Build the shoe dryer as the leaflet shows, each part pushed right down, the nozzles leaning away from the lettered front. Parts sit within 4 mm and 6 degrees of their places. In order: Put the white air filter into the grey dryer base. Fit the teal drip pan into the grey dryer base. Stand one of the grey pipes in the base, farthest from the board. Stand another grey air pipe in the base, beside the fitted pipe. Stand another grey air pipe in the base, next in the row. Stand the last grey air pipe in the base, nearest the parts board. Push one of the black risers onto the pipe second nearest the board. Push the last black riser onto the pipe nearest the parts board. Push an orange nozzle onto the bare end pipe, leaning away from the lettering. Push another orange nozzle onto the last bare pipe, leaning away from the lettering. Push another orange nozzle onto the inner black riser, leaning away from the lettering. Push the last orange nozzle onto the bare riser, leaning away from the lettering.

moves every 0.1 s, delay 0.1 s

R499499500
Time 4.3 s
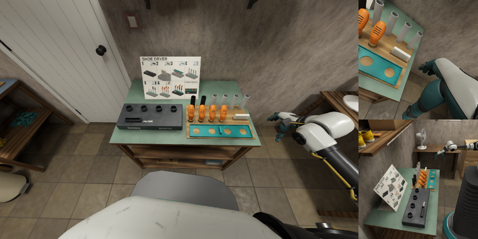C555 R617629329500600500511500599096t515488623i521606624m504606625r487607622l472604602e622585224 E507554

hold
Ri501500500r500489501l500498501
Ri502500500m501500500r500458494l502476507
Rm502500500r502437467l506446496
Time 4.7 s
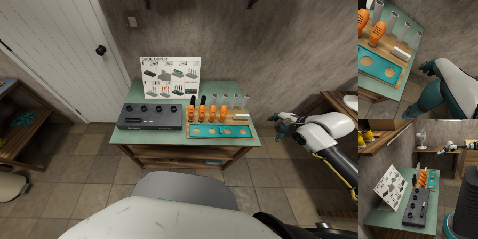C555 R617629328500600500511500599096t515488623i522605624m504606625r487588622l472596606e622584224 E507554

Rm502500500r503451448l507440468
Ri501500500l505464455
Rl501490466
Rl500501485
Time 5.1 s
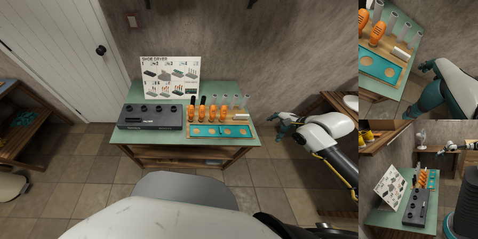C555 R617629328500600500511500599096t515488623i524605624m506606625r490539571l479538566e622584224 E507554

Rr500500498l500501496
Rr500501496l500501497 E490497
Rr500501496 E465489
Rr500500498 E432478
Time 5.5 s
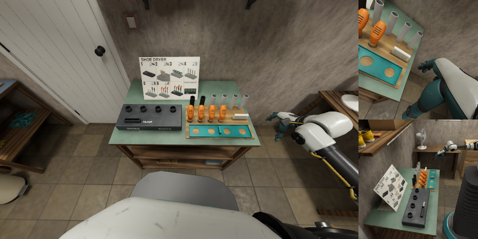C554 R612629333500600500507500600096t515488623i524605624m506606625r490540567l478539560e622584229 E505553

Rr500500499 E405470
E394467
E404470
R498498500 E432478
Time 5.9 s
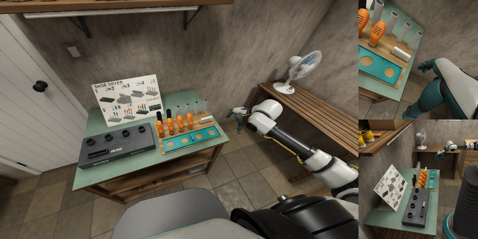C547 R563631367500600500467500594096t515488623i524605624m506606625r490540566l478539559e614587275 E481545

hold
hold
R499499500
hold
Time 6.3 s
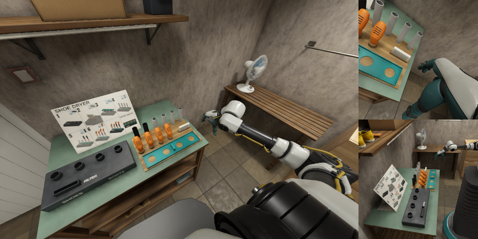C545 R545632373500600500455500589096t515488623i524605624m506606625r490540566l478539559e607588288 E474543

hold
hold
hold
R499498500
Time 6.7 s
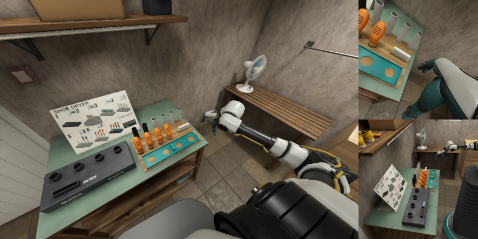C545 R545632373500600500455500589096t515488623i524605624m506606625r490540566l478539559e607588288 E474543

R499497503
R499494508501501499500
R499492512502502499500
R498490514502503499500
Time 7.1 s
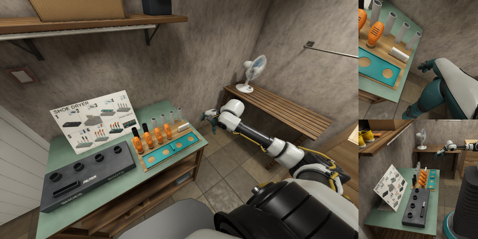C545 R545631376500600501456499590096t515488623i524605624m506606625r490540566l478539559e603593289 E474543

R495489515
R490488516
R486487515
R483487512499499500500
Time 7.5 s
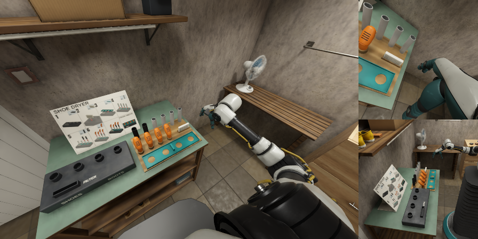C545 R542626382501600502458499591096t515488623i524605624m506606625r490540566l478539559e591604294 E474543

R483488509
R484489506499498500500
R488491504
R493494501500499500500
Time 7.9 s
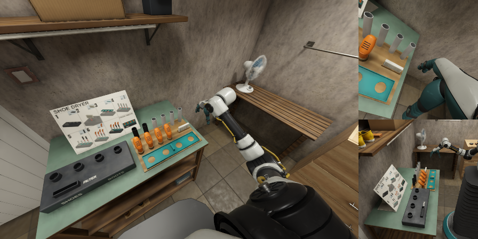C545 R536622385500600500456500590096t515488623i524605624m506606625r490540566l478539559e579609300 E474543

hold
hold
hold
hold
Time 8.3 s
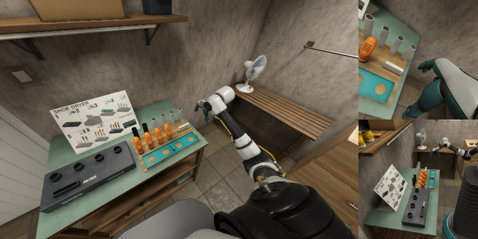C545 R535622385500600500455500589096t515488623i524605624m506606625r490540566l478539559e578610300 E474543

R499498499
R498497498
hold
hold
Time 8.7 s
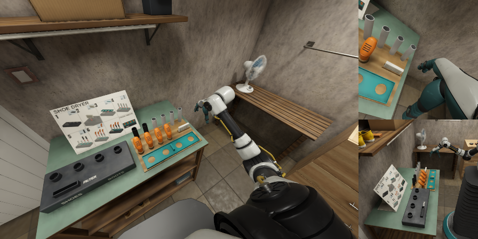C545 R535622385500600500455500590096t515488623i524605624m506606625r490540566l478539559e578610300 E474543

Rt500501500i500499500m500499500
R496501502t500512501i500485501m500488500
R492505505500499500500i500485501
R485513510t500513501i500488500m500488500
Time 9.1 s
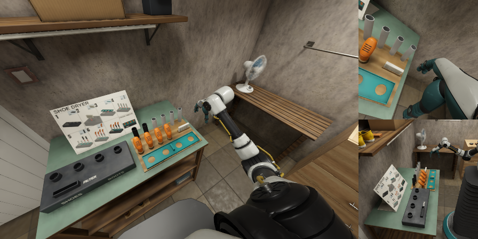C545 R534623386500600500455500589082t515497624i524592626m506597625r490540566l478539559e575611301 E474543

R479520515500498500500t500511500i500489500m500488500
R472527519500497500500t500512500i500488500m500488500
R468531521500496500500t500512500i500488500m500488500
R468533522500495500500t500512500i500494500m500488500
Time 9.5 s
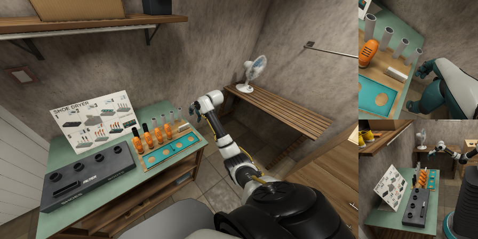C545 R523634394500600499451501587053t515512624i524578625m506582625r490540566l478539559e556617303 E474543

R469535521501495500500t500510500i500495500m500495500
R473536519501496500500t500502500i500496500m500495500
R477536515501497500500t500503500m500497500
R486528509t501509498i500495499m500494498r500500499l501500499
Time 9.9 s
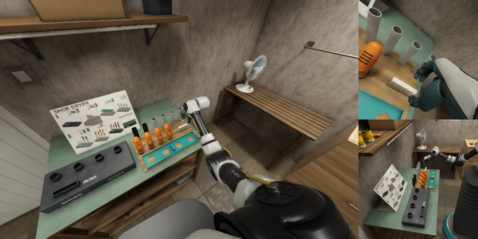C545 R512650402500600499446501584039t515519625i524573625m506574625r490540566l478539559e541616307 E474543

R494521503t500502500i500499500m500499500r500501500l501500500
R499510500i500501500
R500503499
hold
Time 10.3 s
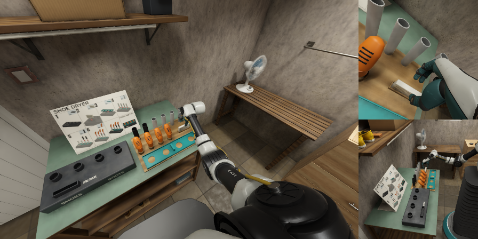C545 R510656403500600499446500584035t515522624i524572625m506572625r490541566l479539559e539616306 E474543

hold
R500506499t500505500i500495500m500495500
R500514499501500500500
R500517498t500505500i500495500m500495500
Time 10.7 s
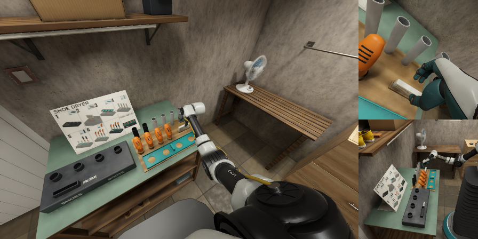C545 R510659404500600500446500584028t515525625i524569625m506569625r490541566l479539559e539616306 E474543

R500515499t500505500i500495500m500495500
R500508499t500505500i500495500m500495500
Rt500504500i500495500m500495500
Rt500504500i500495500m500495500
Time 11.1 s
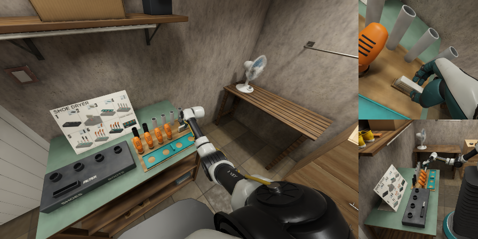C545 R510664404500600500446500584017t515531625i524563625m506563626r490541566l479539559e538617305 E474543

Rt500505500i500495500m500495500
Rt500505500i500495500m500495500
Rt500501500i500498500m500499500
Rt501511496i499496498m500496497r500500499l500500499
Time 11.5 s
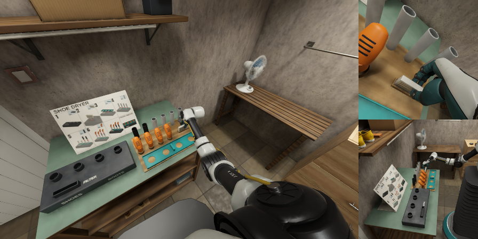C545 R510664404500600500446500584011t515532625i524559626m506559626r490541566l479539559e538617306 E474543

Rt502520492i498492496m500491495r500500497l500500497
Rt503526489i498488495m499488494
Rr500500497l501500497
Rt502524490r500500497
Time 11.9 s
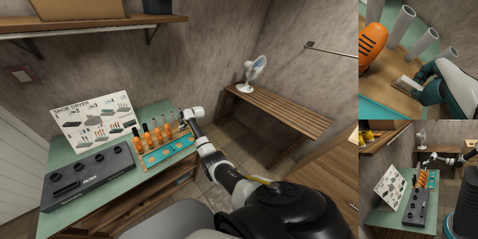C545 R510664403500600500446500584008t516535624i524559625m506559625r490541563l479539556e538617305 E474543

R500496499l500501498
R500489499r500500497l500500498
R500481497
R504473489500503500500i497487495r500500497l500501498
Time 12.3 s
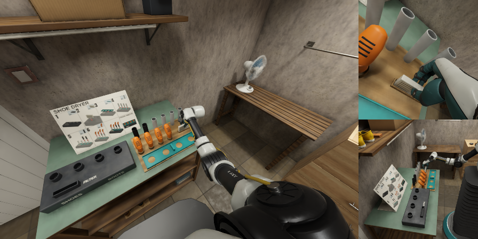C545 R510660403500600500446499584008t515535624i524559625m505559625r491540560l479540554e539617305 E474543

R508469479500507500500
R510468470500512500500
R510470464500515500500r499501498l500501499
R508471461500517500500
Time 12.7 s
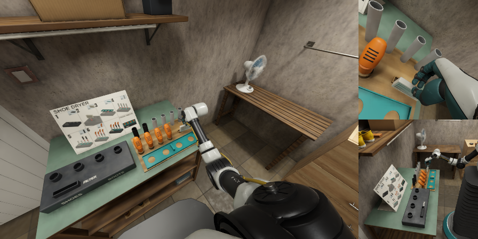C545 R514648393500600501459499591000t516546620i523553623m505551622r490541557l479541552e545623297 E474543

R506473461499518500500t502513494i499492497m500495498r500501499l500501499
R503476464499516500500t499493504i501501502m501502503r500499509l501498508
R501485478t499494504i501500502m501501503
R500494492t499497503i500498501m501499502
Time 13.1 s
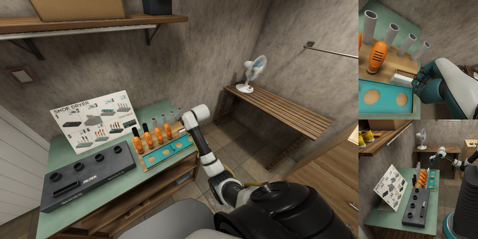C544 R517639380500600501478499598000t515542623i524554625m506553624r490540564l479539558e546628289 E474543

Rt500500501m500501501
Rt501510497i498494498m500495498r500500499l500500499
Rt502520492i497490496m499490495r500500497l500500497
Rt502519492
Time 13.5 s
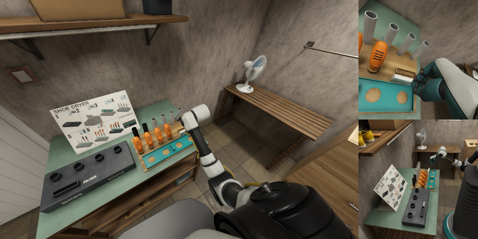C545 R517639379500600500478500598000t515544624i523552625m506551625r490540564l479539558e546627289 E474543

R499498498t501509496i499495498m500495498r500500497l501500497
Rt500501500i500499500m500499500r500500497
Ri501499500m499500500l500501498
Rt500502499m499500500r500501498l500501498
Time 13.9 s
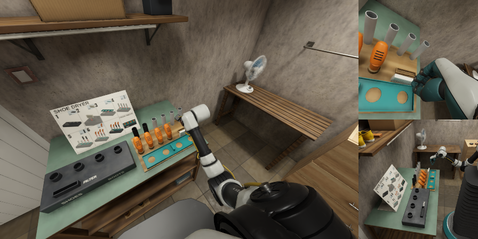C545 R517639379500600500478500598000t515543624i524552626m506551625r490540561l479540555e546628289 E474543

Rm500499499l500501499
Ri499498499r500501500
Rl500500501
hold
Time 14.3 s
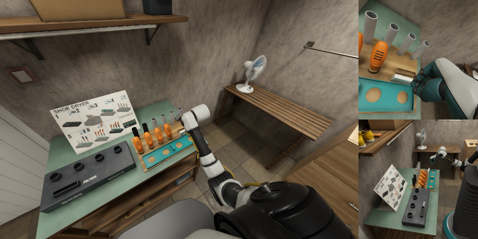C545 R517639379500600500478500598000t515543624i524552625m506551625r490541560l479541554e546628289 E474543

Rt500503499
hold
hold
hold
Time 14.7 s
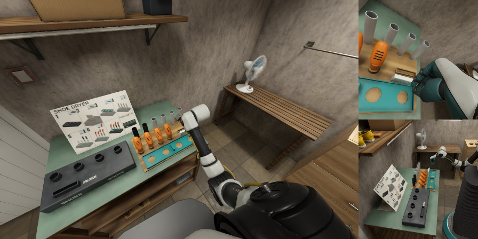C545 R517639379500600500478500598000t515543624i524552625m506551625r490541560l478541555e546628289 E474543

hold
hold
R498502505501498500500t500501500i499500500m501500500r500500501
R496508511501495500500t500492501i501508501m501509501r500500502l501499502
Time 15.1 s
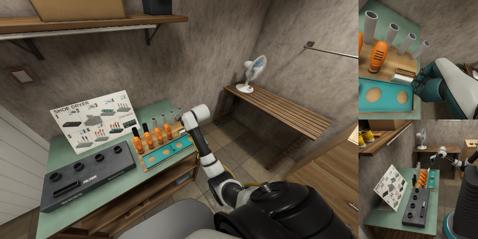C545 R516640380500600501477499597000t515543624i523552625m506551625r490541560l478541555e545627289 E474543

R494514517500490500500t500482501i501515501m500517501l501498503
R492518521500486500500t500480500i500517500m500519500r500500502l500498503
R492522522500484500500i500513500r500500502l500499502
R493525520500484500500r500500502l500500502
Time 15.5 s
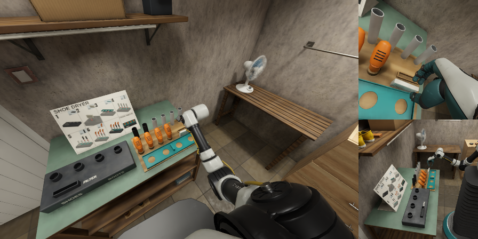C545 R514648389500600500460500592032t515523624i524570626m507571625r490541563l479538558e545625294 E474543

R496522512501489500500t500498500r500500502
R498518505501494500500i500501499r500500502
R499510500
Rr500499501
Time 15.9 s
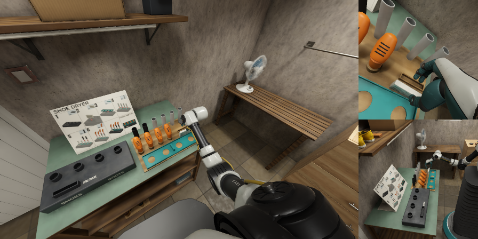C545 R513656392500600500450500587036t515521624i524572625m507572625r490541566l479539559e545623296 E474543

hold
hold
R499507498t500505500i500496500m500495500
R499515498500499500500
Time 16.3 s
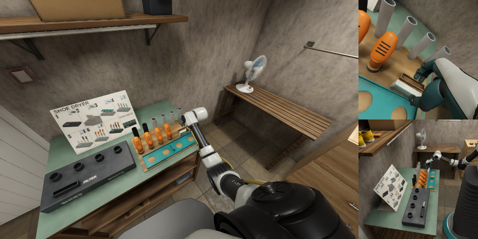C545 R512657392500600500450500587034t515523624i524572625m507571625r490540566l479539559e545624296 E474543

R500519498t500504500i500496500m500495500
R500516499t500504500i500496500m500495500
R500509499m500495500
Rt500504500i500496500m500495500
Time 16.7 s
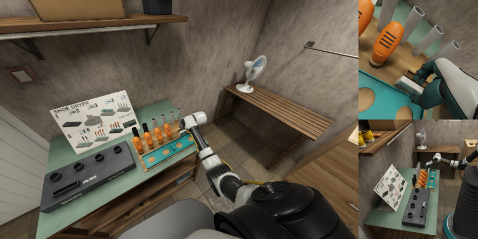C545 R512665392500600500449500586022t515528624i524566625m507564625r490540566l479539559e544624295 E474543

Rt500504500i500496500m500495500
Rt500504500i500496500m500495500
Rt500504500i500496500m500495500
Rt500504500i500496500m500495500
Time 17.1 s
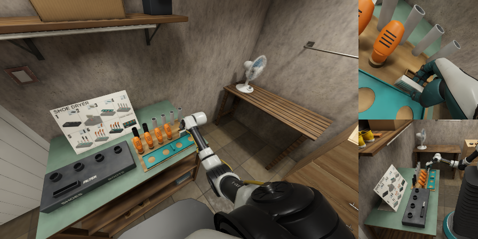C545 R512664392500600500449500586013t515532624i524561625m507559626r490540566l479539559e544624295 E474543

Rt500499500i500496501m499500500
Ri500496500
Ri500494500m500501499
Rt500508498i499497499m500496498
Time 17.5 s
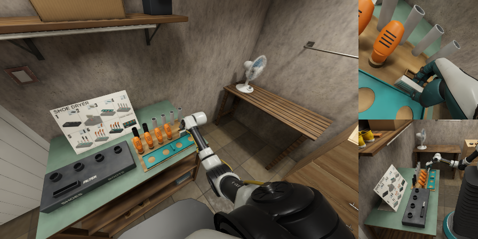C545 R513664392500600500449500586013t515530625i524557626m506558625r490540566l479539559e544624295 E474543

Rt501519495i498494498m500491497r500500498l500501498
R499497499t503527490i497491495m499488495r500500497l501500497
R499489499t503527490i497488495m499487494r500500497l501500497
R499479498500501500500i498487495r500500497l501501497
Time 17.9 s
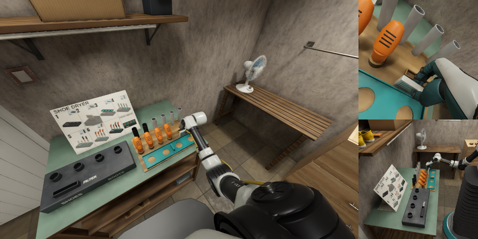C545 R512663392500600500449500586008t515534624i523557625m506557625r490540563l479539557e544624295 E474543

R498468496500505500500r500500497l501500498
R496462492500510500500r500500497l500500498
R493463488500515500500r500500497l500500498
R492467485500518500500
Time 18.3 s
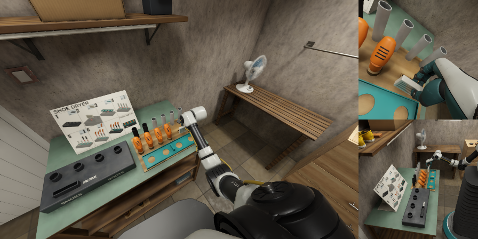C545 R511649389500600500461500592008t515534624i524557626m506557625r491540560l479539554e542625294 E474543

R490470483500518500500r500501498l500501498
R490472482500518500500
R489473482500517500500
R490476483500514499500r499501499l500501499
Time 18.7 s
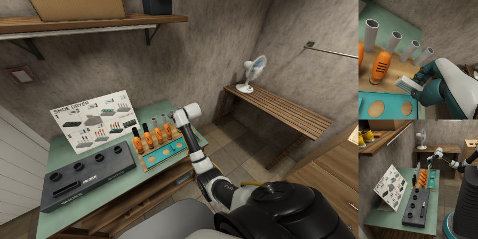C545 R507638383499600501487499599008t515534624i524557626m506557625r491541558l479540552e531626290 E474543

R492481486500510499500
R495487490499506500500
R498492495m499486493r500501499l500501499
R499496498
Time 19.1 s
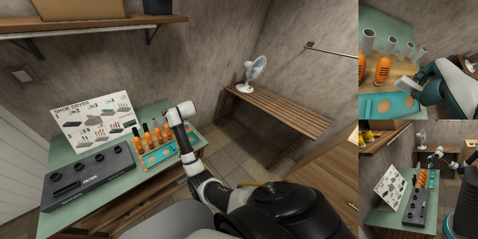C545 R505632379500600500497500600008t515534624i524557626m506557625r490542557l478542551e525626289 E474543

hold
hold
hold
B500505507
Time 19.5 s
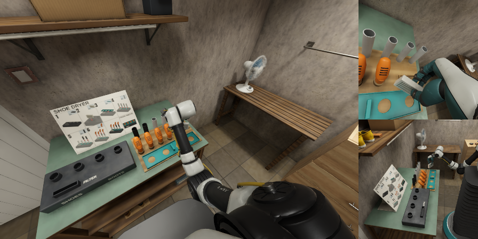C545 R505632379500600500497500600008t515534624i524557626m505557625r490542556l478542551e525626289 E474543

B499513518
B498523531
R495497497501500499500 B497531543
B496539554
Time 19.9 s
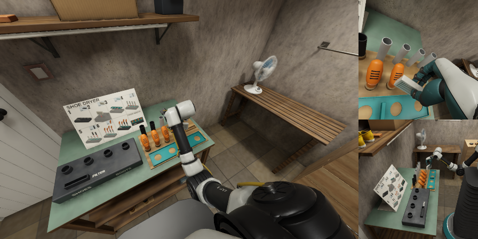C545 R504632378500600500497500600008t515534624i524557626m505557625r490542556l478542551e522626288 E474543

B495545563
B494550570
B493552573
B492554576
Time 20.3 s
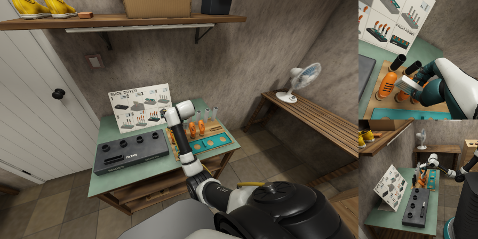C545 R505633378500600500497500600008t515534624i524557626m505557625r490542556l478542551e524626288 E474543

R501498498 B492554576
B493552574
B494549570
B495544562
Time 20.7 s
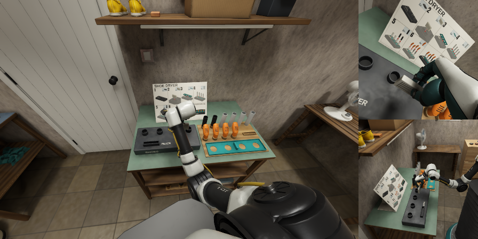C545 R506632378500600500497500600008t515534624i524557626m505557625r490542556l478542551e526626289 E474543

B496538553
B497530543
B497522531
B498513518
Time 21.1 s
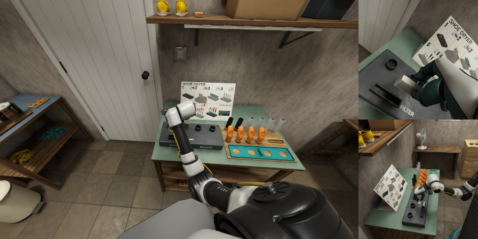C544 R506632379501600501497499600008t515534624i524557626m505557625r490542556l478542551e526626289 E474543

hold
hold
hold
hold
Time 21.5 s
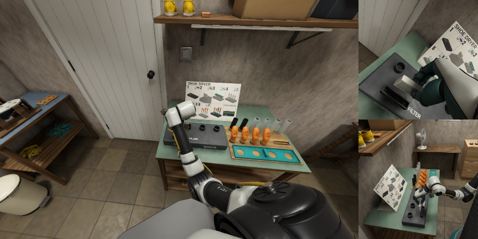C545 R505633379500600500497500600008t515533624i524557626m505557625r490542556l478542551e525626289 E474543

hold
hold
hold
hold
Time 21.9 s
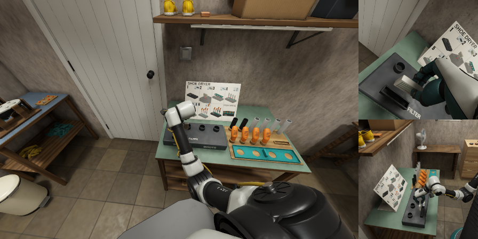C545 R505632379500600501497499600008t515533624i524557626m505557625r490542556l478542551e525626289 E474543

hold
R498502497500502500500
R496506494500504500500
R494511492500507500500
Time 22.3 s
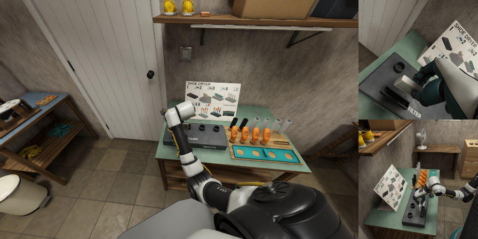C545 R504634378500600500499500600008t515534624i524557626m505557625r490542556l478542551e523626287 E474543

R495513492500509500500
R497514494500507500500
R499512496
R500506498i497487494r500501499
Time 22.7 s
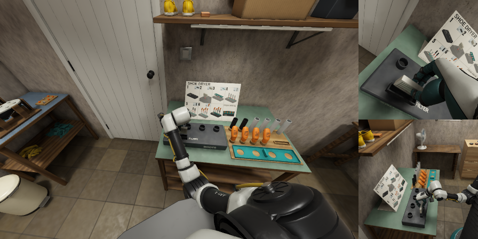C545 R503640376500600500508500600008t515533624i524557626m505557625r490542556l478542551e521628283 E474543

hold
R499499499
hold
R499498499500500499500
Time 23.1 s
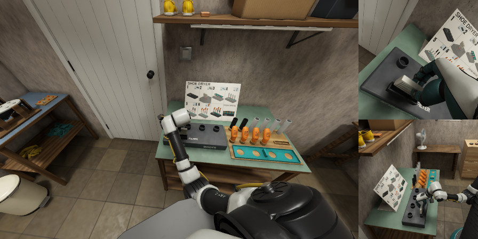C545 R503641376500600500508500600008t515533625i524557625m505556625r490543556l478542550e521628283 E474543

R499498498500500497500
R498499496501500495500
R497499495501499494500
R496500496501499494500
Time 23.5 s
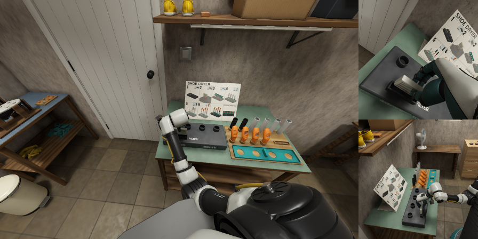C545 R503641375506600501508499600008t515533625i524557625m505556625r490543556l478542550e518627281 E474543

R497501498500499496500
R498503498500499496500
R499504499500500497500m500486492
R499505499
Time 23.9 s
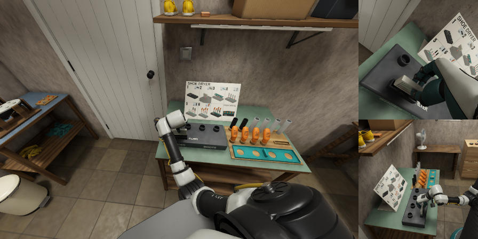C545 R502643375512599501507498600008t515533625i524557625m505556625r490543556l478542550e516627280 E474543

R499504499
R498504498
R498504499
R499504499500500502500
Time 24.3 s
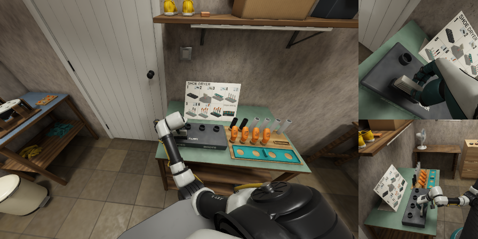C545 R502645375512599501507498600008t515533625i524556625m506556625r490543556l478542550e516627279 E474543

R501503499501500504500
R502503498501500505500
R502503498501500505500
R502505498500500503500
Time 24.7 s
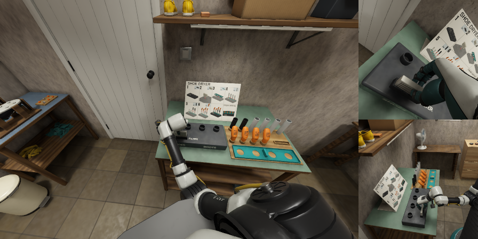C544 R502647375506600502507498600008t515533625i524556625m506556625r490543556l478542550e519629279 E474543

R501506499
R500507499
R500509499
R500510499
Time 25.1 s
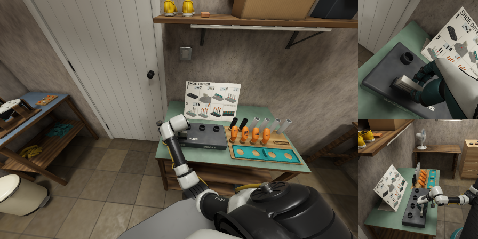C544 R503649375504600502507497600008t515533625i524556625m506556624r490543556l478542550e521629279 E474543

R500510499
R499510498
R499510498
R499510499
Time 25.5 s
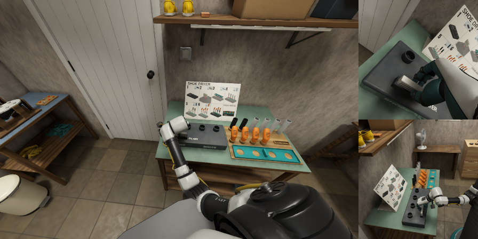C544 R503651375504600502507497600008t515533625i524556625m506556624r490543556l478542550e521630278 E474543

R499510499
R499510498
R499511498499500500500
R499499500500500500500
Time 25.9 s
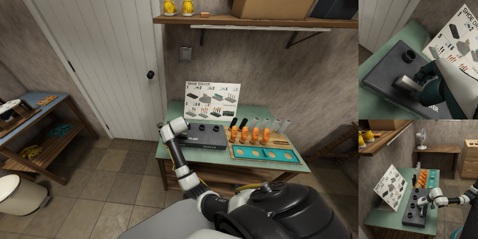C544 R503652376504600503507497600008t515533625i524556625m506555624r490543556l478542550e521630278 E474543

R499499499499500500500t503527489i497489496m500489495
hold
hold
hold
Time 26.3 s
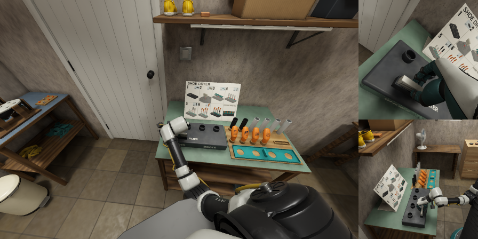C544 R503652375504600502507497600008t515533625i523556625m507556625r490543556l478542550e521630278 E474543

hold
R499500498t502523491i498490496m499489495
R499498498500500501500t501510497i499496498m499495498
R499491498t500499500i500501500m500501500
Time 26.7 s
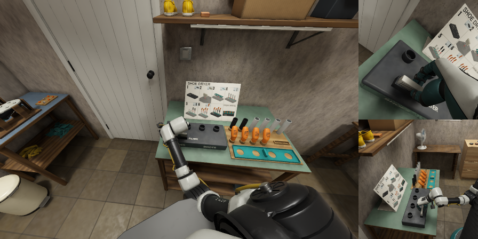C545 R503651375503600502507497600009t515533625i523557625m507556625r490543556l478542550e521630277 E474543

R500481498500499501500t500497500i500503500m500502500
R504473499501494500500t500495500i500504500m500504499
R511473499501489498500t500487500i500514500m500515500r500499504l500498503
R517483500502485497500t500491499m500513500l500499503
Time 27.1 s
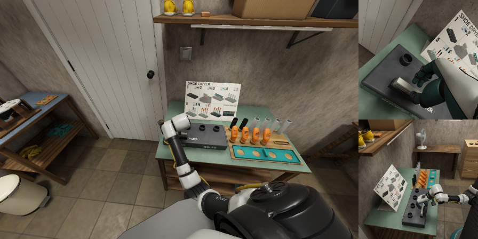C545 R505643375503600503499497600023t515526625i523564625m507564625r490542557l478541551e524629280 E474543

R521492501503483497500t500495499r500498506l501498506
R521499501503482497500r500499504l501499503
R520500500503481497500r500500504l500500502
R518502500503481497500r500500502l500500502
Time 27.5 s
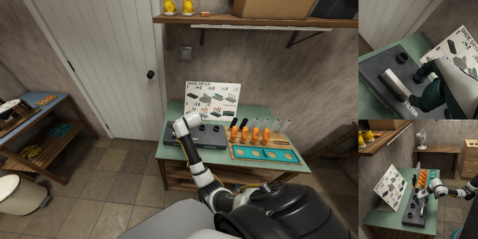C545 R514642376507599509473493596036t515521624i523572625m507572625r490541563l479540556e540631281 E474543

R517502500503482498500r500500502
R517502500503481498500r500500502l500500502
R518502500503481497500r500500502
R518503500503481497500r500499501l500500501
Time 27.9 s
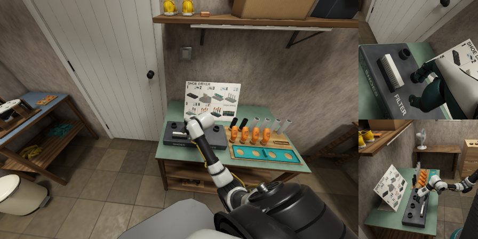C545 R521644377507599515448491585036t515521624i523572625m507572625r490541565l478540558e559628282 E474543

R518503500503481498500
R518503500503482498500l501499501
R519504500503482497500
R520505500503482497500
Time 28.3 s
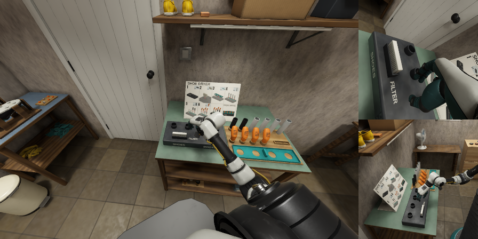C545 R529646377506598521427490567036t515521624i523572625m507572625r490540566l479539559e578620283 E474543

R520505501503483498500
R516504501502487498500
R512503500501491499500
R507501499501494499500
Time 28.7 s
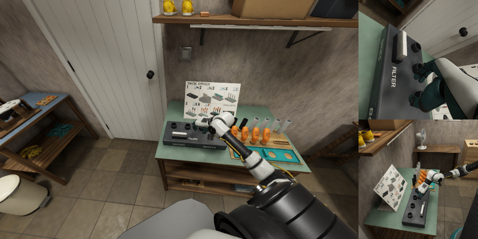C545 R536648378504597525415491551036t515521624i523572625m507572625r490540566l479539560e590611284 E474543

R505500500
R502499500500499500500
hold
hold
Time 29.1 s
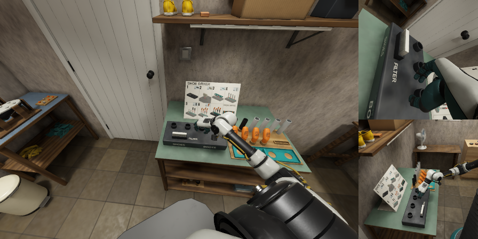C545 R537648378504597526413491548036t515521624i523572625m507572625r490540566l479539560e593609284 E474543

B500499499
B498495493
B496488481
R501499499 B493480468
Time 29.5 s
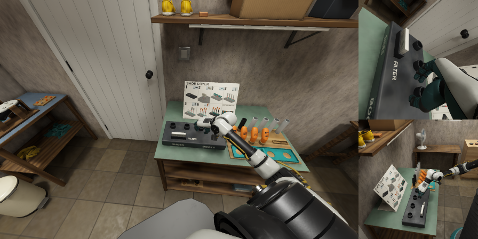C545 R538648378504597526413491549036t515521624i523572625m507572625r490540566l479539560e594609284 E474543

B489472457
B487467449
B486464445
B486464444
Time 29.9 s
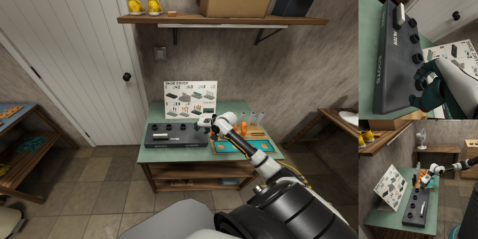C545 R538649378504597526413491549036t515521624i523572625m507572625r490540566l479539560e593609284 E474543

B487467448
B489470453
B491477464
B494485476
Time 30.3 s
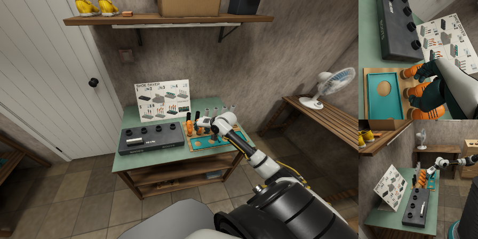C545 R537648378504597526413490548036t515521624i523572625m507572625r490540566l479539560e591609284 E474543

B497494489
hold
hold
hold
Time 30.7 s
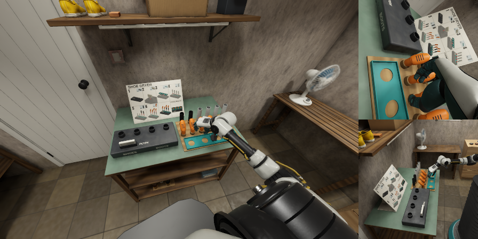C545 R537648378504596526413491548036t515521624i523572625m507572625r490540566l479539560e592610284 E474543

hold
hold
hold
hold
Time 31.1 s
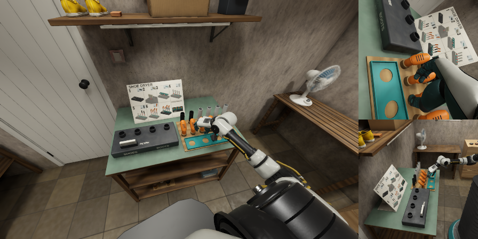C545 R537648378504597526413491549036t515521624i523572625m507572625r490540566l479539560e592609284 E474543

hold
hold
hold
R503499500500498500500
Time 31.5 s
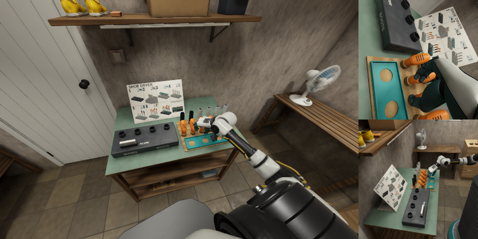C545 R537648378504597526413491549036t515521624i523572625m507572625r490540566l479539560e593609284 E474543

R508499500501495499500
R514501501502490498500
R518502501502486498500
R520501501503483498500
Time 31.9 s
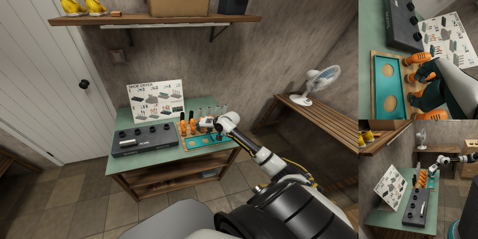C545 R543649379502596528407492536036t515521624i523572625m507572625r490540566l479539560e598602286 E474543

R520501501503481497500
R519502502503481497500
R518503502503481497500
R518504501503480497500
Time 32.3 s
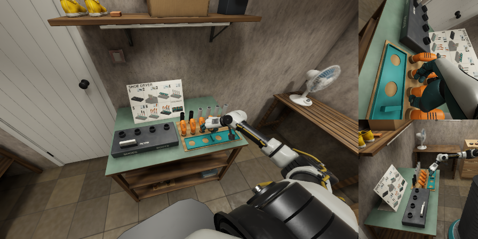C545 R551651380498594533401494510036t515521624i523572625m507572625r490540566l479539560e602595290 E474543

R518505501503480497500
R518508502503481497500
R517512501503483497500
R510514500502487498500
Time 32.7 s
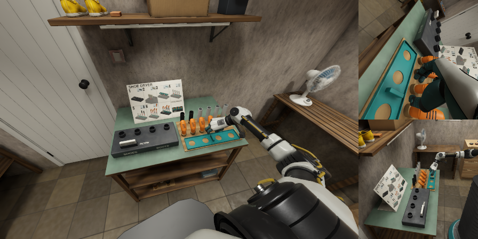C545 R559655381492593536402498482036t515521624i523572625m507572625r490540566l479539560e598596294 E474543

R504514499502492498500
R500508499501497499500
R500502499
hold
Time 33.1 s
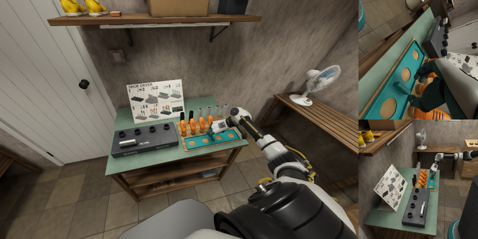C545 R560659381491593536403500475036t515521624i523572625m507572625r490540566l479539560e595599295 E474543

hold
hold
hold
hold
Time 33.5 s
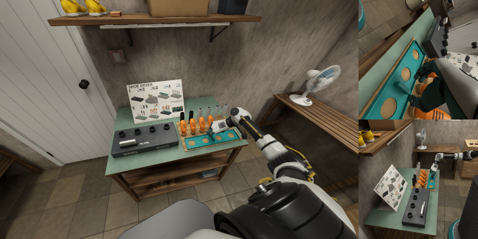C545 R560659381491593536403500475036t515521624i523572625m507572625r490540566l479539560e595599295 E474543

R500498500
hold
hold
hold
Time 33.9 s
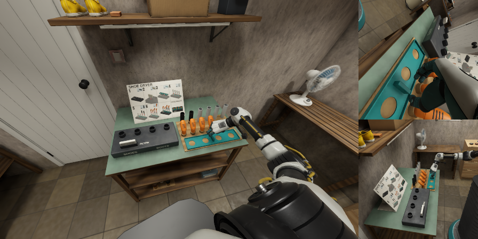C545 R560659381491593536403500476036t515521624i523572625m507572625r490540566l479539560e595599295 E474543

R500504498t500504500i500496500m499496500
R500510497
R500516497i500496500m500496500
R500518498t500503500i500496500m500496500
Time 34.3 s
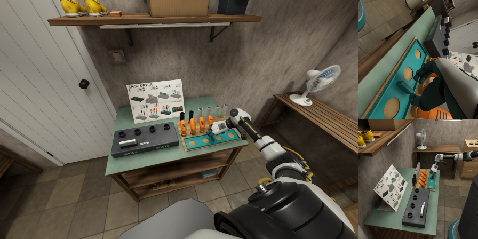C545 R560663381491593536403500476029t515524624i523568625m506568625r490540566l479539560e593601295 E474543

R499516499i500496500m500496500
R499512499t500503500i500496500m500496500
R499506499i500496500m500496500
Rt500503500i500496500m500496500
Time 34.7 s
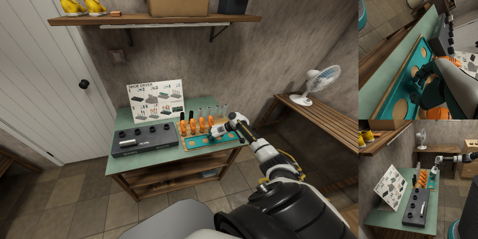C545 R560669381491593536403500476021t515527624i523563625m506563625r490540566l479539560e590604295 E474543

Ri500495500m500496500
Rt500503500i500495500m500496500
Rt500503500i500495500m500496500
Rt500503500i500495500m500496500
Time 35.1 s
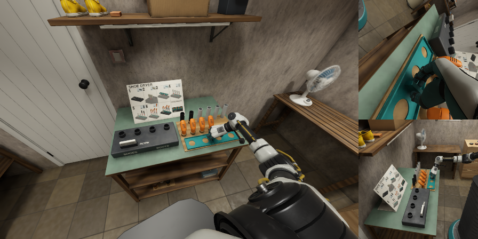C545 R560669381491593536403500476012t515530624i523557625m506558625r490540566l479539560e590604295 E474543

Rt500503500i500495500m500496500
Rt500499500i500500499m500495500
Rt500502500i500499499m500500499r499500496
Rm500501499
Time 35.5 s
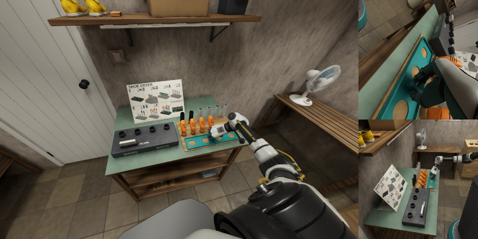C545 R560669381491593536403500476010t515530624i524555625m506555625r490540565l479539560e590604295 E474543

Rr500499497
Rr500499497
hold
Rr500499497
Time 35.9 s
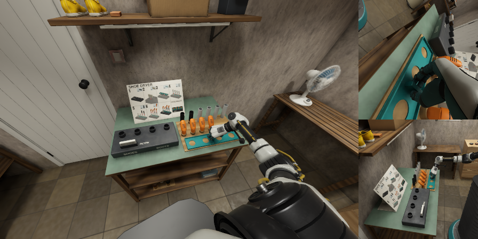C545 R560669381491593536403500476010t515531625i524555625m506556625r490539561l479539559e590604295 E474543

hold
hold
hold
hold
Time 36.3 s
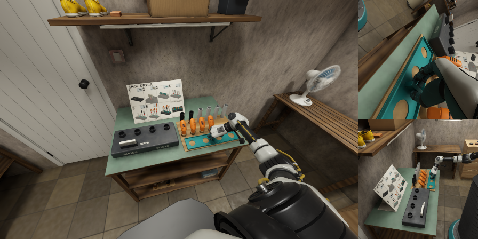C545 R560669381491593536403500476010t515531625i524555625m506556625r490538559l479539559e590604295 E474543

R499488499
R497477499
R488465498
R477461495
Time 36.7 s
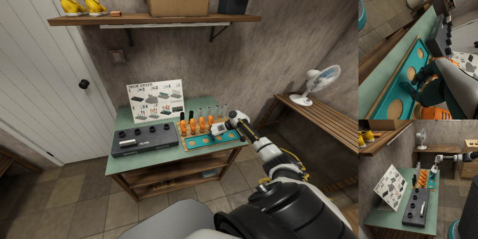C545 R558661381491593536403500476008t515532624i524555625m506556625r490538559l479539559e594601294 E474543

R463464493
R463475493
R478488497
hold
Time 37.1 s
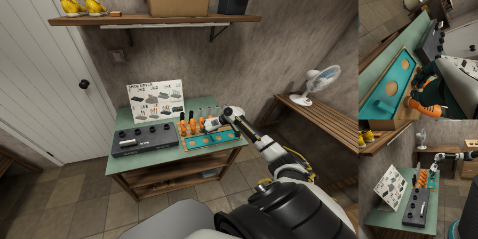C545 R546651379491593536403500476008t515533624i524555625m506556625r490538559l479539559e595600294 E474543

hold
R508500500i500504500m500505500r500501503
R517501501t500489500i500518500m500516500r500502506
R529506503
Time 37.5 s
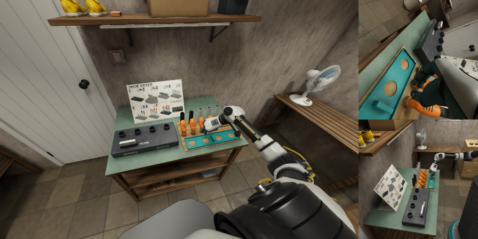C545 R550652379491593536403500476016t515530624i524561625m506563625r490539562l479539560e596599294 E474543

R536512505
R528516503r500500502
R514516501r500500501
R503510499
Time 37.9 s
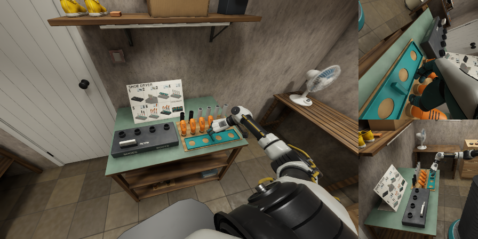C545 R560658381490593536403500476035t515522624i524572625m506572625r490540566l479539560e596598295 E474543

hold
R499499499
hold
R499499499t500505500i500496500m500496500
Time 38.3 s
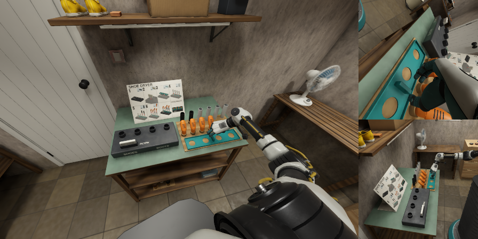C545 R561659381491593536403500476036t515521624i524573625m506572625r490540566l479539560e595599295 E474543

R499504500
R499510500i500496500m500496500
R499515499t500504500i500496500m500496500
R499517499i500496500m500496500
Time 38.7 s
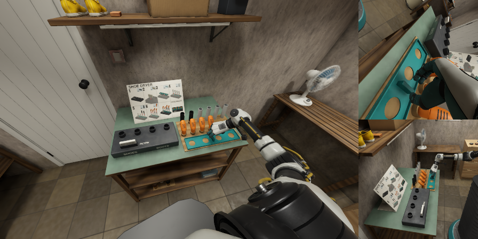C545 R561664381491593536403500476025t515527624i524567625m506567625r490540566l479539560e593601295 E474543

R499516499t500504500i500496500m500496500
R498512498t500504500i500496500m500496500
R499505499i500496500m500496500
Rt500504500i500496500m500496500
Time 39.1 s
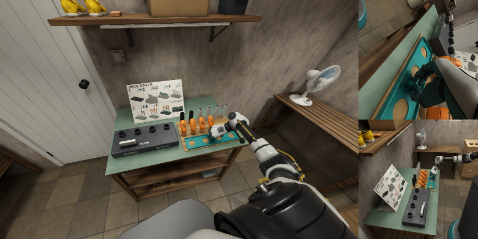C545 R561669381491593536403500476015t516531624i524562625m506562625r490540566l479539560e589604295 E474543

Rt499504500i500496500m500496500
R499498498500499500500t499499500i500496500m500496500
Ri500496500m500496500
R500498499i500495500m500501500
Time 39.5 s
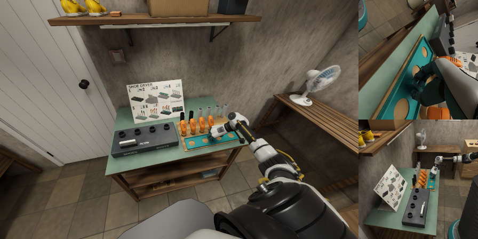C545 R560669381490593536403500475011t515532624i524558625m506557625r490540566l479539560e589604296 E474543

Ri500495500
Rt501505499i499498499m500498499
Rt502515496i498495498m499492498r500501498l500501498
Rt503524492i498491496m499488496r500500497l501500497
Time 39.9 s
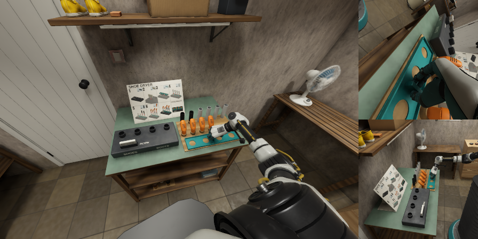C545 R561669381490593536403500475008t515532624i523556625m506556625r490540565l479539559e589604296 E474543

Rt503525490i498488495m499489495r500499496
Rr500498496
Rr500498496
hold
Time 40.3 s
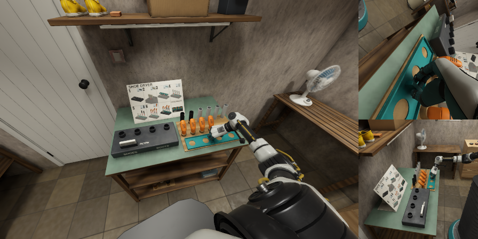C545 R561669381490593536403500475006t515534624i524555625m506555625r490538561l479539556e589604296 E474543

hold
Rt502523491
hold
R499498499
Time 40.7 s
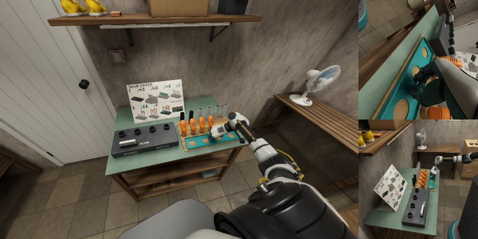C545 R561669381490593536403500475006t515534624i524555625m506555625r491538559l479539556e589604296 E474543

hold
hold
R499488499
R497477499
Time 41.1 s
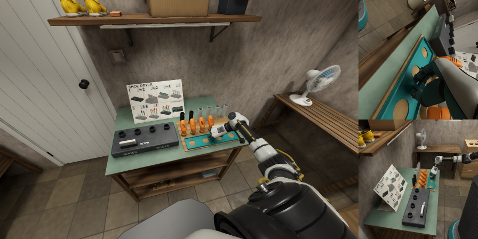C545 R560668381490593536403500475006t515534624i524555625m506555625r491538559l479539556e590604295 E474543

R488465497
R476459495
R463463493
R454471493
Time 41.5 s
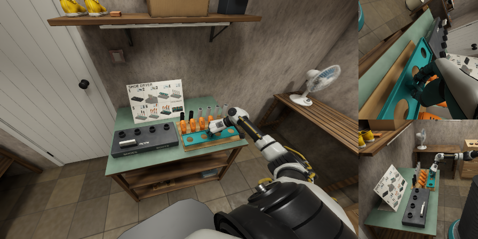C545 R551654380491593536403500475006t515534624i524555625m506555625r491538559l479539556e595599294 E474543

R448478492
R446482493
R445485492
R446487492
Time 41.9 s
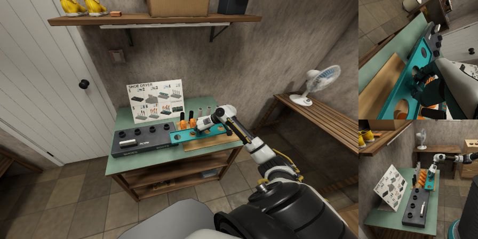C545 R530646376491593536403500475006t515534624i524555625m506555625r491538559l479539556e585609294 E474543

R445489492
R444490493
R444491494
R445491495501501500500
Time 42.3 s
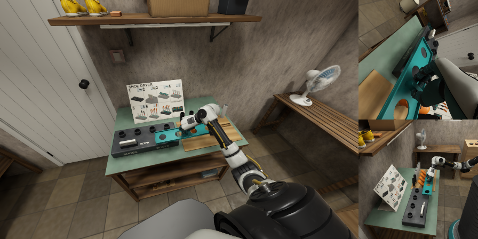C545 R507643373490593536403500475006t515534624i524555625m506555625r491538559l479539556e561621295 E474543

R445491497
R444491499
R445492502
R445492504
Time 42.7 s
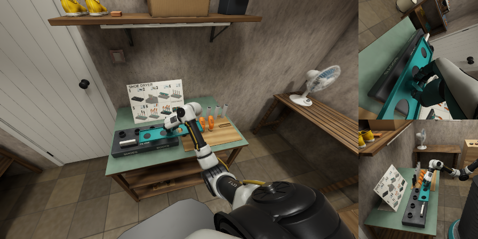C545 R484640373491593537403500476006t515534624i524555625m506555625r491538559l479539556e533624295 E474543

R446493508
R446493511
R447495516
R449498519
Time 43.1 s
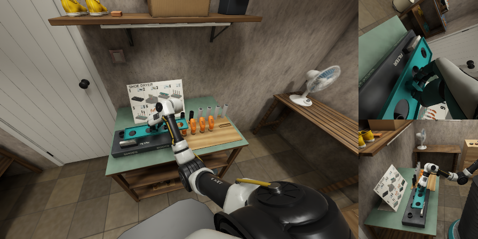C545 R461639378491593536403500475006t515534624i524555625m506555625r491538559l479539556e512616299 E474543

R453505519
R459512517
R474517511
R489517504
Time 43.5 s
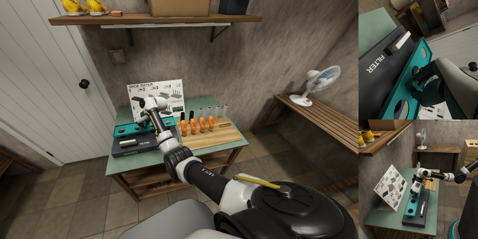C545 R444643385491593536403501475006t515534624i524555625m506555625r491538559l479539556e502604304 E474543

R499512500
hold
hold
hold
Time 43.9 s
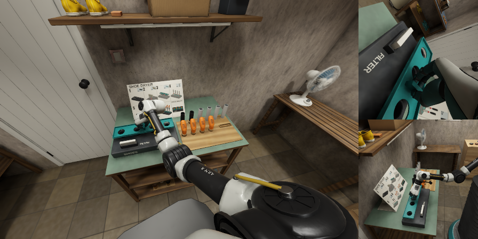C545 R444647385491593537403500476006t515534624i524555625m506555625r491538559l479539556e502605304 E474543

hold
hold
hold
hold
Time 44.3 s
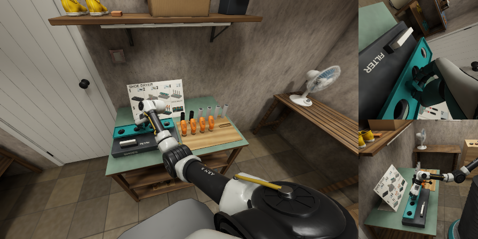C545 R444647385491593537403500476006t515534624i524555625m506555625r491538559l479539556e502605304 E474543

R500498498
hold
hold
hold
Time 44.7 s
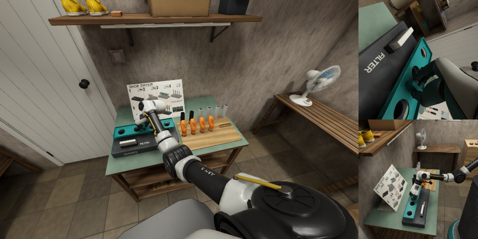C545 R444647385491593537403500476006t515534624i524555625m506555625r491538559l479539556e502605304 E474543

R500498498500500501500
R500499498500499503500
R500501498
R500502498
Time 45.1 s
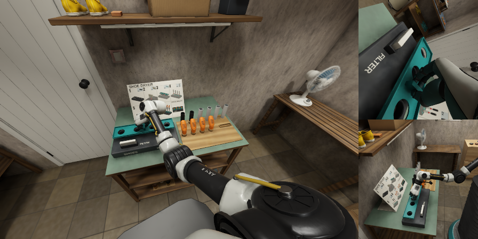C545 R444648385488592537403497475006t515534624i524555625m506555625r491538559l479539556e503606304 E474543

R500504498
R499504499
R499504499
R500503499
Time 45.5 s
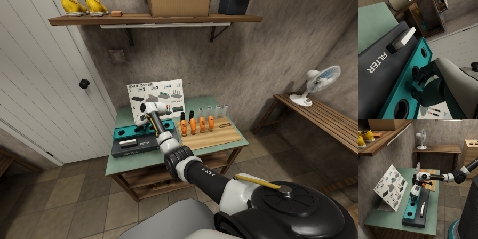C545 R444650385488592536403497475006t515534624i524555625m506555625r491538559l479539556e503606304 E474543

R500504498
R500503498
R499504498
R499504499
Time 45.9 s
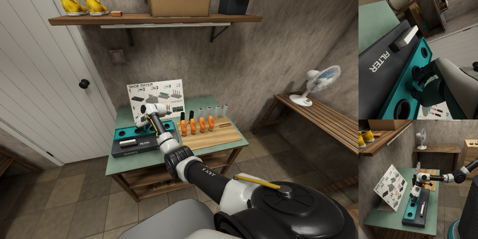C545 R444653385488592537403497475006t515534624i524555625m506555625r491538559l479539556e503606304 E474543

R500504499
R500503499
R500503498
R499504498
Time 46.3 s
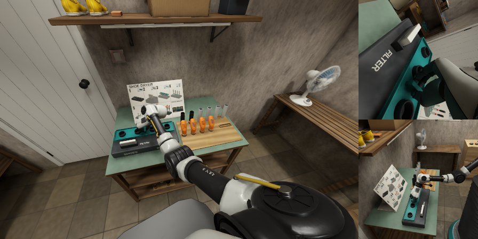C545 R444655385488592537403497475006t515534624i524555625m506555625r491538559l479539556e503606304 E474543

R499504499
R500503499
R500503498m500492496
R499498499500500500500
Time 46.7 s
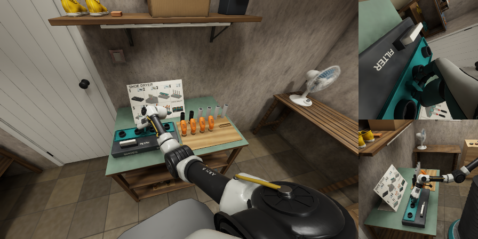C545 R444657386488592537403497475006t515534624i524555625m506555625r491538559l479539556e503606304 E474543

R499498498
hold
hold
Rm499493497
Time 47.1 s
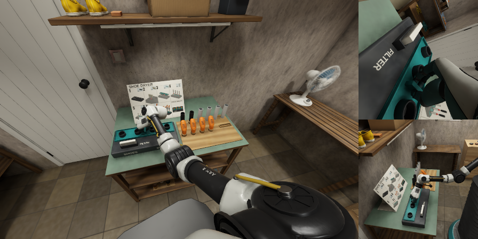C545 R444656385487592537403497475006t515534624i524555625m506555625r491538559l479539556e504606304 E474543

hold
Rt502522491
Rt501511497i499495498m500497499
R499499499499499500500t500499500i500501500m501500500
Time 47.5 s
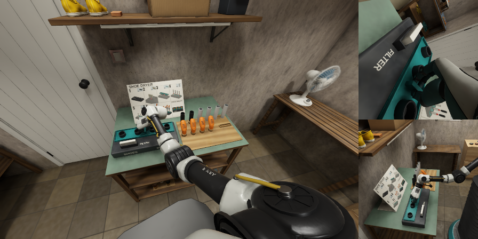C545 R444656385488592537403497475007t515534624i524555625m506556625r491538559l479539556e503606304 E474543

R499493499498499499500t500498500i500502500m500502500
R500484498t500497500i500504500m500505500
R506474499500502500500t500490500i501514500m500514500r500500502l500500501
R516468501499504500500t500480500i500522500m500522500l500500502
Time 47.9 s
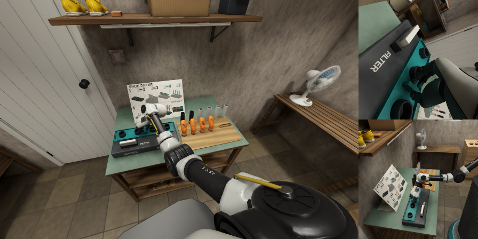C545 R445651385488593535403497475019t515528624i525562625m506562625r491538560l479539557e504606304 E474543

R530470503498507501500t500486500m500517500r500502504
R542476506496510501500i499509500
R550485506495513501500r500501502l500500501
R551488507495514501500r500500502l500500501
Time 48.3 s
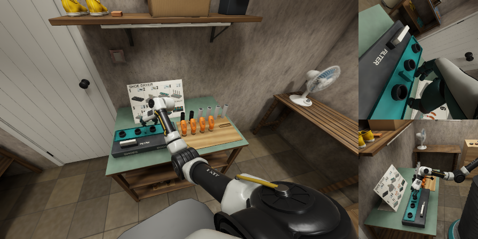C545 R461641388491594532401495489050t515514624i524579625m506579625r491539564l479539558e513611305 E474543

R551491506495514501500
R551491507495515501500r499501501
R551493507495516501500r499501501
R551493507495517501500
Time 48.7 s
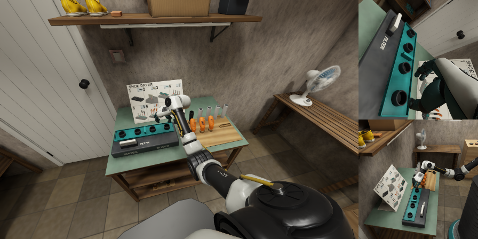C545 R482639391496596526401493511050t515514624i524579625m506579625r490540565l479539559e529616305 E474543

R551493506494517501500
R551493506494516502500
R551494507495516501500
R552494507495516501500
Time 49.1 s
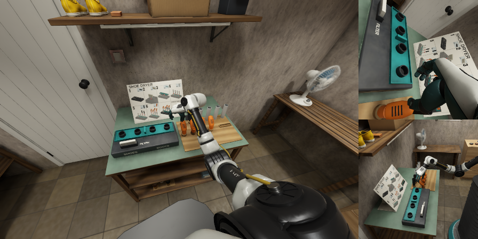C545 R504636394499598519407493535050t515514624i524579625m506579625r490540566l479539559e546616306 E474543

R551494507495515501500
R551494507495514501500
R550494506496513501500
R548495505497511501500
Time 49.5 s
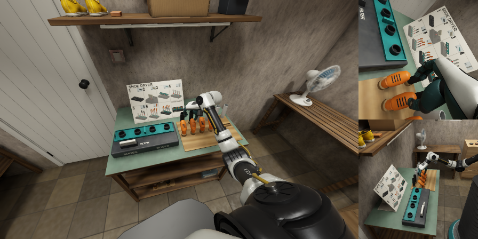C545 R526635397501599511416494554050t515514624i524579625m506579625r490540566l479539559e564611307 E474543

R540495504497509500500
R527496503498506500500
R515497502499503500500
R509497501
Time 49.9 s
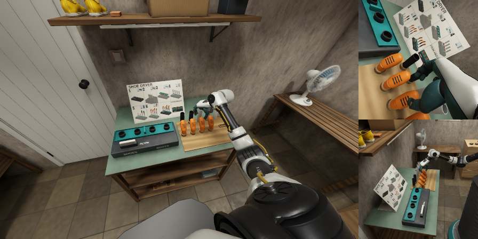C545 R538634399501600508422496562050t515514624i524579625m506579625r490540566l479539559e573607307 E474543

R505497500500501500500
hold
hold
hold
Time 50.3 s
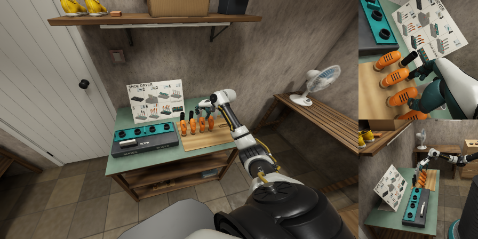C545 R540634400501600508422496563050t515514624i524579625m506579625r490540566l479539559e574606307 E474543

hold
hold
R499498498
hold
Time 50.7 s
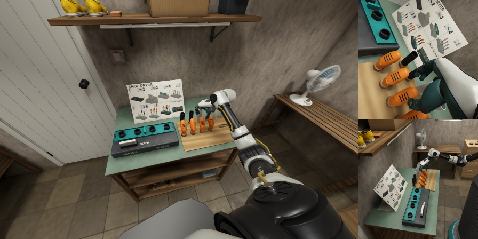C545 R540634399501600508422496563050t515514624i524579625m506579625r490540566l479539559e574606306 E474543

R499498498
hold
hold
B500499502
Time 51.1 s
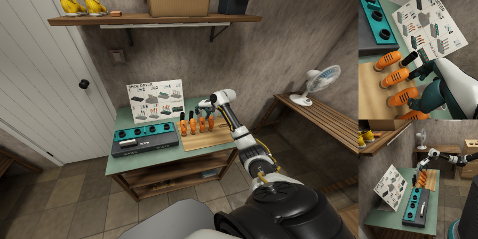C545 R540634399501600508422496563050t515514624i524579625m506579625r490540566l479539559e574606306 E474543

B502492512
B506480530
B510469546
B512464554
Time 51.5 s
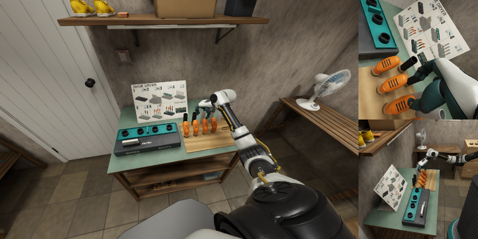C544 R541633400501600508422496563050t515514624i524579625m506579625r490540566l479539559e576606309 E474543

B511465551
B508472541
B504485523
hold
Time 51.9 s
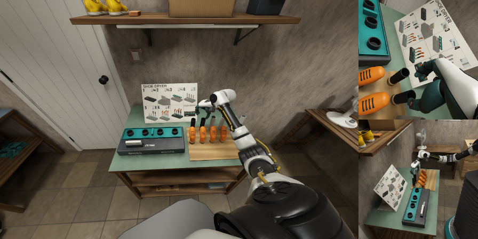C545 R538635398501600507422496563050t515514624i524579625m506579625r490540566l479539559e572606304 E474543

hold
hold
hold
hold
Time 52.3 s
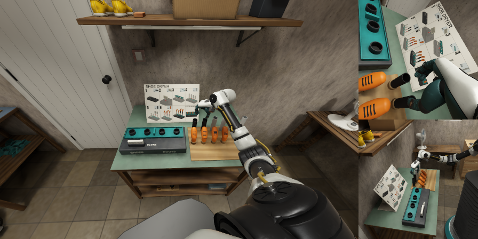C544 R540633400501600508422496563050t515514624i524579625m506579625r490540566l479539559e575606307 E474543

hold
hold
hold
hold
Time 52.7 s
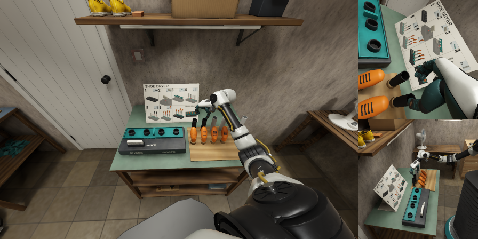C545 R540634399501600508422496563050t515514624i524579625m506579625r490540566l479539559e574606306 E474543

hold
R507497500500501500500
R515495502499503500500
R528493504498507501500
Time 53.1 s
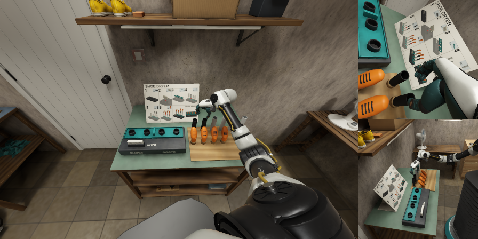C545 R543633400501600507424496564050t515514624i524579625m506579625r490540566l479539559e576605307 E474543

R539492505497511501500
R546495506496513501500
R545501506496513501500
R530509504497509501500
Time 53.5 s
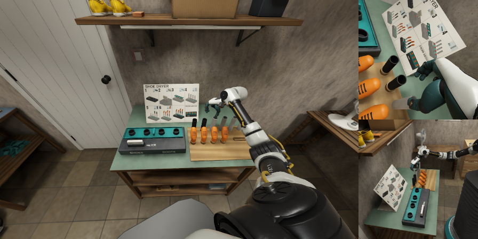C545 R560632403500600502436499577050t515514624i524579625m506579625r490540566l479539559e584598307 E474543

R514513501498505500500
R502509499
R499502499
hold
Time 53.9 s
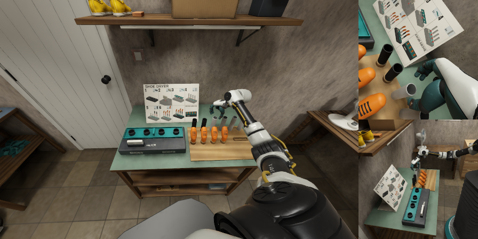C545 R564636403500600500439500579050t515514624i524579625m506579625r490540566l479539559e584599306 E474543

hold
hold
hold
R499507499t500505500i500495500m500495500
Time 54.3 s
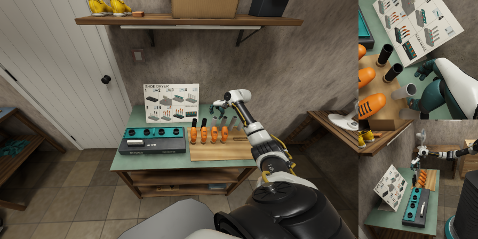C545 R564636404500600500439500579050t515514624i524579625m506579625r490540566l479539559e584599306 E474543

R499516499501500500500
R499520499t500505500i500495500m500495500
R500517499t500504500i500494500m500495500
R500509499t500504500i500494500m500495500
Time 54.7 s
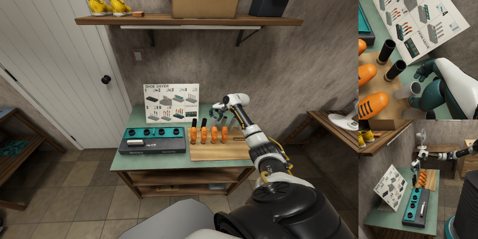C545 R564644404500600500439500579038t515520624i524572626m506573625r490540566l479539559e582601306 E474543

R499502498t500504500i500494500m500495500
Rt500504500i500494500m500495500
Rt500504500i500494500m500495500
Rt500505500i500494500m500495500
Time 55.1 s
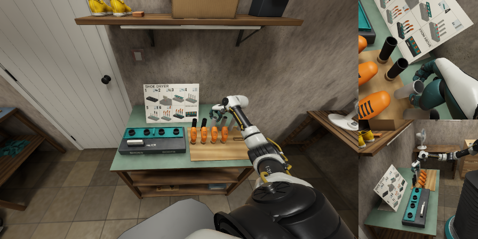C545 R564645404500600501439500579027t515523625i524565626m506566625r490540566l479539559e581602306 E474543

Rt500500499i499499500m500498500
Rt501508499i499496499m500498499
Rt501515497i499493498m500495498r500500497l500501498
Rt502520495i499491497m500493497l501500497
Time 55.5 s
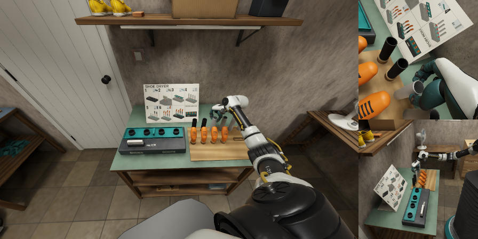C545 R564645404500600501439500579025t515524625i524564626m506565625r490540565l479539559e581602306 E474543

Rr500500497l501501497
Rt502519495i498489497m499491497r500500497l501501498
R500496499l501500498
R500488499r500500497l500500498
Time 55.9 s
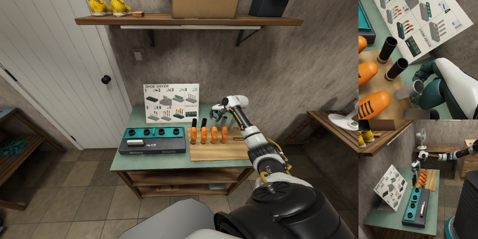C545 R564645404500600500439500579024t515525624i524564626m506565625r490540561l479540555e582602306 E474543

R499477498
R498464494500499500500r500501497l500500498
R497455489500498500500
R492450484500497500500r500501498l500501498
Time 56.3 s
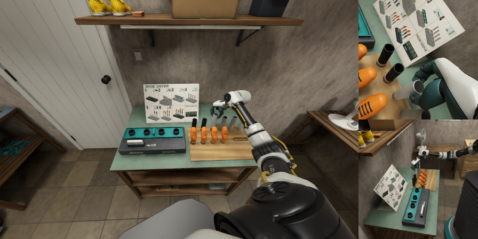C545 R563632402500600501438499579024t515525624i524564626m506565626r490541558l479540553e587597305 E474543

R485450482500497500500
R476453481500496500500
R468459480499495500500r500501499l500501499
R460468480499495501500
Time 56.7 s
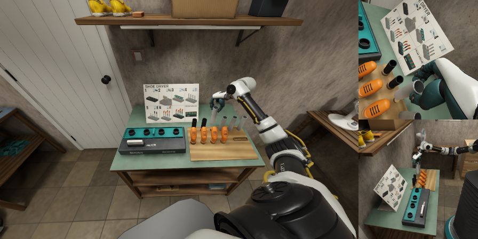C545 R554614394500600501434500575024t515525624i524564626m506565626r490541557l478541552e593591305 E474543

R455475482500495501500
R451482483500495500500r500502499
R449488484500495500500
R447493485500495500500
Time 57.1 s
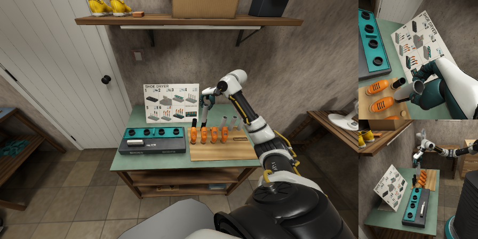C545 R534606387500600501429499570024t515525624i524564626m506565626r490543556l478542551e581599309 E474543

R447497486500495500500
R447500486500494500500
R446503486500494500500
R446504487500494500500
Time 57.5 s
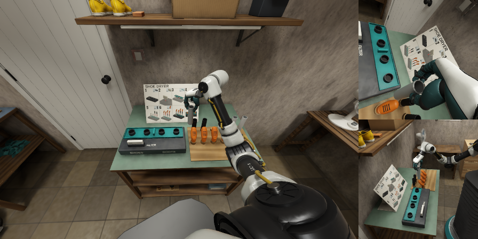C545 R513606381500600501423499564024t515525624i524564626m506565626r490543556l478542551e555610311 E474543

R446504488500494500500
R447504489500494499500
R447504489500494499500
R446503490500494500500
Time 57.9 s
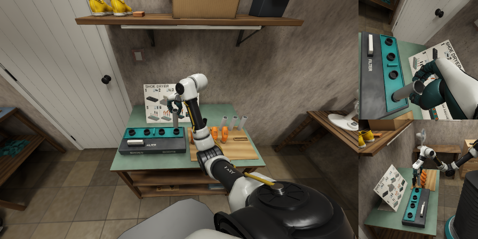C545 R491609377500600501418500557024t515525624i524564626m506565626r490543556l478542551e528613308 E474543

R446503491500494500500
R446503493500495500500
R446503495501495500500
R446503497501495500500
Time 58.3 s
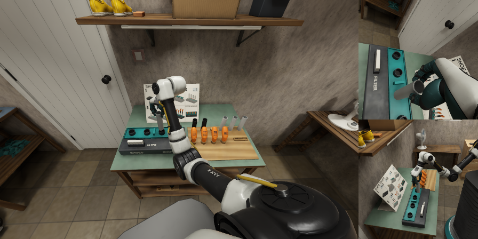C545 R468611374500600500414500550024t515525624i524564626m506565626r490543556l478542551e506609303 E474543

R446502500501495500500
R447502503500495500500
R447502506500495500500
R447503509501496501500
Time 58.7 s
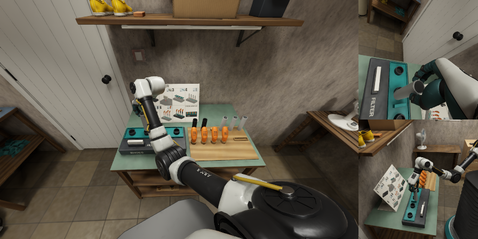C545 R446613375501600500410501544024t515525624i524564626m506565626r490543556l478542551e493600302 E474543

R449504511501497501500
R454510511501497501500
R460515510501497501500
R474518506
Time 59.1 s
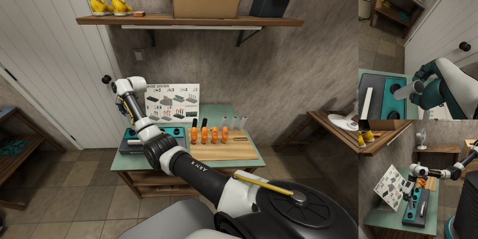C545 R426618380501600500408500539024t515525624i524564626m506565626r490543556l478542551e487586306 E474543

R488518503
R498512500500500501500
R501504499
R501499499501500500500
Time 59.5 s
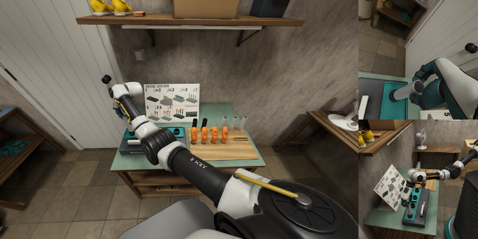C545 R423623381500600500408500538024t515525624i524564626m506565626r490543556l478542551e487584306 E474543

hold
hold
hold
R499498498500500501500
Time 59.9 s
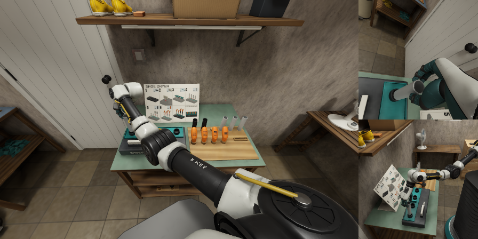C545 R423623381500600501408500538024t515525624i524564626m506565626r490543556l478542551e487585306 E474543

R499498498499500502500
R500500499
R501502499t501518495i498488496
R500504498
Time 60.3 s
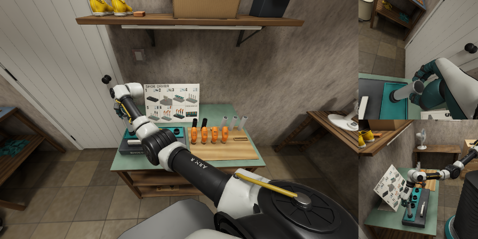C545 R423624381498600500408498538024t515525624i524564626m506565625r490543556l478542551e487585306 E474543

R500505498
R500505498
R500504499
R500504499
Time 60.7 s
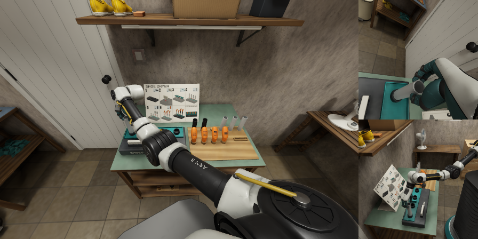C545 R423627381498600500408498538024t514525624i524563626m506565625r490543556l478542551e487586306 E474543

R500504499
R499504498
R499504498
R500504498
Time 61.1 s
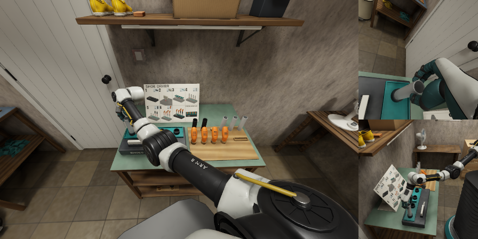C545 R423629381498600500408498538024t514525624i524563626m506565625r490543556l478542551e487586306 E474543

R500504498
R500504499
R500504499
R500504499
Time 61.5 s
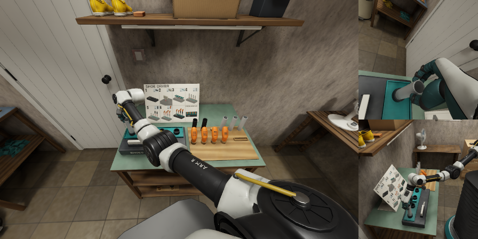C545 R423632381498600500408499538024t514525624i524563626m506565625r490543556l478542551e488586306 E474543

R500504498
R500504498
R500504498
R500498499500500500500
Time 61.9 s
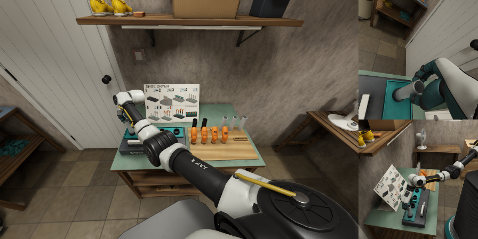C544 R422633381498600500408498538024t514525624i524563626m506564625r490543556l478542551e488587307 E474543

R500498499
hold
hold
Rt503519495
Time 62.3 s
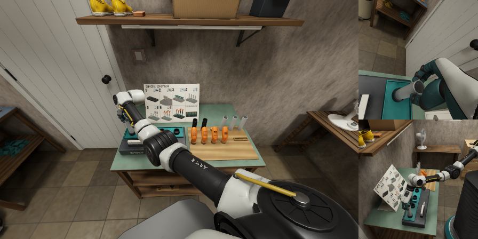C545 R423632381498600500408498538024t514525624i524563626m506564625r490543556l478542551e488587306 E474543

hold
Rt502514497i498492498m500494498
R500499498499500500500t501505499i499497499m500498499
R500497498t500499500i500501500m500501500
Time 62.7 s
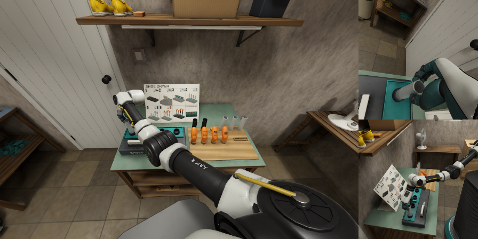C545 R423632381498600500408498538025t514524624i524564626m506565625r490543556l478542551e488587306 E474543

R500489499499500501500t500497500i500503500m500503500
R502479499t500495500i500505500m500505500
R513470501500502500500t500487499i500516499m500515499r500498504l501498504
R527470502500504499500t500492500i500513500m500512500l500499503
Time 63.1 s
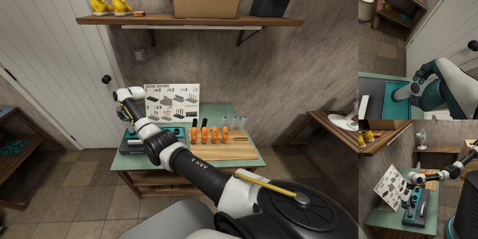C545 R425626381497600499408498539039t514517624i524572626m506572625r490543557l478541552e488587306 E474543

R542478504500506500500t501496500r500498507l501498505
R551489505500508500500t501501500m501501500r500499504l500500503
R555495506500509499500r500500504l500500503
R556497507500509499500r500500502l500500502
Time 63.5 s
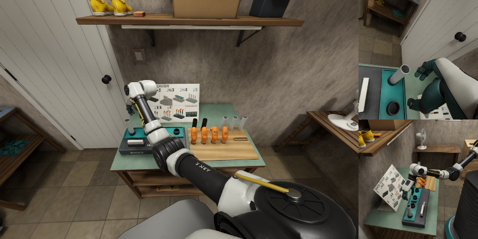C545 R445620384497600499413498549050t515514624i524580626m506579625r490541563l478540557e496598306 E474543

R556499507499509499500r500500502
R556500506499510499500r500500502l501500501
R554501506500511500500l501500501
R554501506500511500500r500499501
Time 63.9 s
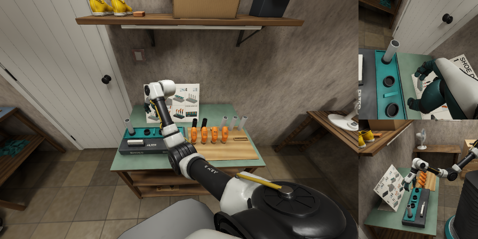C545 R468620388497600499421498561050t515514624i524580626m507579625r490541566l479540559e510607307 E474543

R555501506500511499500l500499501
R555501506500512499500
R554502506500512499500
R555502507500512499500
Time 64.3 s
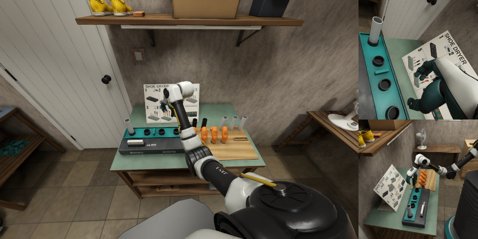C545 R491622391498600500433499574050t515514624i524580626m507579625r490540566l479539560e527613308 E474543

R555502506500512500500
R556501506500513500500
R555501506500512499500
R555501506500512499500
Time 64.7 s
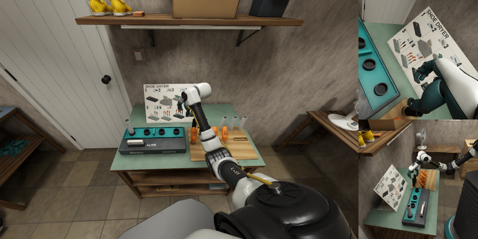C545 R515623394499600500447499585050t515514624i524580626m507579625r490540566l479539560e548614308 E474543

R554501506500512500500
R555502506500512500500
R555502506500511499500
R555502506500511499500
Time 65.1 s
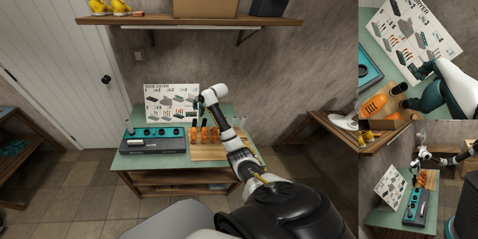C545 R538624398499600500462500593050t515514624i524580626m507579625r490540566l479539560e569610306 E474543

R556503507500511499500
R555504506500510500500
R555505506500509500500
R553506506501509499500
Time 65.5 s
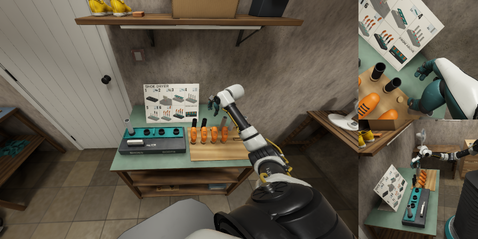C545 R561627401499600500476500597050t515514624i524580626m507579625r490540566l479539560e586601303 E474543

R551510506501508499500
R547515505500507499500
R531517503500505500500
R515517501
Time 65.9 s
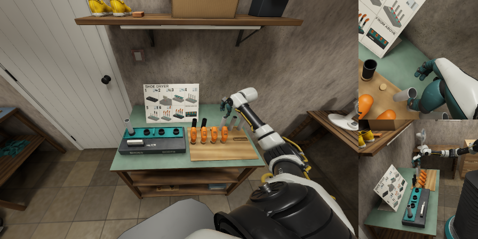C545 R580633404500600500486500599050t515514624i524580626m507579625r490540566l479539560e593596301 E474543

R503511499
hold
R499498499
hold
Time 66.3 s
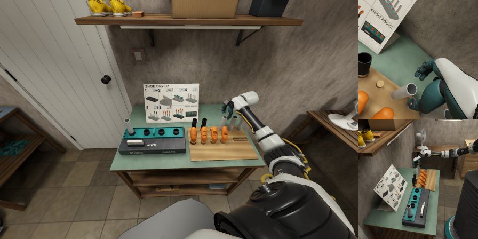C545 R581636404500600500487500599050t515514624i524580626m507579625r490540566l479539560e592597300 E474543

R499499499500501499500t500505500i500494499m500495500
R499507500
R498515500t500505500i500494500m500495500
R499519500t500504500i500496500m500495500
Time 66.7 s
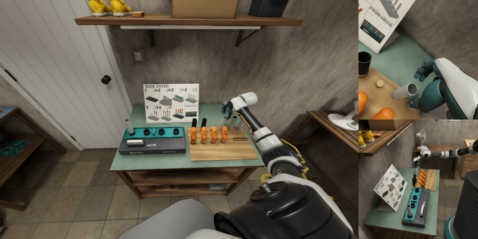C545 R581640405500600500487500599040t515519624i524574625m507574625r490540566l479539560e590599301 E474543

R499517499t500504500i500496500m500495500
R499510499i500495500m500495500
Rt500504500i500496500m500495500
Rt500504500i500496500m500495500
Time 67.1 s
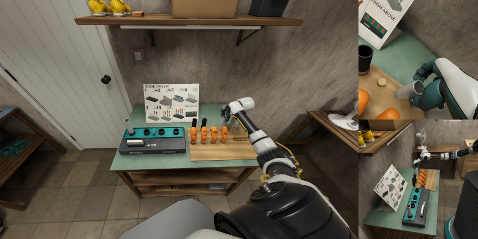C545 R581645405500600500487500599030t515523624i524568625m507568625r490540566l479539560e588601300 E474543

Rt500504500i500495500m500495500
Rt500499500m499500500
Ri500495500m500501500
Rt500508499i499498500m500496499
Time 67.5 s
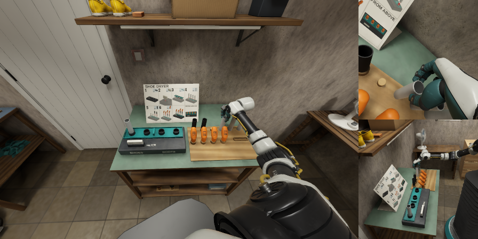C545 R581645405500600500487500599028t515522625i524564626m506567626r490540566l479539560e588601300 E474543

Rt501515497i499497499m500493498r500500497l501501498
Rt501513497m500495498
Rt501512497i499496498m500494498r500500497l501500497
Rt501512497i499495498m500493497r500500497l500500497
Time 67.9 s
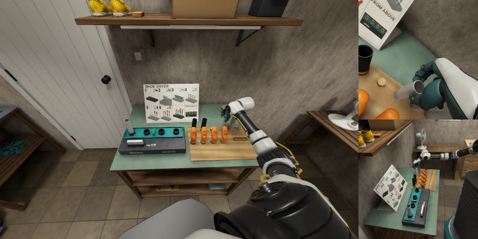C545 R581645405500600500487500599025t516525624i524565625m506566626r491540563l479539557e588601300 E474543

R500496499i499494498
R499489499r500500497l500500498
R499478499r500500497l500501498
R498464498500498500500
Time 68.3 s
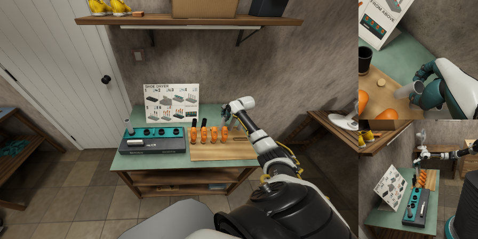C545 R581641405501600500487500599025t516525624i524565625m507565625r491540560l479540554e589600300 E474543

R496453498500495500500i499495499r499501498l500501498
R490448497500493501500
R483449497499492501500
R474452495499492501500t500512498r500501499l500501499
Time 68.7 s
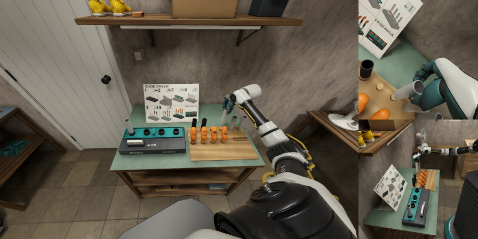C545 R577622404500600499479500598025t516525624i523565625m507565625r490540558l479541552e594591303 E474543

R465457494499491501500
R458467493499490501500
R452474493499489502500t500512497r500501499l500500499
R449483493499489502500
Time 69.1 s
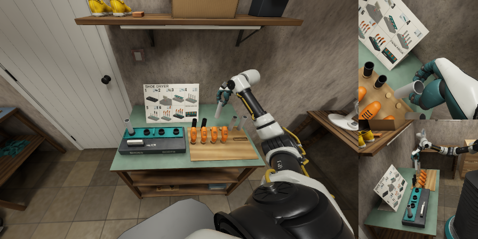C545 R561608402498600498465501594025t516525625i523565625m507565625r490541557l478542551e587592309 E474543

R447488493499489501500
R446494492499488501500r500502499
R446497492499488502500
R447500492498488502500
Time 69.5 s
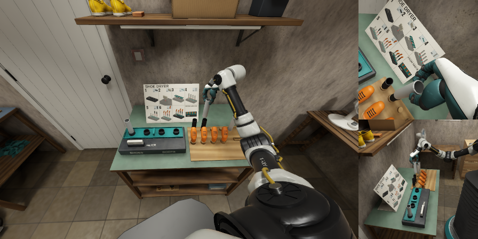C545 R539605399497600496450502586025t516525624i523565625m507565625r490543556l478542551e570599315 E474543

R448502491498488501500
R447504491499488501500
R447504492499488501500
R447503492499488502500
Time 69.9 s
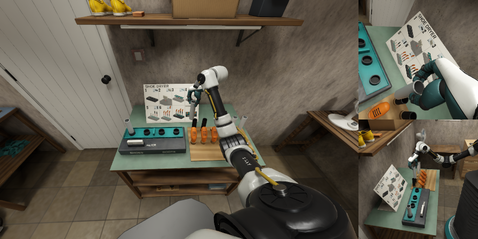C545 R517607395496600493435503576025t516525624i523565625m507565625r490544555l478542551e551603318 E474543

R447503492499488502500
R447504492499488502500
R447503492499488501500
R447504491500489501500
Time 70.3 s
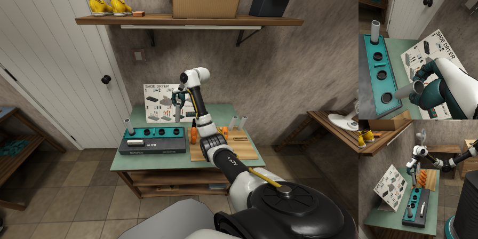C545 R495609392495599491423502564025t516525624i523565625m507565625r490544555l478542551e532603318 E474543

R447504491500490501500
R447505492499490502500
R447506492499490502500
R447508492500490501500
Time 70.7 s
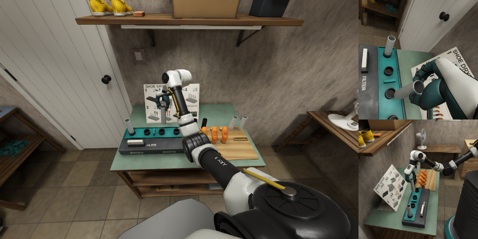C545 R473612389495599488414501551025t516525624i523565625m507565625r490544555l478542551e516600316 E474543

R448510492500491501500t499513497m499493498
R451513492500492501500t499515496i500494498
R457516493500494501500t500516496i500493498m499492497
R472517494500496501500t501517496m500491497
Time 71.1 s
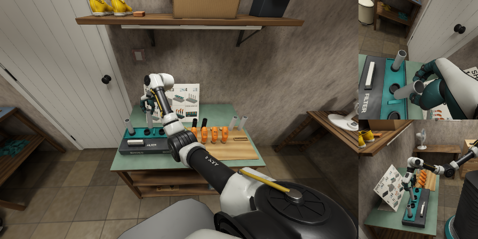C545 R452619386495599487409501541025t514525624i524564625m506566626r490544555l478542551e504594314 E474543

R487516497i499493498
R497510498
hold
hold
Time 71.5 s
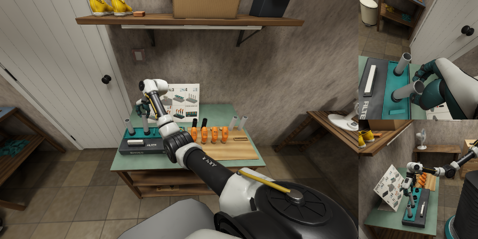C545 R449624385495599487408500539024t514526624i524564625m506566626r490544555l478542551e502595312 E474543

Rt501511497i499496499m500492497
hold
R500498499501499500500
R500499498502499500500m499493498
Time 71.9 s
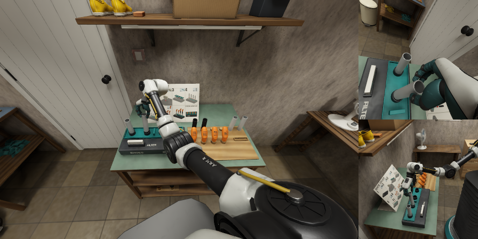C545 R449624385495599488408500539025t515525624i524564625m506566626r490544555l478542551e502595312 E474543

R500501498502500500500
R499503498
R500504499
R501504500501500500500
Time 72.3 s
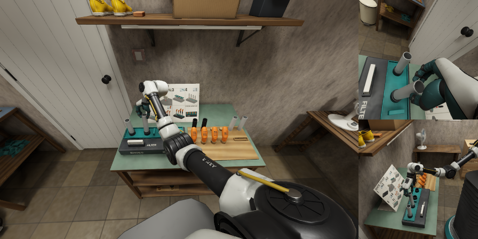C545 R449625385495599489408499539025t515525624i524564625m505566626r490544555l478542551e502596312 E474543

R501503499502500499500
R499502497503500499500
R497501494504500498500
R497500493505500498500
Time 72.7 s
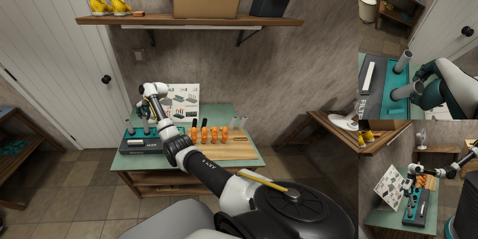C545 R449627385496600493408499539025t515525624i524564625m505566626r490544555l478542551e502598310 E474543

R497500492505500498500
R497501493504500498500t502512497
R497501493504500498500
R498501493504500498500
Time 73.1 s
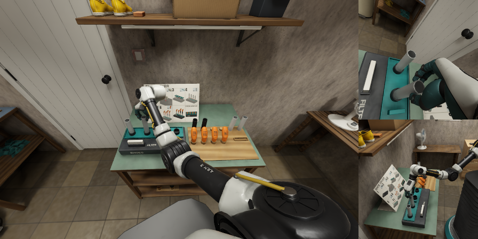C545 R448628383499600499408499539025t516525624i524565625m505566626r490544555l478542551e500602305 E474543

R498502494503500498500
R499503497502500499500
R499504499
R500504499
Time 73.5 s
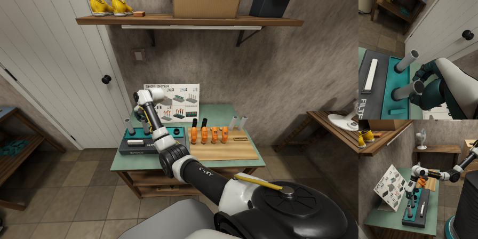C545 R448630382500600503408499539025t516525624i524565625m505566626r490544555l478542551e499603303 E474543

R500504499
R500504498t500511497i499494498m501493497
R499504498
R499504498
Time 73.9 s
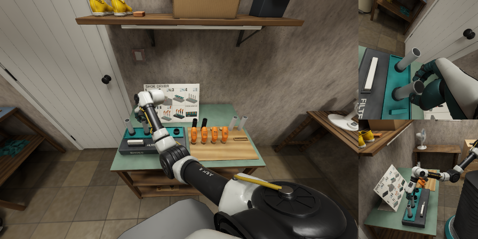C545 R448632382500600503408499539025t516525624i524564625m506565625r490544555l478542551e499604303 E474543

R500504499
Rt500514497
R500498499t500517496i499494498m499492497
R499498498
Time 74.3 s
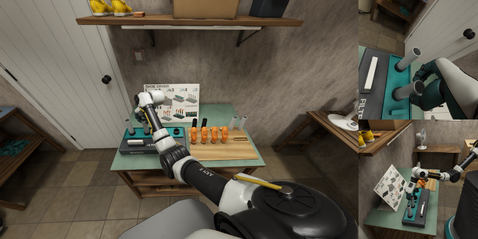C544 R448632382500600503408499539025t515525624i524564625m506565625r490544555l478542551e499604303 E474543

hold
Rt501516496
hold
hold
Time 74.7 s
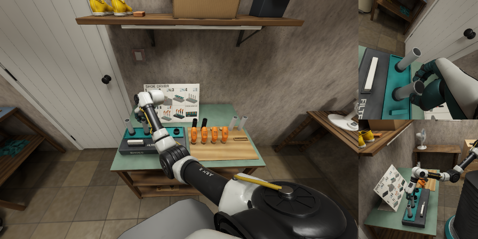C545 R448632382500600503408499539024t515525624i524564625m506565625r490544555l478542551e499604303 E474543

R500499499499500500500t501510498i499496499m500495498
R500497499498500501500t500502500i500499500m500499500
R500489499t500498500i500502500m500502500
R502480499t500497500i500504500m500504500
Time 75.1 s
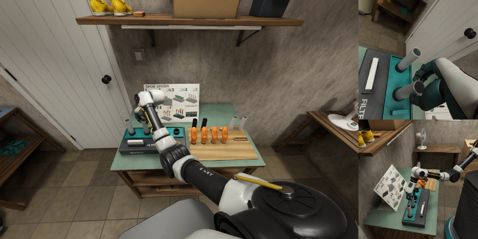C545 R448631382499600500408499539027t515523624i524565625m506566625r490544555l478542551e500603304 E474543

R511471501501502500500t500493500i500509500m500510500r500499501l500499501
R524470502500505500500t500490500i500512500m500512500r500499502
R538477504500508500500t500494500i500510500r500498506l501498505
R548487505500509500500r500499504l501499504
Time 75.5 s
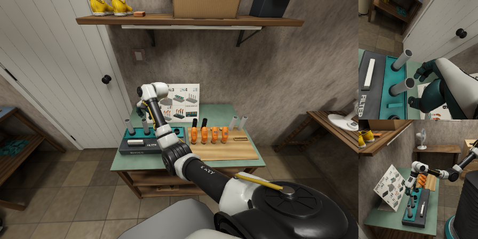C545 R457621383499600501411499545048t515515624i524577625m506578625r490542558l478540553e504604306 E474543

R553495506500510499500r500498506
R554497507499512499500r500499505l500500502
R553498507499513500500
R553499506500513500500l500500502
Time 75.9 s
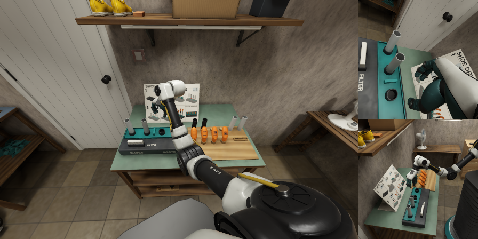C545 R479620387499600501419499559050t515514624i524579625m506579625r490540565l478539557e518610308 E474543

R553501506500513500500r500500501
R552501506500514500500l500500502
R553502507500514500500
R553502507500515499500
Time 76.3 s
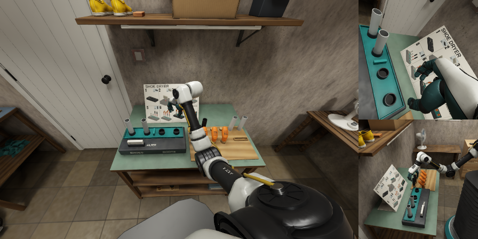C545 R502621390499600501433499574050t515514624i524579625m506579625r490540566l478539559e537614308 E474543

R553501507500515499500l501500501
R552501506500515500500
R553501506500515500500
R553501506500515500500
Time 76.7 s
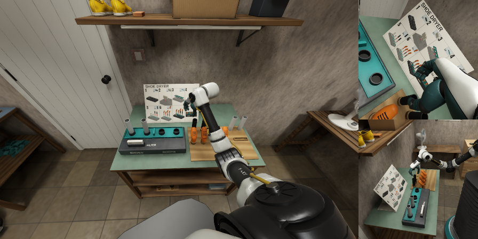C545 R524622394500600501450499587050t515514624i524579625m506579625r490540566l479539560e558613307 E474543

R553501506500516500500
R552502506500515500500
R552502507500515500500
R553501507500515500500
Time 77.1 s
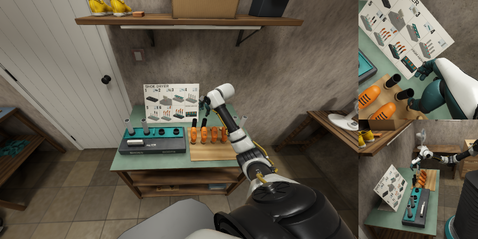C545 R546623397500600500471499596050t515514624i524579625m506580625r490540566l479539560e577607304 E474543

R553502506500514499500
R553502506500514499500
R552503506500513500500
R552504507500512500500
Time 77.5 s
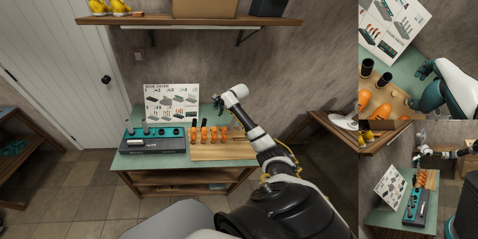C545 R569625401500600500491500600050t515514624i524579625m506580625r490540566l479539560e591598301 E474543

R552506507500512500500
R551507506500512500500
R549510506500510499500
R545514505500509499500
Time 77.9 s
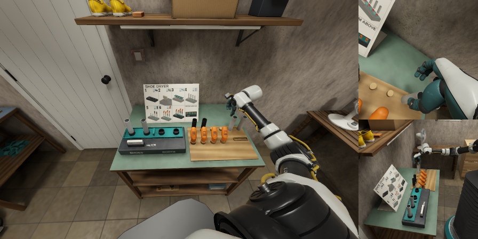C545 R591629404500600500508500600050t515514624i524579625m506580625r490540566l479539560e596592300 E474543

R528518503
R512517500501503499500
R502510499
hold
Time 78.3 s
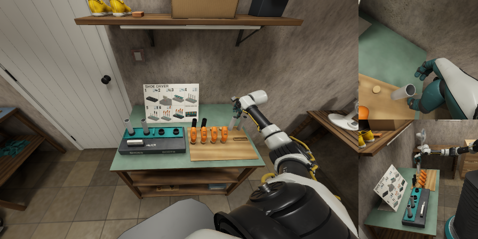C545 R599636405500600500513500599050t515514624i524579625m506580625r490540566l479539560e595593300 E474543

R499498499500500500500
hold
hold
R498507499t500505500i500495500m501495500
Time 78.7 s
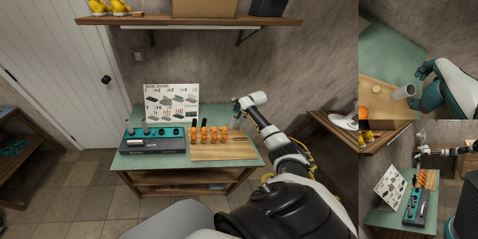C545 R599636406500600500513500599050t515514624i524579625m506580625r490540566l479539560e595593300 E474543

R497516499
R498520498t500505500m500495500
R499517499t500504500i500496500m500495500
R499510498t500503500m500495500
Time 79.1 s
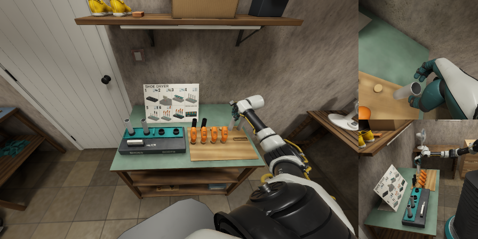C545 R598644406500600500513500599038t515520624i524573625m506573625r490540566l479539560e592597300 E474543

Rt500503500i500496501m500495500
Rt500504500i500497500m500495500
Rt500504500i500496500m500495500
Rt500504500i500495500m500495500
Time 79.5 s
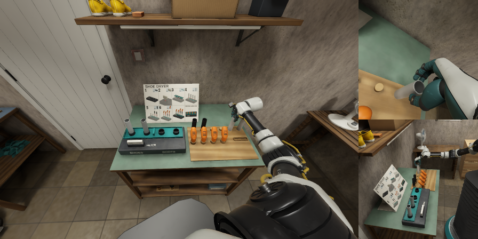C545 R598645406500600500513500599029t515524624i524569625m506567626r490540566l479539560e591598300 E474543

Rt500499500m500500499
Ri500495500m500501499
Ri500495500
Rt500502500i499500500
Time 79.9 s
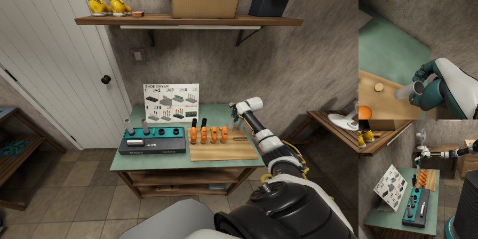C545 R598645405500600500513500599028t515522624i524564626m506567625r490540566l479539560e591598300 E474543

Rt501509498i499498499m500497499r500500499l500500499
Rt501512498i499497499m500495499r500500497l500500497
R499497499t501508499m500497500
R499489499t500509498i499495498m500496499r500500497l501500497
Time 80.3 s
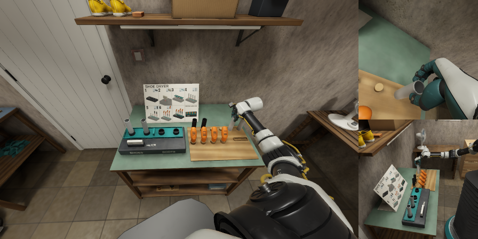C545 R598645406500600500513500599026t515525624i524565626m507567625r491540563l479540557e591598300 E474543

R499478499t500510498i499493498m499495498r500500497
R497464498500498500500t501511497l500500498
R493455497500497501500r500500497l500500498
R483452496500495501500t501512497l500500498
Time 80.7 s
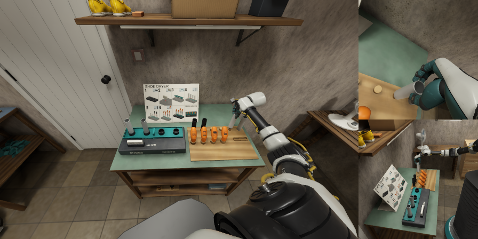C545 R597632405500600500511500599025t515525624i524564625m506566625r491540560l479540554e596591300 E474543

R472456494500494501500m500495498r499500497l500501498
R462463493500493501500r499501498l500501498
R456470492499492502500t501512497i499493498
R452477492499491502500t501514497i499492498m500494498r500501499l500501499
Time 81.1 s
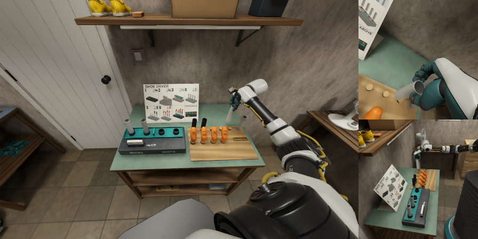C545 R583617403498600500501500600025t515525624i524564625m506566625r490541558l479541552e598587301 E474543

R450482492499491502500t501516496i499491497m500493498r500501499l500501499
R448486491499491502500
R448489491500491502500r500501499
R447492491500490502500r500502499
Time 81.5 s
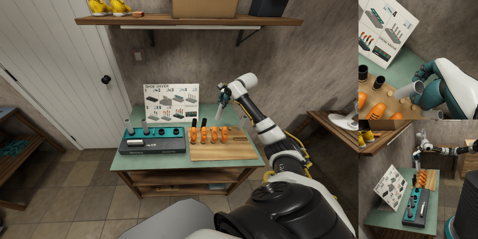C545 R561611399496600499488501599024t515525624i524563625m506566625r490542556l478542551e589595305 E474543

R448493492499490502500
R447494492499490502500
R447495491500490502500
R448496491500490502500
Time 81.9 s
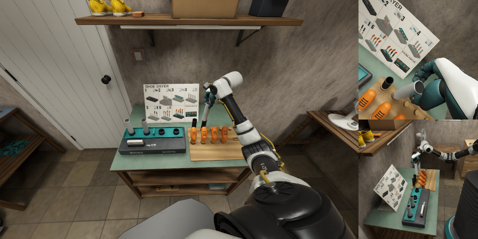C545 R539610396493600497473501596024t515525624i524563625m506566625r490543556l478542551e572604310 E474543

R448496491499490502500
R447496491499490502500
R448496491499491501500
R447497491500491501500
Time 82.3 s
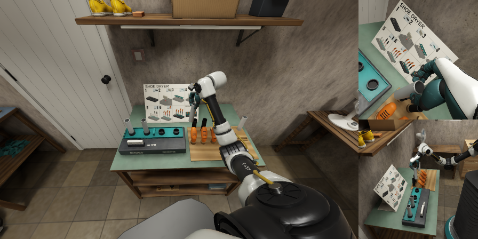C545 R518609392491599495460501592024t515525624i524563625m506566625r490543556l478542551e551609313 E474543

R447498491500491502500
R448500491500491502500
R448502491500492501500
R448506491500492501500
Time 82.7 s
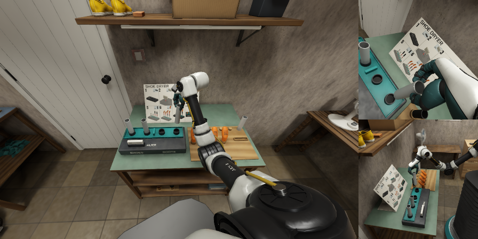C545 R496610389490599493449501586024t515525624i524563625m506566625r490543556l478542551e530610312 E474543

R450511491500493502500
R456519492500493502500
R465525493500494501500
R479525495
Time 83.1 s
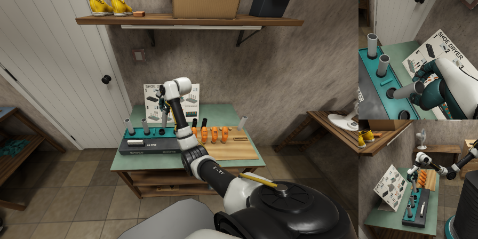C545 R478617386489599492440500580024t515525624i524563625m506566625r490543556l478542551e517611306 E474543

R492521497500499500500
R499511499
R500502499500499501500
hold
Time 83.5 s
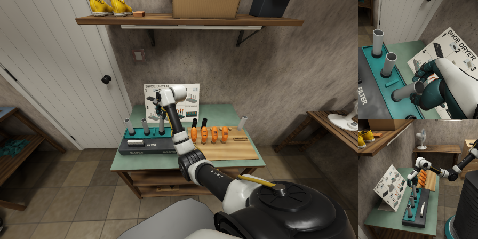C545 R475623385489599491439500579024t515525624i524563625m506566625r490543556l478542551e516613304 E474543

hold
hold
R499498499501501499500t502516496m500492497
R499498499502501499500
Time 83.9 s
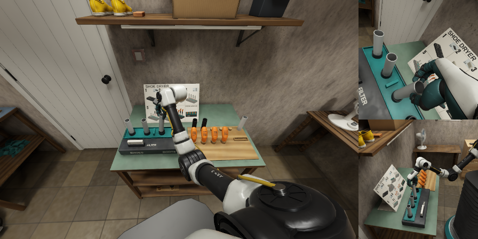C545 R475623385489599492439500579024t515525624i524563625m506566625r490543556l478542551e516613304 E474543

R499501499
R499503499
R499504499
R500504499501500499500
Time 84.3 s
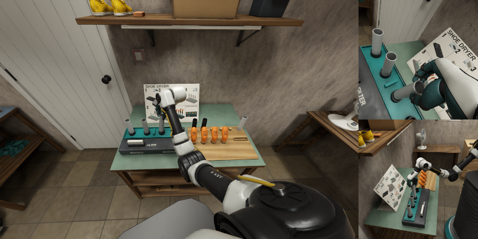C545 R475625386489599493439499580024t515525624i524563625m506566625r490543556l478542551e516614303 E474543

R500503499
R498502498502500497500
R496500496503500496500
R494500495503499496500
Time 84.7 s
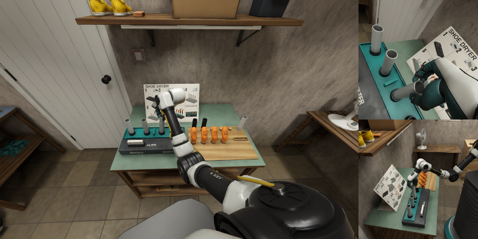C545 R475627385493600495439499579024t515525624i524563625m506566625r490543556l478542551e514614301 E474543

R495500495503500496500
R495501495503500496500
R495501495503500496500
R495501495503500496500
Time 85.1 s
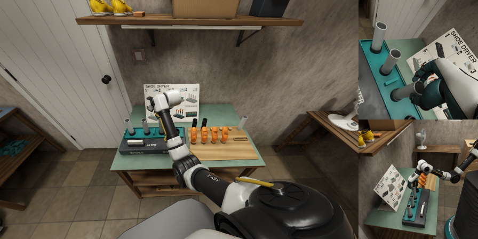C545 R473628384498600500439499579024t515525624i524563625m506566625r490543556l478542551e510615298 E474543

R496502495503500497500
R497503497
R499503499
R500504499
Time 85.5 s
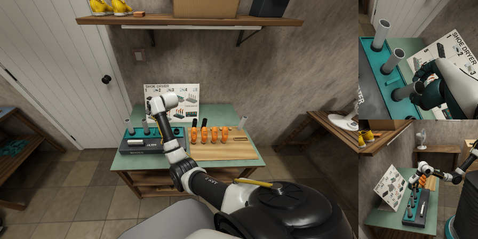C545 R472630383501600502439499579024t515525624i524563625m506566625r490543556l478542551e508615296 E474543

R500504499
R500504498
R500504498
R499504499
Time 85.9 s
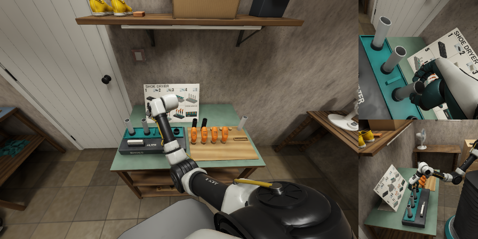C545 R472632383501600502439499579024t515525624i524563625m506566625r490543556l478542551e509616295 E474543

R499504499
R500498499
hold
hold
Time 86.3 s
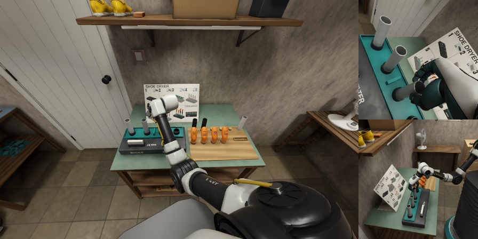C545 R472632384501600502439499579024t515525624i524563625m506566624r490543556l478542551e509616296 E474543

hold
hold
R499499498
Rt502515496i498493498
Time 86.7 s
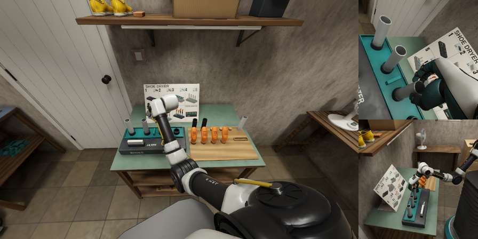C545 R472632383501600502439499579024t515525624i524563625m506566624r490543556l478542551e509616296 E474543

Rt501507499i499497499m500496499
R500499499499500501500t500499500i501500500m500501500
R500493499t500498500i500502500m500502500
R500484499t500496500i500504500m500504500
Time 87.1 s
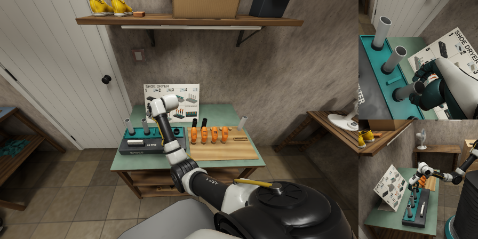C545 R472632383500600501439499579028t515523624i525564625m506567625r490543556l478542551e509616296 E474543

R508476501499502500500t500489500i500515500m500512500r500498502l500499501
R521474503499506500500i500514500r500499504l500499503
R536482506498510500500t500495500i499509500r500497504l500499503
R546495508497513500500r500499506l501499505
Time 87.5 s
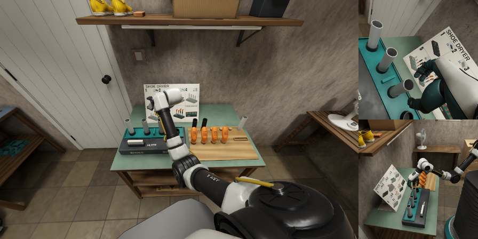C545 R480623385500600499445501584050t515514624i524579625m506578625r490541559l478540554e513615301 E474543

R552503509497514499500r500500504l500500503
R554505507497515499500r500500504l500500503
R554503506497515499500
R554503505498515498500r500500502
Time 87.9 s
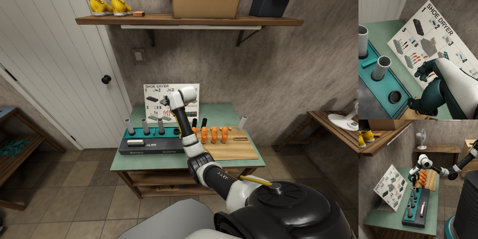C545 R502625389500600494464505593050t515514624i524579625m506579625r490540565l478540558e530617304 E474543

R554502505498515498500l501500501
R553501505497515499500
R554500507497516499500
R554500508497516499500l500499501
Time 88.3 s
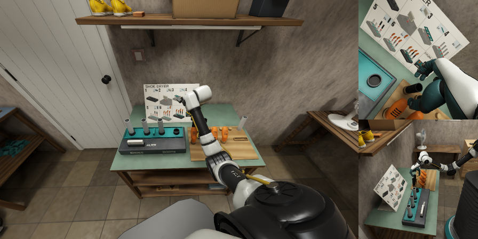C545 R525627392500600491486509599050t515514624i524579625m506579625r490541566l479540559e548616306 E474543

R554500508497516500500
R554499509498516501500
R554499510498515501500
R553501511498514501500
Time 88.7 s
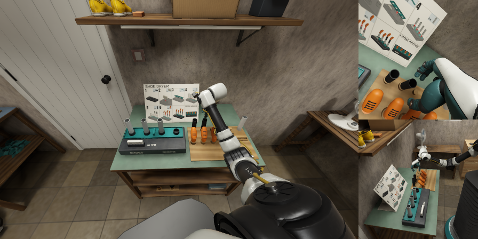C545 R548627396497599487509513599050t515514624i524579625m506579625r490541566l479539559e565610308 E474543

R553502511499512500500
R553503510501510499500
R552504509502508499500
R553504508503507499500
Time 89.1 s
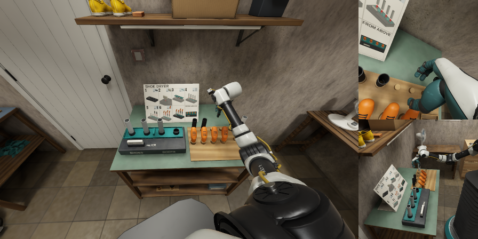C545 R570629402495599487524514596050t515514624i524579625m506579625r490541566l479539559e578603307 E474543

R554504507503506499500
R554503506504505498500
R553502504504505497500
R553501503505505497500
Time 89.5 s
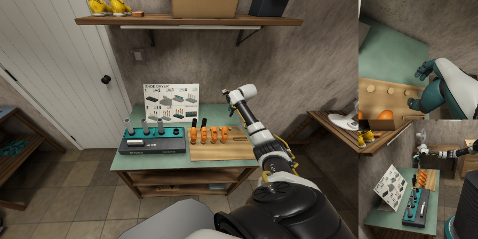C545 R593632405496600492532509594050t515514624i524579625m506579625r490541566l479539559e587596306 E474543

R552501501505504497500
R550501499505504497500
R538504498504504497500
R522509498503502498500
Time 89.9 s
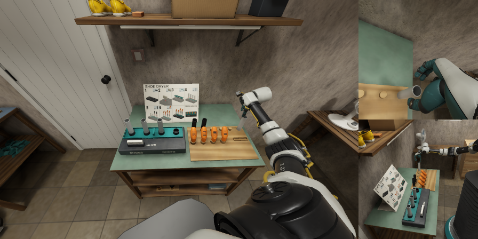C545 R613633406499600499538502593050t515514624i524579625m506579625r490541566l479539559e593591304 E474543

R508510499
hold
R499499499
hold
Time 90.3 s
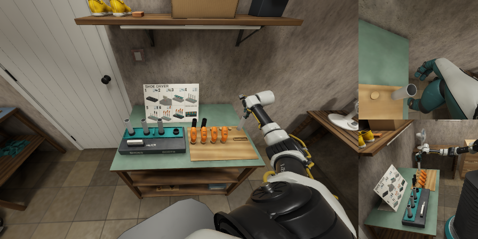C545 R616636407500600500538500593050t515514624i524579625m506579625r490541566l479539559e593592303 E474543

Rt500501500i500499500
R499503498t500505500i500495500m501496500
R499512498
R499518498500501499500t500505500i500495500m500496500
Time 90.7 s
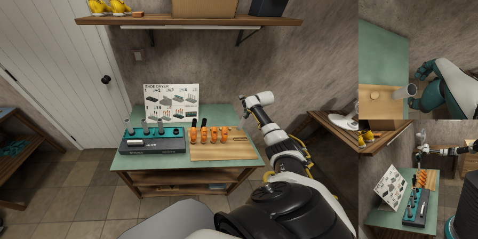C545 R616639407500600500538500593043t515518624i524575625m507576625r490541566l479539559e592593304 E474543

R499519498t500504500i500496500m500496500
R499513498t500504500i500496500m500496500
Rt500504500i500496500m500496500
Rt500504500i500496500m500496500
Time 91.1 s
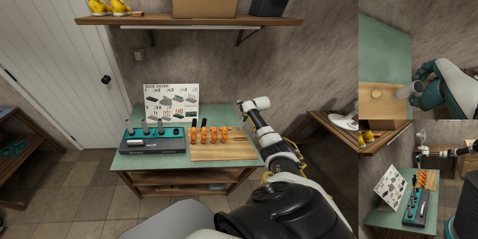C545 R616645406501600500539500592033t515522624i524570625m506571625r490541566l479539559e590595304 E474543

Rt500504500i500496500m500496500
Rt500504500i500496500m500496500
Rt499500500i500495500m500496500
Rt500504499i500499500m500499500
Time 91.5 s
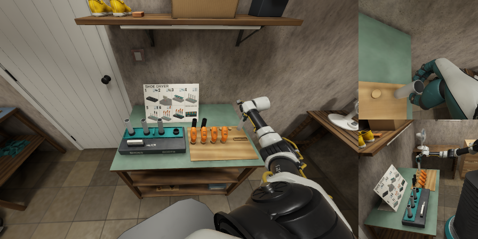C545 R616645406501600500539500592027t515524625i524566626m506567625r490541566l479539559e590595304 E474543

Rt501511497i499497499m500498499r500500498l500500498
Rt502518495i499495498m500495498r500500497l501500497
Rt502517495i499492497m499493497
Rt501516496i499491498m499492497r500500497l501501497
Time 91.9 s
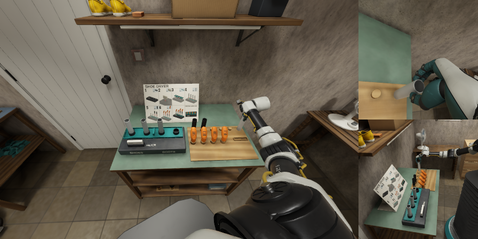C545 R616645406501600500539500592025t515527624i524567625m506568625r490540563l479539557e590595304 E474543

Rr500500497
R499492498l500500498
R499483498r500500497l500500498
R492472499500498501500
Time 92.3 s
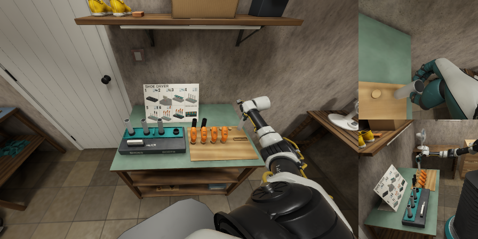C545 R616643406501600500539500592024t515527624i524566625m506567625r490540560l479540554e591594303 E474543

R480465500499495501500r500501497l500501498
R467465499497491501500
R458469499495488500500
R452473498495486499500r499501499l500501499
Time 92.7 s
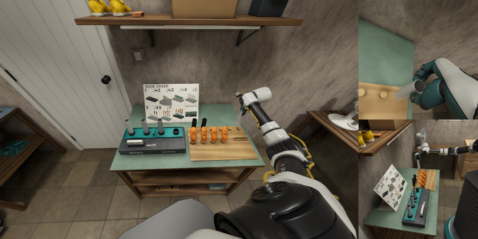C545 R604630406500600496528504596024t515527624i524566625m506567625r491541557l479541552e592592304 E474543

R448476497496486498500
R446480497497486496500
R445484498499487495500r500501499
R445486500501489493500
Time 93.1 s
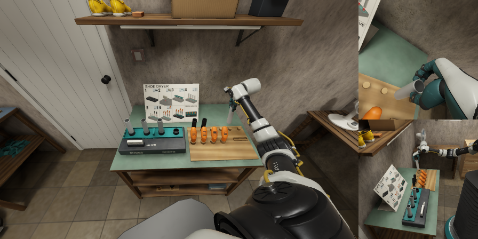C545 R582622405507600493508507599024t515527624i524566625m506567625r490542556l478542551e584596308 E474543

R445486500503491492500
R446484500505493492500
R446482499506495493500
R447482497506497493500
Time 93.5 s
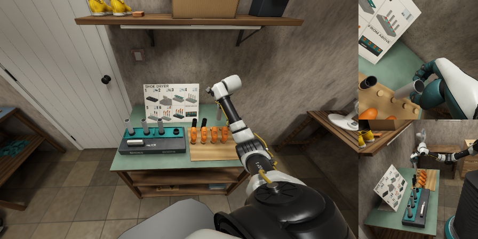C545 R560616406518598501498500600024t515527624i524566625m506567625r490543556l478542551e566605312 E474543

R447483494505498494500
R447486490504499496500
R447489488504499498500
R448494485502500500500
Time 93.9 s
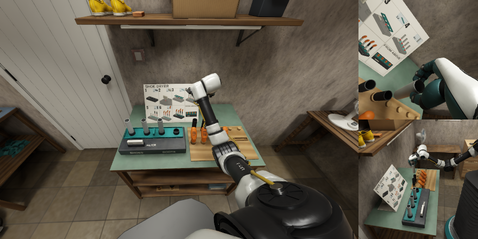C545 R539610403524597508496493600024t515527624i524566625m506567625r490543556l478542551e544611312 E474543

R448498483
R448503482499500502500
R450507482498500504500
R451510480497500504500
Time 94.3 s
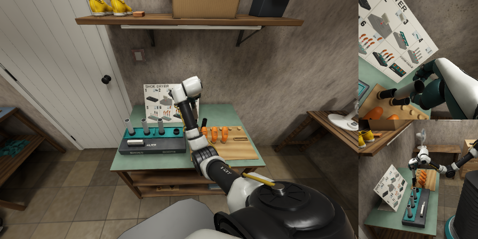C545 R517612396521597507496494600024t515527624i524566625m506567625r490543556l478542551e525613307 E474543

R453511479496500504500
R454513478496500504500i498491497m501492497
R457514478497500504500
R468516483498500502500
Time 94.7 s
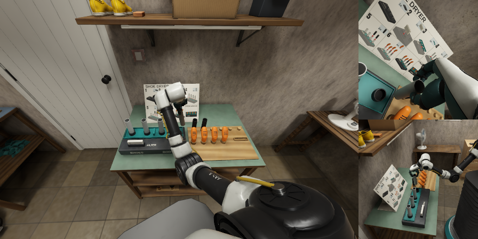C545 R498618387516599502496499600025t515527624i524566625m506567625r490543556l478542551e510614299 E474543

R483517490498500501500
R494513495
hold
hold
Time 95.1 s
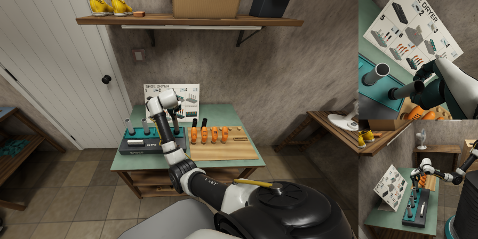C545 R494624384515599500497501600025t515527624i523566625m507567625r490543556l478542551e507616295 E474543

R499498499
hold
R499498499501500500500
R499498499502500500500
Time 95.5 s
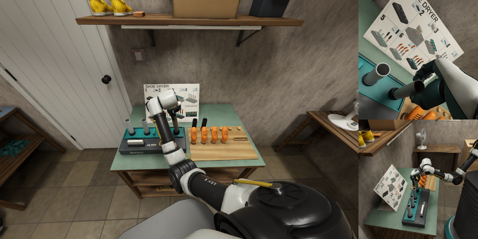C545 R494623384515599500497500600025t515527624i523566625m507567625r490543556l478542551e507616295 E474543

R499500499
R500502499
R500504499
R499504499
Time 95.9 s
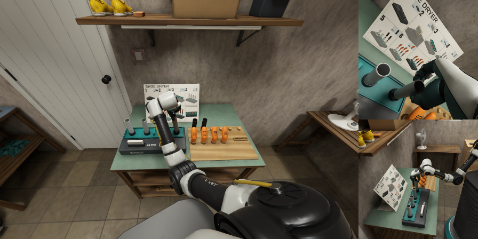C545 R493625384515599502496499600025t515527624i523566625m507567625r490543556l478542551e508617294 E474543

R498504499500500501500
R500502499500500502500
R504501499500500504500
R506500499500500505500
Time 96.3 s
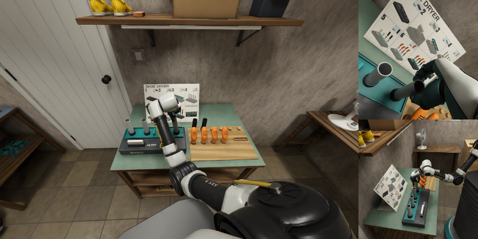C545 R494627385512599501497499600025t515527624i523566625m507567625r490543556l478542551e509618294 E474543

R506500498500500505500
R505500498500500505500
R505500499501500504500
R505501499500500504500
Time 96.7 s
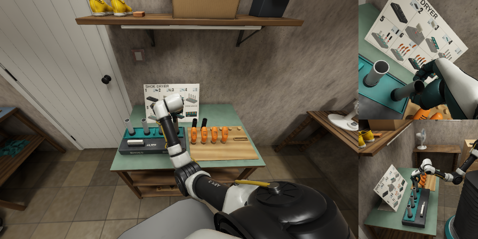C545 R496628385505600502497499600025t515527624i523566625m507567625r490543556l478542551e514620294 E474543

R505502499500500504500
R503502499500500503500
R501503499
R499504498
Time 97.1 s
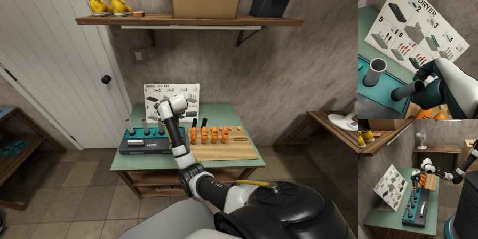C545 R497629385501600501497499600025t515527624i523566625m507567625r490543556l478542551e517621294 E474543

R499505498
R499504498
R500504499
R500504499
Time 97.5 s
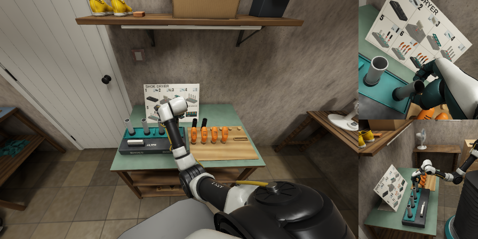C545 R497632385501600501497499600025t515527624i523566625m507567625r490543556l478542551e517622293 E474543

R500504499
R499504499t503516496
R499498499
hold
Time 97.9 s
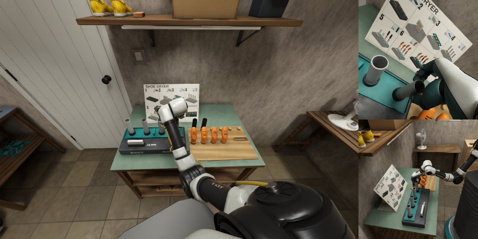C544 R497632385501600501497499600025t515526624i523565625m507567624r490543556l478542551e517622293 E474543

hold
hold
hold
hold
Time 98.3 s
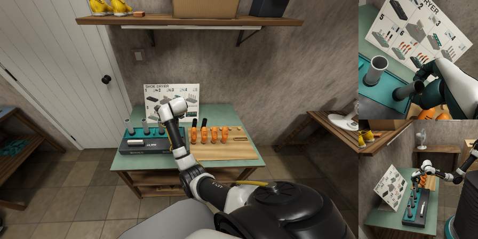C545 R497632385501600501497499600025t516526624i523565625m507567624r490543556l478542551e517622293 E474543

R500499498500500501500t501510498i499495499m500496499
R500497498500500502500t500502500i500499500m500499500
R500489499t500498500i500502500m500502500
R501479500t500497500i500504500m500504500
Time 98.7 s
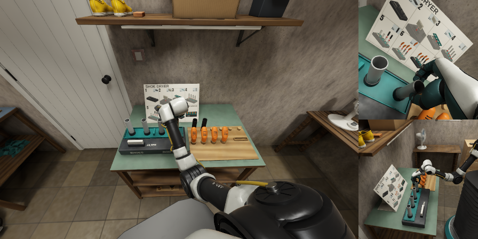C545 R497631385499600501497499600028t516525625i524567625m507568625r490543556l478542551e518622293 E474543

R509471505501497500500t500493500i500508500m500508500r500499501l500499501
R521472510500493500500t500490500i500511500m500511500r500497503l500499504
R535485517500490499500m500507501r500498506l500499503
R543502522500488499500l501499505
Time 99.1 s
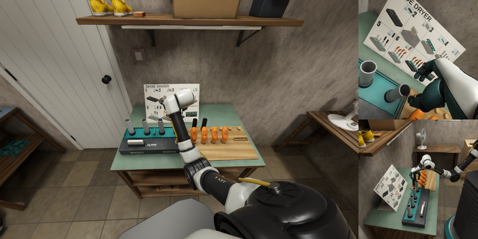C545 R506622389500600501488499599048t516515625i523578625m507578625r490540559l478540554e527618302 E474543

R545514523500486500500t499499500m500501500r500500503l501499504
R545519523500485500500r500500502l501499504
R539525520500487500500r500500502l500500502
R532529516500489500500r500500502l500500502
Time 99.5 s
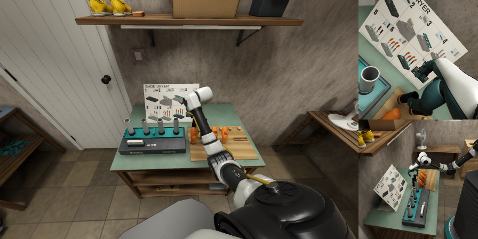C545 R523630399500600500468500595050t515514625i523579625m507579625r490540563l479539559e549615306 E474543

R519527509500493500500r500500502l500500501
R508521503501496500500r500500502
R501511500
R500503499
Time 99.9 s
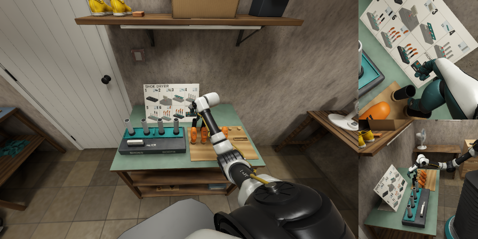C545 R529640402500600500461500592050t515514625i523579625m507579625r490540566l479539560e555615305 E474543

hold
hold
hold
hold
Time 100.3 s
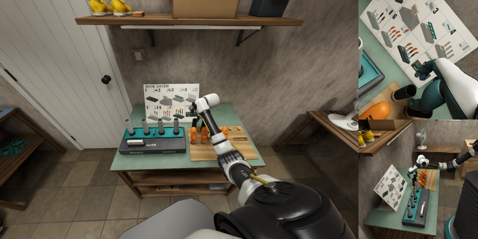C545 R529640402500600501461499592050t515514625i523579625m507579625r490540566l479539560e555615305 E474543

hold
hold
hold
hold
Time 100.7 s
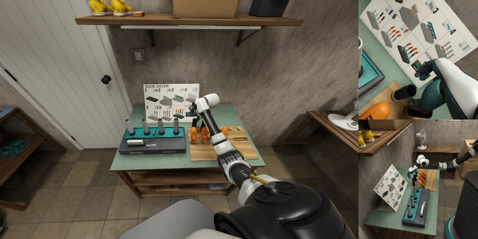C545 R529640402500600501461499592050t515514625i523579625m507579625r490540566l479539560e555615305 E474543

R500507498t500505500i500496500m500496500
R500517497499500499500i500495500
R500521497t500505500i500495500m500495500
R499517499500500500500t500504500i500496500m500496500
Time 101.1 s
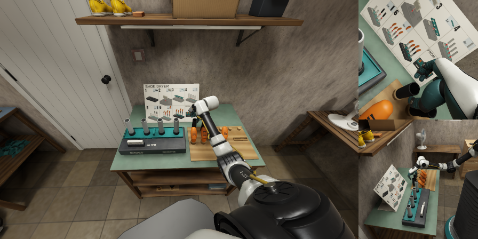C545 R529646402501600499461501592041t515519625i523574625m507575625r490540566l479539560e554616304 E474543

R499510499t500504500i500496500m500496500
Rt500505500i500496500m500496500
Rt500505500i500496500m500496500
Rt500505500i500496500m500496500
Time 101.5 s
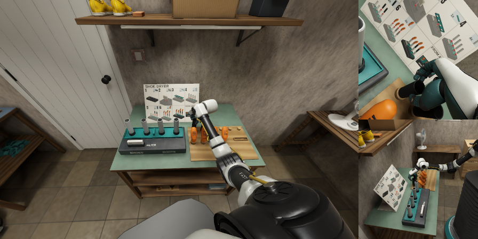C545 R529649402500600500461500592030t515524625i523569625m507570625r490540566l479539560e554617303 E474543

Rt500505499i500496500m500496500
Rt500500499i500495500m499500500
Rt500505499i500499500m499499500
Rt501512498i499497499m500496499r500501498l500500498
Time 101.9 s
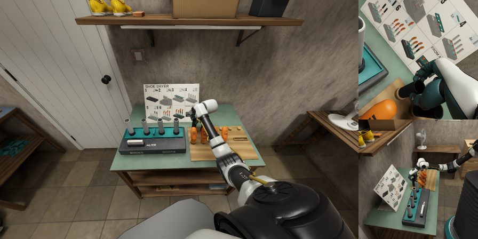C545 R529649402500600500461500592028t515525624i524566626m506568625r490540566l479539560e554617303 E474543

Rt502517496i499495498m500493498r500500497l501500497
Rt501512497m500494498r500500497
Rt501512497i499493498m500493498r500500497l501501497
R500496499r500500497
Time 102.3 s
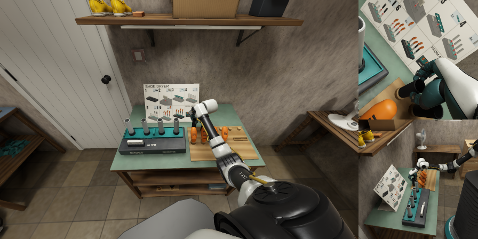C545 R529649402500600500461500592025t515528624i524567625m506568625r490540562l479540556e554617303 E474543

R500488499r500500497l500500498
R498477499t501513497r500500497l500500498
R490466498m500493497l500500498
R480458498501500499500t501514496i499493498m500492497r500501497l500501498
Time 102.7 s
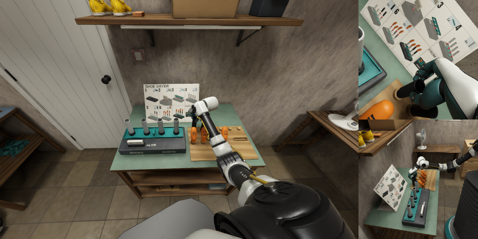C545 R528642402500600500461500592025t515527624i524567625m506568625r490540559l479540553e553616305 E474543

R469457498501500498500l500501498
R461459497t501515496
R456462497501499498500r499501499l500501499
R455464497501499497500
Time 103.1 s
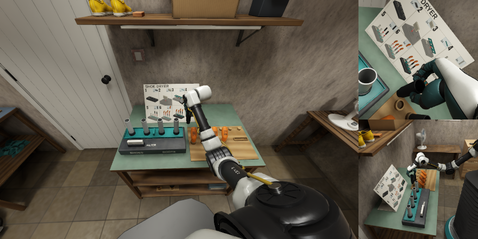C545 R513625401503600501461500592025t515527624i524567625m506568625r490541557l478541551e538613310 E474543

R454465497501499497500t501516496i499492499r500502499
R454466497501499497500i499492498
R454467497m499492497
R453467497501500498500t502517495
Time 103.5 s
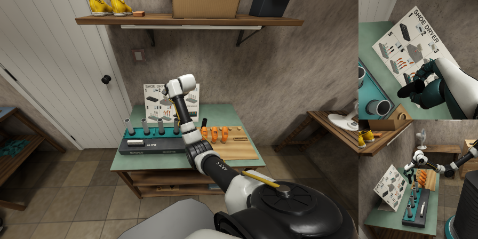C545 R494612400506600502460500592025t515527624i524566625m506568625r490543556l478542551e518605313 E474543

R453467497501500498500m500491497
R455469496501499498500
R462473497501499498500
R470478497
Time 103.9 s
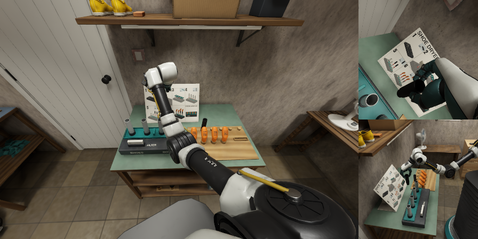C545 R476599399509599504459500591024t515528624i524566625m506568625r490543556l478542551e502594313 E474543

R481486498
R490492498501500500500
R496496499
hold
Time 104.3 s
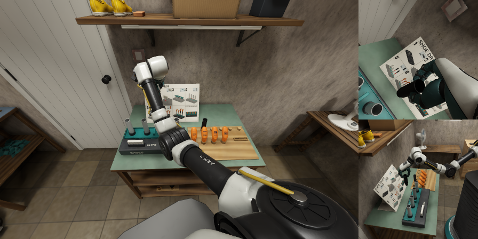C545 R471596399510599504459500591024t515528624i524566625m506568625r490543556l478542551e498590313 E474543

hold
hold
B497503499
B489510496
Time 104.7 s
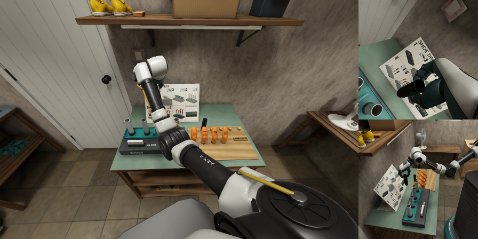C545 R471596399510599504459500591024t515528624i524566625m506568625r490543556l478542551e498590312 E474543

B479520493
B472526491
B472526491
R499497497 B478521493
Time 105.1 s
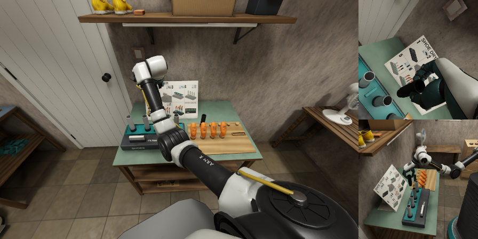C545 R470595398510599505459499591024t515528624i524566625m506568625r490543556l478542551e498591313 E474543

B489510497
hold
hold
hold
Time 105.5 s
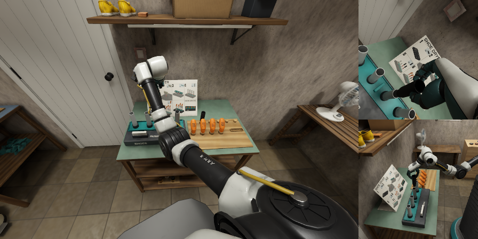C545 R471596400510599504459500591024t515528624i524566625m506568625r490543556l478542551e499590313 E474543

hold
hold
hold
hold
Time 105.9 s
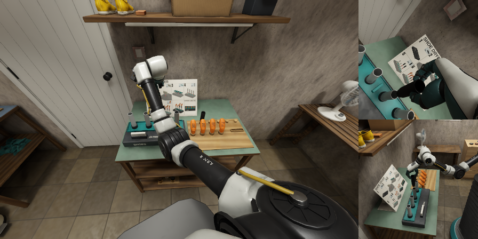C545 R471595399510599505459500591024t515528624i524566625m506568625r490543556l478542551e498590313 E474543

hold
hold
hold
R499503498
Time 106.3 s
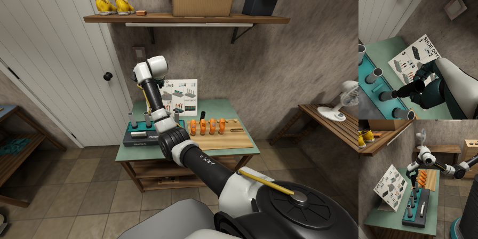C545 R471596399510599504459500591024t515528624i524566625m506568625r490543556l478542551e498590313 E474543

R499509497
R499512498
R499511499
R500506499
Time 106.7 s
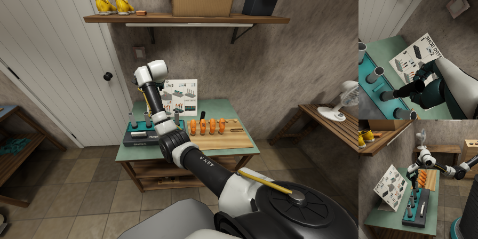C545 R471601399510599505459500591024t515528624i524566625m506568625r490543556l478542551e499593312 E474543

R500501499
hold
hold
R499498498
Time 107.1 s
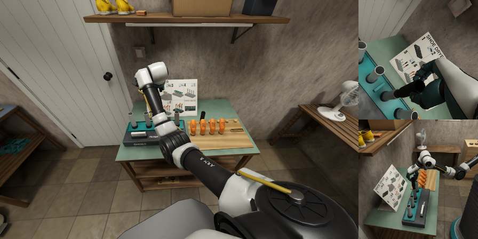C545 R471602399510599505459500591024t515528624i524566625m506568625r490543556l478542551e499593311 E474543

R499498496501500500500
R499499494
R500501495501500500500
R500503497
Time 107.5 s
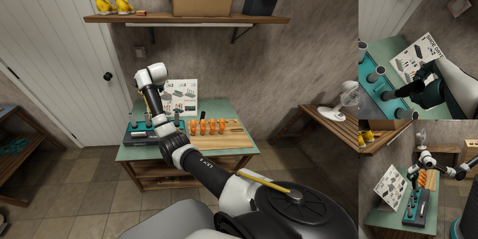C545 R471602398510599506459499591024t515528624i524566625m506568625r490543556l478542551e499595310 E474543

R499504499
R498503499
R499503498500500501500
R502502499499500503500
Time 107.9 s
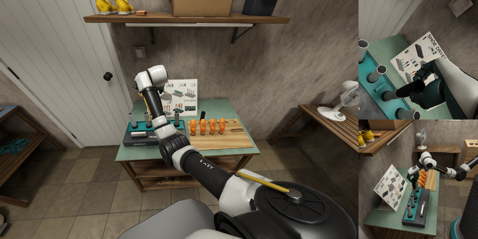C545 R470604398509599506459499591024t515528624i524566625m506568625r490543556l478542551e499596309 E474543

R504502500498500504500
R505502501498500505500
R504502501498500505500
R504502501499500504500
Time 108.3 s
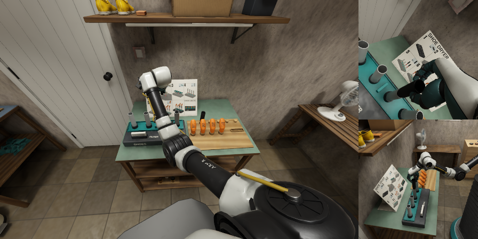C545 R472606399503600503459499591024t515528624i524566625m506568625r490543556l478542551e502597311 E474543

R503502500499500503500
R501503498
R500503498
R499504498
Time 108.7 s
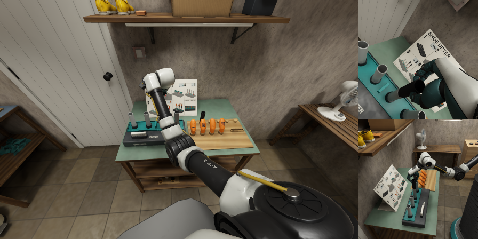C545 R473608399500600502459499591024t515528624i524566625m506568625r490543556l478542551e504599311 E474543

R499504499
R500505499
R500504499
R500503498
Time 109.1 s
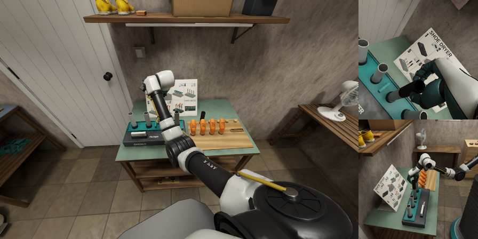C545 R473610399500600502459498591024t515528624i524566625m506568625r490543556l478542551e504600311 E474543

R499503498
R499498499500500500500
Rt500516496i499492498
hold
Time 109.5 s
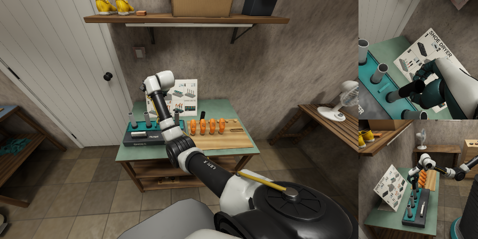C545 R472610400500600502459498591024t515528624i524566625m506568625r490543556l478542551e504600311 E474543

R500499498
hold
hold
Rt501513497i499494499m500493498
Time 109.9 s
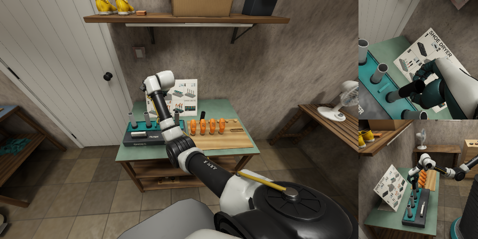C545 R473610399500600502460498591024t514527624i524566625m506568625r490543556l478542551e504600311 E474543

R499497498499500501500t501505499i499498499m500497499
R500490498t500499500i500501500m500501500
R502481499t500497500i500503500m500503500
R512475503t500496500i500505500m500505500
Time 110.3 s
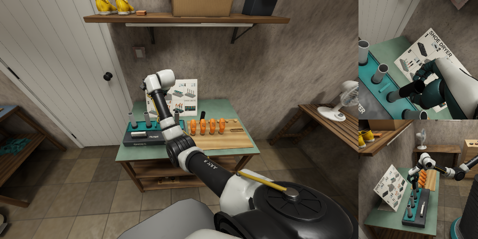C545 R473607399499600501460499591029t514525625i524568625m506570625r490543556l478542551e505598312 E474543

R524477506500501500500t500487500i500512500m500512500r500499502l500500502
R537490510500503500500t500490500i500510500m500508500r500498506l500499504
R546506512500504500500r500499504l501497504
R549516513500504500500l501498505
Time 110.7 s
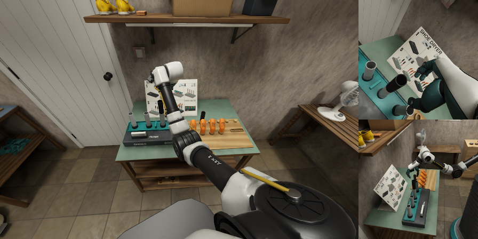C545 R487603404499600501463499593049t514515625i524579625m506579625r490541560l478540555e514598317 E474543

R548517513500505500500t501500500r500498504l500500503
R547518512500505499500l500500503
R546519512500505499500
R547521512500505499500r500500502
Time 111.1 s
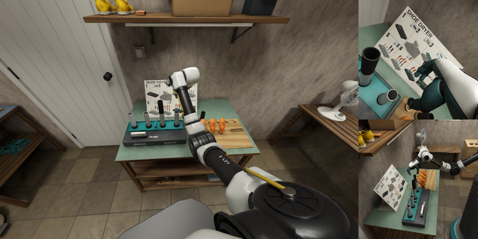C545 R507612410500600501469499595050t515514625i524579625m506579625r490539564l479539559e529602319 E474543

R546521512500506500500l500500501
R546522512500506500500
R545523512500505499500r500501501
R544524512500504499500
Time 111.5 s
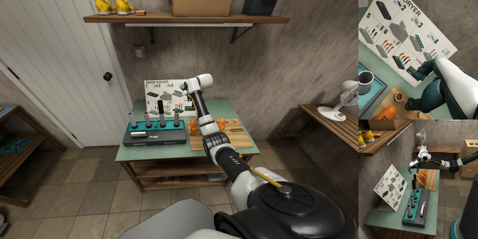C545 R526622416500600500477500597050t515514625i524579625m506579625r490540566l478539559e542603319 E474543

R543525511500504500500
R540528510501504500500
R535529509501504499500
R522526505
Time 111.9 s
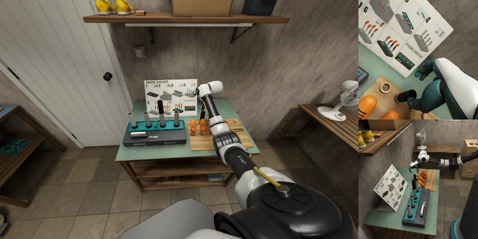C545 R543635421500600500482500598050t515515625i524579625m506579625r490540566l478539560e551602319 E474543

R510519502
R502510499500501500500
R499502498
hold
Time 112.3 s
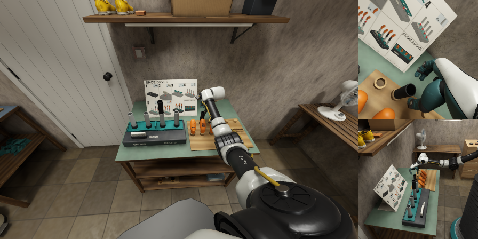C545 R546640422500600500484500599050t515514625i524579625m506579625r490540566l478539560e551602319 E474543

hold
R499507498t500505500i500495500m500495500
R499516498501500500500
R499520498t500505500i500495500m500495500
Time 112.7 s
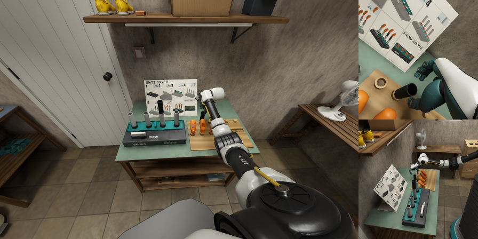C545 R546644422500600500484500599043t515518625i524576625m506575625r490540566l478539560e551603318 E474543

R500517499t500505500i500495500m500495500
R499509499t500504500i500495500m500495500
Rt500505500i500495500m500495500
R499498498t500505500i500495500m500495500
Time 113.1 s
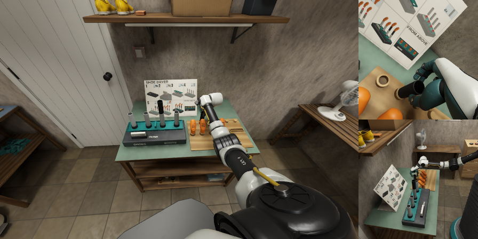C545 R546649422500600500484500599031t515523625i524570625m506569625r490540566l478539560e550603318 E474543

Rt500505500i500495500m500495500
Rt500501500i500495500m500499500
Ri500498500m500501500
Rt500509498i499498499m500497499r500500499
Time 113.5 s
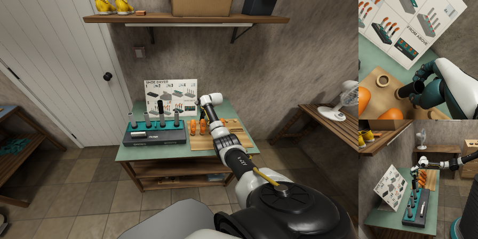C545 R546649422500600500484500599028t515524625i524566626m506567625r490540566l478539560e550603318 E474543

Rt501516496i499496499m500493498r500500497l501500497
hold
Ri499494499r500500497
Rt501512497i499493498r499500497l501500498
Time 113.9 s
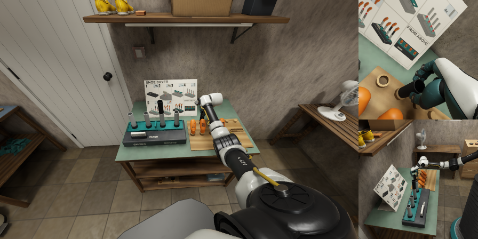C545 R546649422500600500484500599025t515527624i524566626m507567626r491540563l479539557e550603318 E474543

R500496498l500500498
R500489498r500500497l500500498
R499479498l500500498
R494467497r500501497l500501498
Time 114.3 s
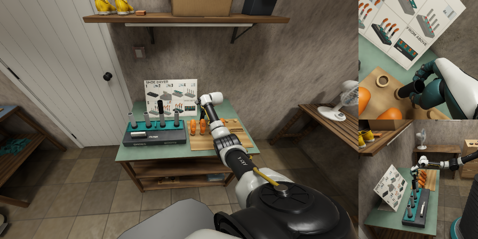C545 R546646422500600500484500599025t515526624i524566625m507567625r490540560l479539554e551603318 E474543

R488459494
R478456490500501499500t501513497r500501498l500501498
R470459487500502498500m499493497r500501498
R464461486500502497500t501515496i499493498m499492497l500501498
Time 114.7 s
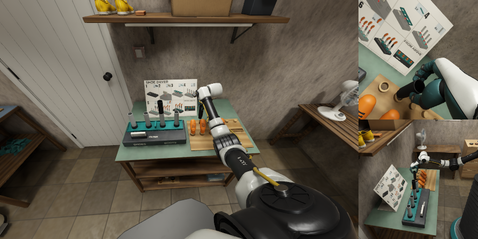C545 R538629418502600501485499599025t515526624i524566625m506567625r490541557l478541552e548604318 E474543

R463463485500502497500t501517496i498492498m500491497r499501499
R462465485500502498500t501518495r499502499
R462466484500502498500
R461466484500502497500
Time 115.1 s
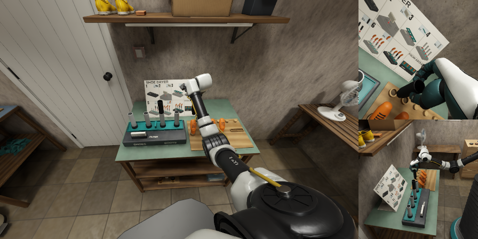C545 R522615412505600501488499599024t515527624i523566625m507567625r490543556l478542551e535603318 E474543

R461467484500502497500
R460468484500502498500
R459471484500502498500
R459476484500501498500
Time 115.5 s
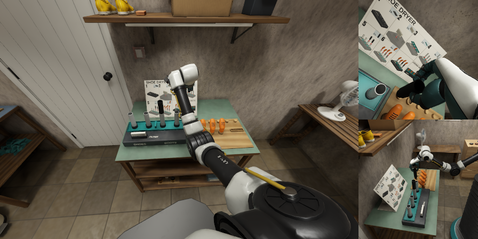C545 R506603406509600501491499600024t515527624i523566625m507567625r490543556l478542551e519599318 E474543

R462483484500501498500
R474496489
R488508494
R498510498
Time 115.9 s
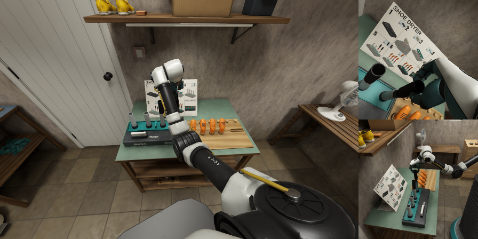C545 R496601402511599501492500600024t515527624i523566625m507567625r490543556l478542551e510598315 E474543

R500503499
hold
hold
hold
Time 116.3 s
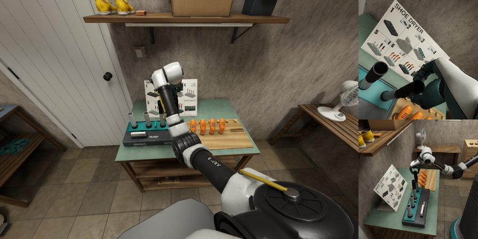C545 R495602402511599501492500600024t515527624i523566625m507567625r490543556l478542551e510599314 E474543

R499498497501500500500
R499499496502500500500
R499501497
R499503498
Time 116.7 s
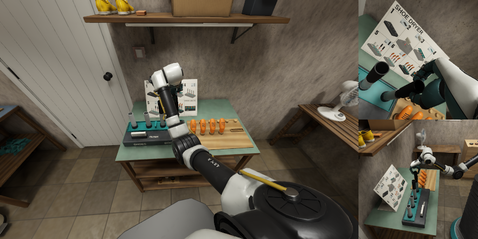C545 R495602401510599503492498600024t515527624i523566625m507567625r490543556l478542551e509600313 E474543

R499503499
R499504499
R501502499500500502500
R503502498500500504500
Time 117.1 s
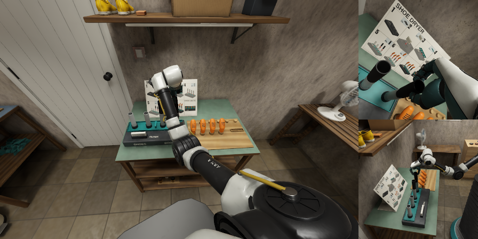C545 R495605401510600503492498600024t515527624i523566625m507567625r490543556l478542551e510601313 E474543

R505501498500500505500
R505502499500500505500
R505501499500500505500
R504502499500500504500
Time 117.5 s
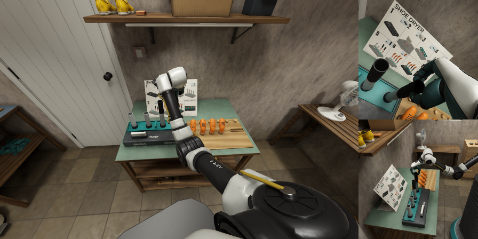C545 R497606401502600503492498600024t515527624i523566625m507567625r490543556l478542551e514603313 E474543

R502503499
R500504499
R499504498
R499504498
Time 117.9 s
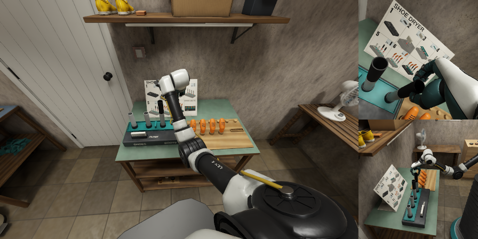C545 R497608401501600502493498600024t515527624i523566625m507567625r490543556l478542551e516605312 E474543

R500503498
R500504499
R500504499
R499503498
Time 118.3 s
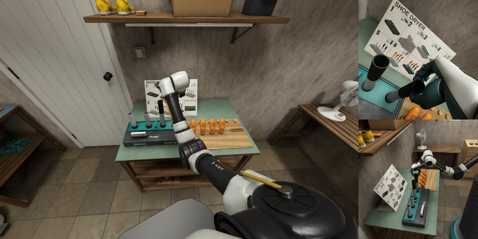C545 R497610402501600503493497600024t515527624i523566625m507567625r490543556l478542551e516606312 E474543

R499498499500500500500
R499498499
hold
hold
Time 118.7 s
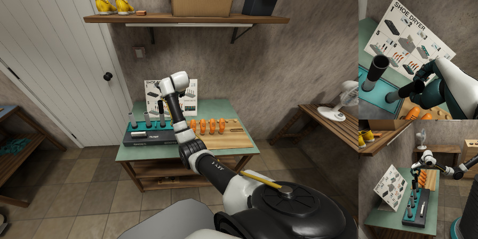C545 R497610402500600503493497600024t515527624i523566625m507567625r490543556l478542551e516605312 E474543

hold
hold
R499499498500500501500t500515496i500492498m499491497
R500497498500500502500t500507499i500496499m500496499
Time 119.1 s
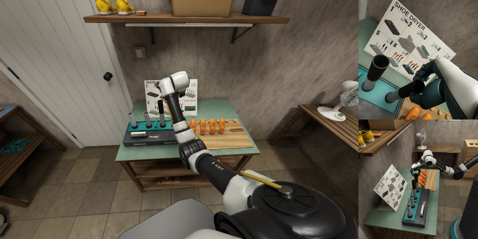C545 R497610402500600503493497600024t515527624i524566625m506567625r490543556l478542551e516606312 E474543

R500489498t500499500i500501500m500501500
R500480499500499500500t500498500i499503500m500503500
R504471498501495498500t500496500i499505500m500505500
R510469497503491497500t500488500i500513500m500513500r500499502l500499501
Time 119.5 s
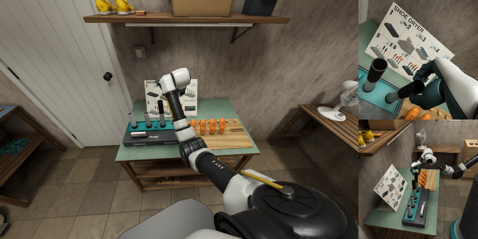C545 R498603401500600503490497599031t515524625i523569625m506570626r490543556l478542551e516603314 E474543

R518478496505487496500t500482500i500519500m500518500r500498506l501498505
R525490495506484495500i500514500r500499504l501499504
R527500495505482495500r501497504l501499506
R525503495505482495500r501498504
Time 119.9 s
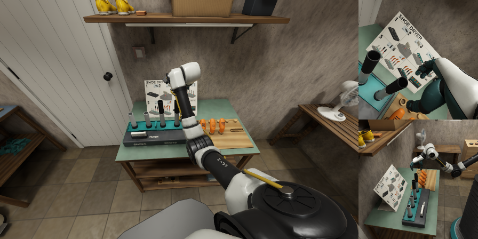C545 R508599401505599511468491594065t515507625i523587626m506587626r490541561l479540556e527605316 E474543

R522506495506483495500l500499504
R520508495506483494500r500500502l500500502
R518511496506483494500r499500502
R515513496506482495500
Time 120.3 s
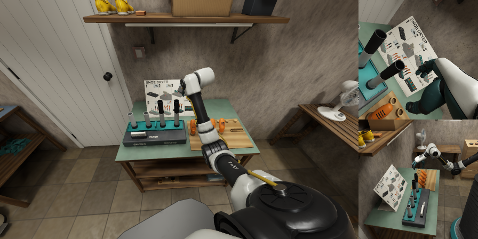C545 R516602400509597521445487582067t515506625i523587626m506588626r490539565l478539559e543610313 E474543

R513515496505482495500r500501501
R511516496506483495500
R509518497506483495500
R508519497506483495500
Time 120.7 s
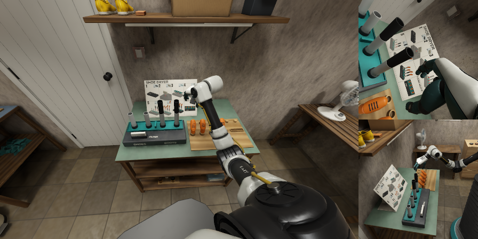C545 R521610399509594532425486564067t515506625i523587626m506588626r490540566l479539560e557612308 E474543

R507519497506483495500
R506519497506483495500
R505520497505483495500
R505521497505482494500
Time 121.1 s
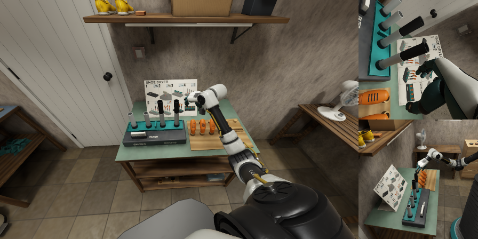C545 R524619399507591542410488542067t515506625i523587626m506588626r490540566l479539560e567612304 E474543

R504522497506482495500
R504522498506483495500
R503524498506483495500
R502525498506483494500
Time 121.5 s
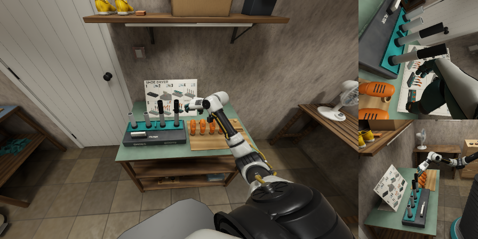C545 R526629399502586550402493517067t515506625i523587626m506588626r490540566l479539560e572612301 E474543

R501528497506483495500
R501528498505484495500
R501525498504489496500
R500519499502493498500
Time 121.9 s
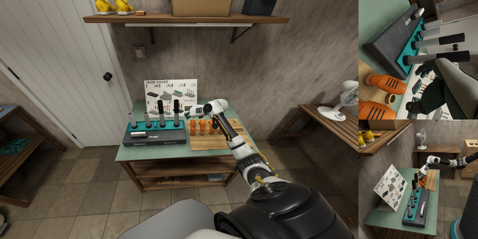C545 R526641399497582557400499495067t515506625i523587626m506588626r490540566l479539560e572613300 E474543

R500510498
hold
hold
R499498499
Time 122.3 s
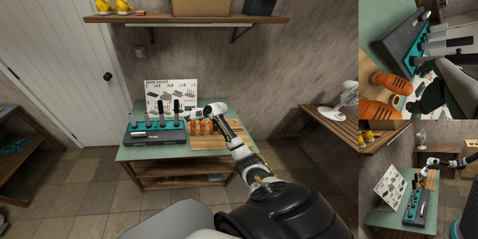C545 R526644399495582557400500493067t515506625i523587626m506588626r490540566l479539560e572614300 E474543

R499499499t500504500i500496500m500495500
R499505499501499499500
R500511499i500496500m500495500
R500517499t500503500i500496500m500495500
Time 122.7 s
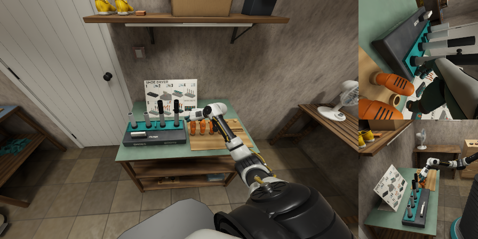C545 R526646399496582557400500492059t515509625i523583626m506583626r490540566l479539560e571614299 E474543

R500519499t500504500i500495500m500495500
R500517498i500495500m500495500
R500512498t500504500i500495500m500495500
R499505499t500504500i500495500m500494500
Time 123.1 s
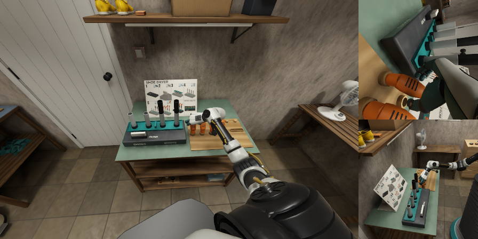C545 R526654399496582557400500492048t515513625i523577626m506576626r490540566l479539560e569616298 E474543

R499501499t500504500i500495500m500494500
Rt500504500i500494500m500494500
Rt500505500i500494500m500494500
Rt500500499i500494500m500499500
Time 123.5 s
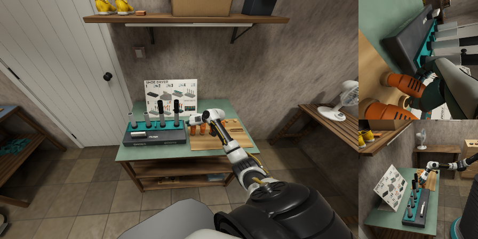C545 R526655399496582557400500492039t515516625i523571626m506570626r490540566l479539560e569616298 E474543

Rt500507499i500497499m500497499
Rt500514498i500495499m500495498r500500497l500500497
Rt501520497i499493498m500492497l501500497
Ri499492498r500500497
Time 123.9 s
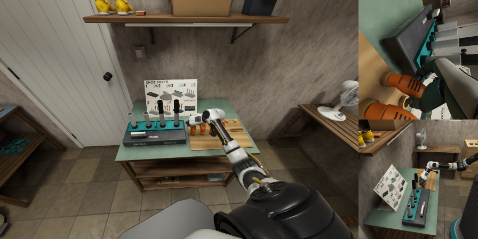C545 R526655399496582557400500492037t515518624i524570626m506569626r490540563l479539557e569616298 E474543

R500496499t501519496i499490497m500490496r500500497l501501498
R500488499m500490497l501500498
R499477500i499490498r500500497l500500498
R495465507501503503500r500500497l500500498
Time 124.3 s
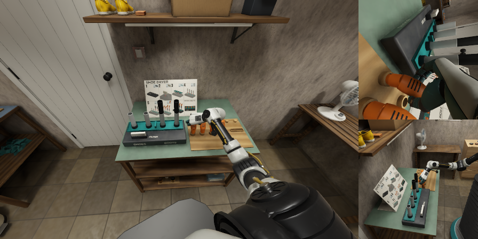C545 R526651399496582557400500492036t515518624i524570625m507569625r491540560l479540555e570615299 E474543

R491457516501507506500
R487455524501510509500r499501498l500501498
R484455528502511512500
R482455530502511513500
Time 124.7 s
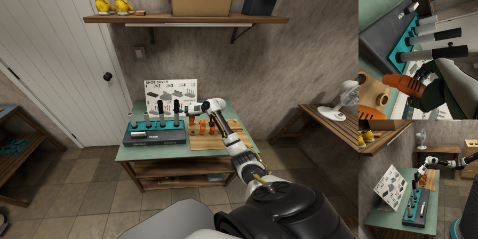C545 R521633408493580559401488504036t515518624i524570626m507569626r490541558l479541552e566612305 E474543

R481456530502509512500r500501499l500501499
R476457529502505509500
R470461527501500505500
R463468521501492501500t502519496r500501499l500500499
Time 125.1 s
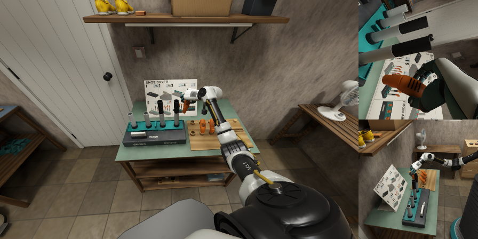C545 R511616421487578561404475512036t515518624i524570626m507569626r490542557l478542552e553605316 E474543

R458475513501486497500
R453479505501483496500
R450482499501483495500
R448486494500485495500
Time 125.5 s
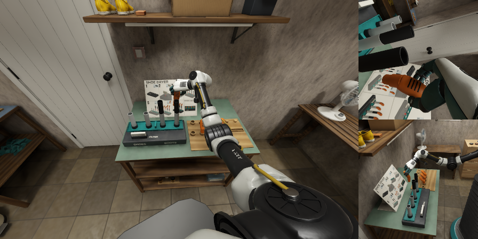C545 R492608424477578558403479490036t516518624i524570626m507569626r490542556l478541551e536592325 E474543

R446488491499489496500
R445491489498493495500
R445493488497496495500
R445494486497500495500
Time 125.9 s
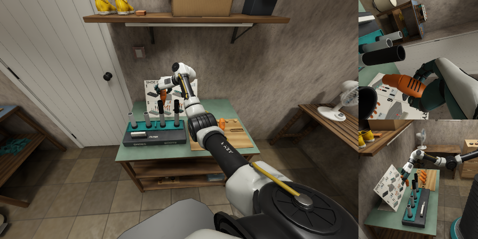C545 R469605421476582552403486478036t516518624i524570626m507569626r490542556l478541551e520582327 E474543

R445496484498502495500
R445497482498504494500
R445495481499506495500
R445494479500507495500
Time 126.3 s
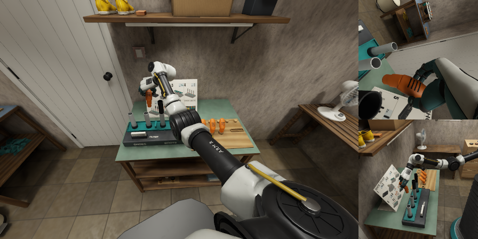C545 R447604414485585551402493484036t516518624i524570626m507569626r490542556l478541551e503576322 E474543

R447495477502506496500
R449496476503505496500
R455499477503504497500
R469505482503503498500
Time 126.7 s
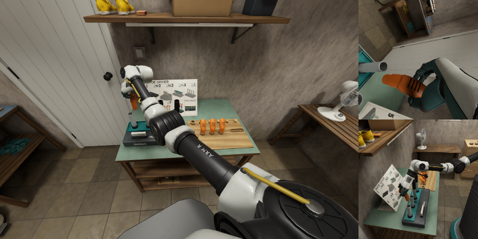C545 R426603405494584554400499491036t516518624i524570626m507569626r490542556l478541551e490572315 E474543

R485512490
R496510496
hold
R500499498
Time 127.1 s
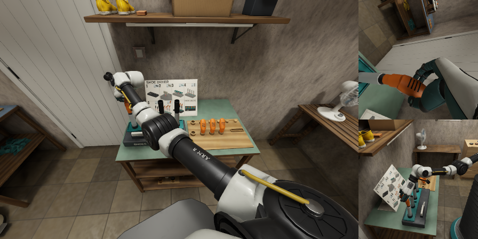C545 R422607403495583555400500492036t516518624i524570626m507569626r490542556l478541551e488573312 E474543

hold
hold
R500498497
R500498497499501499500
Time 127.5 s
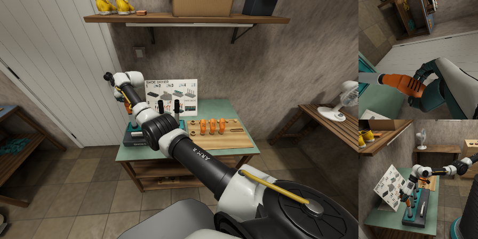C545 R422607403495583555400499492036t516518624i524570626m507569626r490542556l478541551e488574312 E474543

R500501497
R500502498
R500504498
R500504499501500500500t503519497r500501500
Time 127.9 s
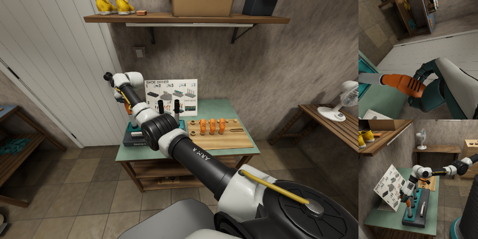C545 R422609402496584555400500493036t516518624i524570626m507569626r490542556l478541551e487573312 E474543

R500504499502500500500
R500502496504500500500
R500501494505500500500
R500503493506500500500
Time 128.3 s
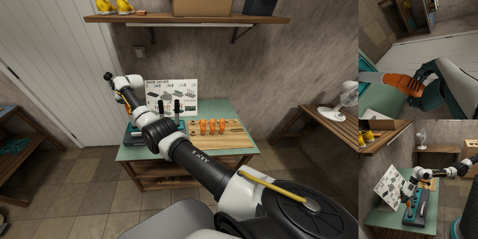C545 R422611402496581558400500493036t517518625i524570626m507568625r490543556l478541551e487579310 E474543

R500502493506500500500
R500503494504500501500
R500503496t501520496
R500505498
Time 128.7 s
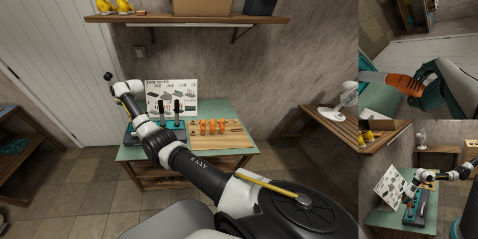C545 R423612401496578563400500493036t517518625i524570626m507568625r490543556l478541551e487585307 E474543

R500504499
R500504499
R500504498
R500504498
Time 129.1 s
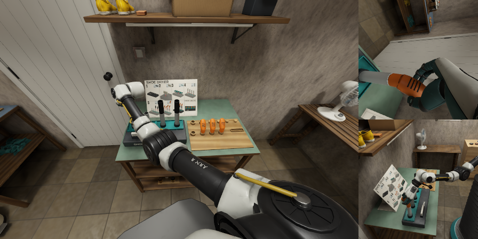C545 R423615401496578563400500493036t517518625i524570626m507568625r490543556l478541551e487586306 E474543

R500504498
hold
R499503498
R499498498
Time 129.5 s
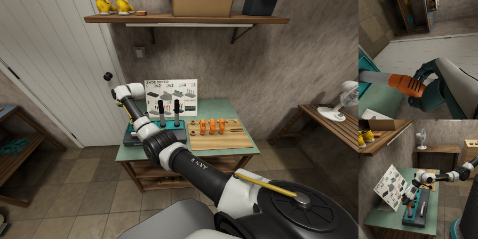C545 R422615401495577563400500493036t515518625i524569626m507569626r490543556l478541551e487586307 E474543

R500498498
hold
hold
hold
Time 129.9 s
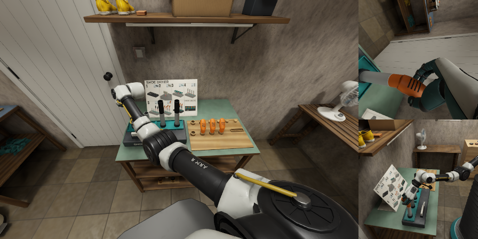C545 R423615401496578563400500493036t516518625i524569626m507569626r490543556l478541551e487586306 E474543

hold
Rt501510499i499495499m500495499
R499499499499500499500t499500500i500499500m500499500
Rt500498500i500502500m500502500
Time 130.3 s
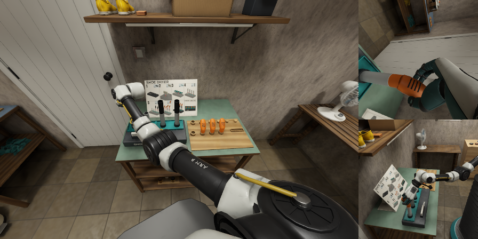C545 R422615401496578563400500493038t515517625i524570626m507569626r490543556l478541551e487585307 E474543

R500499499499500500500t501497500i500504500m500504500
Rt501492499i500513499m500513499r500499502l500499501
R500496498t500487499i500517499m500518499r500500504l501497503
R500488494t500492500i500512500m500513500r500499504l501498505
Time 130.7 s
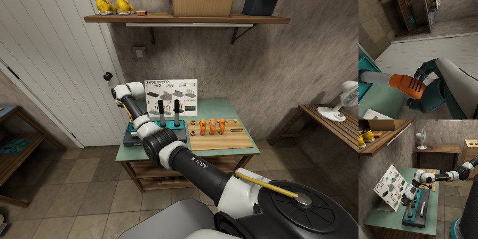C545 R423615401496579562400500493059t516508624i524582625m507582625r490542558l478540552e487585307 E474543

R502479490t500498500
R512474487t500501500r500497504
R525476485r500498504l500500502
R538487484r500499504
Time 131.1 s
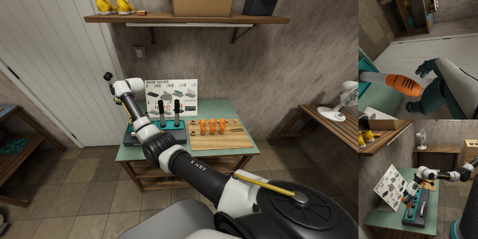C545 R428607396496578562400500493067t515506624i524588626m507588626r490540563l478539556e488590304 E474543

R548500484l500500502
R553510484499500499500r500500502
R553512484l501500502
R552514484499500500500
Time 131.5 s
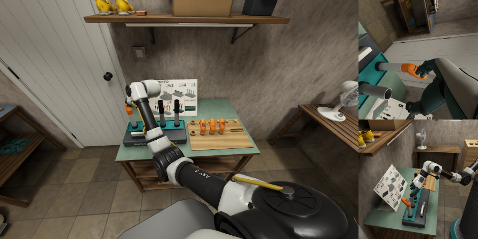C545 R448609390496579562400500493067t515506624i524587626m507588626r490540566l479539559e497605299 E474543

R552515484
R551515484499500499500
R552516485498500499500
R551516486
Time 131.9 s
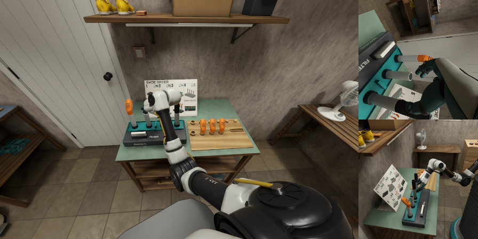C545 R470616384496579561400500493067t515506624i524587626m507588626r490540566l479539559e513618296 E474543

R552516487
R552515489
R553515491499500500500
R552514494
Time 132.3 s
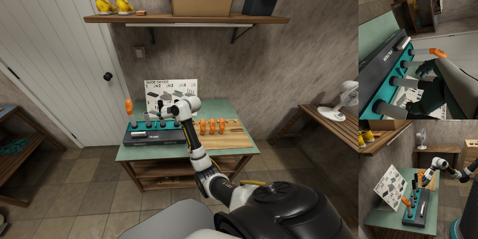C545 R492623380496580560400500493067t515506624i524587626m507588626r490540566l479539559e541625293 E474543

R552513497499500500500
R552513502
R552512507499500499500
R551510514
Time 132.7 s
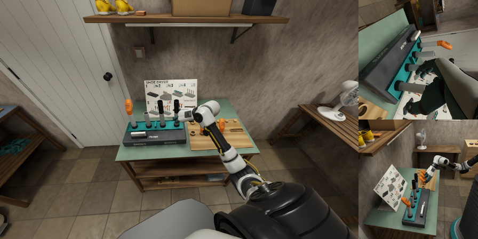C545 R514629381496581559400500493067t515506624i524587626m507588626r490540566l479539559e574618292 E474543

R548508521499500500500
R546508528
R543509532
R539514531
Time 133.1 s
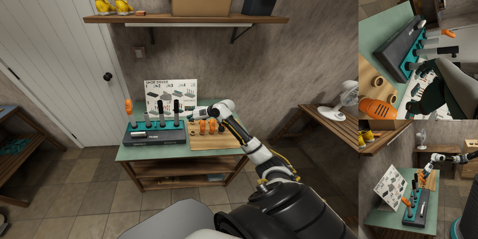C545 R534634392496582558400500493067t515506624i524587626m507588626r490540566l479539559e588605296 E474543

R533519526
R521521516
R509520506500500499500
R501512500
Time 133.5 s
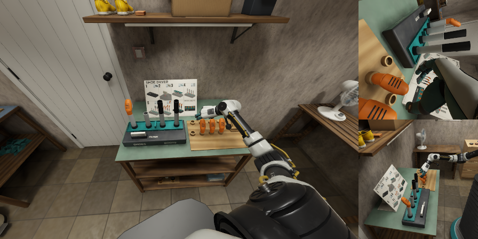C545 R544643400496582558400500493067t515506624i524587626m507588626r490540566l479539559e585605299 E474543

hold
R499498498500500500500
hold
hold
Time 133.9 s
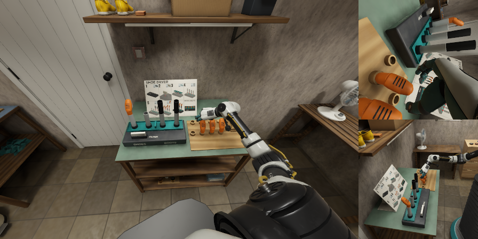C545 R544644400496582557400500493067t515506624i524587626m507588626r490540566l479539559e585605299 E474543

R499504499t500506500i499495500m499495500
R499511499
R499517499t500505500i500496500m500495500
R499519499t500505500i500495500m500495500
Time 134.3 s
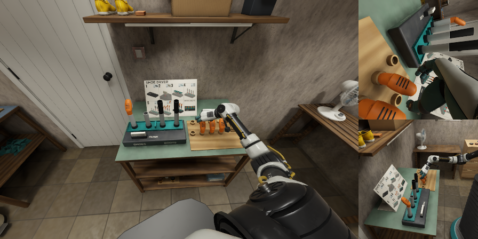C545 R544648400496582557400500493057t515511624i523583626m506583626r490540566l479539559e583607299 E474543

R499517499i500495500m500494500
R499513499500499500500t500504500i500495500m500494500
R500506499t500504500i500495500m500494500
R499501499500500500500t500504500i500495500m500494500
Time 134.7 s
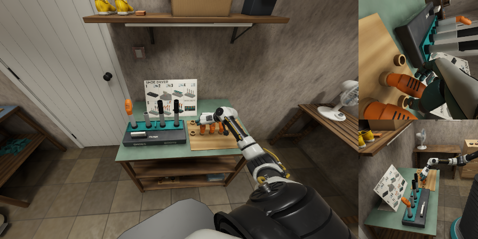C545 R544655400495582557400500492045t516516624i524577626m506575626r490540566l479539559e581609299 E474543

Rt499504500i500494500m500494500
Rt499504500i500494500m500494500
Rt500499500i500494500m500499499
Rt500506499i500498499m500497498r500500499
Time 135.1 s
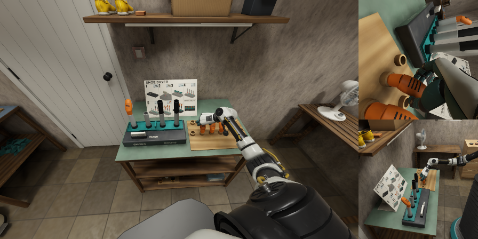C545 R543655400496582557400500492039t515517625i524571626m506570626r490540566l479539559e580609299 E474543

Rt501514498i499496499m500495498r500500497l500500498
Rt501520496i499493498m500492498
Rr500500497l501500497
R500497499i499490498m500490497r500500497
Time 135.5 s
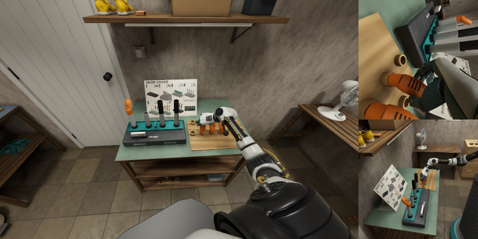C545 R543655400496582557400500492036t515520624i524571625m506570625r490540563l479539557e580609299 E474543

R500489499r500500497l501501497
R499479497r500500497
R495470488
R489465478501500500500i499491498r500500497l500500498
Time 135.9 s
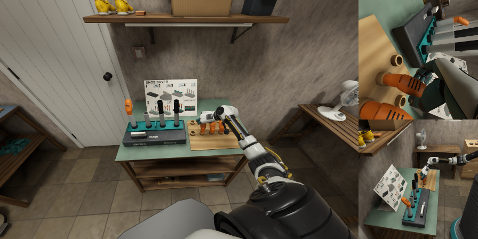C545 R543648399496582557400500492036t515519624i524571625m507570625r491540560l479540554e585607297 E474543

R477463474
R466465476502500500500
R459468480502500501500r499501499l500501499
R456470484502500501500
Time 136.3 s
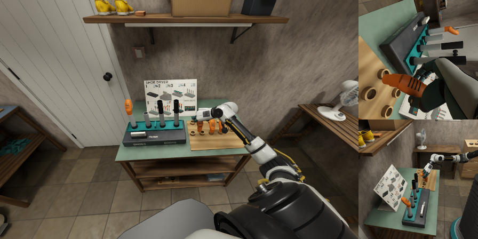C545 R531634389496580559400500492036t515519624i524571625m507570625r490540558l479540552e589607294 E474543

R455471487502500500500
R453471489503500500500r500501499l500501499
R452472490503500501500
R452473491503500501500
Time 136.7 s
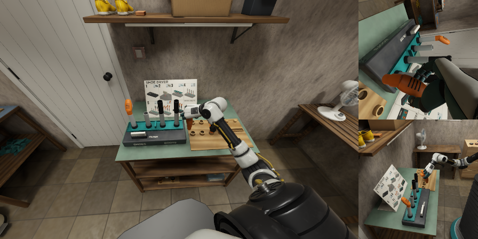C545 R512622384495578562400500493036t515519624i524571625m507570625r490541557l478541551e571617295 E474543

R452473492503500500500r500502499
R452473494503499500500
R451474496503500500500
R451475499503500500500
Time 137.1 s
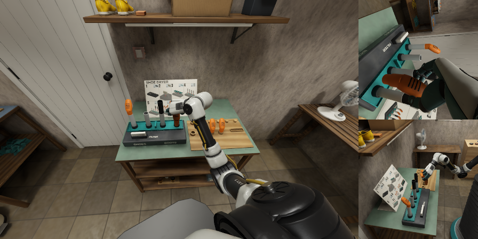C545 R492612382494575566400499492036t515519624i524571625m507570625r490543556l478542551e540623298 E474543

R450476502
R451477506502500500500
R451479511503500500500
R453483517503500500500
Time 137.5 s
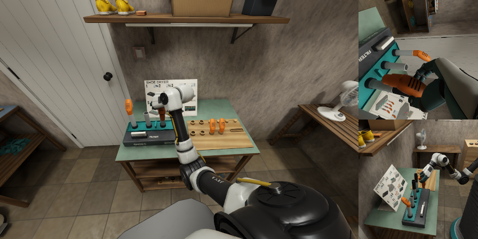C545 R472603385494573568400500492036t515519624i524571625m507570625r490543556l478542551e512616299 E474543

R454486523503500501500
R457491527503500501500
R460500528
R465508526502500500500
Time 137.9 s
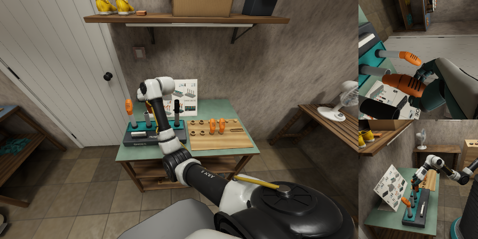C545 R453600396494571570400500492036t515519624i524571625m507570625r490543556l478542551e500604303 E474543

R478514516
R491516506
R499512500501500501500
hold
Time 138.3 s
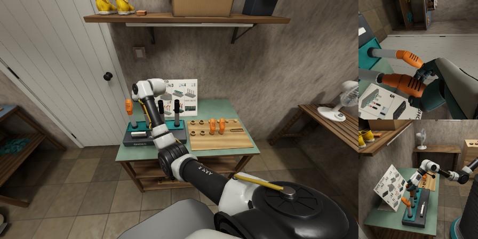C545 R448606400494570571400500492036t515519624i524571625m507570625r490543556l478542551e499602303 E474543

hold
hold
hold
hold
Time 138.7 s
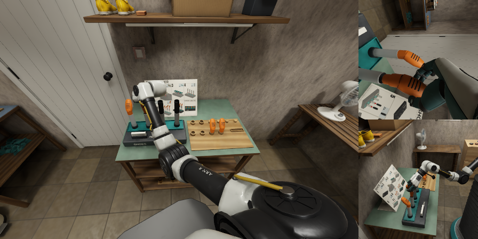C545 R448606401494570571400499492036t515519624i524571625m507570625r490543556l478542551e499603303 E474543

R500498499501501500500
R500498500501501501500
R499499500501501501500
R500502499
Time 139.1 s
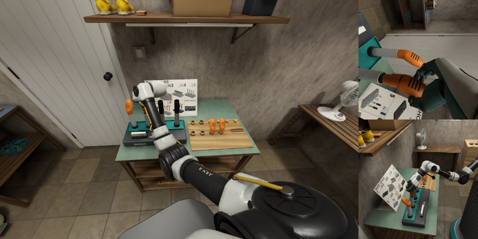C545 R448606401494569572400498493036t515519624i524571625m507570625r490543556l478542551e499603303 E474543

R499504498
R499504498t502518497m499491498
R499503497499500500500
R500503499498500500500
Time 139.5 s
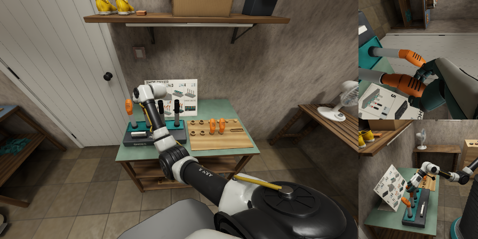C545 R448609401494570572400498493036t516519624i524571625m506570626r490543556l478542551e499604302 E474543

R500502501496500500500
R500502503495500500500
R499502503495500500500
R499502503496500500500
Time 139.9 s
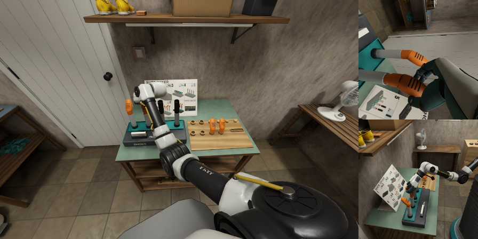C545 R447611402494574567400498493036t516519624i524571625m506570626r490543556l478542551e500602305 E474543

R499502502496500500500
R500503501
R500504499
R500504498
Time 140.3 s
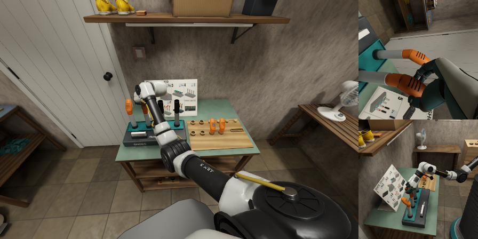C545 R448613403494577564400498494036t516519624i524571625m506570626r490543556l478542551e500601307 E474543

R499504498
R499504499
R500504499
R500504499
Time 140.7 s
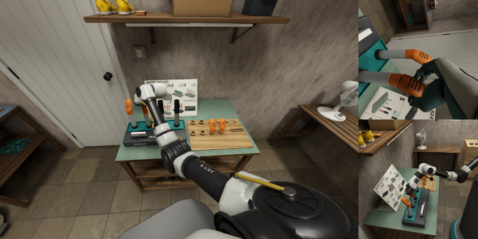C545 R447615403494576564400498494036t516519624i524571625m506570626r490543556l478542551e501601306 E474543

R500504498
R499498499500500500500
R499498499
hold
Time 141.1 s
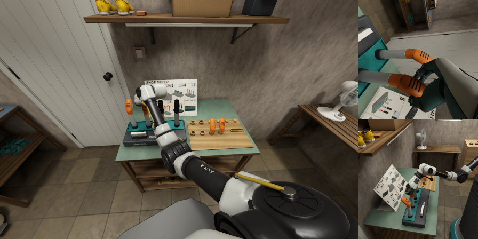C545 R447615403494576564400498494036t515519624i524571625m506570626r490543556l478542551e500601306 E474543

R500499498
hold
hold
Rt501517496m500492497
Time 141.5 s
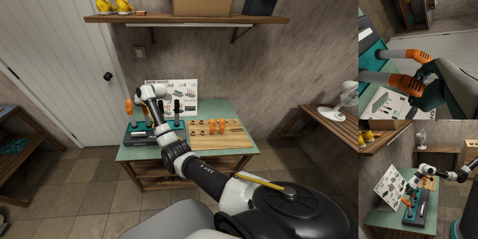C545 R447615403494576564400498494036t515519624i524571625m506570626r490543556l478542551e501602306 E474543

R499499499499500499500t501508499i500496499m500496499
R499498499498500499500t500499500i500501500m500501500
Rt500498500i500503500m500502500
Rt500496500i500504500m500504500
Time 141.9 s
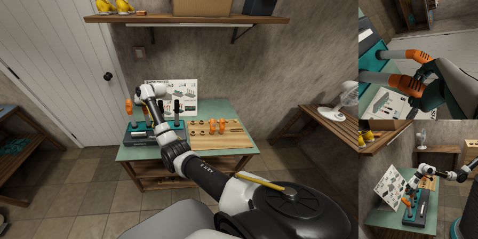C545 R447615403495578563400498494040t515517624i524572625m506571626r490543556l478542551e500600307 E474543

Rt500490500i500511500m500514500r500499502l500499501
R500497498t500488500i500514500m500516499r500499504l500499503
R500489495t500492500m500511499r500497505l501497504
R501481489t500497500r500499506l501499505
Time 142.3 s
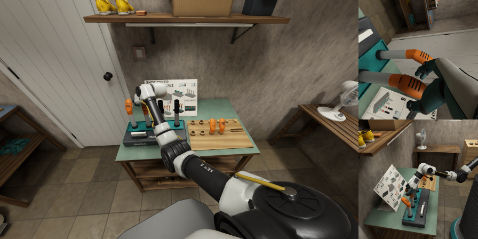C545 R448614402495578563400498494065t515506625i524586625m506587625r490541560l478540554e500601307 E474543

R503476478i500501500
R507477467r500501503l500500503
R518483461499500500500r500500502
R530493461l500500502
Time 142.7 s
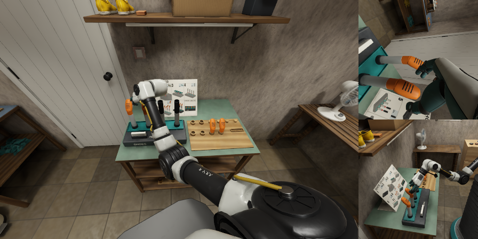C545 R452606391494578563400498494067t515506625i524587625m506588625r490541564l479539558e499606300 E474543

R542502470r500499502
R548508480499500499500
R552512488
R552514494498500499500
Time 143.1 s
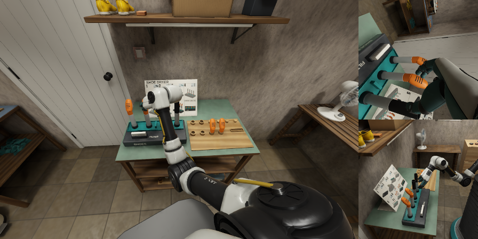C545 R471609382495578562400498494067t515506625i524587625m506588625r490540566l479539559e512617296 E474543

R552515498
R551515501
R551516502499500499500
R550516504
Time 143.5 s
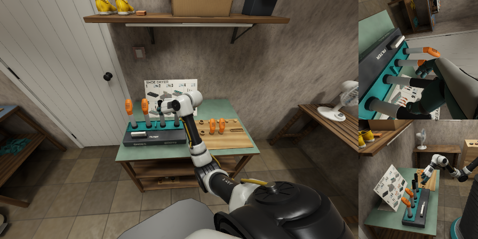C545 R492616383495579561400499494067t515506625i524587625m506588625r490540566l479539559e540623298 E474543

R550516505499499500500
R550516506499499500500
R551515507499500500500
R551515508499500499500
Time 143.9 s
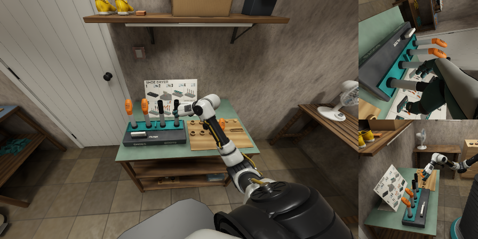C545 R513623386495580560400499493067t515506625i524587625m506588625r490540566l479539559e571616297 E474543

R551514509499500499500
R550512510499500500500
R550511513499500500500
R550510515
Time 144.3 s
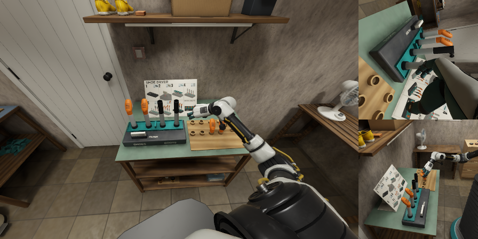C545 R535630391496581558400500493067t515506625i524587625m506588625r490540566l479539559e593601295 E474543

R549509517
R548510519499500499500
R543515519
R536521515
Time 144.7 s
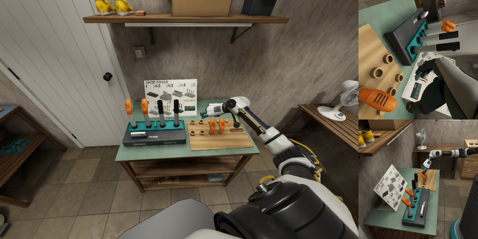C545 R555635399496582557400500493067t515506625i524587625m506588625r490540566l479539559e597593298 E474543

R521523508
R508519503
R500511499
hold
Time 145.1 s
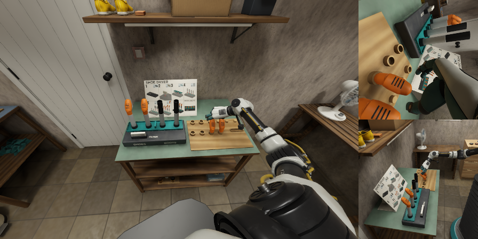C545 R561644401496582557400500493067t515506625i524587625m506588625r490540566l479539559e593596299 E474543

hold
hold
R500505500t500504500i500495500m500495500
R499512500500499500500
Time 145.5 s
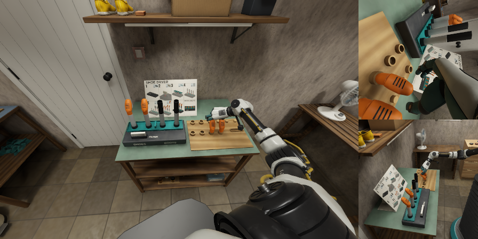C545 R561645402496582557400500493065t515506625i524586625m506586625r490540566l479539559e593597299 E474543

R499518500t500504500i500495500m500495500
R499519499t500504500i500495500m500495500
R499517499t500504500i500495500m500495500
R499512499t500504500i500495500m500495500
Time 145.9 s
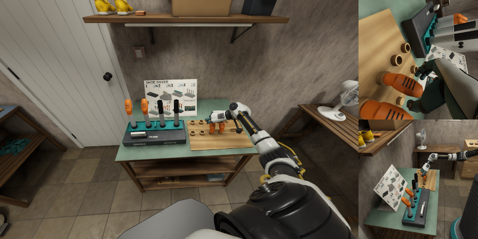C545 R561653402495582557400500492052t515512625i524579625m506579625r490540566l479539559e589601300 E474543

R500506498t500504500i500495500m500495500
R500501498t500504500i500495500m500495500
Rt500504500i500495500m500495500
Rt500504500i500495500m500495500
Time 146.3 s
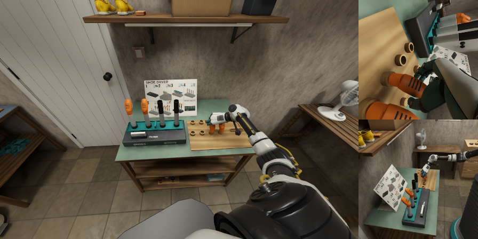C545 R561655402496582557400500492041t515516625i524573626m506573625r490540566l479539559e588602300 E474543

Rt500505500i500494500m500495500
Rt500500499i500499500m500495500
R499498499t500504499i500498499m500499499
Rt501512498i499495498m500497498r500501498l500500499
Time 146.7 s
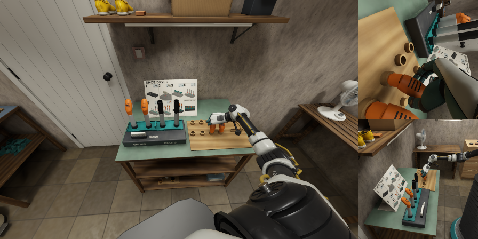C545 R561655402496582557400500492039t515516624i524571626m506569625r490540566l479539559e588602300 E474543

Rt501519497i499492498m500495498r500500497l501500497
R499496499t501519497i499491498m500493498
R499488499i499490498r500500497l501500497
R499478497m500492498r500500497
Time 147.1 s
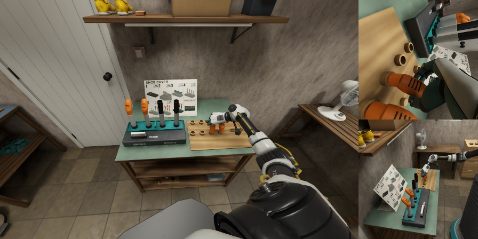C545 R561653402496582557400500492036t515519624i524571625m506570625r491540563l479539556e588601300 E474543

R498466491501500500500l500500498
R494457484r499500497l500500498
R486454481501500500500
R476454482502500500500r500501497l500501498
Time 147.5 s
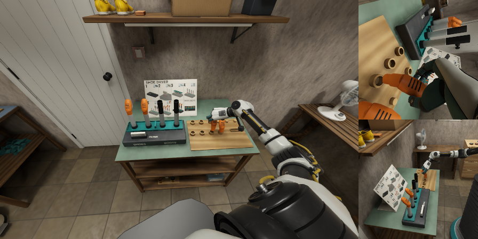C545 R558638397496581558400501492036t515519624i524570625m506570625r490540559l479540554e600591296 E474543

R468455486502500501500
R464457490502500501500
R462460494502500501500r500501499l500501499
R460461496503500500500
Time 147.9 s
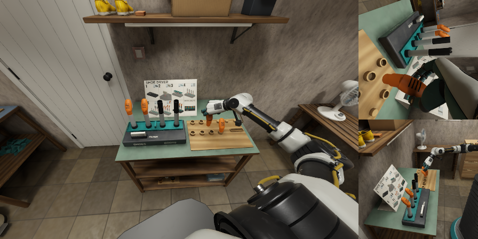C545 R544620393495579561400500492036t515519624i524570625m506570625r490541557l479541552e604584296 E474543

R458463497503500500500
R457463499503499501500r499501499l500501499
R457464500503499501500
R456466501503500500500
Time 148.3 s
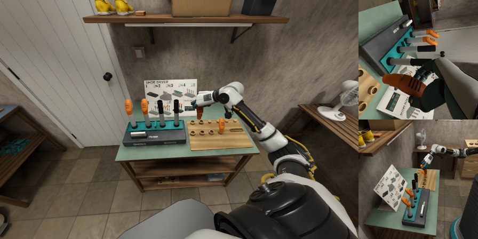C545 R527605392494577564400499492036t515519624i524570625m506570625r490542556l478542551e590597302 E474543

R455466501503500500500
R454466502503500500500
R455467502503500500500
R455469503503500500500
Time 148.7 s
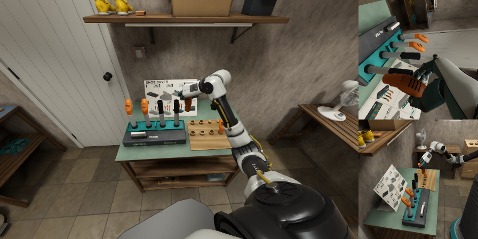C545 R509591393494574567400500492036t515519624i524570625m506570625r490542556l478542551e560607313 E474543

R454470505503500500500
R453472507503500500500
R451475510503500500500
R452481513
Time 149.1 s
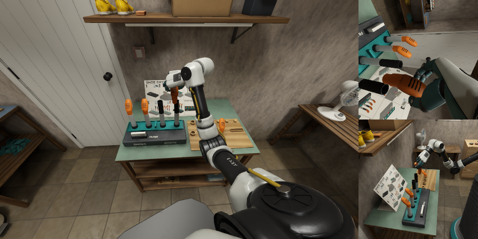C545 R489581397494572570400500492036t515519624i524570625m506570625r490542556l478542551e529603318 E474543

R454491514502500501500
R459502514
R474512509502501500500
R489515503
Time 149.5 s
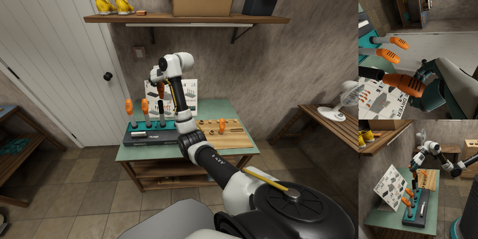C545 R473581402494570571400500492036t515519624i524570625m506570625r490542556l478542551e513598317 E474543

R499511499
hold
hold
R499499498
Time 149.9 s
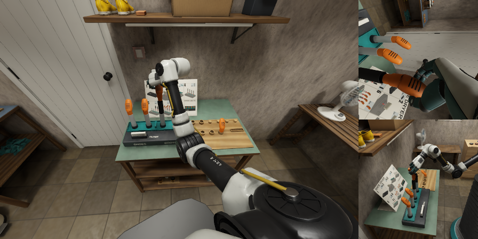C545 R473584403494570571400499492036t515519624i524570625m506570625r490542556l478542551e513600315 E474543

hold
R499498499501499501500t503517496m500492497r500501499
R499498500
R499501500501499501500
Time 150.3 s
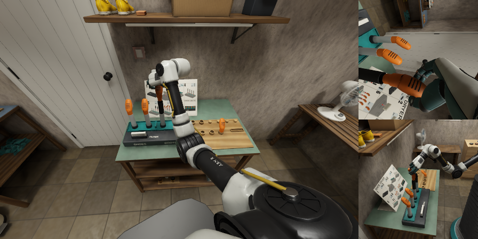C545 R473584403493569572400499491036t516519624i524570625m506569625r490543556l478542551e514600315 E474543

R499503499
R499504498
R500504497
R500504497499500500500
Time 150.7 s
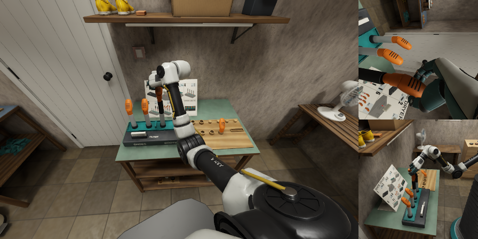C545 R472586403492569572400498491036t516519624i524570625m506569625r490543556l478542551e514601314 E474543

R500503499498500500500t500517497
R499502502496500499500
R499501503495500499500
R499502503495500500500
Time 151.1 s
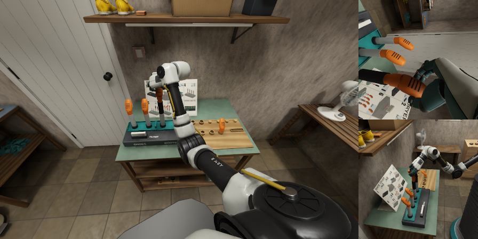C545 R472588404493573568400499491036t515519624i524570625m506569625r490543556l478542551e514600316 E474543

R499502503496500500500
R499502502497500500500
R499503500
R500504498
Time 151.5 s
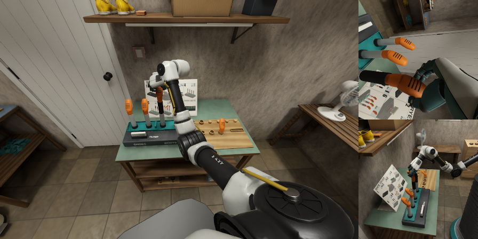C545 R472590405493576565400498491036t515519624i524570625m506569625r490543556l478542551e515598317 E474543

R500504498
R499504498
R499504498
R499504498
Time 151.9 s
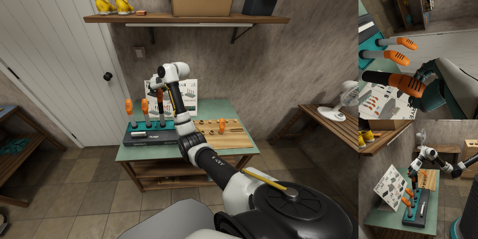C545 R472593405493576565400498491036t515519624i524570625m506569625r490543556l478542551e515600316 E474543

R500504499
Rt503518497
R500498499
hold
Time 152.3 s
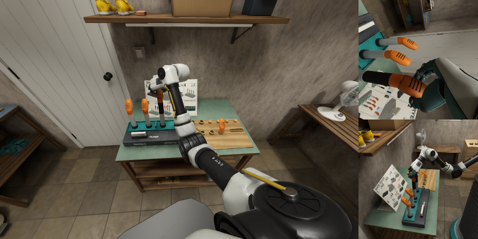C545 R472593405493575565400498491036t514519624i524570625m506569625r490543556l478542551e515600316 E474543

hold
hold
hold
hold
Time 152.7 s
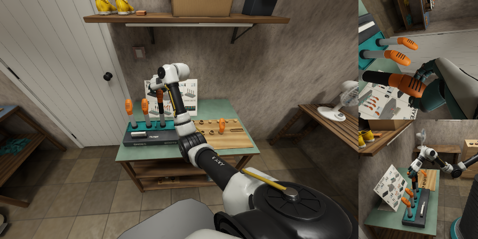C545 R472593405493576565400498491036t514519624i524570625m506569625r490543556l478542551e515600316 E474543

R499498498499500500500t503513498i499494499m500495498
R499498499498500499500t501504500i500498500m500498500
Rt500499500i500501500m500501500
R500499499499500500500t500497500i500503500m500503500
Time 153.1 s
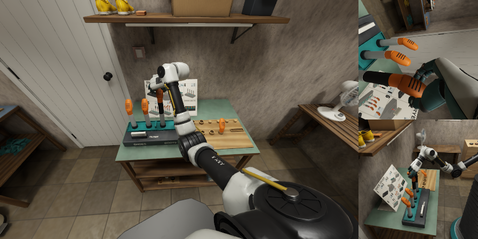C545 R472593405493577564400499491038t514517624i524571625m506570625r490543556l478542551e515599317 E474543

R500499498t500495500i500506500m500507500r500500501
R500497497t500486500i500516500m500517500r500499502l500500503
R500489495t500490500m500514500r500498506l500499504
R501481490t501495500r500499504l501497506
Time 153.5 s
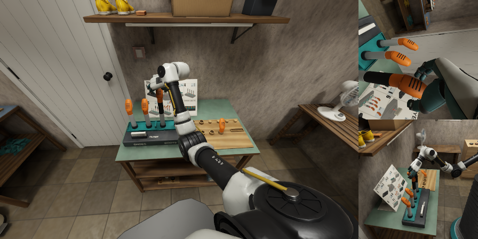C545 R472592404493577563400498491064t514506625i524585626m506585625r490541559l478542553e515599317 E474543

R508476482i499502500r500499506l500498503
R519478475501500500500r500499505l500500502
R534492478r500499503l500500502
R546508486r500500502
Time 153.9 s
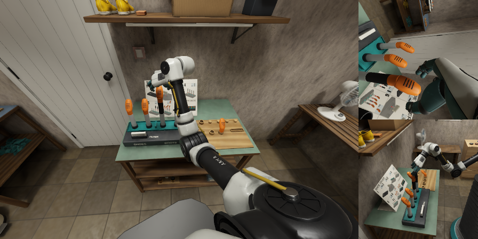C545 R480585396493576564400498491066t515506625i523587626m506587625r490540565l478540557e521602317 E474543

R552518493501500500500
R552521497l501500501
R550522499501500499500
R549522500501500499500
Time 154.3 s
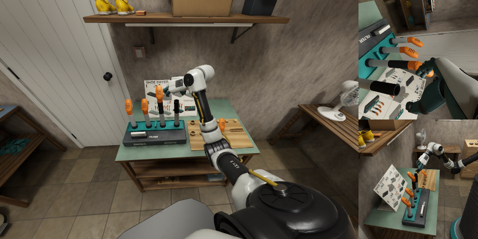C545 R502594395493576565400499491066t515506625i523587626m506587625r490540566l479540559e549608314 E474543

R548523501l500499501
R548524502501500500500
R548524503502501500500
R548524503
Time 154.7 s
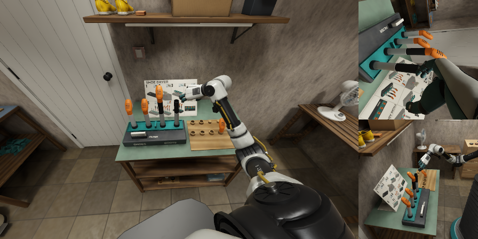C545 R522604397494574566400499492066t515506625i523587626m506587625r490540566l478539560e578604306 E474543

R548524503501500500500
R548524504502500500500
R547524504
R548525504
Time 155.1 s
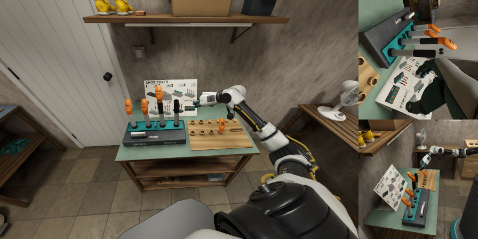C545 R542615399494573568400499492066t515506625i523587626m506587625r490540566l478539560e599590298 E474543

R548526504501500499500
R547527503502500499500
R545528503
R545529503501500500500
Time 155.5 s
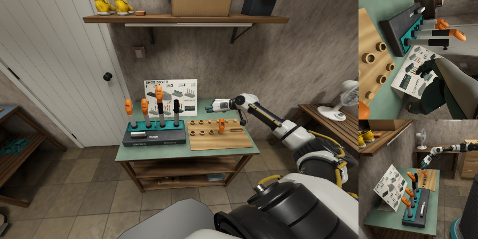C545 R563627402495572569400500492066t515506625i523587626m506587625r490540566l478539560e606580295 E474543

R541531502
R536531502
R522528501
R508521500501500499500
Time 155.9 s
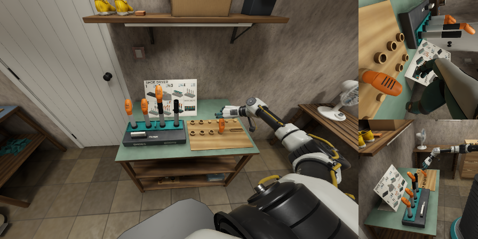C545 R578641403494571570400500492066t515506625i523587626m506587625r490540566l478539560e603586296 E474543

R501511499
hold
hold
R499498498
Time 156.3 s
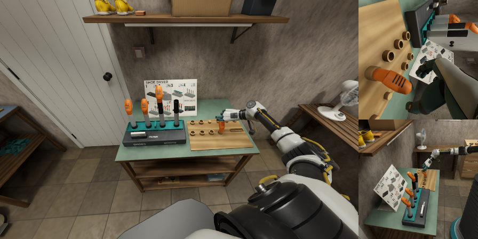C545 R578644403495571570400500492066t515506625i523587626m506587625r490540566l478539560e602588296 E474543

hold
R499499499t500505500i500496500m500495500
R500504499500501500500
R499511498500501501500i500496500m500495500
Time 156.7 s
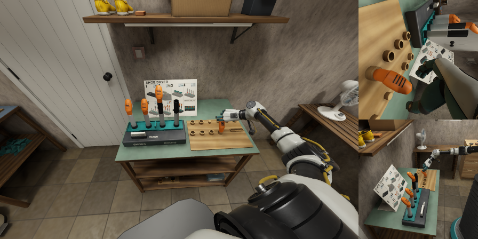C545 R578645403495571570400500493059t515509625i523584626m506584625r490540566l478539560e601589296 E474543

R499517498t500504500i500496500m500495500
R499519498t500504500i500495500m500495500
R499517499t500504500i500495500m500495500
R499513499t500504500i500495500m500495500
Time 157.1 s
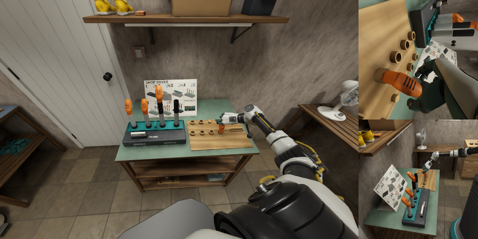C545 R578653403495571570400499493049t515514625i523579626m506578625r490540566l478539560e597594297 E474543

R499506499t500504500i500495500m500495500
Rt500504500i500495500m500495500
R499498498t500504500i500494500m500495500
Rt500504500i500494500m500495500
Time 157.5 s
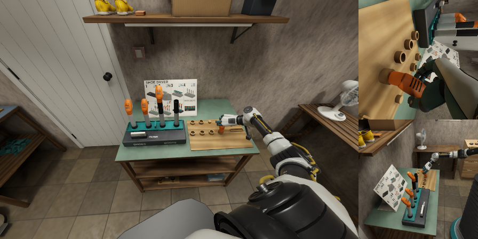C545 R578655403495571570400500493039t515518625i523572626m506572625r490540566l478539560e596595297 E474543

Rt499500500i500497500m500501500
Rt500507499i500497499m500498499r500500499l501500499
Rt501515497i500495498m500495498r500500497l501500497
Rt501519496i499492498m500492498
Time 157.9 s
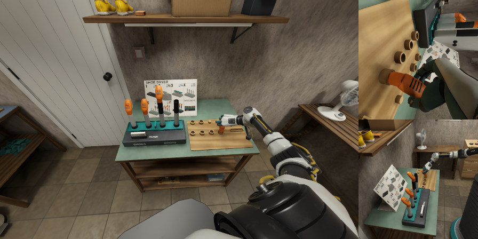C545 R578655403495571570400500493037t515519624i524571625m506571625r490540565l479539559e596595297 E474543

Rr500500497l501500497
R499496499i499490498m500491498r500500497l501501497
R499489499r500500497
R498479499r500500497l500500498
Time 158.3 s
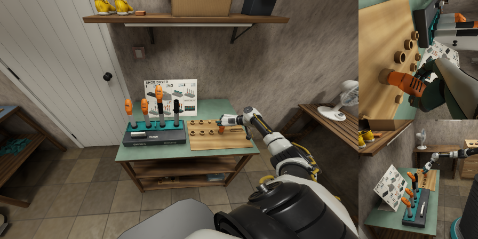C545 R578654403495571570400499493036t515520624i524571625m507571625r490540561l479540555e597594297 E474543

R493467499r500501497l500500498
R485460498501500500500
R475457499502500500500
R467459499502500500500t502518496r500501498l500501499
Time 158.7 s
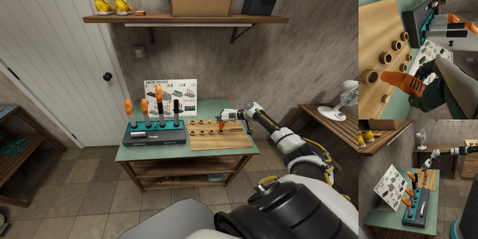C545 R573639403495570571400500493036t515520624i524571625m507570625r490541558l479540553e604586295 E474543

R463461500503500500500
R461462500503500500500
R460463500503500501500r499501499l500501499
R459464500503500501500
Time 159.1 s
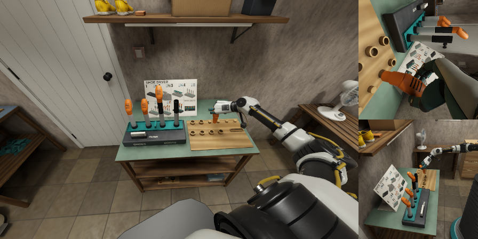C545 R557624403495567574400500493036t516520624i524571625m507570625r490542557l478541552e606582295 E474543

R458465500503499501500
R458465500504499500500
R458465501504500500500
R458466501503500501500
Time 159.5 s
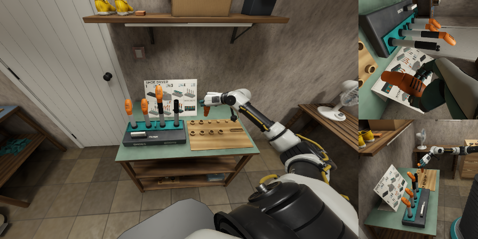C545 R540610403494564577400500493036t516520624i524571625m507570625r490542556l478541551e598591298 E474543

R457466500503500501500
R458467500504500500500
R458467500504500500500
R458467500503500500500
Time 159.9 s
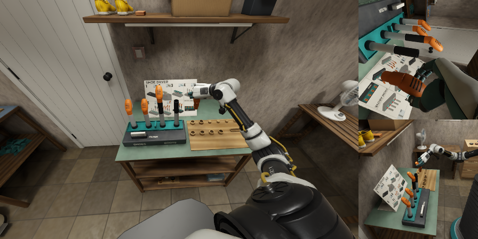C545 R523596404494560580400499493036t516520624i524571625m507570625r490542556l478541551e579603306 E474543

R456468500503500500500
R456469500
R456473500502500501500
R459479499502500501500
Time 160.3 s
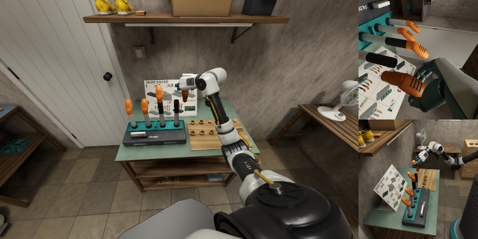C545 R505584404493557582400499492036t516520624i524571625m507570625r490542556l478541551e552607314 E474543

R472494499502500500500
R486505499
R496507498
R500502498
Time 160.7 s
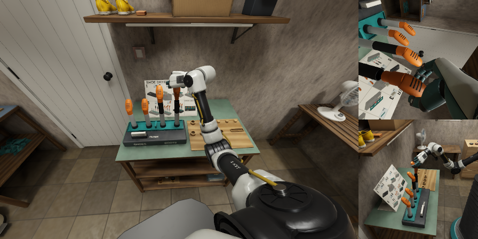C545 R497584404493556582400499492036t516520624i524571625m507570625r490542556l478541551e542609314 E474543

hold
hold
hold
R498498500501501500500t503517497m499491497r500501499
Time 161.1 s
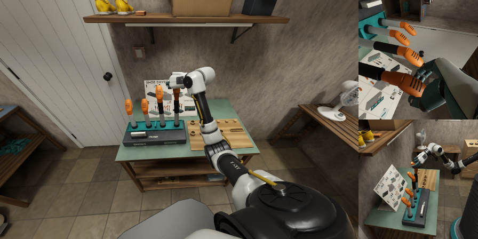C545 R497584404493556582400499492036t516520624i524571625m507570625r490542556l478541551e542609314 E474543

R498499501502502501500
R499501500
R499503499
R500503498t500518496
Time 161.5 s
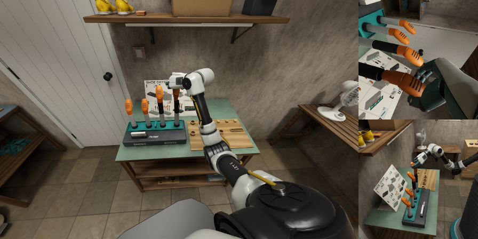C545 R497585405494555583400498494036t517519624i524571625m506570625r490543556l478542551e541610313 E474543

R499504497
R500503497499500500500
R499502500497500499500
R499502502495500499500
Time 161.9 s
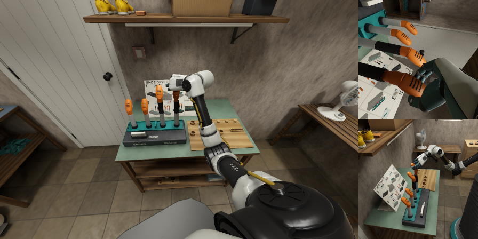C545 R497587405494556582400498494036t516519624i524571625m506570625r490543556l478542551e541610313 E474543

R499502503495500500500
R499502503496500500500
R500502502496500500500
R499502501497500500500
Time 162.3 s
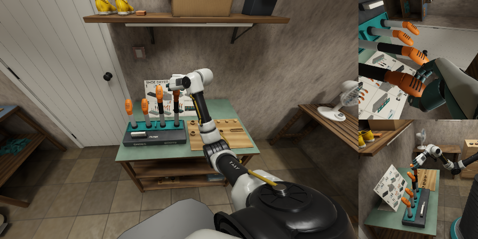C545 R497589406494562578400498494036t516519624i524571625m506570625r490543556l478542551e540608315 E474543

R500503500498500500500
R499504499
R500504498
R499504498
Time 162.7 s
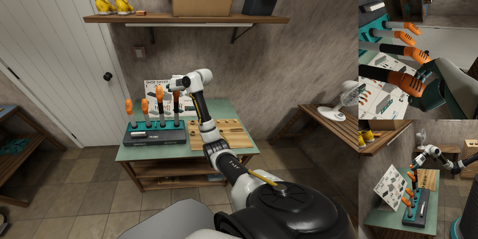C545 R497592407494564577400498494036t516519624i524571625m506570625r490543556l478542551e540608314 E474543

R499504498
R499504499
R500504499
hold
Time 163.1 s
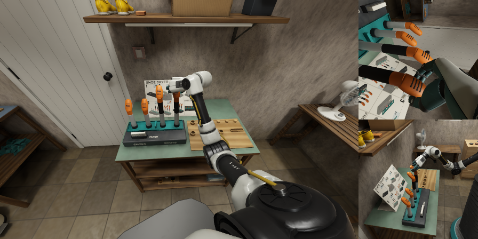C545 R497593407494563577400498494036t514519624i524570625m506570625r490543556l478542551e541609314 E474543

R499498499500500500500
R499498499
hold
hold
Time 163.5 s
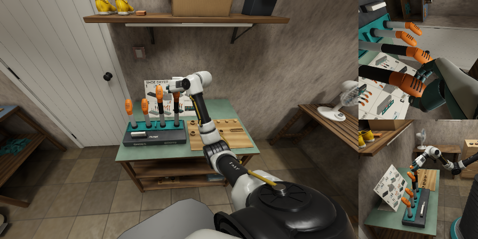C545 R497593407494563577400498494036t515519624i524570625m506570625r490543556l478542551e540609314 E474543

hold
hold
R500498499499500499500t502514498i499493499m500494498
R500498499498500499500t501505500i500498500m500498500
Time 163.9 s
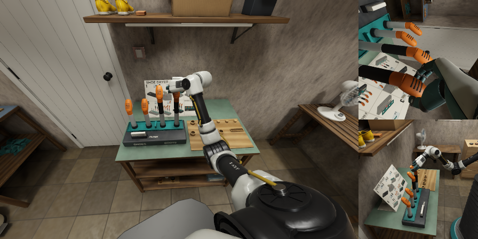C545 R497593407495564577400498494036t515519624i524570625m506570625r490543556l478542551e540609314 E474543

Rt500499500i500501500m500501500
Rt500497500i500503500m500503500
Rt500495500i500505500m500505500
R500497498t500490500i500512500m500512500r500498504l500500503
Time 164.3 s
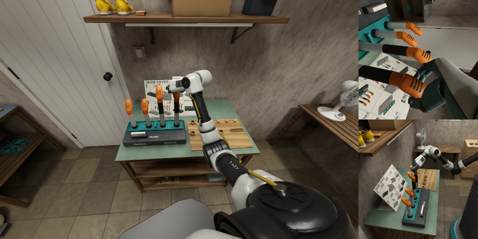C545 R497593407495565576400499494043t515516625i524574626m506574625r490543556l478542551e540608314 E474543

R500490496t500494500i500510500m500510500l500499503
R500483494i500506500r500498507l501498506
R503473492l500499503
R509468489r500500504l500500503
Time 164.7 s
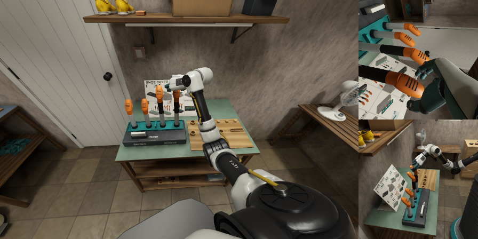C545 R498587405495565576400499494059t515510625i524583626m506583625r490540563l478540556e540607316 E474543

R523473487r500500502l500500502
R537484486r500500502
R545491486r500500502
R546493486l501500501
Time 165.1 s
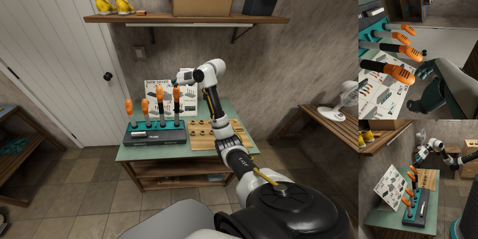C545 R511580400495564576400499495059t515510624i524583626m506584625r490540565l478540558e560603316 E474543

R541494487
R533495489l501499501
R522495492
R513496495
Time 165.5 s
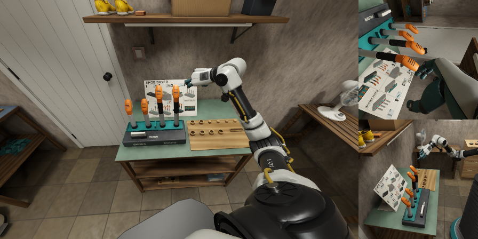C545 R525578396495564576400499494059t515510625i524583626m506584625r490540566l479539560e586592310 E474543

R505498498
Rt500501500
hold
hold
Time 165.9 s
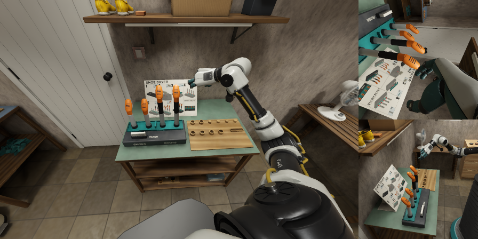C545 R527578396495565576400499494058t515510625i524583626m506584625r490540566l479539560e590590308 E474543

hold
hold
hold
hold
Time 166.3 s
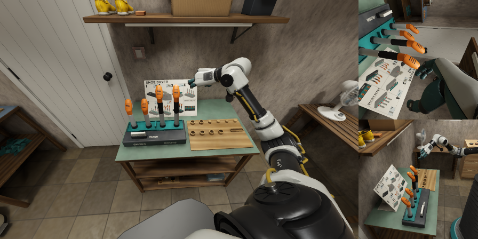C545 R527578396495565576400499494058t515510625i524583626m506584625r490540566l479539560e590590308 E474543

hold
hold
hold
hold
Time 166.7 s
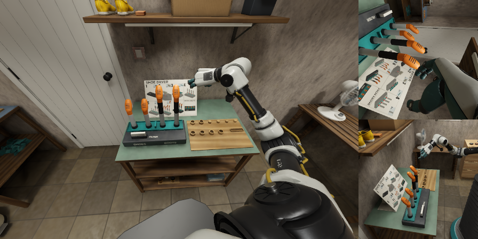C545 R527578396495565576400499494058t515510625i524583626m506584625r490540566l479539560e590590308 E474543

hold
hold
hold
hold
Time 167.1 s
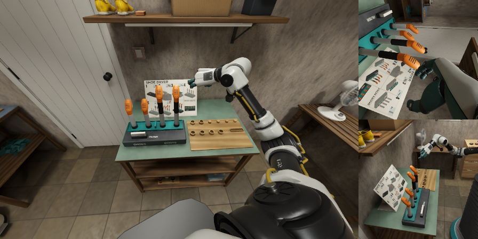C545 R527578396495565576400499494058t515510625i524583626m506584625r490540566l479539560e590590308 E474543

done
